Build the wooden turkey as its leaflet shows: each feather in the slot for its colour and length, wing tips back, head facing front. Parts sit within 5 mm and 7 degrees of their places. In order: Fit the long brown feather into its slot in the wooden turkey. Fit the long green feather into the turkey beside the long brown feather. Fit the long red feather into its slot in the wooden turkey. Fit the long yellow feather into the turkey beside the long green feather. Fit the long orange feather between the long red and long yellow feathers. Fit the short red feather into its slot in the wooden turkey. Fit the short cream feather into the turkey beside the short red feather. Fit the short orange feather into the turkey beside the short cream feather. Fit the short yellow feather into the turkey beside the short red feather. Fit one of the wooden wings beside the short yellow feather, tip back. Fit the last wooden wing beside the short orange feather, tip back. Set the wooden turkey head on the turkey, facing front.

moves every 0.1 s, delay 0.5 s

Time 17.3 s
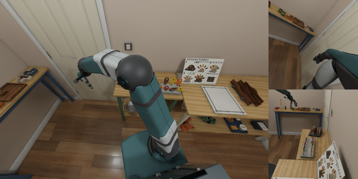C551 R413626368500600499424500565096t515488623i521606624m504606625e501542299 E485551

hold
B500500497
B500500491
B500500481
B500500471
R501500501 B500500462
R501500501 B500500453
B500500445
R501500501 B500500439
B500500433
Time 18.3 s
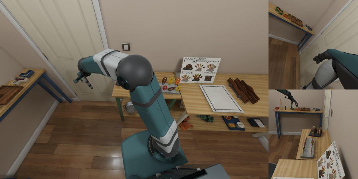C551 R413626368500600499424500565096t515488623i521606624m504606625e501542299 E485551

B500500427
B500500423
B500500419
B500500417
B500500416
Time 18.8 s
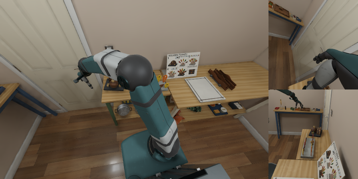C551 R413626369500600499424500565096t515488623i521606624m504606625e500542299 E485551

B500500417
B500500418
B500500420
B500500423
B500500428
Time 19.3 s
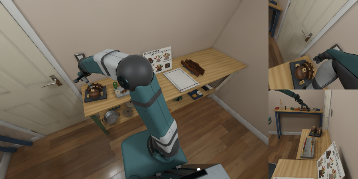C551 R413626369500600499424500565096t515488623i521606624m504606625e499542298 E485551

B500500434
B500500441
B500500448
B500500455
B500500464
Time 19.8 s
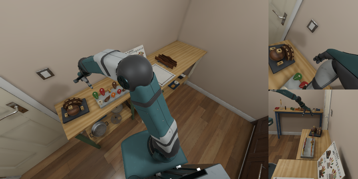C551 R413626369500600499424500565096t515488623i521606624m504606625e500542298 E485551

R500500500 B500500473
R500500499 B500500483
R499499499
R499499499
hold
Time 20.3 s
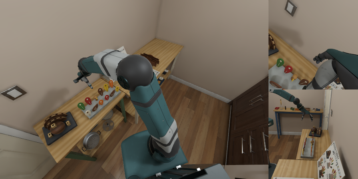C551 R413626368500600499424500565096t515488623i521606624m504606625e501542299 E485551

hold
hold
E501500
E513500
E537500
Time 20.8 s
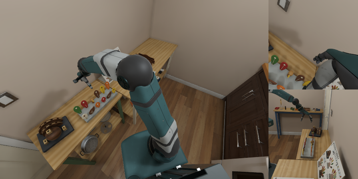C551 R413626368499600499424500565096t515488623i521606624m504606625e501542299 E485551

E569500
E601500
E628500
E648501
E658501
E657501
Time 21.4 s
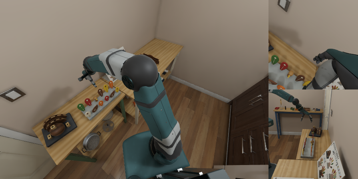C551 R430626378499600499433500574096t515488623i521606624m504606625e509542299 E493551

E645500
E623500
E594500
E559500
hold
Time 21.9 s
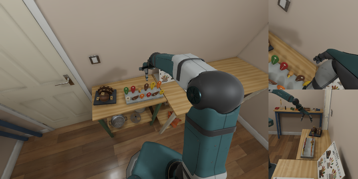C551 R536626390499600500493500600096t515488623i521606624m504606625e549542279 E531551

hold
hold
hold
hold
hold
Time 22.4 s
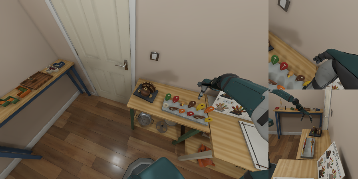C551 R615626347499600500547500588096t515488623i521606624m504606625e567542246 E563551

R504507501501499498500t500503501i500497501m500496500
R508515503502497496500t500512501i500488501m500488500
R511524505502495494500m500488500
R514530507502494492500t500512500i500488500m500488500
R518536508503494490500t500511500i500490500m500488500
R520541508504493488500t500512500i500488500m500488500
R521544509504492487500t500513500i500489500m500488500
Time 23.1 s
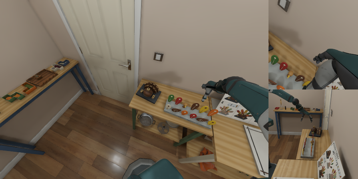C551 R618628344501600501548498588096t515489624i521604625m504604625e568543245 E564551

R521545510504493487500t500504500i500499500m500499500
R520543509503493487500t501513499i500494499m500496499
R518540507503494488500t500503500i500497500m500497500
R515535506502496490500t500501500i500498500m500498500
R511530504502497493500t500511498i500491499m500494499
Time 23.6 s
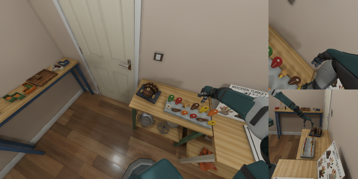C551 R626643348515599506538488592063t515507625i521585626m504586625e573549252 E564551

R506522502501498496500t500499500i500499500m500498500
R503515501501499498500m500499500
R501508500
R500503500
hold
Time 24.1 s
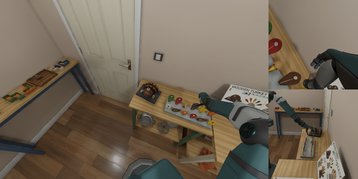C551 R637665353535593513524477595046t515518624i521578625m504579625e581562262 E564551

hold
R500507501
R500515501
R500520501
R500521501
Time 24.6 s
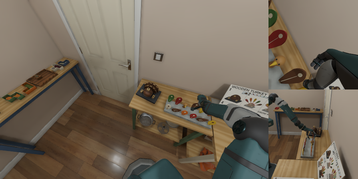C551 R639672354538591515521475595045t515517624i521577625m504577625e583567265 E564551

R500518500
R500514498
R500507499
hold
hold
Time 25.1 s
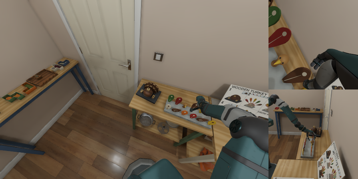C551 R639677354538591515521476595045t515517624i521577625m504577625e584570267 E564551

hold
hold
hold
R500499499
hold
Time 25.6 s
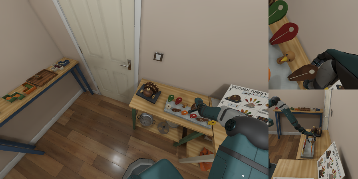C551 R639683354538591515521475595045t515517624i521577625m504577625e586574269 E564551

hold
hold
Rt502515500i501492501m500492501
Rt501517500i501493501m500493502
Rt501517499i500492500m500492501
Rt502518497i499490499m500490499
Rt502517497i499491499m500491499
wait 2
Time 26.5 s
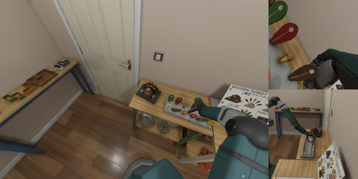C551 R639683354538591515521475595035t516523625i522573626m504574626e586574269 E564551

Rt501507497i500496499m500498499
Rt500510496i500493499m500497499
Rt500512494i500491498m500495498
Rt500514493i500489498m500494498
Rt500515492i499487496
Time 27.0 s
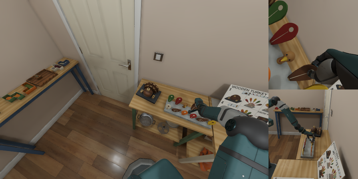C551 R639683354538591515521475595003t518545622i521563626m504562626e586574269 E564551

R501499500t499516491i499486495m500493497
R501491500
R500481499
R498473495t497503499i500499499m501500500
R496468490t497505499i500498499
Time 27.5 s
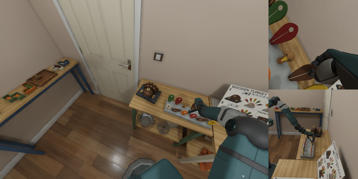C551 R639683354538591515521475595000t518547622i522563627m504561626e586574269 E564551

R486472481502501502500t497508498i500496498
R475477477504502504500t498511496i499494498
R464479490506503507500t499512495i499492497m500496498
R459479508509503510500t499513494i499490497m500493497
R457479520510502512500
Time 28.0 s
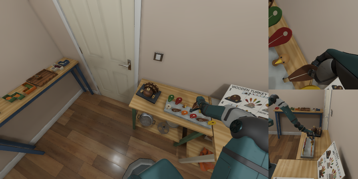C551 R638675352538591515521475595001t517546622i521563626m504562626e584569266 E564551

R457479524510502512500
R456481525510502513500
R454484525510502514500
R454490526510501514500
R453497527509501515500
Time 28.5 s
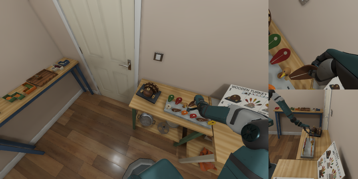C551 R622662349528593524528468590001t515547622i521563625m504563626e576556259 E564551

R453505527509501516500
R454510526509501515500
R456513524508501515500
R459512523507501514500
R465510520506500512500
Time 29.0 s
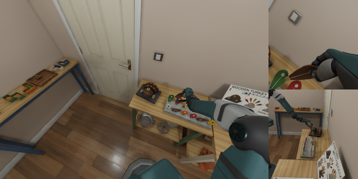C551 R598654363507591540540460583001t515547622i520563625m504563626e567553260 E564551

R470509517505500510500
R478507512504500508500
R485505508503500506500
R492502504
R497500501
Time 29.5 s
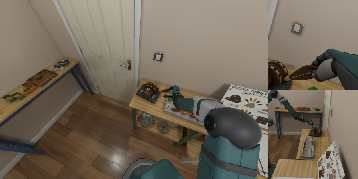C551 R575659377484583553552462576001t515547622i520563625m504563626e560560269 E564551

hold
hold
B501500500
B509500500
B524500500
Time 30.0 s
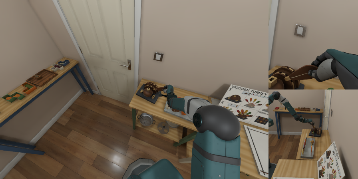C551 R566662382475579557556464574001t515547622i520563625m504563626e557565274 E564551

B540500500
B550500500
B553500500
B548500500
B538500501
B522500501
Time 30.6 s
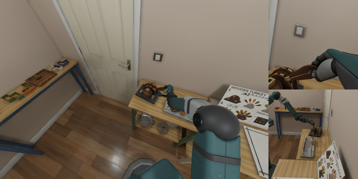C551 R566661382476579557556463574001t515547622i520563625m504563626e558565274 E564551

R498499499500500500500
hold
hold
hold
hold
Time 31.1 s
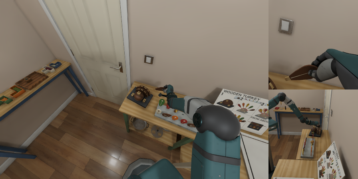C551 R565662382475579557556464574001t515547622i520563625m504563626e556565273 E564551

hold
hold
R499506499499501503500
R498512499497502506500
R495518499496503508500
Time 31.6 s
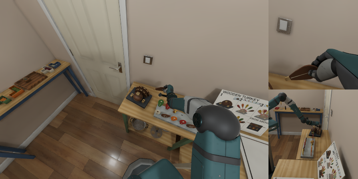C551 R566662382475579557556464574001t515547622i520563625m504563626e557565274 E564551

R493522499495503509500
R491524500495503509500
R491521502495502507500
R491516503497501504500
R493509503499500502500
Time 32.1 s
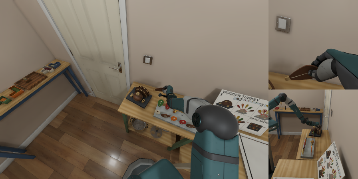C551 R565665382472579555560469574001t515547622i520563625m504563626e556567275 E564551

R497504502
R499501501
hold
hold
hold
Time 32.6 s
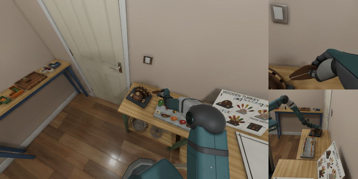C551 R560675382465579551565482574001t515547622i520563625m504563626e556572278 E564551

R499501501
R498502502500500501500
R497503502
R497503501
R497502501
R497501501
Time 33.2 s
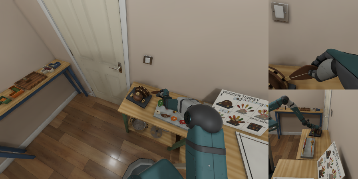C551 R559677383464579550565482574001t515547622i520563625m504563626e555573279 E564551

R498501502500499500500
R498502502
R498502502
R497502502501500500500
R497503502501499500500
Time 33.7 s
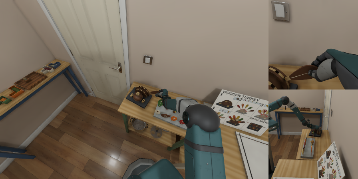C551 R558678384463578550565483574001t515547622i520563625m504563626e555575280 E564551

R497504502
R496503502
R496503502
R497503503
R497503503501499500500
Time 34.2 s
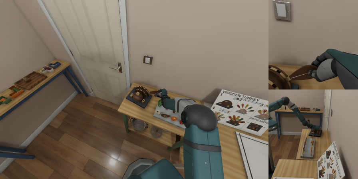C551 R556679385463578550564483575001t515547622i520563625m504563626e554576281 E564551

R497502502
R497502501
hold
hold
Rt499502499i501498500m500498500
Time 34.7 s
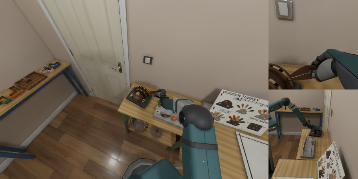C551 R555681387462578550564482575001t515547622i520563625m504563626e553578282 E564551

Rt500501500i500499500m500499500
Rt500499500i500501500m500501500
Rt500497500i499503500m500503500
Rt500495500i500505500m500505500
Rt500486501i500505499m500504499
Ri501501499m500500499
Rt500490502i500496500m500496500
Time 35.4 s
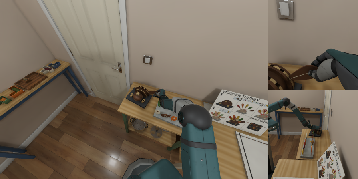C551 R554682387462577551563482575003t515546622i521564626m504564626e553579283 E564551

Rt500495501m500496500
Rt500497501i500497500
hold
hold
R501499499
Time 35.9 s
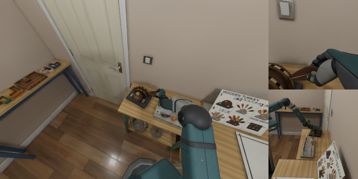C551 R554682387462577550563482575019t515534623i521568625m504568625e553579283 E564551

R507495497499500499500
R514489494499501497500
R520483490498501496500
R523479485498501495500
R517479476497499493500
R509481468497496490500
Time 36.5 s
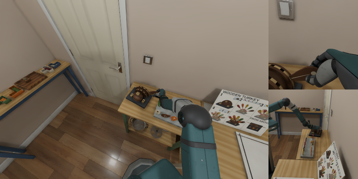C551 R554682387462578550563482575020t515530624i521564625m504564626e553579282 E564551

R500484465498493488500
R494489467498491487500
R492495473498492488500
R493500479498493491500
R495506485499495494500
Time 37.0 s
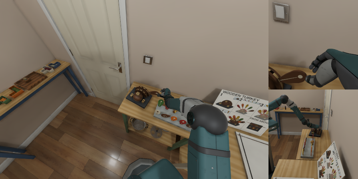C551 R563673380469582548562479576020t515530624i521564625m504564626e556569277 E564551

R497510491499497496500
R498508496
hold
hold
hold
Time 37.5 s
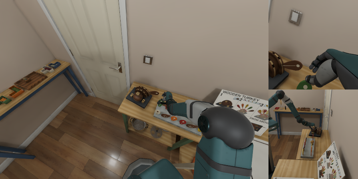C551 R562669363481589542545470584020t515530624i521564625m504564626e555558269 E564551

hold
hold
R500500501
hold
hold
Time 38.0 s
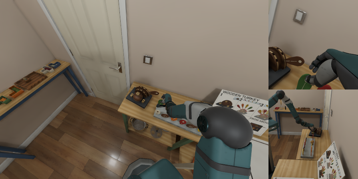C551 R561672362482590541543470585020t515530624i521564625m504564626e555559269 E564551

hold
R501507501t500488500i500511500m500512500
R502515503500501501500t500486500i500513500m500513500
R503521504
R502522503t500495500
R501518500i500501500
R500513498
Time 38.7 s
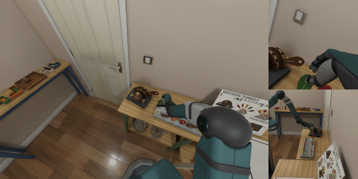C551 R561672362482590541543470585020t515530624i521564625m504564626e555559269 E564551

R500507498
R500503499
hold
hold
Rt501508500i500493500m500493500
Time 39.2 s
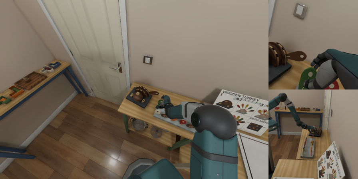C551 R562681363482589541544470585046t515517625i521577625m504577626e556566275 E564551

Rt501514501i501493501m500492501
Rt502518499i501493501m500491501
Rt502519498i500492501m500491500
Rt503520496i499491500m500491499
Ri499492499
hold
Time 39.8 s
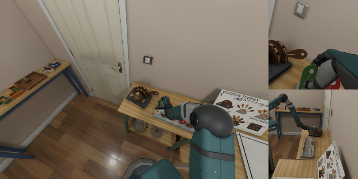C551 R562683363482589541544470585043t515518625i521576625m504576626e556568276 E564551

Rt501506498i500497499
Rt500509496i500495498m500498499
Rt500512495i500493498m500497499
Rt500514493i500491497m500496498
Rt500516492i500489496m500495498
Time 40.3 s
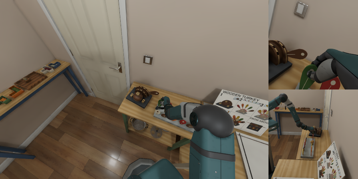C551 R562683363482589541544470585003t518544622i521563626m504562626e556568276 E564551

R500498500t500517492i500487496
R500492500
R500483500
R500474500
R499467502501501501500
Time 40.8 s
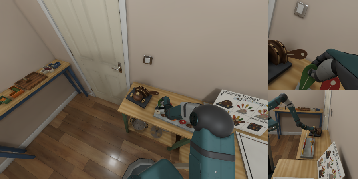C551 R562683363482589541544470585000t518547621i521563626m504562626e556568276 E564551

R495464510503502504500
R491462518504503507500
R488462525506503509500
R486464529507504511500
R484472532508504512500
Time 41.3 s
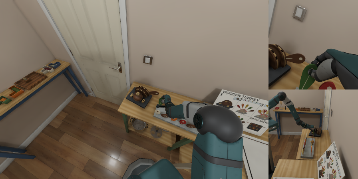C551 R562675363482589541544470585000t518548622i522563626m504562626e556563272 E564551

R482482534509504513500
R483496534509504514500
R484506532508503513500
R486513526506502510500
R488516519504501507500
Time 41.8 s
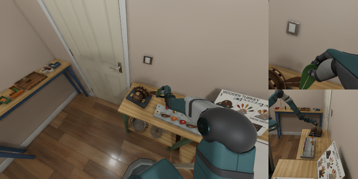C551 R555654377470580552555470578000t518548622i522563626m504562626e552557268 E564551

R491514512503500505500
R494511507
R497506503501500501500
hold
hold
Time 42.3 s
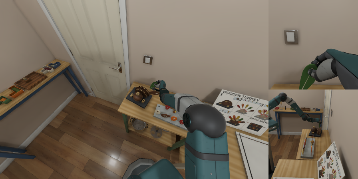C551 R547656392458566562564473572000t518548622i522563626m504562626e550566275 E564551

hold
hold
R498500498500500501500
R496500497
R497500497
hold
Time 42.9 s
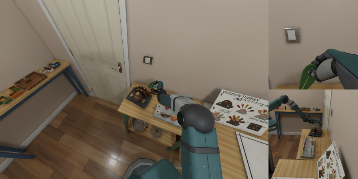C551 R544660395456564563565473572000t518548622i522563626m504562626e549572279 E564551

hold
hold
R499501500
R499503501
R498504501500500500500
R498504501
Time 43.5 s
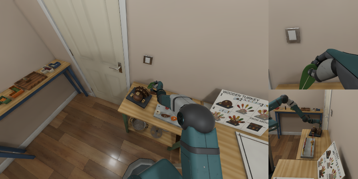C551 R543660394455563563565474572000t518548622i522563626m504562626e548572279 E564551

R498504500
R498503500500500500500
R499503501
R499503501
R499503500
R498503500
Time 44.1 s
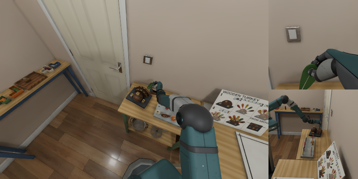C551 R543661394455563563564474572000t518548622i522563626m504562626e548573279 E564551

R498504501
R498505502501500500500
R498505502
R498505501500500500500
R498504501
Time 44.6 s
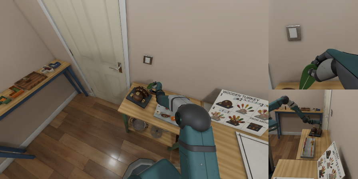C551 R542663395455563563564474572000t518548622i522563626m504562626e548575280 E564551

R498504501
R498504501500500500500
R498503501
R499502500
hold
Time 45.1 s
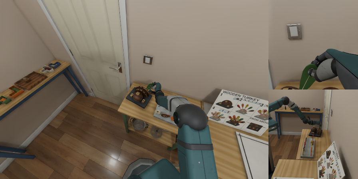C551 R541666395454563563564474572000t518548622i522563626m504562626e548577282 E564551

hold
hold
Rt498501500i499498500m500499500
Rt499500500i500499500
Rt500499500i500501500m500501500
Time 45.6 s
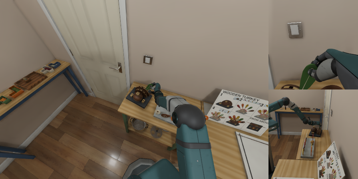C551 R540667396454563563564474573000t518548622i522563626m504562626e547579282 E564551

Rt500498500i501503500m500503500
Rt500496500i500505500m500505500
Rt498487501i500504499m500505499
Rt498486501i499500499m500501499
Rt498489502i499496500m500497500
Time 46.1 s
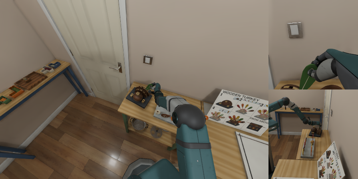C551 R540667396454563563564474573003t518546622i522564626m504563626e547579282 E564551

Rt499494501i499496500
Rm500498500
hold
hold
R500499500
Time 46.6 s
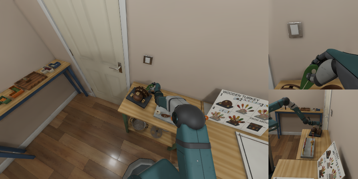C551 R540668396454563563564474573019t516534623i522568625m504567625e547579282 E564551

R504492499500500499500t499499501
R508482498499501498500
R512472495498501498500t500499500
R516469490498501497500
R523478480497500492500
R529491469494499487500
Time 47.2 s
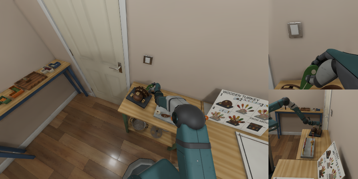C551 R540667396454563563564474573019t516530624i521565626m504565625e547579282 E564551

R531503463492498485500
R532510460491498484500
R532514460491497483500
R532514460490496483500
R531514461490496484500
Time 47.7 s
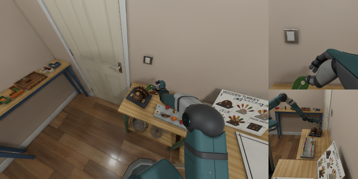C551 R549656389461570560562471573020t515529624i521565626m504565625e550567276 E564551

R529515464491497486500
R525517470492497489500
R520517477493498491500
R512516485495498494500
R507513492
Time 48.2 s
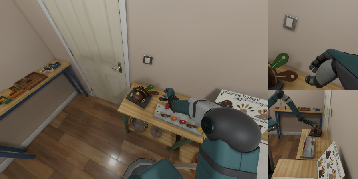C551 R567662368482587546549467581020t515529624i521565626m504565625e556557267 E564551

R503508497499500499500
hold
hold
hold
R502507501t500488500i500512500m500512500
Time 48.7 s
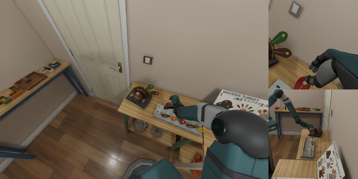C551 R577670355495593536540469587020t515529624i521565626m504565625e560556265 E564551

R503515502500501501500t500487500i500513500m500513500
R502521503
R502522502500501501500
R501518501501501501500
R500513499
R499507499
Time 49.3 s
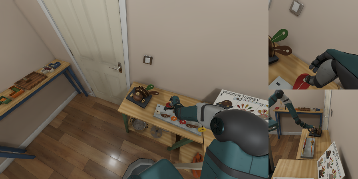C551 R578673355495594535540469587025t515527624i521567626m504567625e561557267 E564551

R500502499
hold
hold
Rt501507500i500494500m500492500
Rt500512501i501492501m500492501
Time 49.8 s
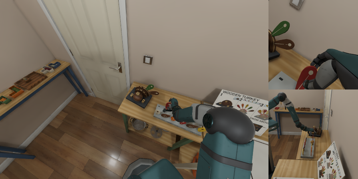C551 R578683356494593536542470586046t515516624i521577626m504578625e563564272 E564551

Rt501516500i500492501m500492501
Rt501517499i500491500m500491500
Rt503518497i499490499m500491499
Rt503517497
hold
Rt501507498
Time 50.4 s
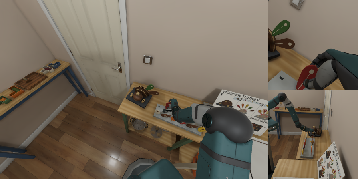C551 R578683356494593536542470586036t516521624i521573626m504572626e563565272 E564551

Rt501510497i500497499m500499500
Rt500513494i501495498m501498499
Rt500515493i501493498m501497499
Rt500516492i500491497m501495499
R500498500t499516491i499488496m500493498
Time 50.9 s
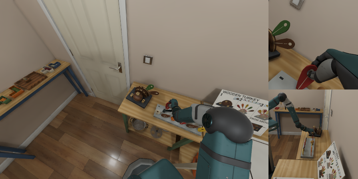C551 R578683356494593536542470586003t518544623i521562626m504562625e563565272 E564551

R500492500t499517490i498486495m500491497
R500483499
R499474499
R498470501499498498500t497502500i500497500m499499499
R495474504499494494500t496503500i500495500
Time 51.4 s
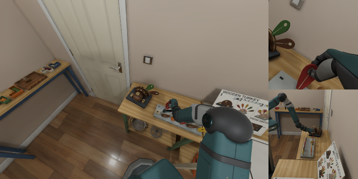C551 R578683356494593536542470586000t519548621i522564626m505563626e563565272 E564551

R491480506499491490500t496504499i500493499m499498498
R489485507499489487500t497508497i500491498m500496497
R489487507500488486500t498510496i500490497m501494497
R489488507500489486500t499512494m502492496
R488489507500489487500
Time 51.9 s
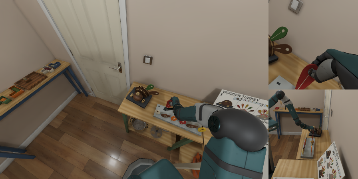C551 R578673356495593535540470586000t518547621i521563626m504562626e562558267 E564551

R488489507500489487500
R488489506500489486500
R488489506500489486500
R489490506500489486500
R489491506500490487500
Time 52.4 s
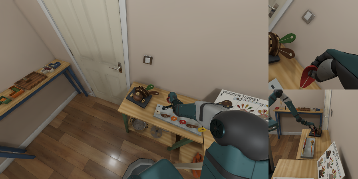C551 R574665359509593535516464592001t515546623i521561626m504563625e558554264 E564551

R489492506500491488500
R491492505501492490500
R493493504501493491500
R495495503500495494500
R496497502500497496500
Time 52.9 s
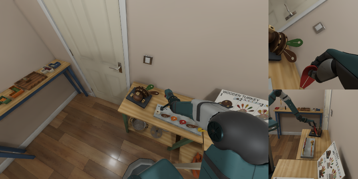C551 R568659363525589538487464592001t515546622i522561626m505562625e555552263 E564551

hold
R499499500500499499500
hold
hold
hold
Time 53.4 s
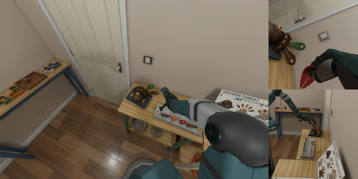C551 R565656365536583542469468589001t515546622i522561626m505562625e552551262 E564551

B500500495
B500500486
R501500499 B500500475
R502500499 B500500465
B500500456
R501500500 B500500447
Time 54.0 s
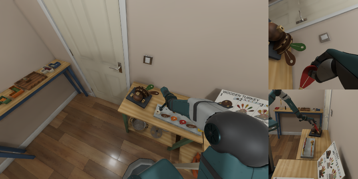C551 R564655366537582543467468589001t515546622i522561626m505562625e552551262 E564551

R501500500 B500500440
B500500433
B500500428
R501499499 B500500423
B500500419
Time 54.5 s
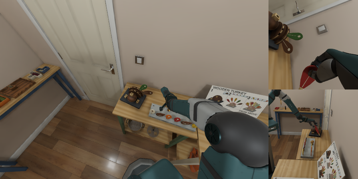C551 R565655365537582543467468589001t515546622i522561626m505562625e553551261 E564551

B500500418
R500500500500500500500 B500500417
B500500418
B500500420
B500500423
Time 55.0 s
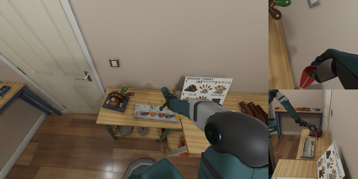C551 R565655365537582543467468589001t515546622i522561626m505562625e554551261 E564551

B500500427
B500500433
B500500441
B500500449
B500500457
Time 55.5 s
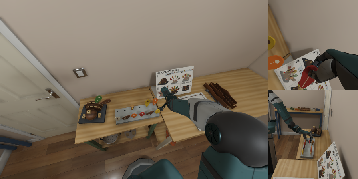C551 R565655365537582543467468589001t515546622i522561626m505562625e552551262 E564551

R499500499 B500500466
B500500476
B500500486
R499499501
B497500499
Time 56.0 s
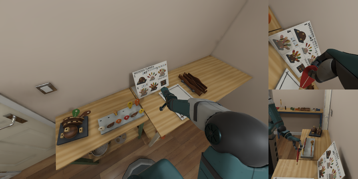C551 R565655365537582543467468589001t515546622i522561626m505562625e552551262 E564551

R500500500 B493500500
B488500500
B483500499
B479500499
B475500498
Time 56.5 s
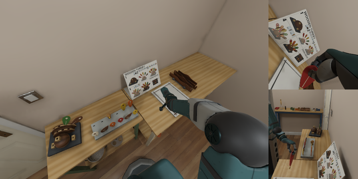C551 R564655365537582543467468589001t515546622i522561626m505562625e552551262 E564551

B471500498
B466500497
B463500497
B459500497
B455500497
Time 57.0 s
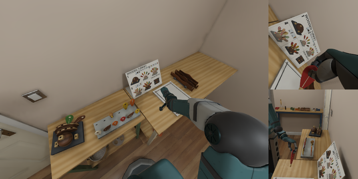C551 R564655365537583543467468589001t515546622i522561626m505562625e552551262 E564551

B451500496
B448500496
B444500496
B442500496
B439500495
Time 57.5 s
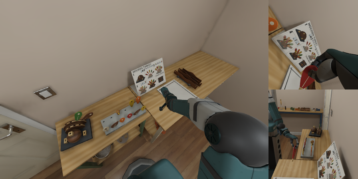C551 R564655365537583543467468589001t515546622i522561626m505562625e552551262 E564551

B436500495
B433501495
B432501495
B430500496
B428500497
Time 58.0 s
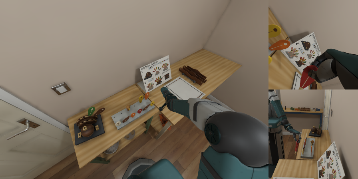C551 R564655365537583543467468589001t515546622i522561626m505562625e552551262 E564551

B425500495
B424501494
B424501494
B423501495
B422500496
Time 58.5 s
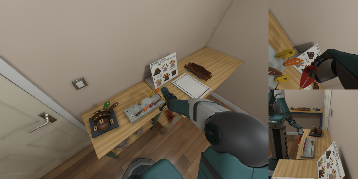C551 R564655366537583543467468589001t515546622i522561626m505562625e552551262 E564551

B422500496
B422500495
B423501494
B423501494
B423501495
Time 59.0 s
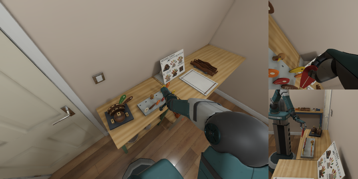C551 R564655365537583543467468589001t515546622i522561626m505562625e552551262 E564551

B425500496
B427500496
B428500495
B429500494
B431500495
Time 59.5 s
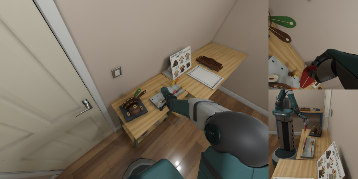C551 R564655365537583543467468589001t515546622i522561626m505562625e552551262 E564551

B433500495
B436500495
B439501495
B442501495
B445500497
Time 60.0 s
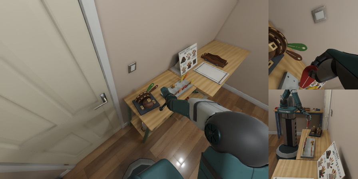C551 R564655366537582543467468589001t515546622i522561626m505562625e552551262 E564551

B448500499
B451500497
B454500496
B459500497
B463500497
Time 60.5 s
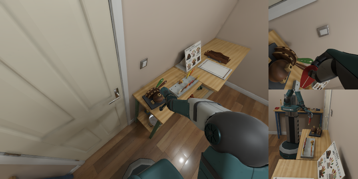C551 R564655366537582543467468589001t515546622i522561626m505562625e549551261 E564551

B466500497
B470500498
B475500498
B479500499
B483500499
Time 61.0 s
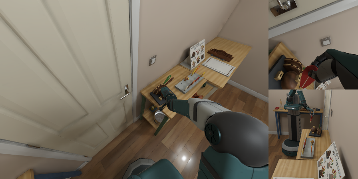C551 R564655366537582543467468589001t515546622i522561626m505562625e551551261 E564551

B488500499
B493500499
hold
hold
hold
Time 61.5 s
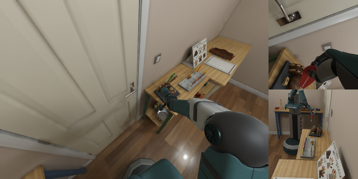C551 R564655366537582543467468589001t515546622i522561626m505562625e552551262 E564551

hold
R496503506500499499500
R492508513499497498500
R489512520499496496500
R486514524499495496500
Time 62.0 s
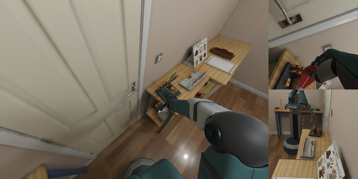C551 R564655365537582543467468589001t515546622i522561626m505562625e552551262 E564551

R481517529499493495500
R479520534499492494500
R477522536499492494500
R477522536499492494500
R480520534500493494500
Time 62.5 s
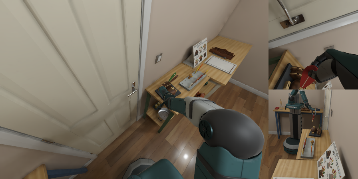C551 R562658370538582544463470588001t515546622i522561626m505562625e551555266 E564551

R484519530500494495500
R491516525500496496500
R496514519
R499510512500499499500
R502506507
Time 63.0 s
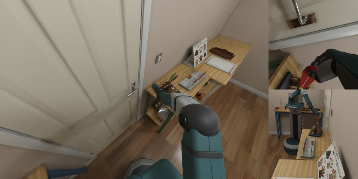C551 R552668388540579546449477583001t515546622i522561626m505562625e547570278 E564551

R502503503
R501501501501500500500
hold
hold
hold
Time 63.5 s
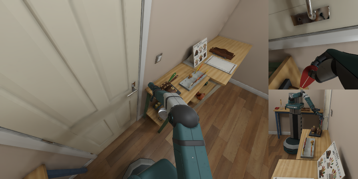C551 R548677400542577548443482580001t515546622i522561626m505562625e545584285 E564551

R502500501
R504502502
R504503502501501500500
R504503502
hold
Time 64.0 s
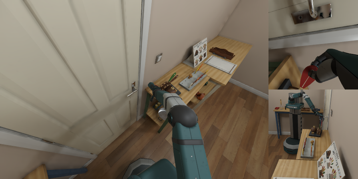C551 R548678401543576548443481580001t515546622i522561626m505562625e546586285 E564551

R502501501
R502501501
R503502502
R503502502
R503503501
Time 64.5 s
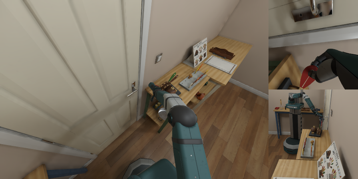C551 R550679402543576549443481580001t515546622i522561626m505562625e546587286 E564551

R504503502500500500500
R504503502
R504503503501501500500
R504503502
R504503502
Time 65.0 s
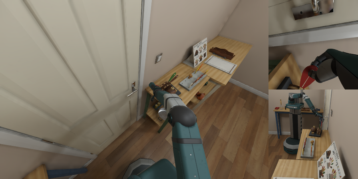C551 R551680403543576549444481580001t515546622i522561626m505562625e547589286 E564551

R503503502
R503502502
R502501501
R501501501
hold
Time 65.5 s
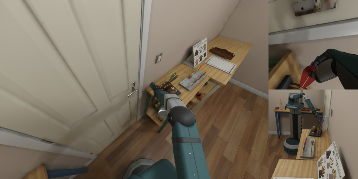C551 R553682405544576549445480581001t515546622i522561626m505562625e548591287 E564551

R501500500500500500500
hold
hold
R500500500
Rt499502499i500500499m499499500
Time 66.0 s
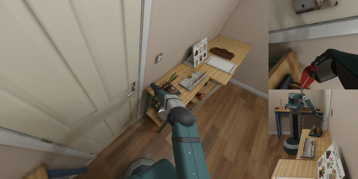C551 R554683406544575549445480581001t515546622i522561626m505562625e548593288 E564551

Rt500501500i500499500m500499500
Rt500498500i500502500m500502500
Rt500496500i500504500m501504500
Rt500490501i500504500m500506500
Rt500487501
Rt500490501i500500499m499500500
Rt500494501m499496500
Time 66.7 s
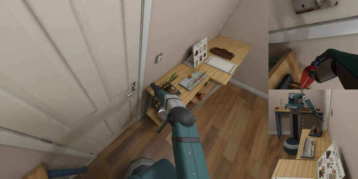C551 R554683406544575548445480581003t515544623i522562626m505563625e548593288 E564551

hold
Ri499499500
Rt500499500
hold
R497497499500500501500
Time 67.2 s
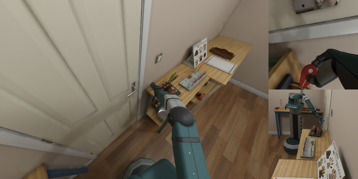C551 R554683406544575548445480581020t515532624i522565625m504568625e548593288 E564551

R491493496499500502500
R485488493498499503500
R480484490498499503500
R477482485499498502500
R474482478500496500500
R474483472500495498500
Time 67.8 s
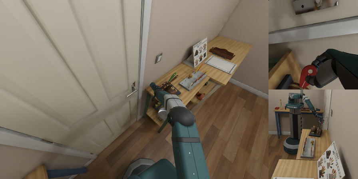C551 R553682405544576548445480581020t515529624i521564625m504564625e548593287 E564551

R477487468501494496500
R481491469502494496500
R485493473502495496500
R488495479501496496500
R492496484501497497500
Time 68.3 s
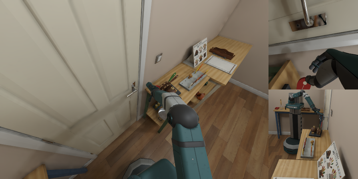C551 R540673395539577550441480578020t515529624i521564625m504564625e543578282 E564551

R495498490500498498500
hold
R499500499500500500500
R500500500
hold
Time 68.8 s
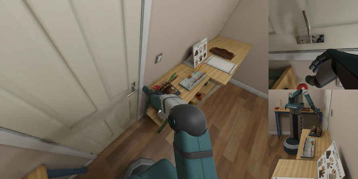C551 R533669384540573555433482572020t515529624i521564625m504564625e539569277 E564551

B501500500
B505500500
B510500500
B515500501
B521500501
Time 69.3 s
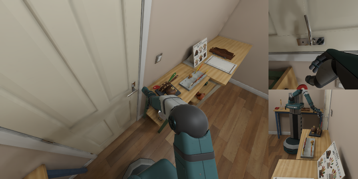C551 R532669382540573556432482571020t515529624i521564625m504564625e539567275 E564551

B527500502
B531500502
B536500502
B541500502
B546500502
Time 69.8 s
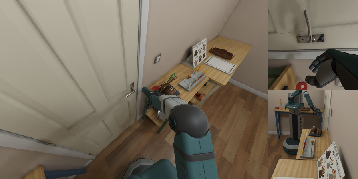C551 R532669382540573556432482571020t515529624i521564625m504564625e538567275 E564551

B550500503
B554500503
B558500503
B561500503
B564500504
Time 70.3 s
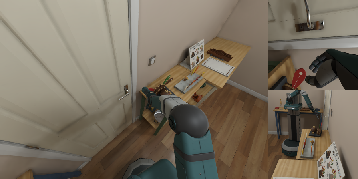C551 R532669382540573556432482571020t515529624i521564625m504564625e537567274 E564551

B567500504
B570500504
B572500504
B573500504
B575500504
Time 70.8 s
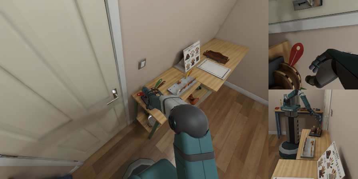C551 R532669382540573556432482571020t515529624i521564625m504564625e536567274 E564551

B576501504
B576501504
B577500503
B577500502
B576500503
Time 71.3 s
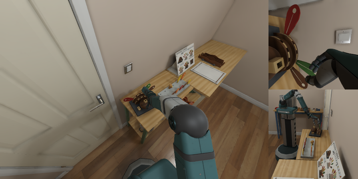C551 R532669382540573556432482571020t515529624i521564625m504564625e536567274 E564551

B574500504
B574500504
B572501504
B570501504
B567500502
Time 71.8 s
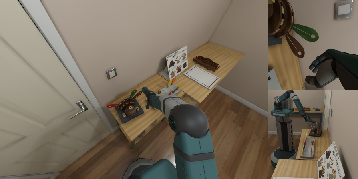C551 R532669382540573556432482571020t515529624i521564625m504564625e538567275 E564551

B565500502
B561500503
B558500503
B554500503
B550500503
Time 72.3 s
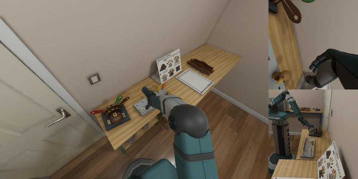C551 R532669382540573556432482571020t515529624i521564625m504564625e536567274 E564551

B546500503
B542500502
B537500502
B532500502
B526500501
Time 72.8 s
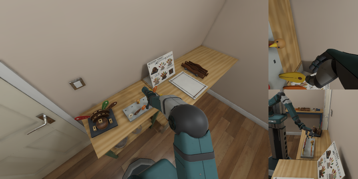C551 R532669382540573556432482571020t515529624i521564625m504564625e536567274 E564551

B521500501
B516500501
B511500500
hold
hold
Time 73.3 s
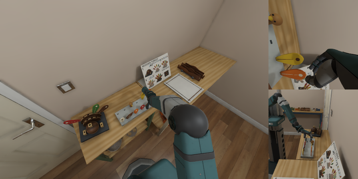C551 R532669382540573556432482571020t515529624i521564625m504564625e537567275 E564551

hold
hold
hold
R492499499500498499500t500491500i500509500m500509500
R482498498500496499500t500487500i500513500m500513500
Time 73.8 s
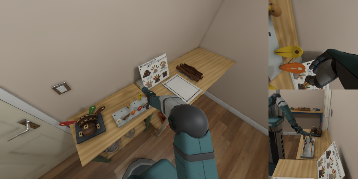C551 R532669382540573556432482571020t515529624i521564625m504564625e539567275 E564551

R473498498500495498500
R469500499500494498500
R471511499500494498500
R478523500500496498500
R488529500
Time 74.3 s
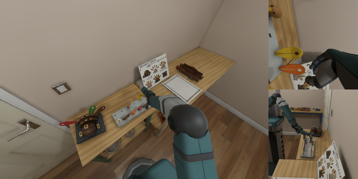C551 R529668382539572557431483570028t515525624i521568625m504568625e538567275 E564551

R496528499501499500500
R500523497
R501516498
R501508499
hold
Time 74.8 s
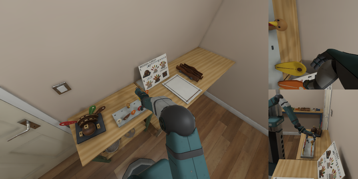C551 R517674382537571560424485564045t515517624i521577625m504577625e533570277 E564551

hold
hold
hold
Rt501507500i500493500m500493500
Rt501512501i501493501m500492501
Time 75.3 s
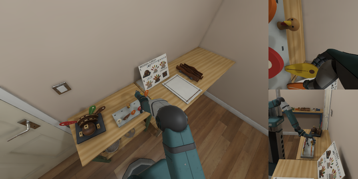C551 R517683381536571561424485563046t515516624i521577625m504577625e532577280 E564551

Rt502516500i501493501m500492501
Rt502516499i500492500m500491500
Rt502518497i500491499m500491499
Rt502517496i500492499
hold
Rt501507499m500499500
Rt501509498i499497500m500499500
Rt500512496i499495499m500498500
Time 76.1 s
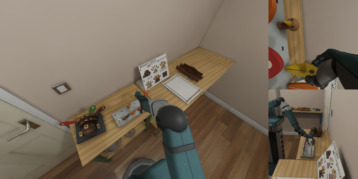C551 R517683381536571561424485563021t517532624i521568626m504568626e532577280 E564551

Rt500514495i499492499m501496500
Rt500515493i499489497m501495499
R500499500t500516492m501493498
R500493500t500515491m500492496
R500484500
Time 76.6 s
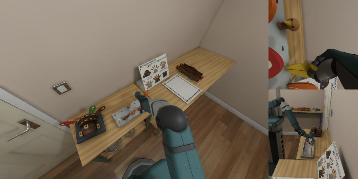C551 R517683381536571561424485563002t518546622i521563626m504562626e532577280 E564551

R500476500
R499471498
R495467492
R491464486500498500500
R488466482500498500500
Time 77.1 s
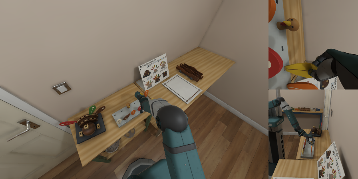C551 R517682381536571561424485563000t518548622i520563626m505562626e532577280 E564551

R488470482500498500500
R490475484500498500500
R491480487500498500500
R493485490
R495489492499499500500
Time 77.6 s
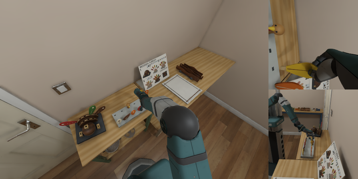C551 R514667378535571561423485562000t518547621i520563626m504561625e532565273 E564551

hold
R499498499
hold
hold
hold
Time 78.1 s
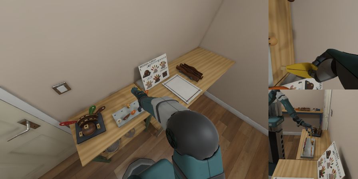C551 R509654370533571563421484559000t518547621i520563626m504561625e531555264 E564551

B496500500
B489500498
B481500496
B473500494
B466500493
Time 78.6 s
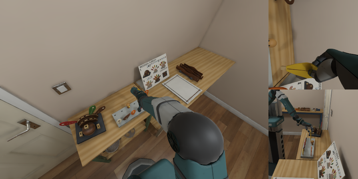C551 R508653369533571562421485559000t518547621i520563626m504561625e531553263 E564551

B459500491
B452501490
B446501488
B441501489
B437501489
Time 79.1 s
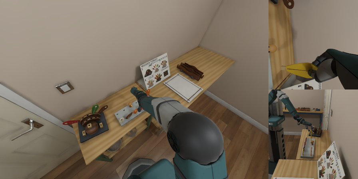C551 R508653369532571562421485559000t518547621i520563626m504561625e532553263 E564551

B433501487
B430501487
B427501486
B426501486
B426501485
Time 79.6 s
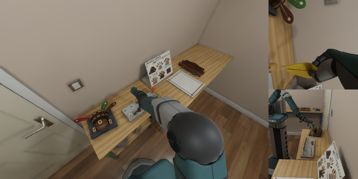C551 R508653369532571562421485559000t518547621i520563626m504561625e531553262 E564551

B427501486
B429501486
B431501486
B434501487
B438501488
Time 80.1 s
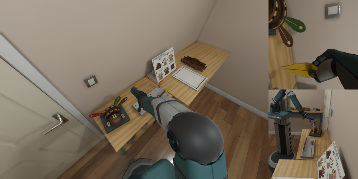C551 R508653369533571563421485559000t518547621i520563626m504561625e535553264 E564551

B443501489
R501500500 B448501490
B454500492
B461500494
B468500494
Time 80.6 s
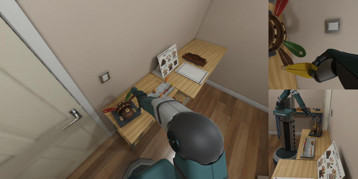C551 R508653369533571563421485559000t518547621i520563626m504561625e534553264 E564551

B476500494
B483500496
B491500498
hold
hold
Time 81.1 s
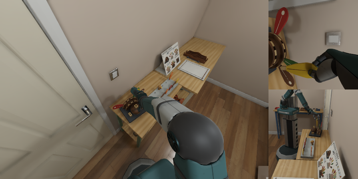C551 R509653369533571563421485559000t518547621i520563626m504561625e533553264 E564551

hold
hold
R498499500
R494498502499499500500
R488496505499498500500
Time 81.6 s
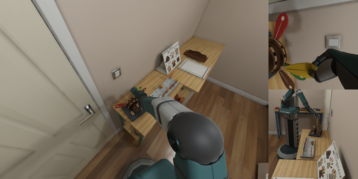C551 R508653369533571562421485559000t518547621i520563626m504561625e531553263 E564551

R480494507498497500500
R476495508498497499500
R478498507498497499500
R482502506498497500500
R488505504
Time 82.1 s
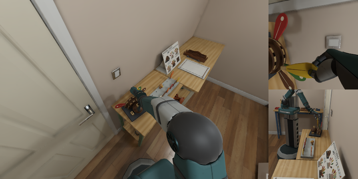C551 R506652370532571562420485558000t518547621i520563626m504561625e530554263 E564551

R494506501500499500500
R498504500
hold
hold
hold
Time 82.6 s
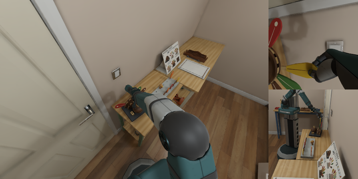C551 R496652374530573561417488555000t518547621i520563626m504561625e527556264 E564551

hold
R500500499
hold
R499499499
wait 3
R501501500
R501504500
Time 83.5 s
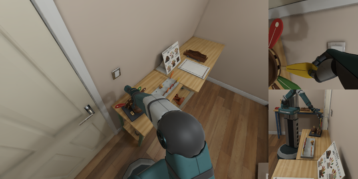C551 R495653374529573561417488554000t518547621i520563626m504561625e526557265 E564551

R501505500
R500505500
R500504500
R500504499
R500503499
R500503500
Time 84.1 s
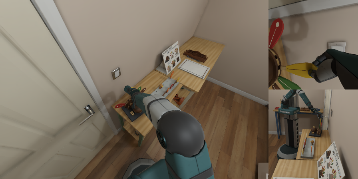C551 R495654374529573561417488554000t518547621i520563626m504561625e526558265 E564551

R500503500
R500504500
R500505499
R500505499
R500505500
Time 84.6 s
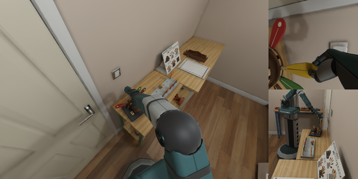C551 R495656374529573561417488554000t518547621i520563626m504561625e526559267 E564551

R500506500
R500506500
R500505500
R500504500
R501504499
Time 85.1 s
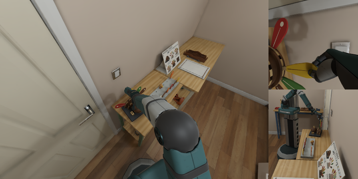C551 R495659374529573561417488554000t518547621i520563626m504561625e526560268 E564551

hold
R500501500
hold
hold
hold
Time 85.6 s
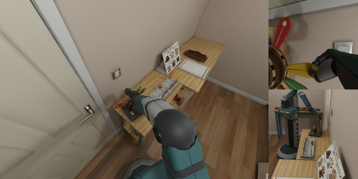C551 R495662374529573561417488554000t518547621i520563626m504561625e525562269 E564551

Rt499501500i500494499m499500500
Rt499500500i500499500m500499500
Rt500498500i500502500m500502500
Rt500497500i500504500m501504500
Rt500491500i500505499m500506499
Rt499487502i500503499
Rt499488502i501499499m500499500
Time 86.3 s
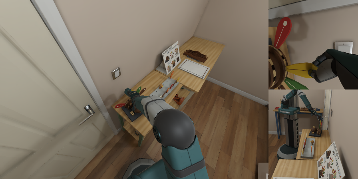C551 R495662374529573562417488554000t517547621i520563626m504561625e525562269 E564551

Rt499492502i501497500
Rt499496501
Ri500498500
Rt499499500
hold
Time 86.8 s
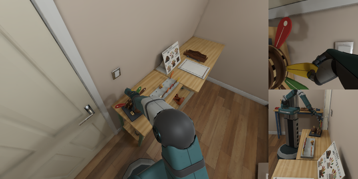C551 R495662374529573561417488554014t517538622i520568626m504567625e525562269 E564551

R500496500
R499488500
R498478501
R498469501
R499467502499501501500
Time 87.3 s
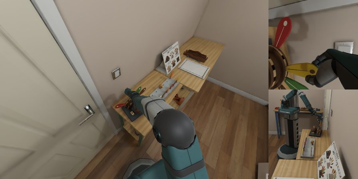C551 R495662374529573561417488554019t515530624i521565626m504564625e525562269 E564551

R498468504499502502500
R498473507499502503500
R498481507498503504500
R499489506
R500495503
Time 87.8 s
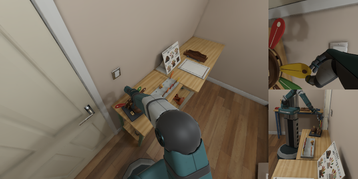C551 R495654374529573562417488554019t515530624i521564626m504564625e526558266 E564551

hold
R500499500500500501500
R500500500
hold
R500500500500500500500
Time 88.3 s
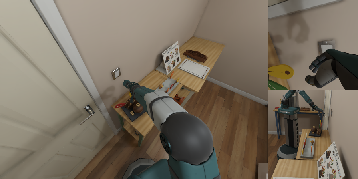C551 R494642377528576558419485557019t515530624i521564626m504564625e527555263 E564551

hold
B503500501
B508500501
B516500502
B523500503
B530500504
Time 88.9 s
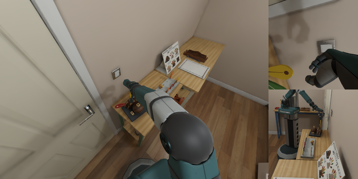C551 R494642378527577558420485558019t515530624i521564626m504564625e527555263 E564551

B535500505
B541500506
B547500507
R501500500 B553500507
B558501508
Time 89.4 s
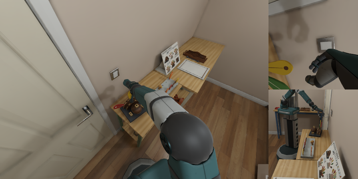C551 R494642378527576558420485558019t515530624i521564626m504564625e528555263 E564551

B562501509
B566501508
B569500507
B571500508
B573501510
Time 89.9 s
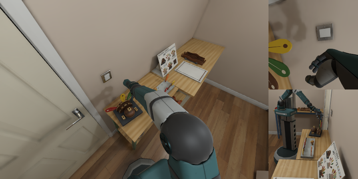C551 R494642378527576558420485558019t515530624i521564626m504564625e528555263 E564551

B574501511
B575501509
B575501509
B574501509
B573501508
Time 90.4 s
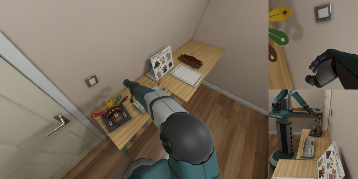C551 R494642378527577558420485558019t515530624i521564626m504564625e527555263 E564551

B570500508
B568500508
B565501509
B561501510
B556500507
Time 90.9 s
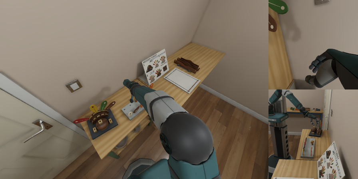C551 R494642378527577558420485558019t515530624i521564626m504564625e527555263 E564551

B551500505
B546500506
B540500506
B535500505
B528500504
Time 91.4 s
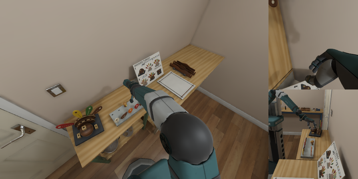C551 R494642377527577558420485558019t515530624i521564626m504564625e530555264 E564551

B521500503
B514500502
B507500501
hold
hold
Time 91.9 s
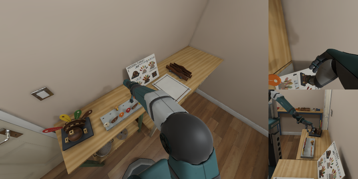C551 R494642377527577558420485558019t515530624i521564626m504564625e527555262 E564551

hold
hold
hold
hold
R500501500t500498500i500501500m500501500
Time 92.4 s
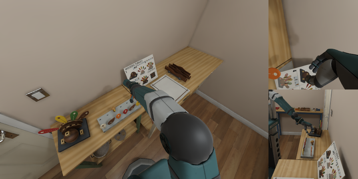C551 R494642377527577558420485558019t515530624i521564626m504564625e527555263 E564551

R501508502t500487500i500513500m500513500
R503517504500501501500t500487500
R504526507499502502500
R505533509499503502500
R505540511500503503500
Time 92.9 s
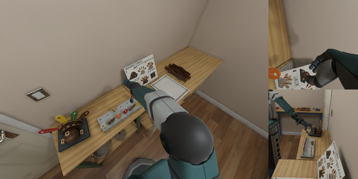C551 R494642378527577558420485558019t515530624i521564626m504564625e527555263 E564551

R505546511500503503500
R503548509500502502500
R501545506500501501500
R500539502
R501532500
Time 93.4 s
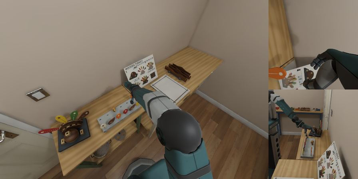C551 R495652380527578557422484560045t515517624i521577626m504577625e526561268 E564551

R501523498
R501516498
R501508499
hold
hold
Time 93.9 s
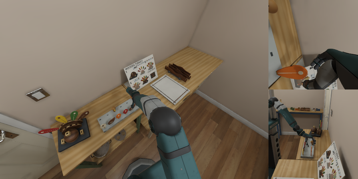C551 R497676384527579555424482563045t515517624i521577626m504577625e525576278 E564551

hold
Rt502514501i501492501m500491501
Rt501516500m500492501
Rt502517500i500492501m500491501
Rt502519497i499490499m500490499
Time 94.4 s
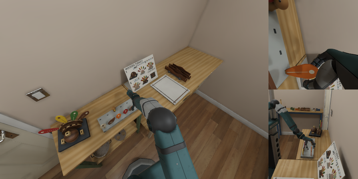C551 R497683384527579556424482563045t515517624i521577626m504577625e524581280 E564551

Rt503518497i499491499
Rt502513497
hold
Rt500508497i500496499m500498500
Rt500510495i500494498m500497499
Rt500513494i500492497m500496499
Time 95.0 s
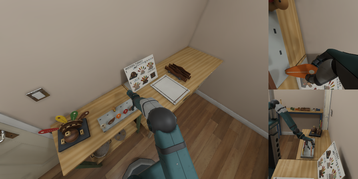C551 R497683384527579556424482563016t517535624i521568627m504566626e524581280 E564551

Rt500514493i500490497m500495498
Rt500516491i500488496m500494497
R500498499t499517491i499487496
R500492499
R500483500
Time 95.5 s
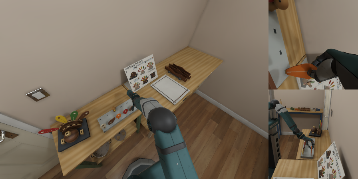C551 R497683384527579556424482563001t518547622i521563626m504562626e524581280 E564551

R501474499
R502468497501500499500
R508468490504497495500
R514471483508495491500
R519475478510494489500
R520478478510494488500
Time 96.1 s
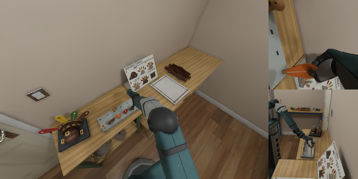C551 R497678384527579556424481563000t518548621i521563626m504562625e524579279 E564551

R519480479510495489500
R517482481510496490500
R515485484508497491500
R513488487506497492500
R510492491504498494500
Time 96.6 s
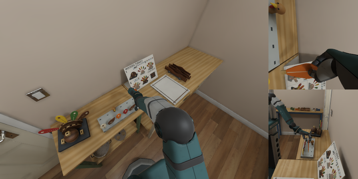C551 R503663377532567567418485555000t518548621i521563626m504562625e527565272 E564551

R507494494503499496500
R505496497
R503499499501500499500
R501500500
hold
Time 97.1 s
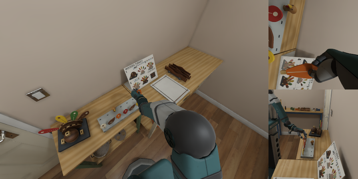C551 R510654368537551578412491547000t518548621i521563626m504562625e531556265 E564551

hold
B497500500
B493500499
B487500498
R499500499 B482500497
B476500496
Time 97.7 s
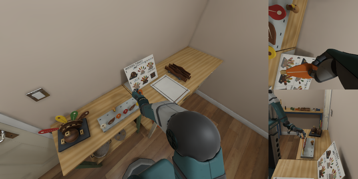C551 R512653367538548579412493547000t518548621i521563626m504562625e531555264 E564551

B471500495
B466500494
B462500493
B457500492
B452500492
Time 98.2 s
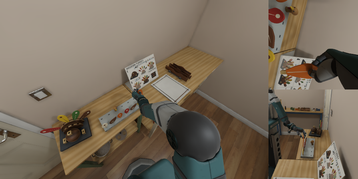C551 R512653367538548579412493547000t518548621i521563626m504562625e531555264 E564551

B448501491
B444501490
B440501491
B437500492
B434501491
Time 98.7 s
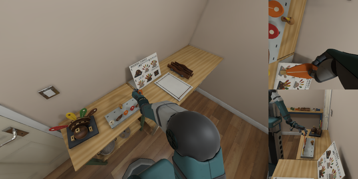C551 R512653367538548579412493547000t518548621i521563626m504562625e531555264 E564551

B432501489
B430501489
B427501489
B425501488
B425501489
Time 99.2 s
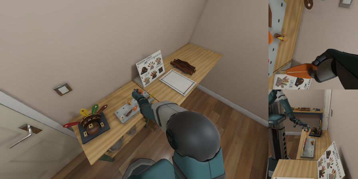C551 R512653367538548579412493547000t518548621i521563626m504562625e531555264 E564551

B424501489
B424501488
B423501488
B423501488
B424501489
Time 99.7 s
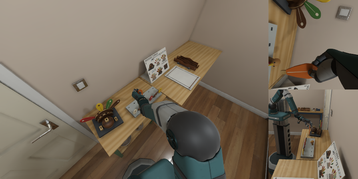C551 R512653367538548579412493547000t518548621i521563626m504562625e531555264 E564551

B426501489
B428501489
B429501489
B432501490
B434501490
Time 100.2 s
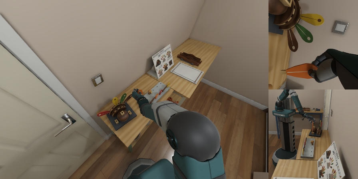C551 R512653367538548579412493547000t518548621i521563626m504562625e531555264 E564551

B437500490
B441500491
B445500491
B448500491
B452500491
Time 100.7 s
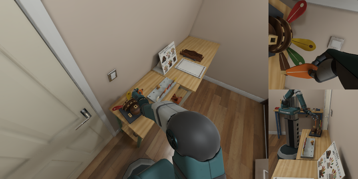C551 R512653367538548579412493547000t518548621i521563626m504562625e531555264 E564551

B457500492
B461500493
B466500494
B471500495
B477500496
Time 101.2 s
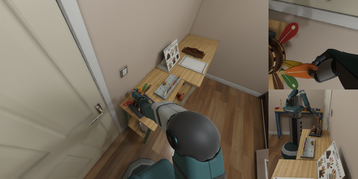C551 R512653367538548579412493547000t518548621i521563626m504562625e529555263 E564551

B482500497
B487500498
B492500499
hold
hold
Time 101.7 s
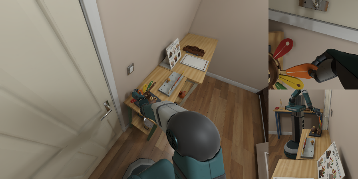C551 R512653367538548579412493547000t518548621i521563626m504562625e532555264 E564551

hold
hold
hold
R499503507500500499500
R498507515501499498500
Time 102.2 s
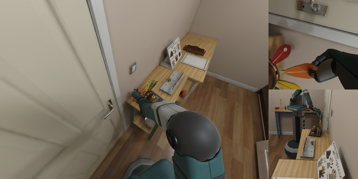C551 R512653367538548579412493547000t518548621i521563626m504562625e532555264 E564551

R499512519501499497500
R500514518
R501512512500500499500
R502509506
R501504502
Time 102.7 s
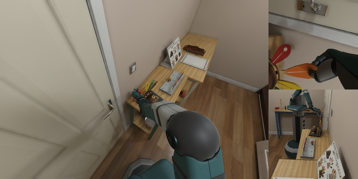C551 R512653368538548579412493546000t518548621i521563626m504562625e531555265 E564551

hold
R500500500
hold
hold
R501502500501500500500
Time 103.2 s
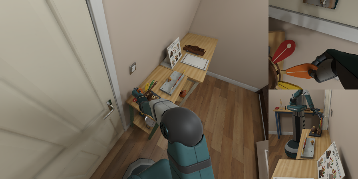C551 R512659376539546580411496546000t518548621i521563626m504562625e530562271 E564551

R502504501
R502505502
R502504502
R501503501500500500500
R501502501
R501502501
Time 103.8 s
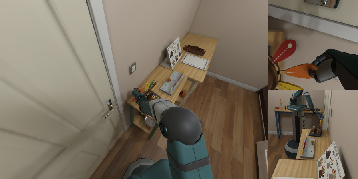C551 R512660376540545580412495546000t518548621i521563626m504562625e530563271 E564551

R502503501
R502503501
R501504501500500500500
R501504501
R502505502
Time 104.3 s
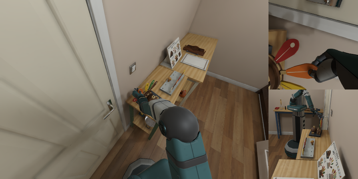C551 R513662377540545580412495547000t518548621i521563626m504562625e530565273 E564551

R503505502
R502505501500501501500
R502504501
R502504502501500500500
R502504502
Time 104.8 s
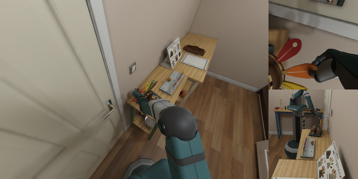C551 R514664378540545580412496547000t518548621i521563626m504562625e530566274 E564551

R501504501500500500500t497502499i500497499m500499500
R501502500t497503499i500495499m501498500
Rt497505499i500494499
Rt498508498i500491498m501496499
Rt499511496i500490497m501494498
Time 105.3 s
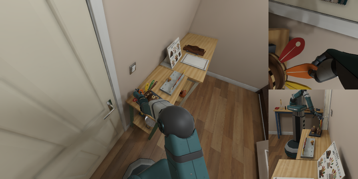C551 R515667379541545580412495548000t518548621i521563626m504562625e531569275 E564551

Rt499510496m500494498
Rt500504498i500496499m500498499
Rt500499500i500501500m500501500
Rt500497500i500503500m500503500
Rt500495500i500505500m500505500
Rt499487501i499505499m500506499
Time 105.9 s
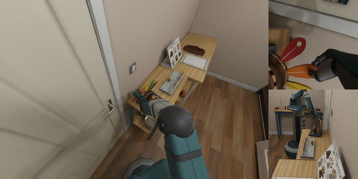C551 R515668379541545579412495548001t516547622i521562626m505562626e531569276 E564551

Rt499487501i499502499m500501499
Rt499490501i500497499m499498499
Rt500495501
Rt500497501i500497500m500498500
hold
Rm500499500
hold
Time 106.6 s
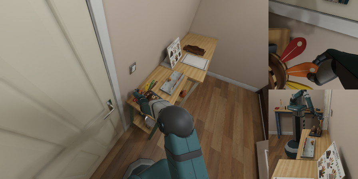C551 R515668379541545579412495548018t515535623i521568625m505568626e531570276 E564551

R497494498499500501500
R493486496499499502500
R489477492498499502500
R488471490498499503500
R489482482495500505500
R491499473492501507500
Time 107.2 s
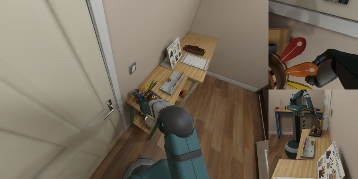C551 R515668379541545579412495548020t515529624i521564625m504564625e531570276 E564551

R495516469491502508500
R498526469490503508500
R499529473490503507500
R499525478492503506500
R500518484494503505500
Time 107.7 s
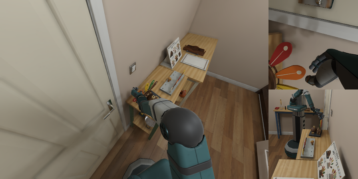C551 R510658374538551578412492547020t515529624i521564625m504564625e530560269 E564551

R500513488496502503500
R500507493
hold
R500500499499500500500
hold
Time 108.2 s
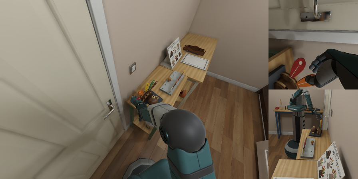C551 R508670359534567566416489553020t515529624i521564625m504564625e529559267 E564551

hold
hold
B502500500
B507500501
B514500502
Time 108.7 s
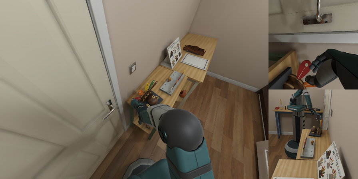C551 R508674355533571563417489555020t515529624i521564625m504564625e528560268 E564551

B520500504
B526500505
B532500506
B537500507
B542500508
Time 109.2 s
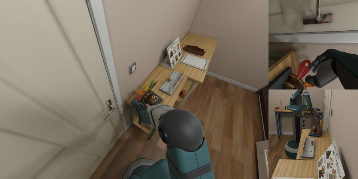C551 R508674355533571563417489555020t515529624i521564625m504564625e529560268 E564551

B548500509
B553501510
B558501511
B561501509
B565500509
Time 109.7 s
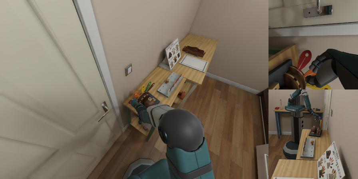C551 R508674355533571563417489555020t515529624i521564625m504564625e530560269 E564551

B568501511
R501500500 B571501513
B572501513
B573501512
R500500500 B575501513
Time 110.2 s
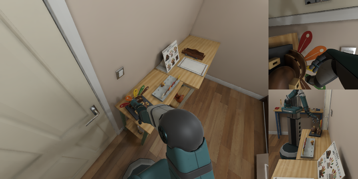C551 R508674355533571563417489555020t515529624i521564625m504564625e529560268 E564551

B575501512
B575501512
B575501512
B574501512
B573501513
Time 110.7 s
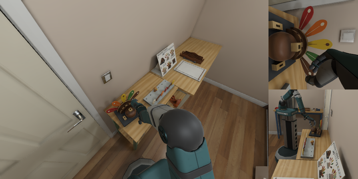C551 R508674355533571563417489555020t515529624i521564625m504564625e528560268 E564551

B571501512
B568501511
B565501511
B561501510
B557500509
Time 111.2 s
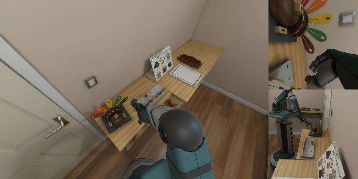C551 R508674355533571563417489555020t515529624i521564625m504564625e528560268 E564551

B553500508
B548500509
B543500509
B538500507
B532500506
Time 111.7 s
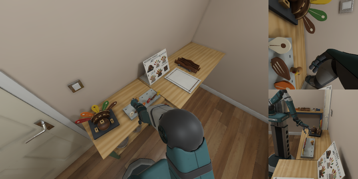C551 R508674355533571563417489555020t515529624i521564625m504564625e528560268 E564551

B527500505
B521500504
B514500503
B507500501
hold
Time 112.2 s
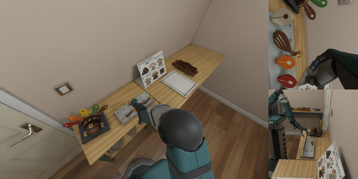C551 R508674355533571563417489555020t515529624i521564625m504564625e528560268 E564551

hold
hold
hold
R502506502500502502500t500489500i500511500m500511500
R503513503499503504500t500487500i500513500m500513500
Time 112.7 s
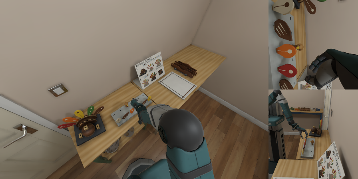C551 R508674355533571563417489555020t515529624i521564625m504564625e528560268 E564551

R504522505498505506500
R504527505499505506500
R503529502499503504500
R501527500500501502500
R501521499
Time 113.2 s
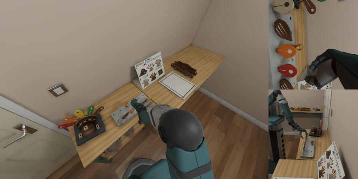C551 R508675356533571562418489556024t515528624i521566625m504566625e528560269 E564551

R501515499
R501508499500500500500
hold
R500500499
hold
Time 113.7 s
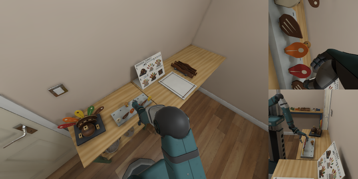C551 R510688357531575559423484561045t515517624i521577625m504577625e527571276 E564551

Rt502511500i500493500m500493500
Rt501515500i501493501m500492501
Rt502517499i501493501m500492501
Rt502517498i500492500m500491500
Rt503518497i500491499m500491499
Rt502514497i499492499
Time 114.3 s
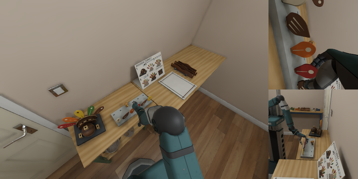C551 R510693357531575559423483561045t515517624i521577625m504577625e527574278 E564551

hold
Rt501506498i500497500
Rt500509497i500495500m500498500
Rt500512496i500493499m500497500
Rt500514495i500491498m501495500
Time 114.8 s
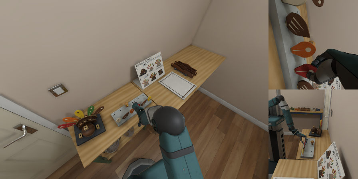C551 R510693357531575559423483561004t518544622i521563625m504562625e527574278 E564551

Rt500516493i499489496m501494498
Rt499517492m501493497
R500499500t499518490m500493496
R500491500
R500480500
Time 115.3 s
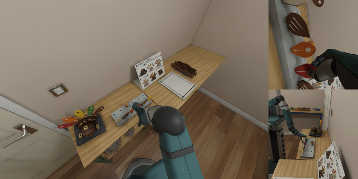C551 R510692357531575559423483561001t518547622i521563627m504562626e527574278 E564551

R500470501501500500500
R500463502503499499500
R499460506507497497500
R498460510511496495500
R498466510511496494500
R499473509510497495500
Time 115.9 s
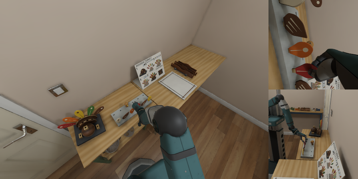C551 R510689357531575559423484561000t518548621i521564626m504562626e528571276 E564551

R499480507508498496500
R500486505506498497500
R500492503
R500497501
R500500500501500500500
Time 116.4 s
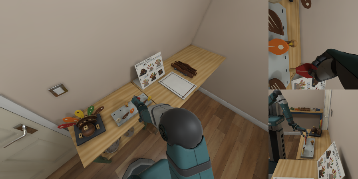C551 R509669361532564570419481555000t518549621i521564626m504562626e529560269 E564551

hold
hold
hold
B497500499
B490500498
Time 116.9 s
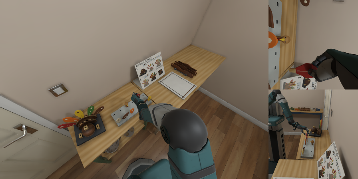C551 R509662363533557576416480551000t518549621i521564626m504562626e529559267 E564551

B482500497
B474500496
R499499499 B468500494
B461500493
B455500492
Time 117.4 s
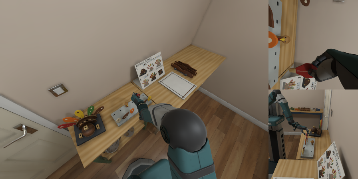C551 R509662363532556576416479551000t518549621i521564626m504562626e529559267 E564551

B449500491
B444501489
B438501488
B435501490
B431501490
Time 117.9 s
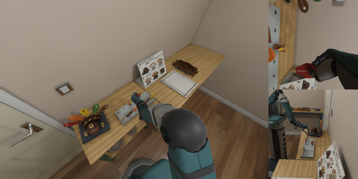C551 R509662363532556576416479551000t518549621i521564626m504562626e529559267 E564551

B429501488
B427501488
B426501488
B426501488
B426501488
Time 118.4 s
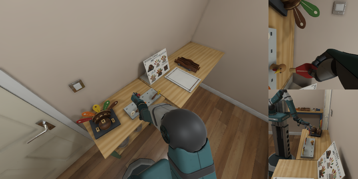C551 R509662363532556576416479551000t518549621i521564626m504562626e529559267 E564551

B428501488
B430501488
B432501489
B436501490
B439500490
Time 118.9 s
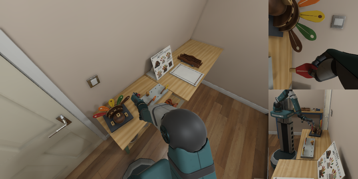C551 R509662363532556576416479551000t518549621i521564626m504562626e529559268 E564551

B445500491
B450500491
B456500491
B463500493
B470500494
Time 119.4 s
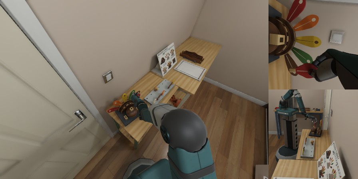C551 R509662363533556576416479551000t518549621i521564626m504562626e530559268 E564551

B476500496
B483500497
B491500498
hold
hold
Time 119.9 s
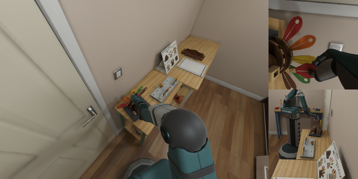C551 R509662363533556576416479551000t518549621i521564626m504562626e530559268 E564551

hold
hold
R493501499499498498500
R488504498499497497500
R486508498499496497500
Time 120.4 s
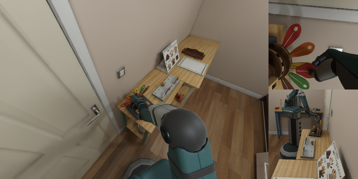C551 R509662363533556576416479551000t518549621i521564626m504562626e530559268 E564551

R488512499499497497500
R493512500499498498500
R498509500
R500504500
R500501500
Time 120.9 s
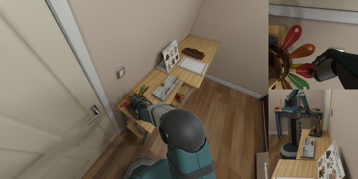C551 R507663363532556576415482549000t518549621i521564626m504562626e528559267 E564551

hold
hold
hold
R501502500
R501505500501500500500
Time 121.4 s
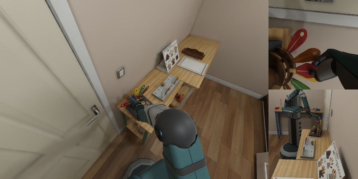C551 R504668363531556577413485547000t518549621i521564626m504562626e526562270 E564551

R501506500
R501504501
R501503501
R501503500
R501503500
R501503500
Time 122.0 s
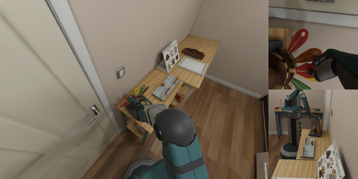C551 R504669363532555577413484547000t518549621i521564626m504562626e526563270 E564551

R501504500
R501504500501500500500
R501504501
R501505502
R500505502
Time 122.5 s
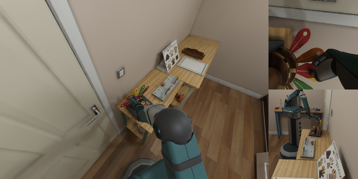C551 R504671364532555577413484547000t518549621i521564626m504562626e526565271 E564551

R500505502
R500505501
R501505501
R501505501
R500504501500500500500
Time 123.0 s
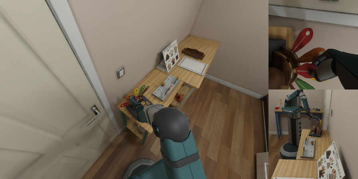C551 R505674364532555577413484547000t518549621i521564626m504562626e526568273 E564551

R500502500
Rt497501499m500497499
Rm500496498
Rt496502498m500495498
Ri500492498m500495498
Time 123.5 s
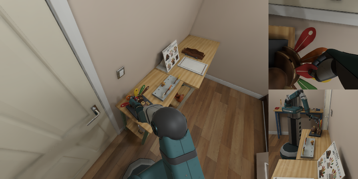C551 R505676365532555577413484547000t517549621i521564626m504562626e526569275 E564551

Rt499502499i500497499m500498499
Rt501500500i500501500m500501500
Rt501498500i500503500m500504500
Rt501496501i500505500m500505500
Rt500495501m500504500
R500500500m500502500
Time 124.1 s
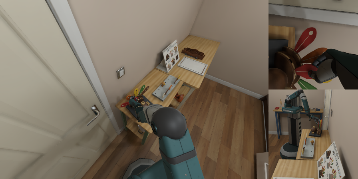C551 R505676365532555577413484547001t516546621i521563626m504562625e526570275 E564551

Rt499492501i500498500m500498500
Rt499491502i500497500
Rt499491502i500496500
Rt499494501i500498499
hold
hold
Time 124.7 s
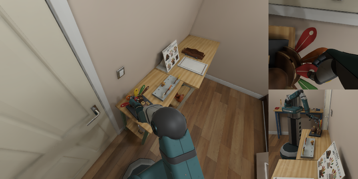C551 R505676365532555577413484547011t517541622i521568626m504567626e526570275 E564551

R499493498i501499500
R497485496499500501500
R495475494i500498500
R494468492499499501500
R499478485497500502500
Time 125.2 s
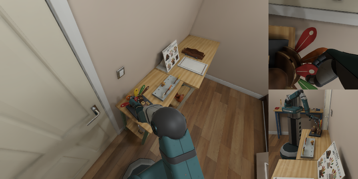C551 R505676365532555577413484547019t515531624i521565625m504565625e526570275 E564551

R507498475494501502500t500499500
R511514473493502501500
R512519477493502501500i500501500
R510517482495502501500
R507513487496501501500
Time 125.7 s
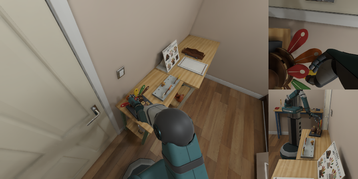C551 R503667363531556577413484547019t515531624i521564625m504565625e526562269 E564551

R504508492498501500500
hold
hold
hold
B501500500
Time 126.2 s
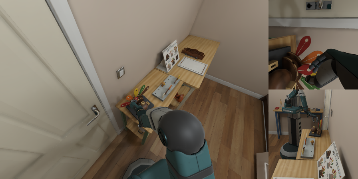C551 R507672351531564570415487551020t515530624i521564625m504565625e527559267 E564551

B507500501
B516500502
R502500501 B527500504
B537500506
B546500508
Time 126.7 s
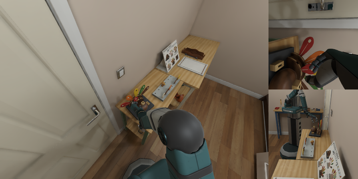C551 R508674349532566568415487552020t515530624i521564625m504565625e528559267 E564551

B553501509
B560501510
B565501509
B568501509
B569501510
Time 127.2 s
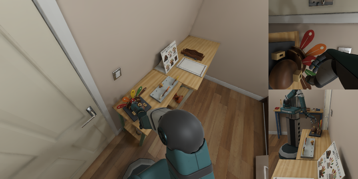C551 R509674349532565569415487552020t515530624i521564625m504565625e526559266 E564551

B570501510
B568501510
B565500509
B560500508
B553500509
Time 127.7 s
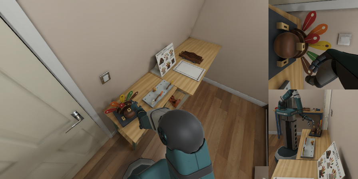C551 R508674349532566568415487552020t515530624i521564625m504565625e524559265 E564551

B545500509
B537500506
B527500505
B517500503
R499500499500500500500
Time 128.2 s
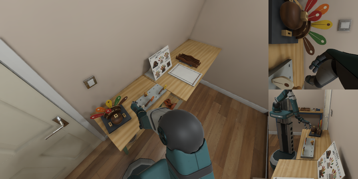C551 R508674349532566568415487552020t515530624i521564625m504565625e525559266 E564551

hold
R499499499
hold
hold
hold
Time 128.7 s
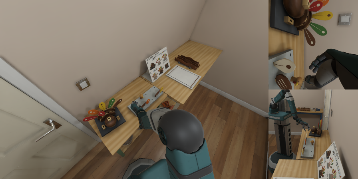C551 R508674349532566568415487552020t515530624i521564625m504565625e527559267 E564551

R500500500
hold
hold
hold
R500501499t500498500i500501500m500501500
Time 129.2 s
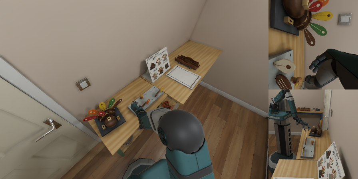C551 R508674349532566568415487552020t515530624i521564625m504565625e527559267 E564551

R499507497t500487500i500513500m500513500
R498515495
R498523494
R498528494500500501500
R499529496
R500527498
R501521498
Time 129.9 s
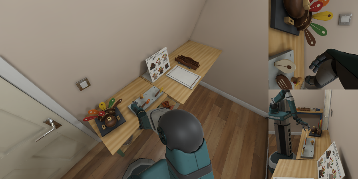C551 R508675348532566568415487552026t515527624i521567626m504568626e527560268 E564551

R502514498
R501507498
R500502500
R500500500
hold
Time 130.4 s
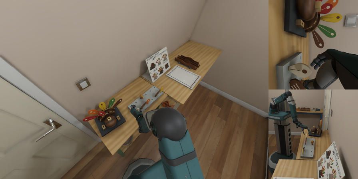C551 R508689346531566568415486551046t515517624i521577625m504578626e525570274 E564551

Rt501509500i500492500m500492500
Rt501513501i501493501m500492501
Rt502516500i501493501m500492501
Rt502517499i500492500m500491500
Rt503519497i499490499m500491499
Rt502516497
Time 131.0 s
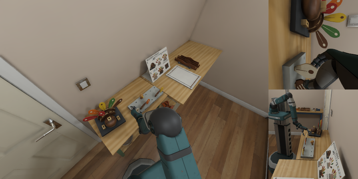C551 R508693346531566568415486551045t515517624i521577625m504577626e524573276 E564551

hold
Rt501507498
Rt500510495i500495499m501498499
Rt500511494i500493499m501496499
Rt499512494i500491498
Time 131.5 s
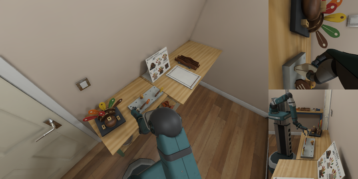C551 R508693346531566568415486551007t518541623i521563626m504563626e524573276 E564551

Rt499514492i500489496m500494498
Rt499515492i500488496
R500499500
R500492500
R500483500
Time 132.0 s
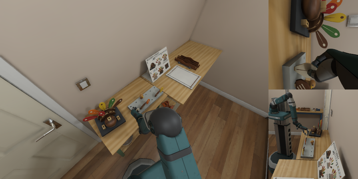C551 R508693346531566568415486551001t519547622i521563626m505562626e524573276 E564551

R500475499
R499469501499500501500
R492465508498502504500
R484464516497503508500
R480466520496504510500
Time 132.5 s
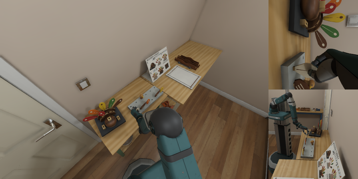C551 R508690346531566569415486551000t518547621i522562626m504561626e524572276 E564551

R480470520496504511500
R482475517497504510500
R484479514497503508500
R488484511498502506500
R491489508499501504500
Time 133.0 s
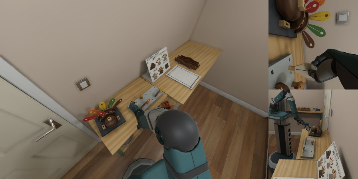C551 R503674350527570565418482554000t518547621i522562626m504561626e526560268 E564551

hold
R499498501500500501500
R500499499
hold
B499500500
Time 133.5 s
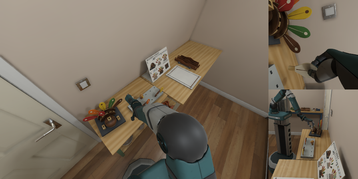C551 R495662358520578560425473560000t518547621i522562626m504561626e526556263 E564551

B492500500
R500500500 B479500499
B465500498
B453500497
B444500496
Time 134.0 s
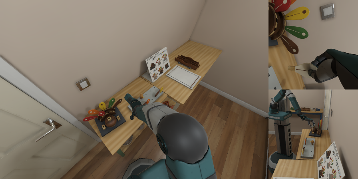C551 R494662358519578560425472560000t518547621i522562626m504561626e526555263 E564551

B440500495
B440500495
B444500496
B452500497
B464500498
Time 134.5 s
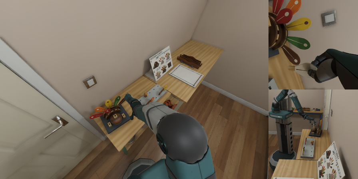C551 R494662358519578560425472560000t518547621i522562626m504561626e528555264 E564551

B478500499
hold
hold
hold
hold
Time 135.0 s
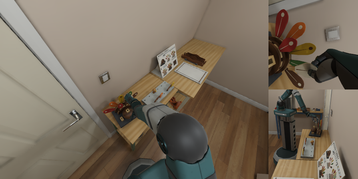C551 R495662359519578560425472560000t518547621i522562626m504561626e528555264 E564551

hold
hold
hold
R498503504500501502500
R495506507500501503500
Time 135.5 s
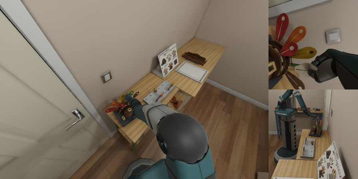C551 R494662359519578560425472560000t518547621i522562626m504561626e526555263 E564551

R494510506
R495511503500500502500
R497510501
R498507500
hold
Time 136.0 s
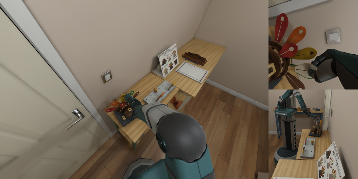C551 R493663360518578560426471561000t518547621i522562626m504561626e525557265 E564551

hold
hold
R500501499
R499503499
R499505499
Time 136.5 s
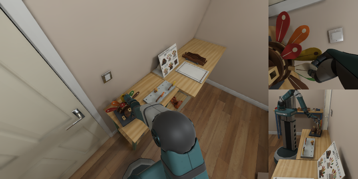C551 R492668361517579560427470561000t518547621i522562626m504561626e524560267 E564551

R499505499501500500500
R499504499
R499503499
R499503499500500500500
R499503499
R499503499
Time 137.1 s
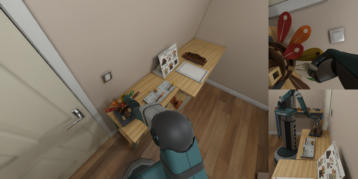C551 R491669361517578560427469561000t518547621i522562626m504561626e523562268 E564551

R499504499
R499505499
R499505500500500500500
R498505500
R498505500
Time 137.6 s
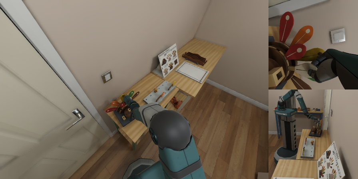C551 R491671360516578560427469560000t518547621i522562626m504561626e523562268 E564551

R498505500
R498505499500500500500t497503499i498497499m500499499
R498504499t496505499i497496498
R499503499t496507499i497494498m499497499
R500503500t497510497i499492497m499496498
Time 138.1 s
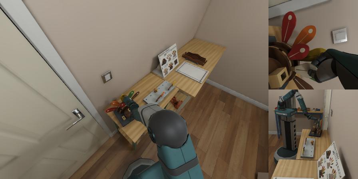C551 R490674360516578560426469560000t518547621i522562626m504561626e522564270 E564551

R500502500t498511496i501489497m500494497
Rt499511495i502487496m501492496
hold
hold
Rt499506498i500499500m500499500
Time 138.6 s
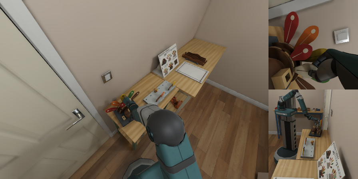C551 R489676360516578560426469560001t515547622i519563626m503563626e521566271 E564551

Rt500501500i499500500m499500500
Rt500498500i499502500m500502500
Rt500495500i499503499m500503499
Rt499487500i500505499m501505499
Rt499483501
Rt500487502i501500500m501499500
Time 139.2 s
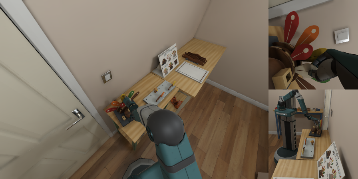C551 R489676360516578560426469560001t515547622i521563626m504563626e521566271 E564551

Ri501495500m500496500
hold
hold
Rm500499500
hold
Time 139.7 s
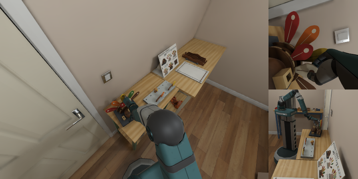C551 R489676360516578560426469560021t515534623i520570625m504569625e521566271 E564551

R501496500
R502488501
R504478502501500499500
R506470503
R509475498500500497500
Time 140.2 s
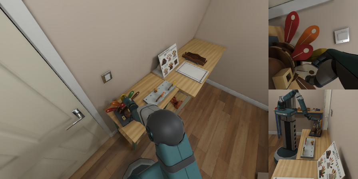C551 R489676360516578560426469560020t515529624i521565625m504565625e521566271 E564551

R513493488499498493500
R514509481499496491500
R512518479499496491500
R509519482499497493500
R507516486499497494500
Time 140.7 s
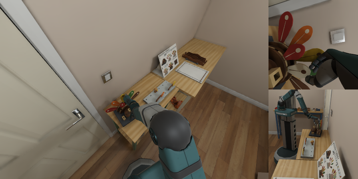C551 R491668361517577561426469560020t515529624i521564625m504565625e523561267 E564551

R505510491
R502504496
hold
hold
B502500500
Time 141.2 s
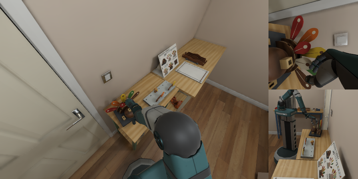C551 R497671353524576561420480556020t515529624i521564625m504565625e525558265 E564551

B508500500
R501500500 B518500501
R502500501500500500500 B529500502
B539500503
B548500503
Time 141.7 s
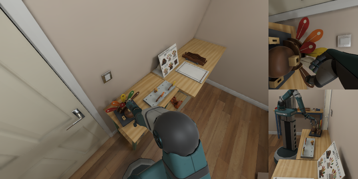C551 R498674350525575561418483555020t515529624i521564625m504565625e524559266 E564551

B555500504
B561500504
B566500505
B569500505
B570501505
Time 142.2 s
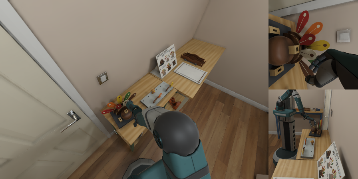C551 R498674351525575561418483555020t515529624i521564625m504565625e527559267 E564551

B569500504
B567500502
B563500503
B558500504
B551500503
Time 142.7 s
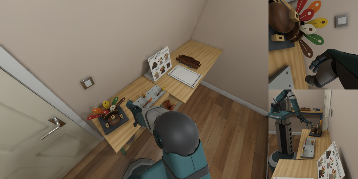C551 R498674351525575561418483555020t515529624i521564625m504565625e524559266 E564551

R499500499 B543500503
B534500502
B524500501
B514500501
hold
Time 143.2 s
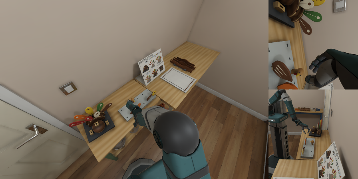C551 R498674351525575561418483555020t515529624i521564625m504565625e524559266 E564551

hold
hold
hold
hold
hold
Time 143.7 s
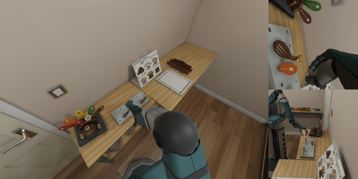C551 R498674350525575561418483555020t515529624i521564625m504565625e524559266 E564551

hold
R498507500t500489500i500511500m500511500
R495515501500499500500t500487500i500513500m500513500
R494523502
R494528502500499500500
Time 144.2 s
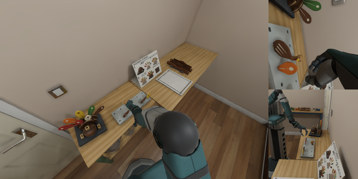C551 R498674350525575561418483555020t515529624i521564625m504565625e524559266 E564551

R496529500
R499526499
R501521498
R502515498
hold
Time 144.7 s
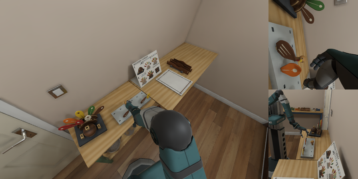C551 R497679351525575561418483554043t515518625i521576625m504576625e523563269 E564551

R500502500
hold
hold
Rt501509500i500493500m500492500
Rt501514501i500493501m500492501
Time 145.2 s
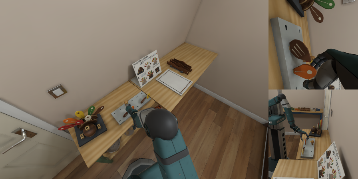C551 R496692351525575561417483554046t515517624i521577625m504577625e520573275 E564551

Rt502517499i500493501m500492501
Rt502518498i500492500m500491500
Rt503520496i500490499m500491499
hold
hold
Rt500506498i500497500
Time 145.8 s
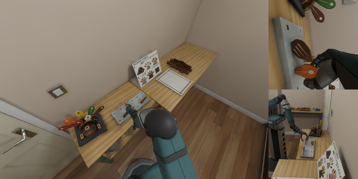C551 R496693351525575561417483554034t516523625i521572626m504572626e520573275 E564551

Rt500509497i499494500m500497500
Rt500512495i499492498m501496499
Rt500514494i499490497m501495499
Rt499516492i499491497m501495498
R500498499t499518491i500491497m500494498
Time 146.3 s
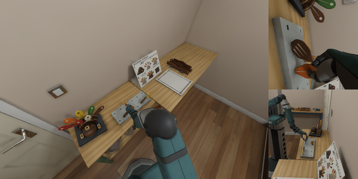C551 R496693351525575561417483554003t519545622i521563626m504562625e520573275 E564551

R500490499
R500481500
R500474501499501502500
R498471501498502504500
R495477503497505508500
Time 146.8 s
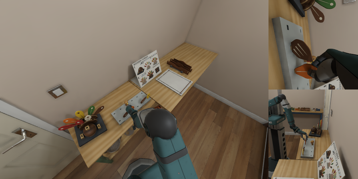C551 R496693351525575561417483554000t518547622i521563626m505562626e520573275 E564551

R492487505495507512500
R491494507494509515500
R490495507493510516500
R490495507494509515500
R490495506494509515500
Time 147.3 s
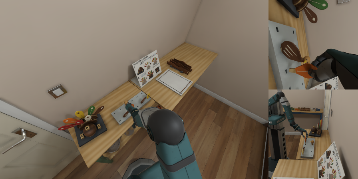C551 R496683351524576560419482555000t518548621i521563626m504562626e522566270 E564551

R491496506494509515500
R492497506494509514500
R492497505495508512500
R493498504496506511500
R495498503497505508500
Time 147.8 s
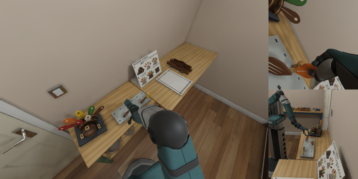C551 R490679354511587549435470569000t518548621i521563626m504562626e522564269 E564551

R497499503497504506500
hold
R500500500
hold
hold
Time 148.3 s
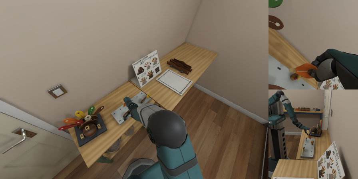C551 R485677357496592539454464581000t518548621i521563626m504562626e521565270 E564551

B499500505
B497500518
R499500499 B494500535
R497499499 B491500551
R498499499 B488499561
B488499565
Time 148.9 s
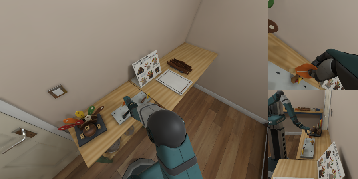C551 R484677357492593537459463584000t518548621i521563626m504562626e521565270 E564551

R500500499 B489499561
B490500552
R501500500 B493500538
R501500500 B496500520
hold
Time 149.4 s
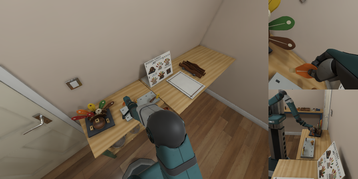C551 R484677357492593537459463584000t518548621i521563626m504562626e521565269 E564551

R502500500
hold
hold
R498500501500501502500
R497501503499502504500
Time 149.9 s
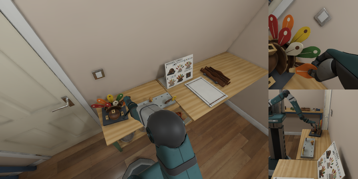C551 R485677357492593537459464584000t518548621i521563626m504562626e522565270 E564551

R495502505498503506500
R493501506498504507500
R494501505499503506500
R495501504499503505500
R496501503499502504500
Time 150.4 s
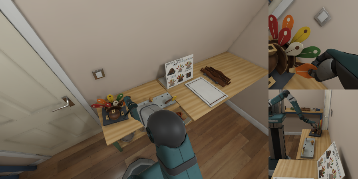C551 R484677357492593537460463584000t518548621i521563626m504562626e521565270 E564551

R497500502500501503500
R499500501
hold
R500500500500500500500
hold
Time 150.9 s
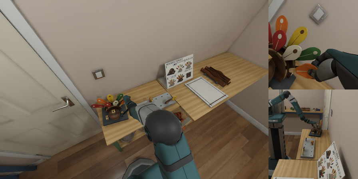C551 R481678360484592535469462587000t518548621i521563626m504562626e520568271 E564551

hold
R499501499
R498503498
R497504498
R497504499500500501500
R497503499
R497502499
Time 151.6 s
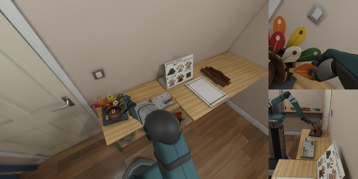C551 R480678361482592535471461588000t518548621i521563626m504562626e520568272 E564551

R498502499500499500500
R498502499
R497502499
R497503499501499500500
R497504499
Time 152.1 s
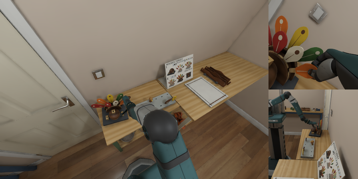C551 R479680360481592535471461588000t518548621i521563626m504562626e519570272 E564551

R496504499
R496504500
R496504500
R496503500500500501500
R496503500
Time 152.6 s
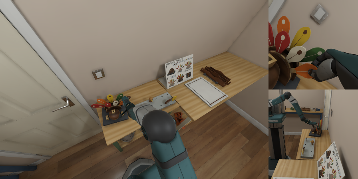C551 R477681360481592535470461587000t518548621i521564626m504562626e518571273 E564551

R497503499501499500500
R498503499
hold
hold
Rt498501499i500492498m500499499
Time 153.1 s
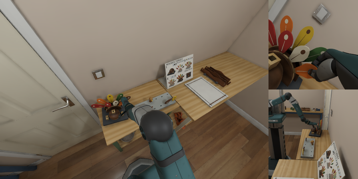C551 R475684360480592535470460587000t518548621i521563626m504562626e517573273 E564551

Rt499500500i500497499
Rt500499500i500501500m500501500
Rt500498500i500503500m500503500
Rt500496500i500505500m500505500
Rt499487501i500504499m500505499
Rt498486502i500501499m500501499
Ri500497499m500498499
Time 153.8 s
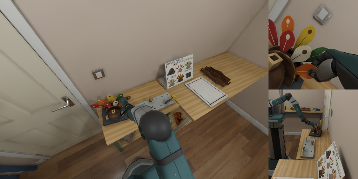C551 R474685360480591535469460586002t517546622i521564626m504563626e516574274 E564551

Rt499494502i500496500m500497500
Rt499497501
Ri500498500
Ri500498500m500499500
R501499500t500499500
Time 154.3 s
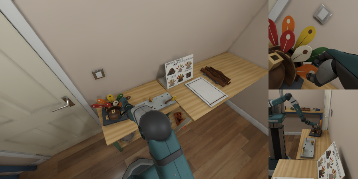C551 R474685359480591535469460586018t516534623i521568625m504567625e516574274 E564551

R505494501500500499500i500498500
R511488502501501498500i499498499
R517480503501501497500i499498499
R523476503501501496500
R530479494501500493500
R535485483501499490500
R537492473501497487500i501501500
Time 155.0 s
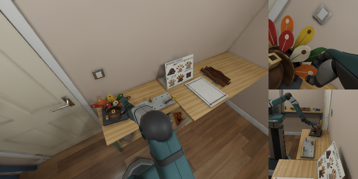C551 R476682360481591536469460586020t515529624i521565626m504564625e518572273 E564551

R537498467501495486500
R536501466500495485500
R533501467500495486500
R529501472500496488500
R524501477499497490500
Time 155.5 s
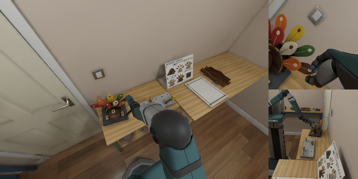C551 R492673354494592538462463585019t515529624i521563625m504564625e525560267 E564551

R518501483499498493500
R513501488499498495500
R507500494500499497500
R503500498
hold
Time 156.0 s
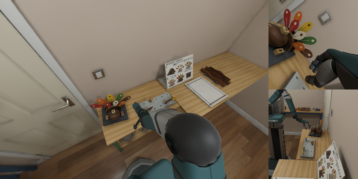C551 R508674340511591539448472581020t515529624i521564625m504564625e530553262 E564551

hold
hold
B504500500
B513500500
B524500500
B534500500
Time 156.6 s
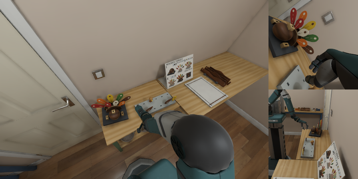C551 R512674335516591539445475580020t515529624i521564625m504564625e532551260 E564551

B542500499
B550500499
B557500499
B563500499
R501500500 B567500499
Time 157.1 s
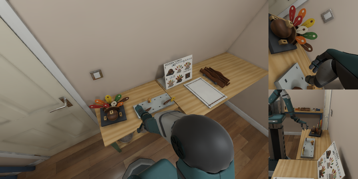C551 R513674335516591539445475580020t515529624i521564625m504564625e532551260 E564551

B569500500
B571500500
B570500500
B567500500
B563500500
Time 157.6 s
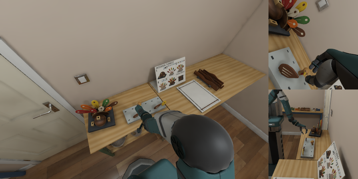C551 R512674335516591539445475580020t515529624i521564625m504564625e529551258 E564551

B558500500
B552500500
B544500500
B535500500
B525500500
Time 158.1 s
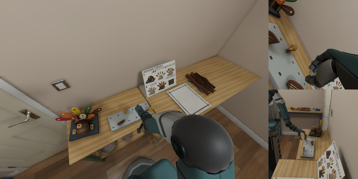C551 R512674335516591539445475580020t515529624i521564625m504564625e529551258 E564551

B516500500
hold
hold
hold
hold
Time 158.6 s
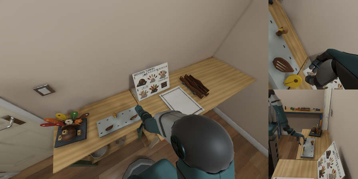C551 R512674335516591539445475580020t515529624i521564625m504564625e530551259 E564551

hold
R500507502t500491500i500509500m500509500
R499516503t500487500i500513500m500513500
R499524504
R500528504
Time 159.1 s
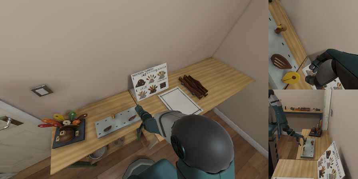C551 R513674335516591539445475580020t515529624i521564625m504564625e532551260 E564551

R500528502
R500526499
R501520498
R501514498
R501507499
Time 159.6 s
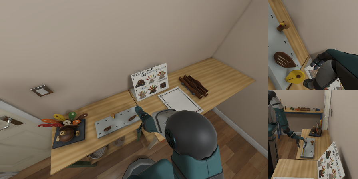C551 R512681337516591539445476580043t515518624i522576625m504576625e531555264 E564551

hold
hold
R500500499
Rt501508500i500493500m500493500
Rt501513501i500493501m500492501
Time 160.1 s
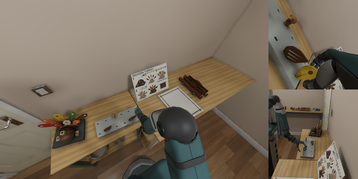C551 R512692337516591539445475580046t515517624i522577625m504577625e529565272 E564551

Rt502517500i500493501m500492501
Rt502518498i500493501m500491500
Rt503520496i500491500m500491499
Rt502516496i500492499
Rt501510498
Rt500506499i499497499
Rt500508498i499495499m500498500
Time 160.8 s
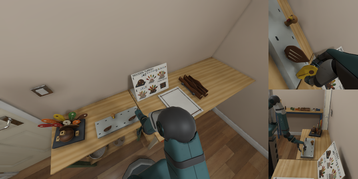C551 R512693336516591539445475580024t517530625i521570626m504569626e529565273 E564551

Rt500511495i499492498m500497499
Rt500513494i499490498m500496499
Rt499514493i500488497m500495498
Rt499514492i500486496m500494498
Rt499515491m501493497
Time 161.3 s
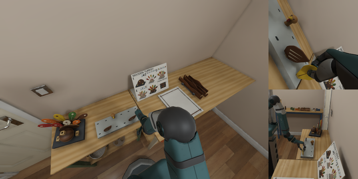C551 R512693336516591539445475580002t519546622i521563626m504562626e529565273 E564551

hold
hold
R501500500
hold
hold
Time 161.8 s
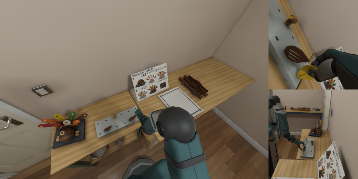C551 R512693336516591539445475580000t518547621i521562626m504561626e529565273 E564551

hold
R500491500
R500482500
R501474500
R500469501501499499500
R499468506505497496500
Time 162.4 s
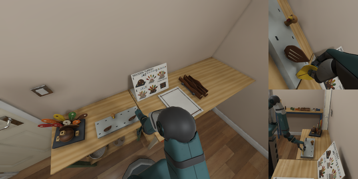C551 R513693336516591539445475580000t518547621i522562626m505561625e529565273 E564551

R498469512509494493500
R497472515511493491500
R497474516513493491500
R497475516513493491500
R497476515513494490500
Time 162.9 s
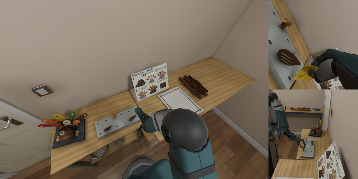C551 R512683337516590540445475580000t518547621i522562626m505561625e530558267 E564551

R497478514512494491500
R497480514511495492500
R498483512510496493500
R499486509508497494500
R499489507506498495500
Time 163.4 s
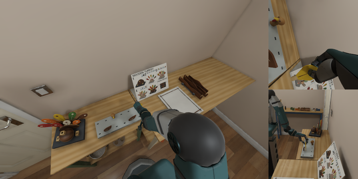C551 R511667345523578559432470567000t518547621i522562626m505561625e531553262 E564551

R499492505505499497500
hold
hold
R500500500
hold
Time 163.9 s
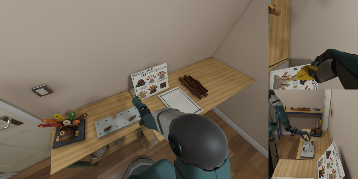C551 R510657352528562574422469555000t518547621i522562626m505561625e531552261 E564551

hold
B498500499
B494500498
R500499499500500499500 B488500497
R499499499 B483500496
R499500499500500500500 B478500494
B474500493
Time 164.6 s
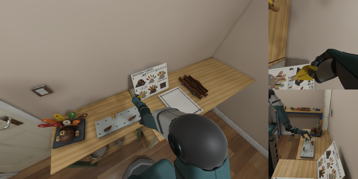C551 R510655354528558577421469552000t518547621i522562626m505561625e531552261 E564551

R500500500t497503500i499499499m499500500 B469500492
Rt497505499i499498498 B465500491
Rt497508498i499499498m498499499 B461500490
Rt498510497i500496498m499497498 B456500489
Rt498511496i500493498m500495497 B452501488
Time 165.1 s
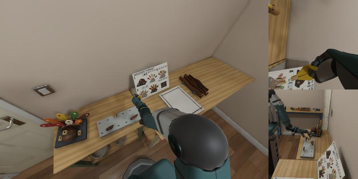C551 R510655354528557577421469552000t518547621i522562626m505561625e531552261 E564551

Rt498511495i501490498m502492497 B448501486
B445501487
B442501487
B438501485
B435501485
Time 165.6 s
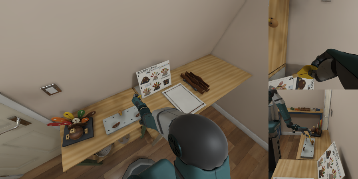C551 R510655354528558577421469552001t516548622i521564625m503563626e531552261 E564551

B433501484
B431501483
B428501482
B426501482
B426501482
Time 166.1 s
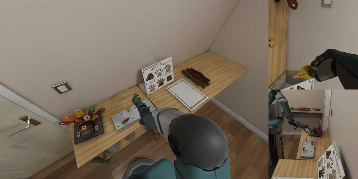C551 R510655354528558577421469552001t516547622i522563626m504563626e531552261 E564551

B425501482
B423501481
B423502480
B423502480
B423501482
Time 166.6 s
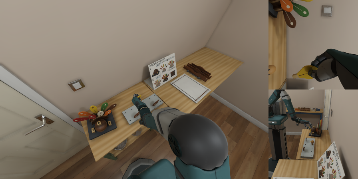C551 R510655354528558577421469552001t516547622i522563626m504563626e531552261 E564551

B423501483
B424501481
B425502481
B427501482
B429501484
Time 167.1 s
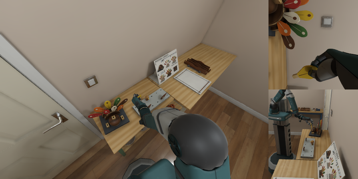C551 R510655354528558577421469552001t516547622i522563626m504563626e531552261 E564551

B430501484
B432501483
B436501484
B439501484
B441501485
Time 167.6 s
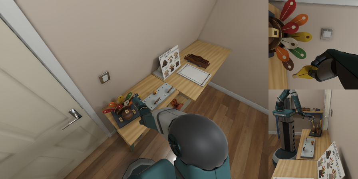C551 R510655354528558577421469552001t516547622i522563626m504563626e531552261 E564551

B444501487
B448501488
B452501489
B456501490
B460501491
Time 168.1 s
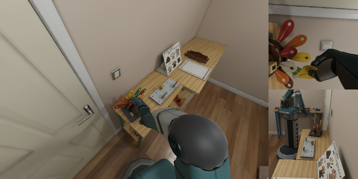C551 R510655354528558577421469552001t516547622i522563626m504563626e531552261 E564551

B465501492
B469501494
B474500495
B478500496
B483500496
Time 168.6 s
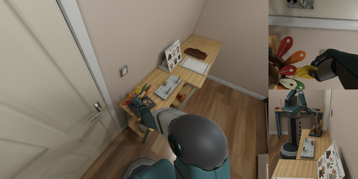C551 R510655354528558577421469552001t516547622i522563626m504563626e531552261 E564551

B488500496
B493500497
hold
hold
B500500500
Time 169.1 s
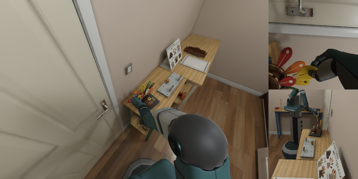C551 R510655354528557577421469552001t516547622i522563626m504563626e531552261 E564551

B494500496
B480500486
B465501475
R498499498 B455501468
B453501468
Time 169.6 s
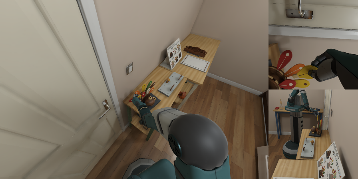C551 R510655354528558577421469552001t516547622i522563626m504563626e531552261 E564551

B460501472
B474500481
R502500501
hold
hold
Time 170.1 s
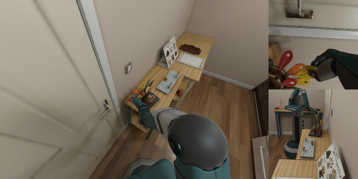C551 R510655354528558577421469552001t516547622i522563626m504563626e531552261 E564551

hold
hold
R499507505501499497500
R498516511502498494500
R495525516503497492500
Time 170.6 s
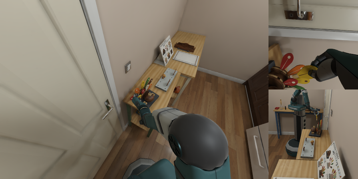C551 R510655354528558577421469552001t516547622i522563626m504563626e531552261 E564551

R494530520505497490500
R495534522505496489500
R496535523505497489500
R498531520504498491500
R500525516503499493500
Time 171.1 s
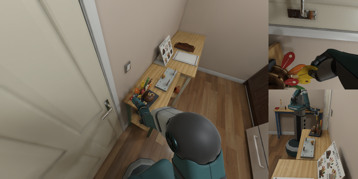C551 R510658356530555578419472551001t516547622i522563626m504563626e530555264 E564551

R501516511
R502510507501500498500
hold
R500501500500500500500
hold
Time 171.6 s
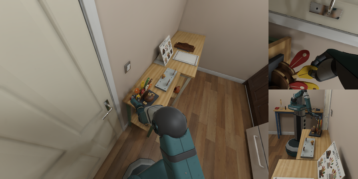C551 R508674367534543583412484545001t516547622i522563626m504563626e527572276 E564551

R500500500
hold
R501502501
R502503502501501501500
R503504503
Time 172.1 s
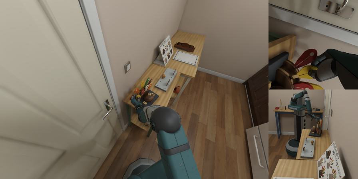C551 R509679371536540584411486544001t516547622i522563626m504563626e526578280 E564551

R502503503
R502502502
R502502501
R502503501
R502503502
R502503502500500500500
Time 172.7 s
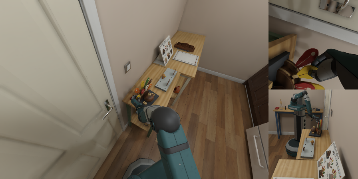C551 R509681372536540584412485545001t516547622i522563626m504563626e526580280 E564551

R502502502
R502503502
R502504503500501501500
R502504504
R502504504
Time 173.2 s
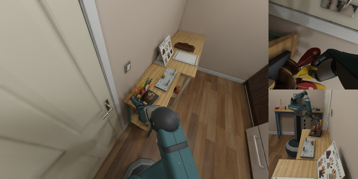C551 R510682373537540584412485545001t516547622i522563626m504563626e527581281 E564551

R501504503501500500500
R501503503
R502503503i499498500m500497500
R502502502500500500500i498496500m500495499
Ri497494499m500493498
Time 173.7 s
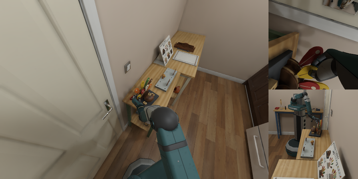C551 R511684375537540584413485546001t516547622i522563626m504563626e527583282 E564551

R500500500t499509496i498490497m500490496
Rt499508496
hold
hold
R500502501502500501500
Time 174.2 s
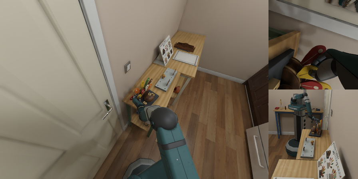C551 R512686376538539584413484546001t515548622i521564626m504564627e528586283 E564551

R499503503504500502500
R499504503504500502500
R501504504503500501500
R502504503
hold
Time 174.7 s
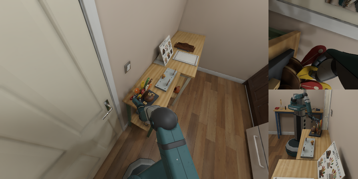C551 R512686376538539584413485546001t514547622i519562626m503563626e528586283 E564551

R502503503
hold
hold
Rt501505498i500496499m500496498
Rt501500500i500499500m500499500
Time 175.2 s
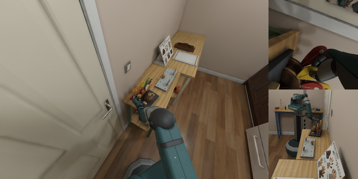C551 R512687378537535586413480545000t513547622i519562626m503563626e527590285 E564551

Rt500498500i500502500m500502500
Rt500496500i500504500m500504500
R500500500t501489501i500506499m500505499
Rt502485502i501504500m501504499
Rt502488502i502499500m501502499
R499500500i502497500
Rt501497501i501496500m501501500
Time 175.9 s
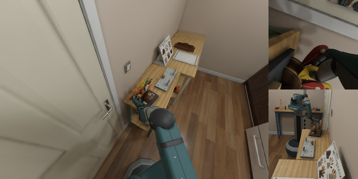C551 R512687378537536586413480546004t512545622i519564626m503565627e527590285 E564551

R499500500500500500500m501501500
hold
R500501500
R498498497
R495493493499499500500
R491486489498498501500m501503501
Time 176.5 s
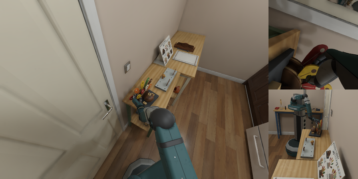C551 R511687378537536586413480546021t514530624i521565626m504567625e527590285 E564551

R488479485497498502500
R490476485496498502500m500498501
R493476486493499500500m499496500
R498480490489500498500
R505484495486501497500
R510489499485502496500
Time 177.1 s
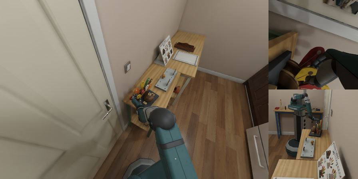C551 R509684375535537586413479545021t515529624i521564626m505568625e526587283 E564551

R511491500485502496500
R509492501486502497500
R508493500488502497500
R506495500491501498500
R505496501493501498500
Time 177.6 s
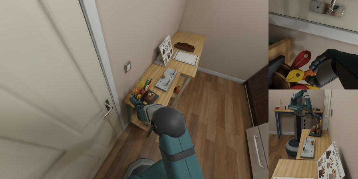C551 R507674369535550579412487546020t515529624i521564626m504565626e527570276 E564551

hold
R502499500498500500500
hold
R500499500500500500500
R500500500
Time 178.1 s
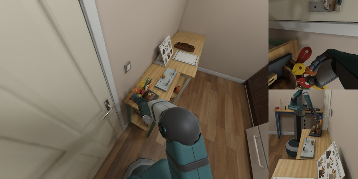C551 R512671369540564566413503550020t515529624i521564626m504565626e530563271 E564551

R501500500 B502500501
R501500500 B509500501
B519500503
B529500506
B539501510
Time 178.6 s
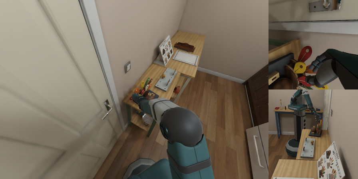C551 R513670369541567563414506550020t515529624i521564626m504565626e530562270 E564551

B547501511
B555501510
B561501509
B565502509
B569502509
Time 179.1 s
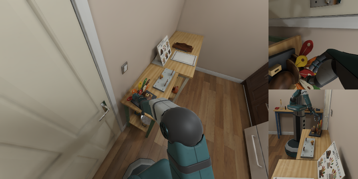C551 R513670369541566563414506550020t515529624i521564626m504565626e530562270 E564551

B570502507
B570502506
B569502505
B566501504
B562501502
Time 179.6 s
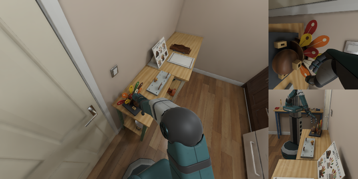C551 R513670369541566563414506550020t515529624i521564626m504565626e530562270 E564551

B555501503
B548501503
B539501501
B530501500
B521501499
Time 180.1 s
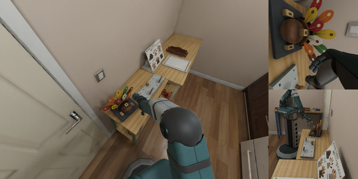C551 R513671369541566563414506550020t515529624i521564626m504565626e530562270 E564551

B510501499
hold
hold
hold
hold
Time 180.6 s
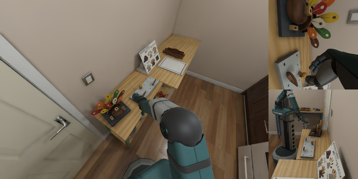C551 R512671369541566563414506550020t515529624i521564626m504565626e530562270 E564551

hold
hold
R502503507500501500500t500492500i500508500m500507500 B500500500
R505507515t500491500i500509500m500508500
R508512523500502500500
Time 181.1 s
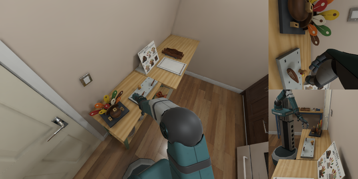C551 R513670369541566563414506550020t515529624i521564626m504565626e530562270 E564551

R509514529500503500500
R511517535500503501500
R512521537500503500500
R509529529501502500500
R506534519501502500500
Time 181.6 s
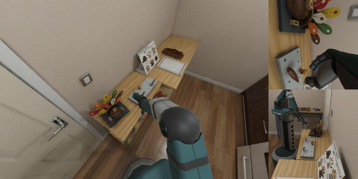C551 R514672372541566562414506551031t515524625i521570626m504570626e531564272 E564551

R503533508
R500529502
R499523499
R499517499
R499508499500500500500
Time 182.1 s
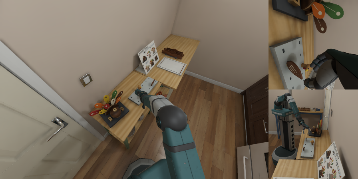C551 R519683389544567560417506555037t514521624i521573626m504573626e532581282 E564551

R499502499
hold
hold
Rt502509500i500493500m500493500
Rt501512501i501493501m500492501
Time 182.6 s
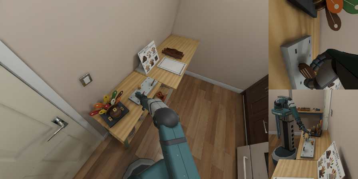C551 R520697391545567560417505556037t515521624i521573626m504573626e532593286 E564551

Rt501513501i501493501m500492501
Rt502514499i501493500m500491499
Ri500490499m500489498
Ri499490498m500489497
Ri499490498
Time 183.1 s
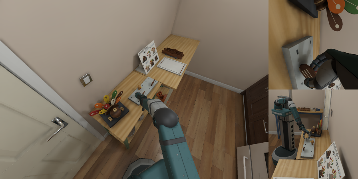C551 R520697391545567560417505556030t515525625i521570626m504569626e532593286 E564551

Rt500504499i499493498m501492497
Rt499507498i499489496m501490496
Rt499511497i499487495m501489496
Rt499514495i499487494m500490495
Rt499518494i499486494
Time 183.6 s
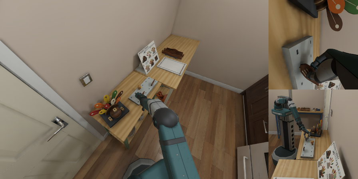C551 R520697391545567560417505556003t517538625i521557626m504555625e532593286 E564551

R501498500t498521493m500493495
R501491500
R500483500
R500474499
R498469496
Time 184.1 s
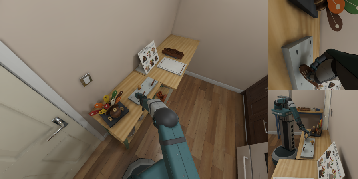C551 R520697391545567560417505556000t517536625i521552624m504551624e532593286 E564551

R491469486500498500500
R482472474500496499500
R477475466500494498500
R475478463500494498500
R475479462500494499500
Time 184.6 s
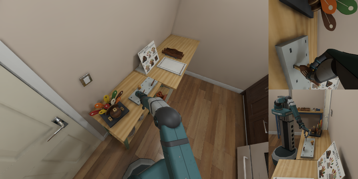C551 R520688390545567560417505556000t516536626i523552624m504551623e532585284 E564551

R474479462500493499500
R474479461500493499500
R475479462500493499500
R476481464499493499500
R477482467499493499500
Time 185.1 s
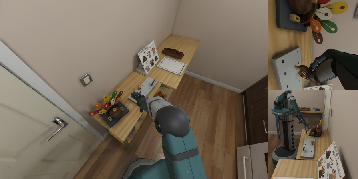C551 R509676376540565564413507548000t516536626i523552624m504551623e529571276 E564551

R481485473500494499500
R484488477500495499500
R488491483500496499500
R492493488
R495496493500499500500
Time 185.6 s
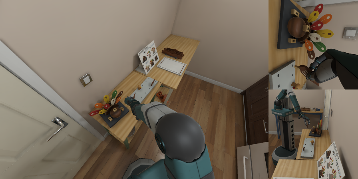C551 R496665356533565569408508537000t516536626i523552624m504551623e525556263 E564551

hold
hold
hold
B502500502
B507500508
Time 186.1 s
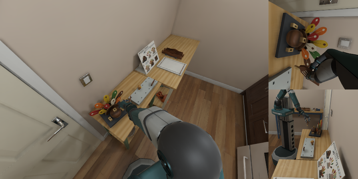C551 R489659347529564571405509530000t516536626i523552624m504551623e523549255 E564551

B514500518
B521501528
R500500500500500500500 B529501537
B536501545
B542502553
B548503561
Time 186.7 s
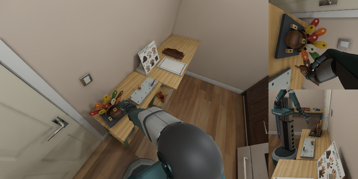C551 R489659347529564571405510530000t516536626i523552624m504551623e524549256 E564551

R499500500 B553503568
R500500500 B557504572
R500500500 B560504577
B562504579
B563505582
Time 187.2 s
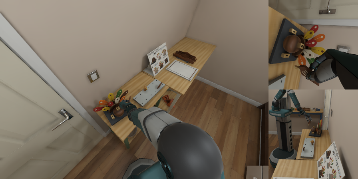C551 R489659347529564571405509530000t516536626i523552624m504551623e523549255 E564551

B564505583
B565505582
R500500500500500500500 B563505580
B560505578
B557504572
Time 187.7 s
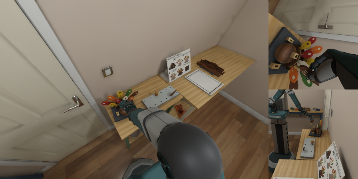C551 R488659347529564571405509530000t516536626i523552624m504551623e523549255 E564551

B553504567
B548504562
R500500500 B542503554
B537502544
R500500500 B530502537
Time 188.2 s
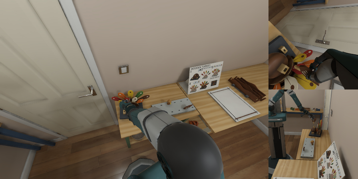C551 R488659346529564571405509530000t516536626i523552624m504551623e523549255 E564551

B523502530
B515501519
R499500499 B508501509
R501500500
hold
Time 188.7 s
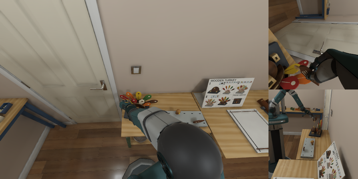C551 R488659346529564571405509530000t516536626i523552624m504551623e523549255 E564551

hold
hold
hold
hold
hold
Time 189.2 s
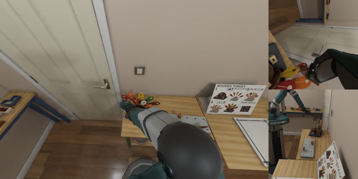C551 R489659346529564571405509530000t516536626i523552624m504551623e523549255 E564551

hold
hold
R501507500 B500500500
R502516501
R503524502500500499500
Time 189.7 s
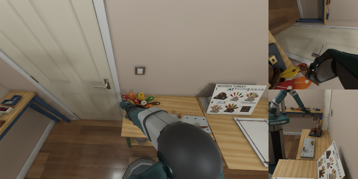C551 R489659347529564571405510530000t516536626i523552624m504551623e523549255 E564551

R504529502
R504532501500501500500
R504533501500501500500
R503529501
R502524501
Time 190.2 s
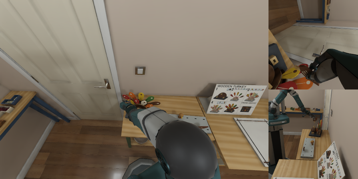C551 R489663347529564571405510530000t516536626i523552624m504551623e523551257 E564551

R501516500
R501510499
R500505499
hold
R500500500
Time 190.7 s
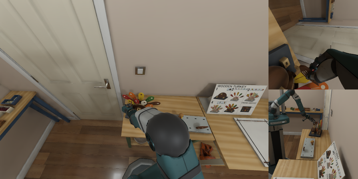C551 R491679348530564571406511531000t516536626i523552624m504551623e520561266 E564551

hold
hold
R500502500
R500504501
R500505501
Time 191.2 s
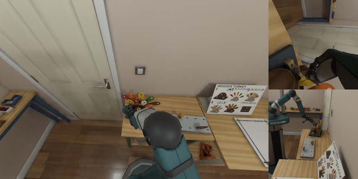C551 R491684348531564571406511531000t516536626i523552624m504551623e519565269 E564551

R500504500
R500504500
R500503500
R500503500
R500503499
R500504499
R500505499
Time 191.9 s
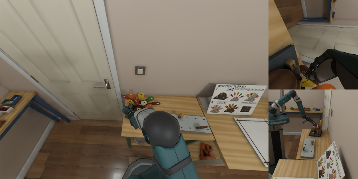C551 R491686348531564571406511531000t516536626i523552624m504551623e518567270 E564551

R500500500
hold
hold
hold
hold
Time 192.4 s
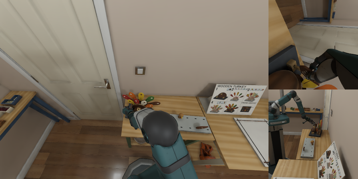C551 R491687348530563571406510531000t515536626i522551624m504551623e518568271 E564551

hold
hold
R500498500
R500496500
R501496499
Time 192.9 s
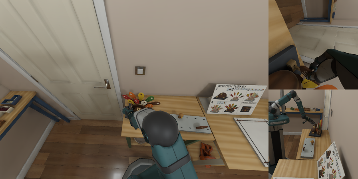C551 R491687348531564571406511531000t515536626i522551624m504552623e518568271 E564551

R501498498499501501500
hold
R500501500500501501500
hold
R500502500
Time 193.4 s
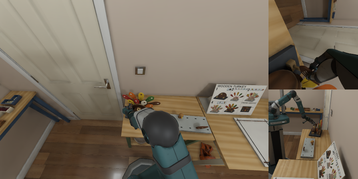C551 R491686348531564571406511531000t515536626i522551624m504552623e518567270 E564551

R500503500
R500504500
R500504500
R500504500
hold
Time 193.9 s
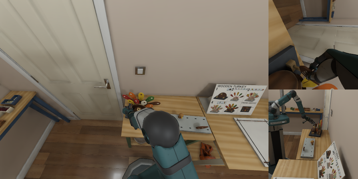C551 R491686348530565570406509532000t515536626i522551624m504552623e518567270 E564551

hold
hold
R500501499
R500503499501500500500
R500505499
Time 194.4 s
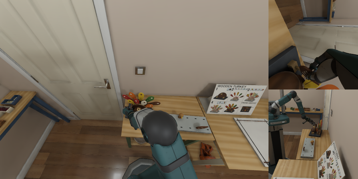C551 R491689348530565570406509532000t515536626i522551624m504552623e518568271 E564551

R500506499
R500506500
R500505500
R500505500
R500504499
R500503499
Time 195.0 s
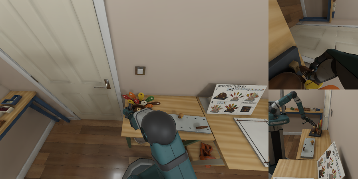C551 R491690348530564571406509532000t515536626i522551624m504552623e517570272 E564551

hold
hold
Rt499504499i499500500m501500500
Rt500501500i499500500m501500500
Rt500498500i500502500m500501500
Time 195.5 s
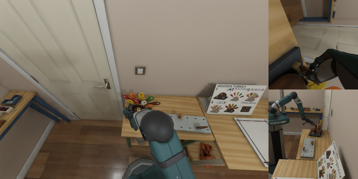C551 R491693348530564571406509532000t515536626i522551624m504552623e517572273 E564551

Rt500497500i501503500m499503500
Rt500493499i501508500m499508500
Rt501491498i500513500m500513501
Rt500494499i499510501m500510502
Rt500498499
Rt500501500
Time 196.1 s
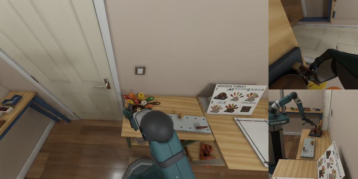C551 R491693348530564571406509532004t515534626i522553625m504553624e517572273 E564551

hold
hold
hold
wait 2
R500497500
R500489500
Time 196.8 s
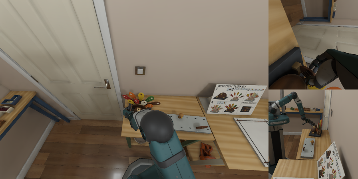C551 R491693348530564571406509532023t515527625i522566626m504566626e517572273 E564551

R500479500
R500470499
R505465500500501500500
R518465502500503500500
R531467505500506500500
R542472506500508500500
R547476507501509500500
R549478507501509500500
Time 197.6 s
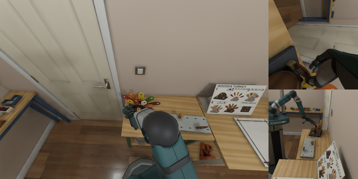C551 R491683347530564571406509532023t515527625i522566626m504566626e519563267 E564551

R550479507501510500500
R551479507501510500500
R552481507501510500500
R553485508501510499500
R554493508501510499500
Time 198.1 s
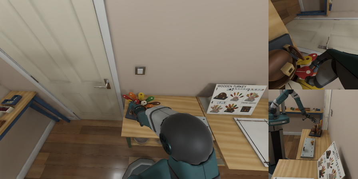C551 R510668350538564567410508543023t515527625i522566626m504566626e531552261 E564551

R554502508501510500500
R553510508501510500500
R552517507501510499500
R551521506501509499500
R550522506501509499500
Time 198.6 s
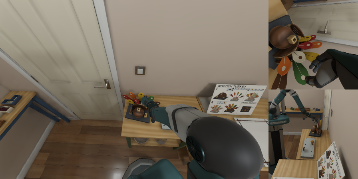C551 R534659353548563561418507557023t515527625i522566626m504566626e539548258 E564551

R548522506501509500500
R546521506501508500500
R542519506501507499500
R535516504501506499500
R528513503501505500500
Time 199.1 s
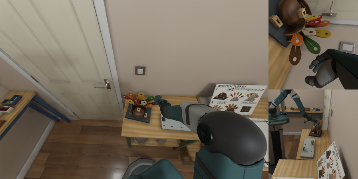C551 R561665357559562552430507571023t515527625i522566626m504566626e549553263 E564551

R521510502501504500500
R515507502
hold
hold
R500499499500500500500
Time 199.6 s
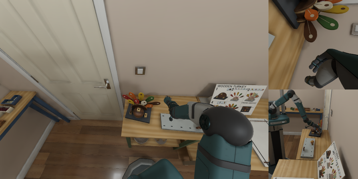C551 R583675359566561545440506580023t515527625i522566626m504566626e559562271 E564551

hold
hold
hold
B500500492
B500500477
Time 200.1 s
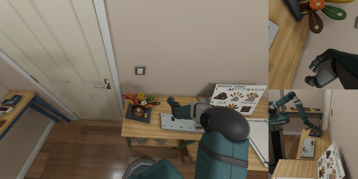C551 R590678360568560542443506582023t515527625i522566626m504566626e562565273 E564551

R502500500 B500500459
B500500445
R501500499 B500500437
B500500437
B500500445
B500500458
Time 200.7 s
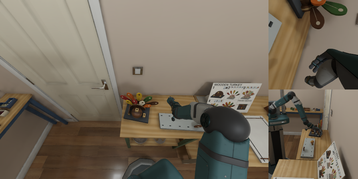C551 R590678360568560542444506582023t515527625i522566626m504566626e561565273 E564551

B500500476
R499499500 B497500492
R498499501 B489500496
B476500491
B464500484
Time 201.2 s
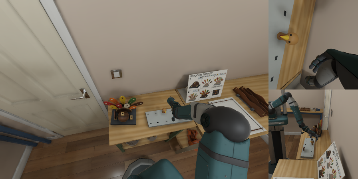C551 R590678360568560542444506582023t515527625i522566626m504566626e561565273 E564551

R499499498 B453501479
B445501475
R501500499 B438501473
B435502471
B434502469
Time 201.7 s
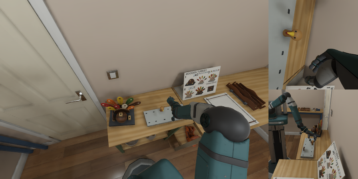C551 R589678360567560542443506582023t515527625i522566626m504566626e563565273 E564551

B436502471
B441501474
B449501477
B458501481
R501501501 B469501486
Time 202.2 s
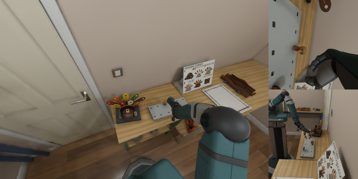C551 R590678360568560542444506582023t515527625i522566626m504566626e565565275 E564551

B482500493
hold
hold
hold
hold
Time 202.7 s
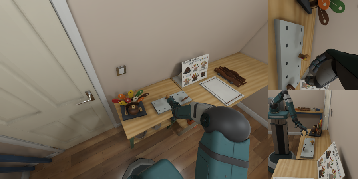C551 R590678360568560542444506582023t515527625i522566626m504566626e564565274 E564551

hold
hold
hold
R508500505500501500500t500493500i499507500m501507500
R517501510500502500500
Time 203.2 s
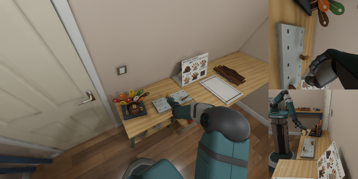C551 R590678360568560542443506582023t515527625i522566626m504566626e562565273 E564551

R526502516500504500500
R533502520500504500500
R539502524500505500500
R543503526500506500500
R545504527500505500500
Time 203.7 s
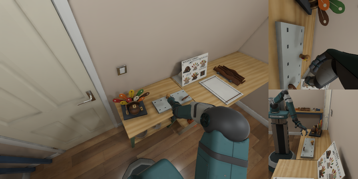C551 R593678362568560541445506583033t515523625i521570626m504571626e564567274 E564551

R544504526500505500500
R536507522501504500500
R528509517501503499500
R518511511
R510511506500501500500
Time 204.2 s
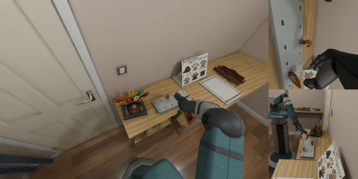C551 R612680373572560535452506588037t515521625i521572626m505573626e570575276 E564551

R503508502
hold
hold
R500500500
R500501500
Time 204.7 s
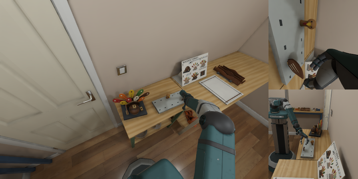C551 R627684382574560531457506590037t515521625i521572626m505573626e577589280 E564551

R500507500
R500514500501500500500
R500520500
R500522500
R499518500
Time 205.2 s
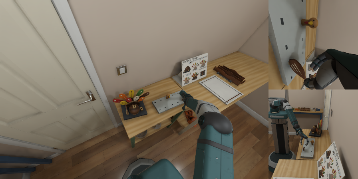C551 R628686383574560531457506590037t515521625i521572626m505573626e578591281 E564551

R499513500
R499507500
hold
R500500500
hold
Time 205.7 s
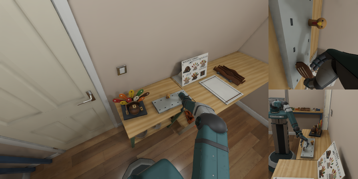C551 R628695383574560531457505590037t515521625i521572626m505573626e578597282 E564551

hold
hold
hold
R499499500
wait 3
Rt501514500i501493501m499492501
Rt501513501
Rt501513500i501493500m499491500
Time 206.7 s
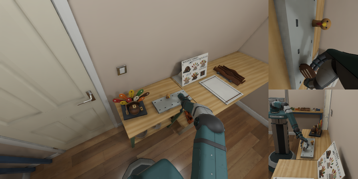C551 R627697383574560531457505590037t515521625i521572626m505573626e578600283 E564551

Rt501512499i500491499m500490498
Ri500491499m501489498
Ri499491499m501490498
Rt500504499i499491498
Rt500505498m500492497
Rt500508497i499491497m500490495
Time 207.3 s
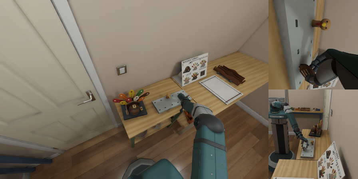C551 R627697383574560531457505590018t516532625i522566627m504565627e578600283 E564551

Rt500510496i499488496m500489494
Rt499514495i499488495m501489493
Rt500518494i500487495
R501498500t500523492i500488494m502492494
R501491500
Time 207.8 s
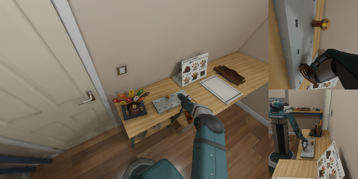C551 R627697383574560531457505590002t516538625i521555625m504554625e578600283 E564551

R500483499
R498473499t496508497i498499499m498501501
R494470497500499500500t496512496i498498499m498502502
R481475490500498500500t497516494i498497499
R466483482499496500500t499519493i498494498m498498500
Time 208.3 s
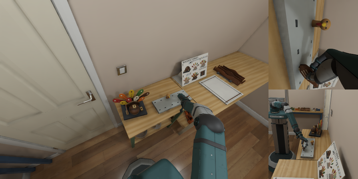C551 R627697383574560531457505590000t517536625i522552625m505551623e578600283 E564551

R458489477499495499500t500520492i498492497m499494498
R455493476500494499500t501521492i498488496m501489495
R455495476500494499500
R454495476499494500500
R453494476499493500500t499503499i502494498m502494496
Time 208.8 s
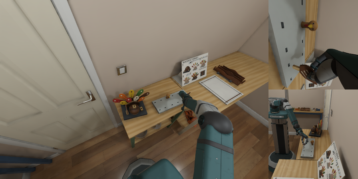C551 R621684380573560533455505589002t514539624i521555625m504557626e574584279 E564551

R454494476499493500500t500504498m502493495
R454495476500493500500t501506497m502491494
R453495476500492500500t501511496i502494497m501490494
R453495476499492499500t502515494i501494497m501490494
R454495476499491499500t503519493i501493497m500490495
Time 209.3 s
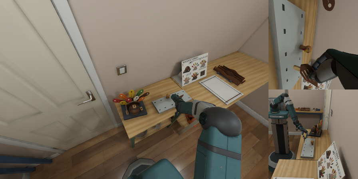C551 R600680369570559540446506584000t513540624i518556626m503555626e566572276 E564551

R456495477500492500500
R459495480500492500500
R465496483500493500500t499506499i498498499m498500500
R471497485500494500500t499509499i497496499m498500501
R478497489500495500500t500513497i497494498m498500501
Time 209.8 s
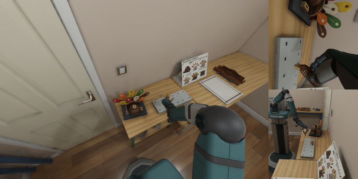C551 R575677357564559549436507576001t515537624i522553624m506552623e556562272 E564551

R484498492t501517495i498491497
R491499496499498500500t502519493i499488496m500496498
Rt503521492i501487495m501494497
hold
hold
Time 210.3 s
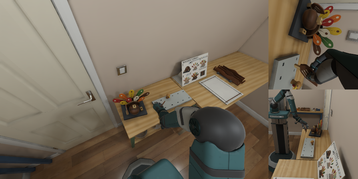C551 R554675346557558558425508566002t515537625i521555625m504554625e546556267 E564551

Rt500503498i500497498m501497498 B502500501
Rt500506497i499497498m502495497 B508500502
Rt500508495i499496498m502493495 B517500505
R502500500t501513494i499493497m501491495 B526500508
Rt502516493i499491496m500491494 B534500511
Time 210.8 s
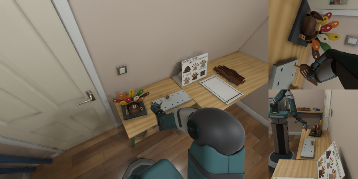C551 R551674345556558559424509564001t515539625i521554625m503555625e545555266 E564551

Rt502519493i499489495m500490495 B542501514
B550501516
B556501516
B561501516
B566501518
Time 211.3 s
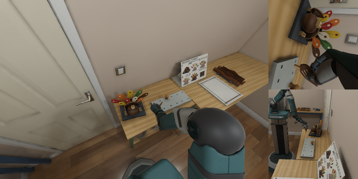C551 R551674345556558559424509564001t515537624i521554625m505553623e546555266 E564551

B569501518
B571501519
B572502520
R499500500 B572502520
R499500500 B570501517
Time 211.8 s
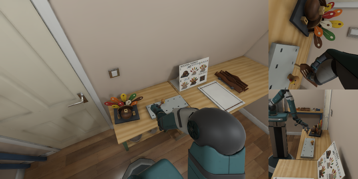C551 R551674345556558559424509564000t516537624i521553624m506552623e545555266 E564551

B568501516
B564501517
B559501517
B553501514
B547501512
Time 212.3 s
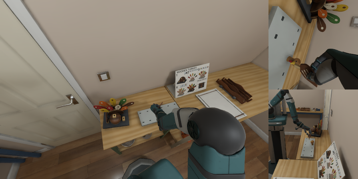C551 R551674345556558559424508564000t516537624i521553624m506552623e545555266 E564551

B540501510
B531501507
B522500505
B513500502
B505500503
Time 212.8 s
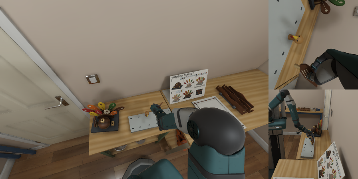C551 R551674345556559559424508564000t516537624i521553624m506552623e547555267 E564551

B500500510
B499500523
B500500539
R500500500 B500500552
R499500500 B500500563
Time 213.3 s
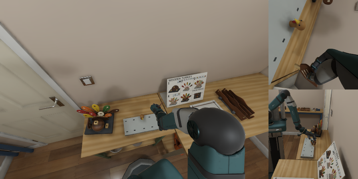C551 R551674345556559559424508564000t516537624i521553624m506552623e545555266 E564551

B500500570
B500500574
B500500575
B500500573
B500500568
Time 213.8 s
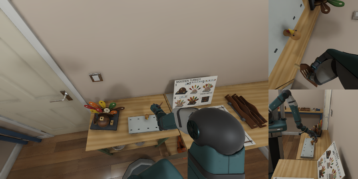C551 R551674345556559559424508564000t516537624i521553624m506552623e545555266 E564551

B500500559
B500500548
B500500535
R501500500 B500500520
hold
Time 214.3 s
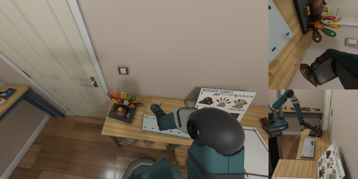C551 R551674345556559559424508564000t516537624i521553624m506552623e545555266 E564551

R501500500
hold
hold
hold
R491501500500498500500
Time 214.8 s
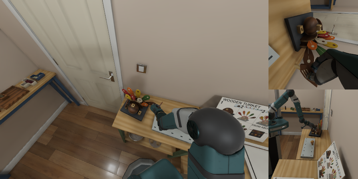C551 R551674345556558559424509564000t516537624i521553624m506552623e545555266 E564551

R482502500500496500500
R472503500500494499500
R464504500500492499500
R457505500500491500500
R452506500500490500500
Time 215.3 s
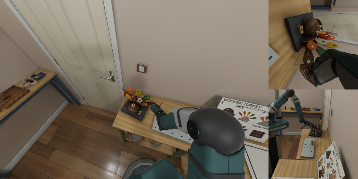C551 R551674345556558559424508564000t516537624i521553624m506552623e545555266 E564551

R451507500500490499500
R454508500500490499500
R463511499500492500500
R472512499500494500500
R483512499
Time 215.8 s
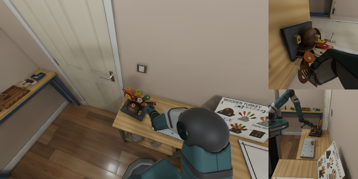C551 R535676346549558565417509555000t516537624i520553624m506552623e538557267 E564551

R491510499
R496506499
hold
hold
R500500500500500500500
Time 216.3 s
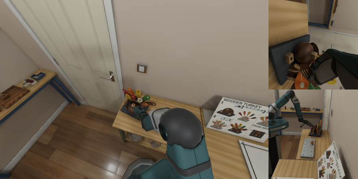C551 R515681346540557571410510542000t516537624i521553624m506552623e529562270 E564551

hold
R501502500
R501503499
R501504499499500500500
R501505499
R501504500
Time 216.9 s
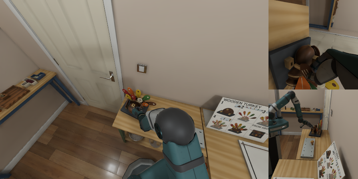C551 R512684346539558572409510541000t516537624i521553624m506552623e527564271 E564551

R500503500
R500503500
R500503500
R500504500
R500504500
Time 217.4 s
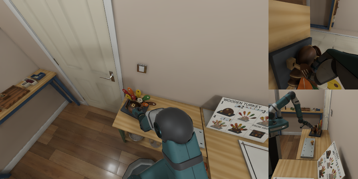C551 R513686346539558571409511541000t516537624i521553624m506552623e527565272 E564551

R500505499
R500505499
R500506500
R500506500
R500505500
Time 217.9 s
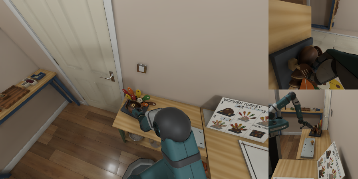C551 R513688346539558571409511541000t516537624i521553624m506552623e527567273 E564551

R500505500
R500504500
R500503499
R500502499
hold
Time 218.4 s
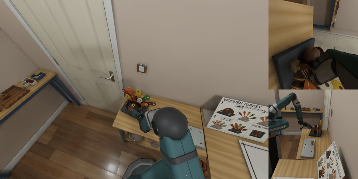C551 R513691346539558571409511541000t516537624i521553624m506552623e526569274 E564551

hold
Rt501515495i500499500m499500501
Rt500505499m499500500
Rt500499500i500501500m500501500
Rt500496500i500502499m501502499
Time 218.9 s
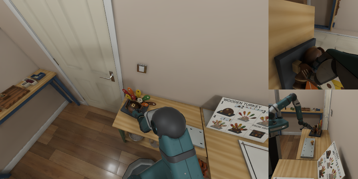C551 R512693346539558571409511541000t516537624i520553624m506552623e526571275 E564551

Rt500495499i500504499m501504499
Rt500491500i500510501m500510501
Rt500493500m500509501
Rt500496501m498508502
Ri501505501m498508502
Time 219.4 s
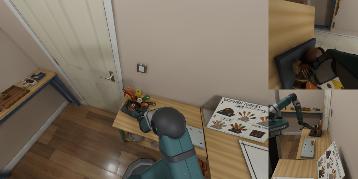C551 R512693346539558571409511541004t515536624i521555625m506554624e526571275 E564551

Ri501505501m498508503
Ri501506501m498508502
Rm498508502
Ri501507501
hold
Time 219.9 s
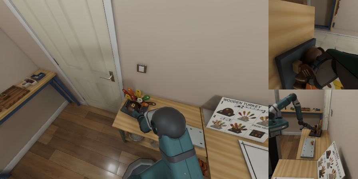C551 R512693346539558571409510541019t515528624i521562625m505562624e525571276 E564551

R499500502i501508501
R499492502m500504501
R499483503i500508501m501503501
R500472502i500506501m502498500
R503466501500501500500i500501500m501496499
R511465501498504503500i500496500m501496499
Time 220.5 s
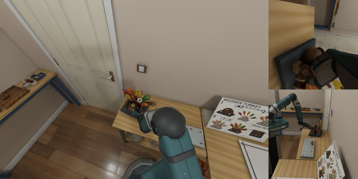C551 R512692346539558572409510541023t515528625i521563625m502567625e525571276 E564551

R519468502497508505500
R523475503497509506500i499496500
R522483503497509506500
R518489503497507505500
R513493502498505503500
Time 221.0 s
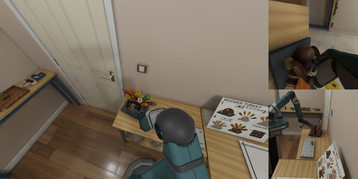C551 R512682346539558571409510541027t515528625i522571626m504568626e527562270 E564551

R508496501
hold
hold
hold
B500500499
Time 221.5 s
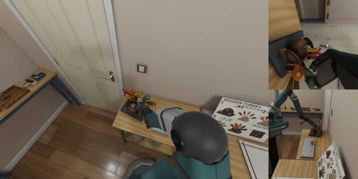C551 R522671347542566562415504553023t515528625i521566626m504566625e534553263 E564551

B500500494
B500500487
B500500478
B500500471
R501500500 B500500464
B500500457
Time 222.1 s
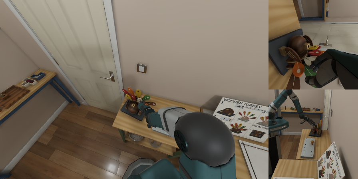C551 R524670347543567561416504555023t515528625i521566626m504566625e535552262 E564551

B500500451
B500500445
R501500499 B500500439
B500500434
B500500429
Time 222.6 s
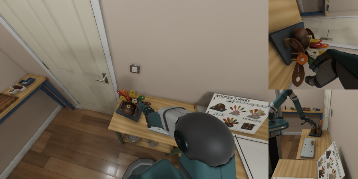C551 R524670347543567561416504555023t515528625i521566626m504566625e536552262 E564551

B500500425
R501500500 B500500422
B500500420
B500500416
R501499500500500501500 B500500415
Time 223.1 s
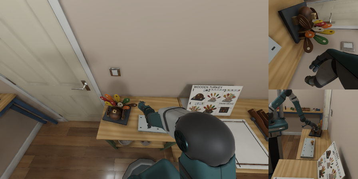C551 R524670347543567561416504555023t515528625i521566626m504566625e537552262 E564551

B500500414
R500500500500500500500 B500500413
R500500499 B500500412
B500500415
B500500416
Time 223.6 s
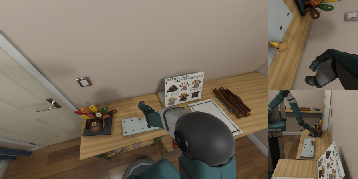C551 R525670347543567561417504555023t515528625i521566626m504566625e537552262 E564551

B500500418
B500500420
B500500424
R500500500 B500500428
B500500433
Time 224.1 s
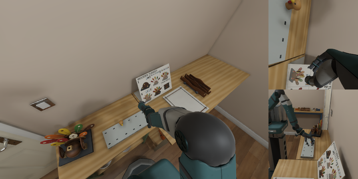C551 R524670347543567561417504555023t515528625i521566626m504566625e535552262 E564551

B500500439
B500500444
B500500449
B500500456
R499499500 B500500462
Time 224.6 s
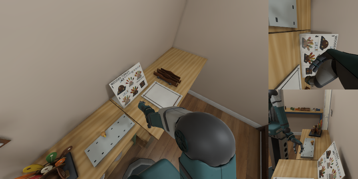C551 R524670347543567561417504555023t515528625i521566626m504566625e535552262 E564551

B500500470
B500500476
B500500484
R499500500 B500500491
B504500495
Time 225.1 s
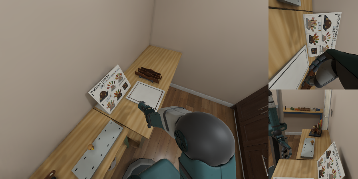C551 R524670347543567561417504555023t515528625i521566626m504566625e536552262 E564551

R500500499500500500500 B517500492
B533500486
B544499480
B545499477
B538499481
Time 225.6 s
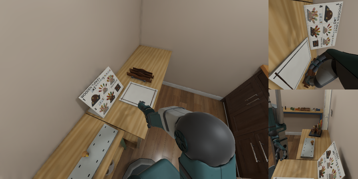C551 R524670347543567561416504555023t515528625i521566626m504566625e535552262 E564551

B523500490
B508500499
B500500507
B499500516
B500500524
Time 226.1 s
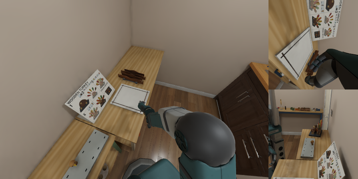C551 R524670347543567561417504555023t515528625i521566626m504566625e534552261 E564551

R501500501 B500500531
R499500500 B500500539
B500500546
B500500553
R500500500 B500500558
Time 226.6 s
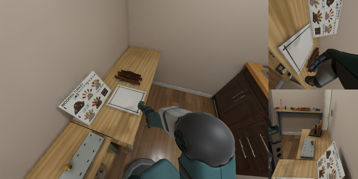C551 R524670347543567561416504555023t515528625i521566626m504566625e535552262 E564551

B500500564
B500500570
B500500574
B500500578
B500500581
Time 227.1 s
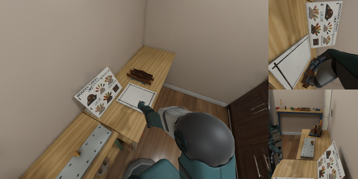C551 R524670347543567561416504555023t515528625i521566626m504566625e535552262 E564551

R499500499 B500500583
B500500585
B500500586
B500500586
B500500585
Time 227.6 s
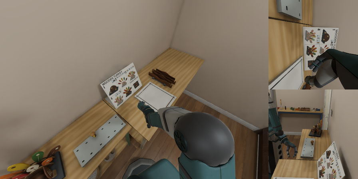C551 R524670347543567561416504555023t515528625i521566626m504566625e535552262 E564551

B500500583
B500500581
B500500578
B500500575
B500500571
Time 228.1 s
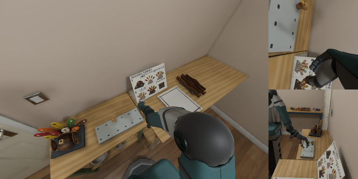C551 R523670347543567561416504555023t515528625i521566626m504566625e535552262 E564551

B500500565
B500500559
B500500553
R500500500 B500500546
B500500539
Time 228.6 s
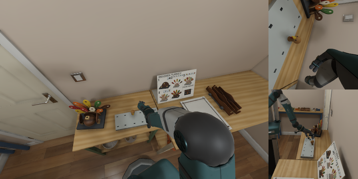C551 R523670347543567561416504555023t515528625i521566626m504566625e535552262 E564551

R501499500 B500500531
B500500524
B500500516
R501500500 B500500508
hold
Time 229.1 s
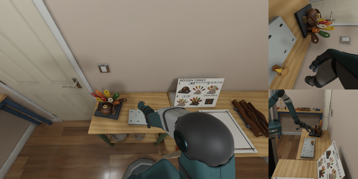C551 R524670347543567561416504555023t515528625i521566626m504566625e535552262 E564551

hold
hold
R507503500500502500500t500498500i500502500m500501500
R514507501500504501500t500486500i500514500m500513500
R521512501500505502500t500482500i500518500m500518500
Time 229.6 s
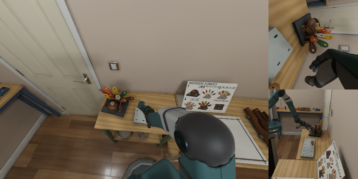C551 R524670347543567561416504555023t515528625i521566626m504566625e535552262 E564551

R526514502500507502500
R531518502499508502500
R534522502499508502500
R527528502500507502500
R515532501
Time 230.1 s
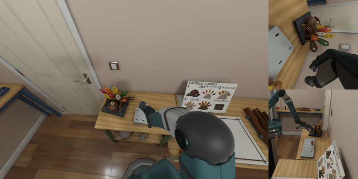C551 R527671347544567560418503557030t515525625i521569626m504569625e536553263 E564551

R506531500t500499500
R502527499
R501520499500500500500
R500514500
R500507500
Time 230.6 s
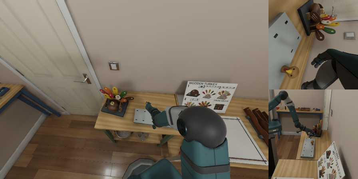C551 R541682348548570553426500567059t515510625i521584626m504584625e541560271 E564551

R500502499
R500500499
hold
Rt501507500i500494500m500493500
Rt502517500i501488500m500490501
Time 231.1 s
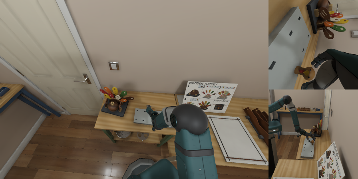C551 R543695348549570552427500568060t515509625i521584626m504584625e542571278 E564551

Ri501488500m500490501
Ri500489500m500490500
Rm500492499
hold
Rt500504500i500495499m500495499
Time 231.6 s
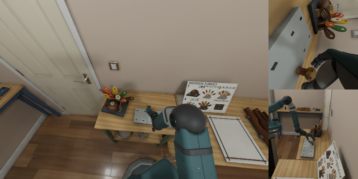C551 R543696348549570552427500568054t515512625i521581626m504581626e542571278 E564551

Rt500506499i500494498m500493498
Rt500508498i500494498m500491498
Ri499494498m500491497
Rt499510497
Rt499513497i499497499m500493497
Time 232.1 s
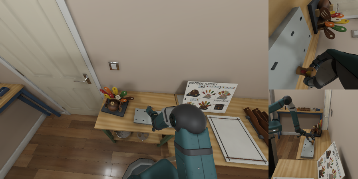C551 R543695348549570552427500568031t517523625i521569626m504569626e542571278 E564551

hold
R500498500
R500491500
R500482500
R499472502
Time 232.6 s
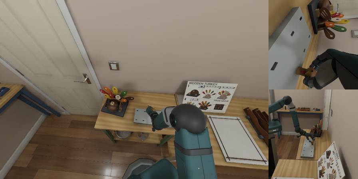C551 R543696348549570552427500568029t517522625i521566625m504566625e542571278 E564551

R498467508
R495470523499499500500
R491476538
R489481546499499500500
R489484545
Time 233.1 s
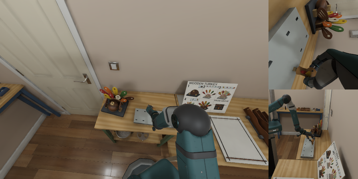C551 R543689348549570553427500568029t517523625i520567625m503567625e542566275 E564551

R490486538500499500500
R491488531500499500500
R493491523
R495495516
R497497508
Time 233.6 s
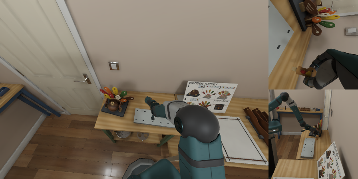C551 R539677365548570552426501567029t517523625i520567625m503567625e541562272 E564551

hold
hold
hold
B498500500
B493500499
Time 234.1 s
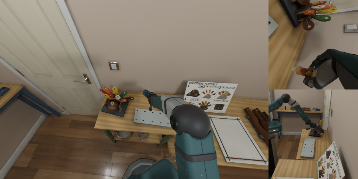C551 R536673378547571552425501566029t517523625i520567625m503567625e540566275 E564551

B484500497
R499499499 B475500494
R499499499 B467500491
B460500489
B453501488
B447501486
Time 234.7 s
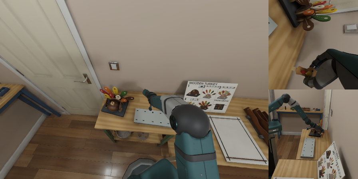C551 R535673378547571553425501566029t517523625i520567625m503567625e539566275 E564551

B441501486
B436501485
B433501484
B430501483
B428501482
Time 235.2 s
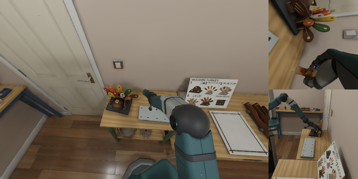C551 R535673378547571553425501566029t517523625i520567625m503567625e539566275 E564551

B427501482
B427501482
B428501482
B431501483
B435501484
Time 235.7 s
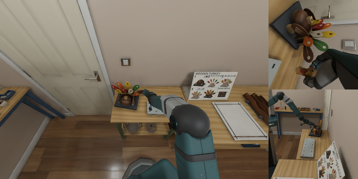C551 R536673378547571553425501566029t517523625i520567625m503567625e539566275 E564551

B438501485
B444501486
B450501488
B456501490
B464501492
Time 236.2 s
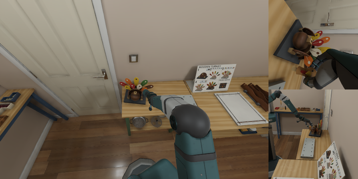C551 R536672378547570553425501566029t517523625i520567625m503567625e537566274 E564551

B472500494
B480500496
B488500497
hold
hold
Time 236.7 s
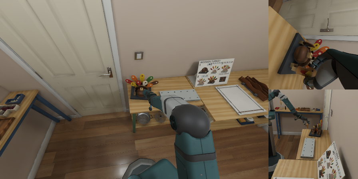C551 R536672378547570553425501566029t517523625i520567625m503567625e540566275 E564551

hold
hold
hold
R498496506
R495493514500499500500
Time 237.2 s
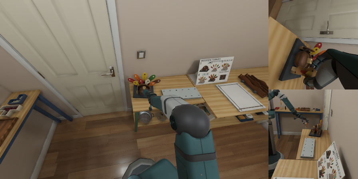C551 R536672378547570553425501566029t517523625i520567625m503567625e540566275 E564551

R491490521
R489488526501498500500
R487484532
R485483535501498500500
R485484534501498499500
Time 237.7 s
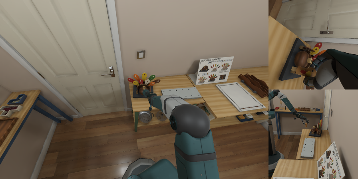C551 R535671380547570553425501566029t517523625i520567625m503567625e539567276 E564551

R486488531501498499500
R489493526
R491499521501499500500
R493503513
R496506506
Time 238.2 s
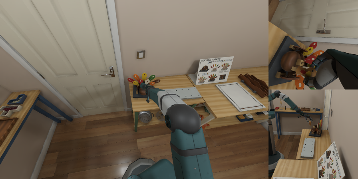C551 R530665394546570554423501564029t517523625i520567625m503567625e537573279 E564551

hold
hold
hold
hold
R500500500
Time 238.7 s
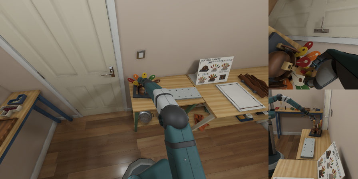C551 R524663407545569556422501562029t517523625i520567625m503567625e535584284 E564551

R500502500
R500504499
R500505499
R500504499
R500503500
R500503500
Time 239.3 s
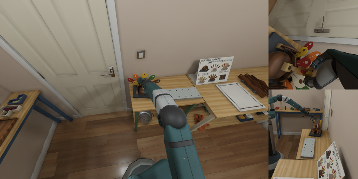C551 R524664407545569556422501562029t517523625i520567625m503567625e535584284 E564551

R500504500
R500504499
R500504499
R500503499
R500502500
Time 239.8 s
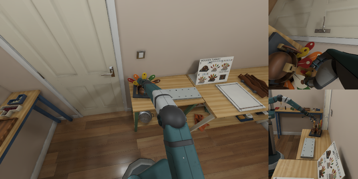C551 R524666407545569556422501562029t517523625i520567625m503567625e535585284 E564551

hold
hold
hold
R500501499
R500503499
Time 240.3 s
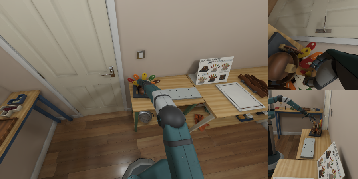C551 R524668407545569556421501562029t517523625i520567625m503567625e535587285 E564551

R500505499501500500500
R499505500
R500506500
R500505500
R500505499
R500504499
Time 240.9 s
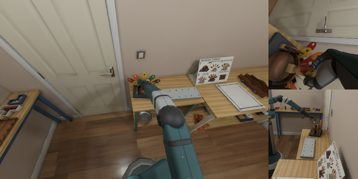C551 R524669407545569556421501562029t517523625i520567625m503567625e535587285 E564551

R500503500
R500501500
hold
hold
hold
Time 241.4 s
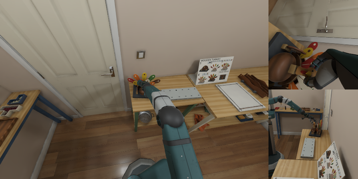C551 R524672407545569557421500562029t517523625i520567625m503567625e535589286 E564551

Rt499502500i500501500m501500500
Rt500501500i501500500m500500501
Rt500498500i500502500m500502500
Rt500496500i500503500m500503500
Rt500491499i499509500m500510499
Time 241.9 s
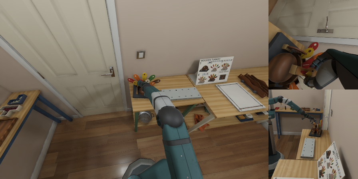C551 R524672407545569557421500562029t517523625i520566625m503567625e535589286 E564551

Rt499488499i500513500m500515499
Rt499492500i500511501m500512500
Ri501507500m501506500
hold
hold
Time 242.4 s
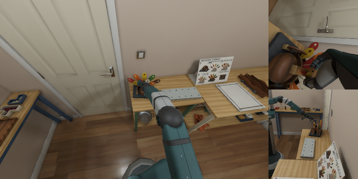C551 R524673407545569557421500562035t516520625i521569625m504570625e535589286 E564551

hold
hold
hold
hold
R500496500
R499488500
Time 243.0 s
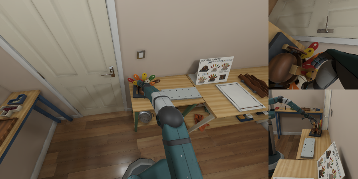C551 R524673407545569557421500562058t515510625i521583625m504583625e535589286 E564551

R499478498
R500471494
R501466487
R503464477
R504463469
R504465467
R504469469
R504474474
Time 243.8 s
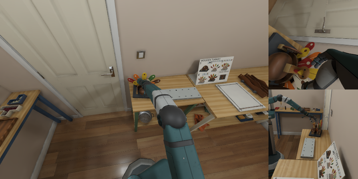C551 R524665406545569557421500562058t515510625i521583625m504583625e535583284 E564551

R504480480
R503485485
R502490490
hold
R501499499500500500500
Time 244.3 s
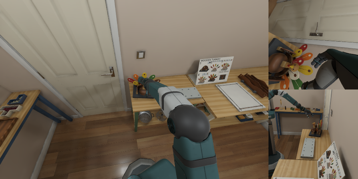C551 R525646392545568558421500561058t515510625i521583625m504583625e537562271 E564551

hold
hold
hold
hold
hold
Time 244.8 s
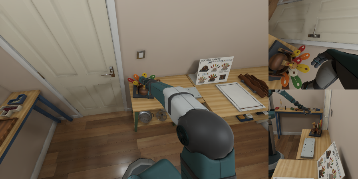C551 R526639385545569557421500561058t515510625i521583625m504583625e538554265 E564551

hold
R500500500
hold
hold
hold
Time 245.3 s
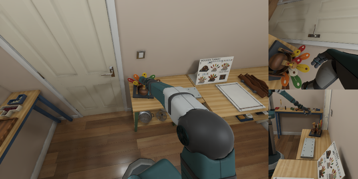C551 R526639384545569557421500562058t515510625i521583625m504583625e538554264 E564551

hold
hold
hold
hold
hold
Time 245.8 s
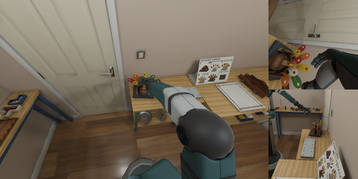C551 R526639385545569557421500562058t515510625i521583625m504583625e538554265 E564551

done
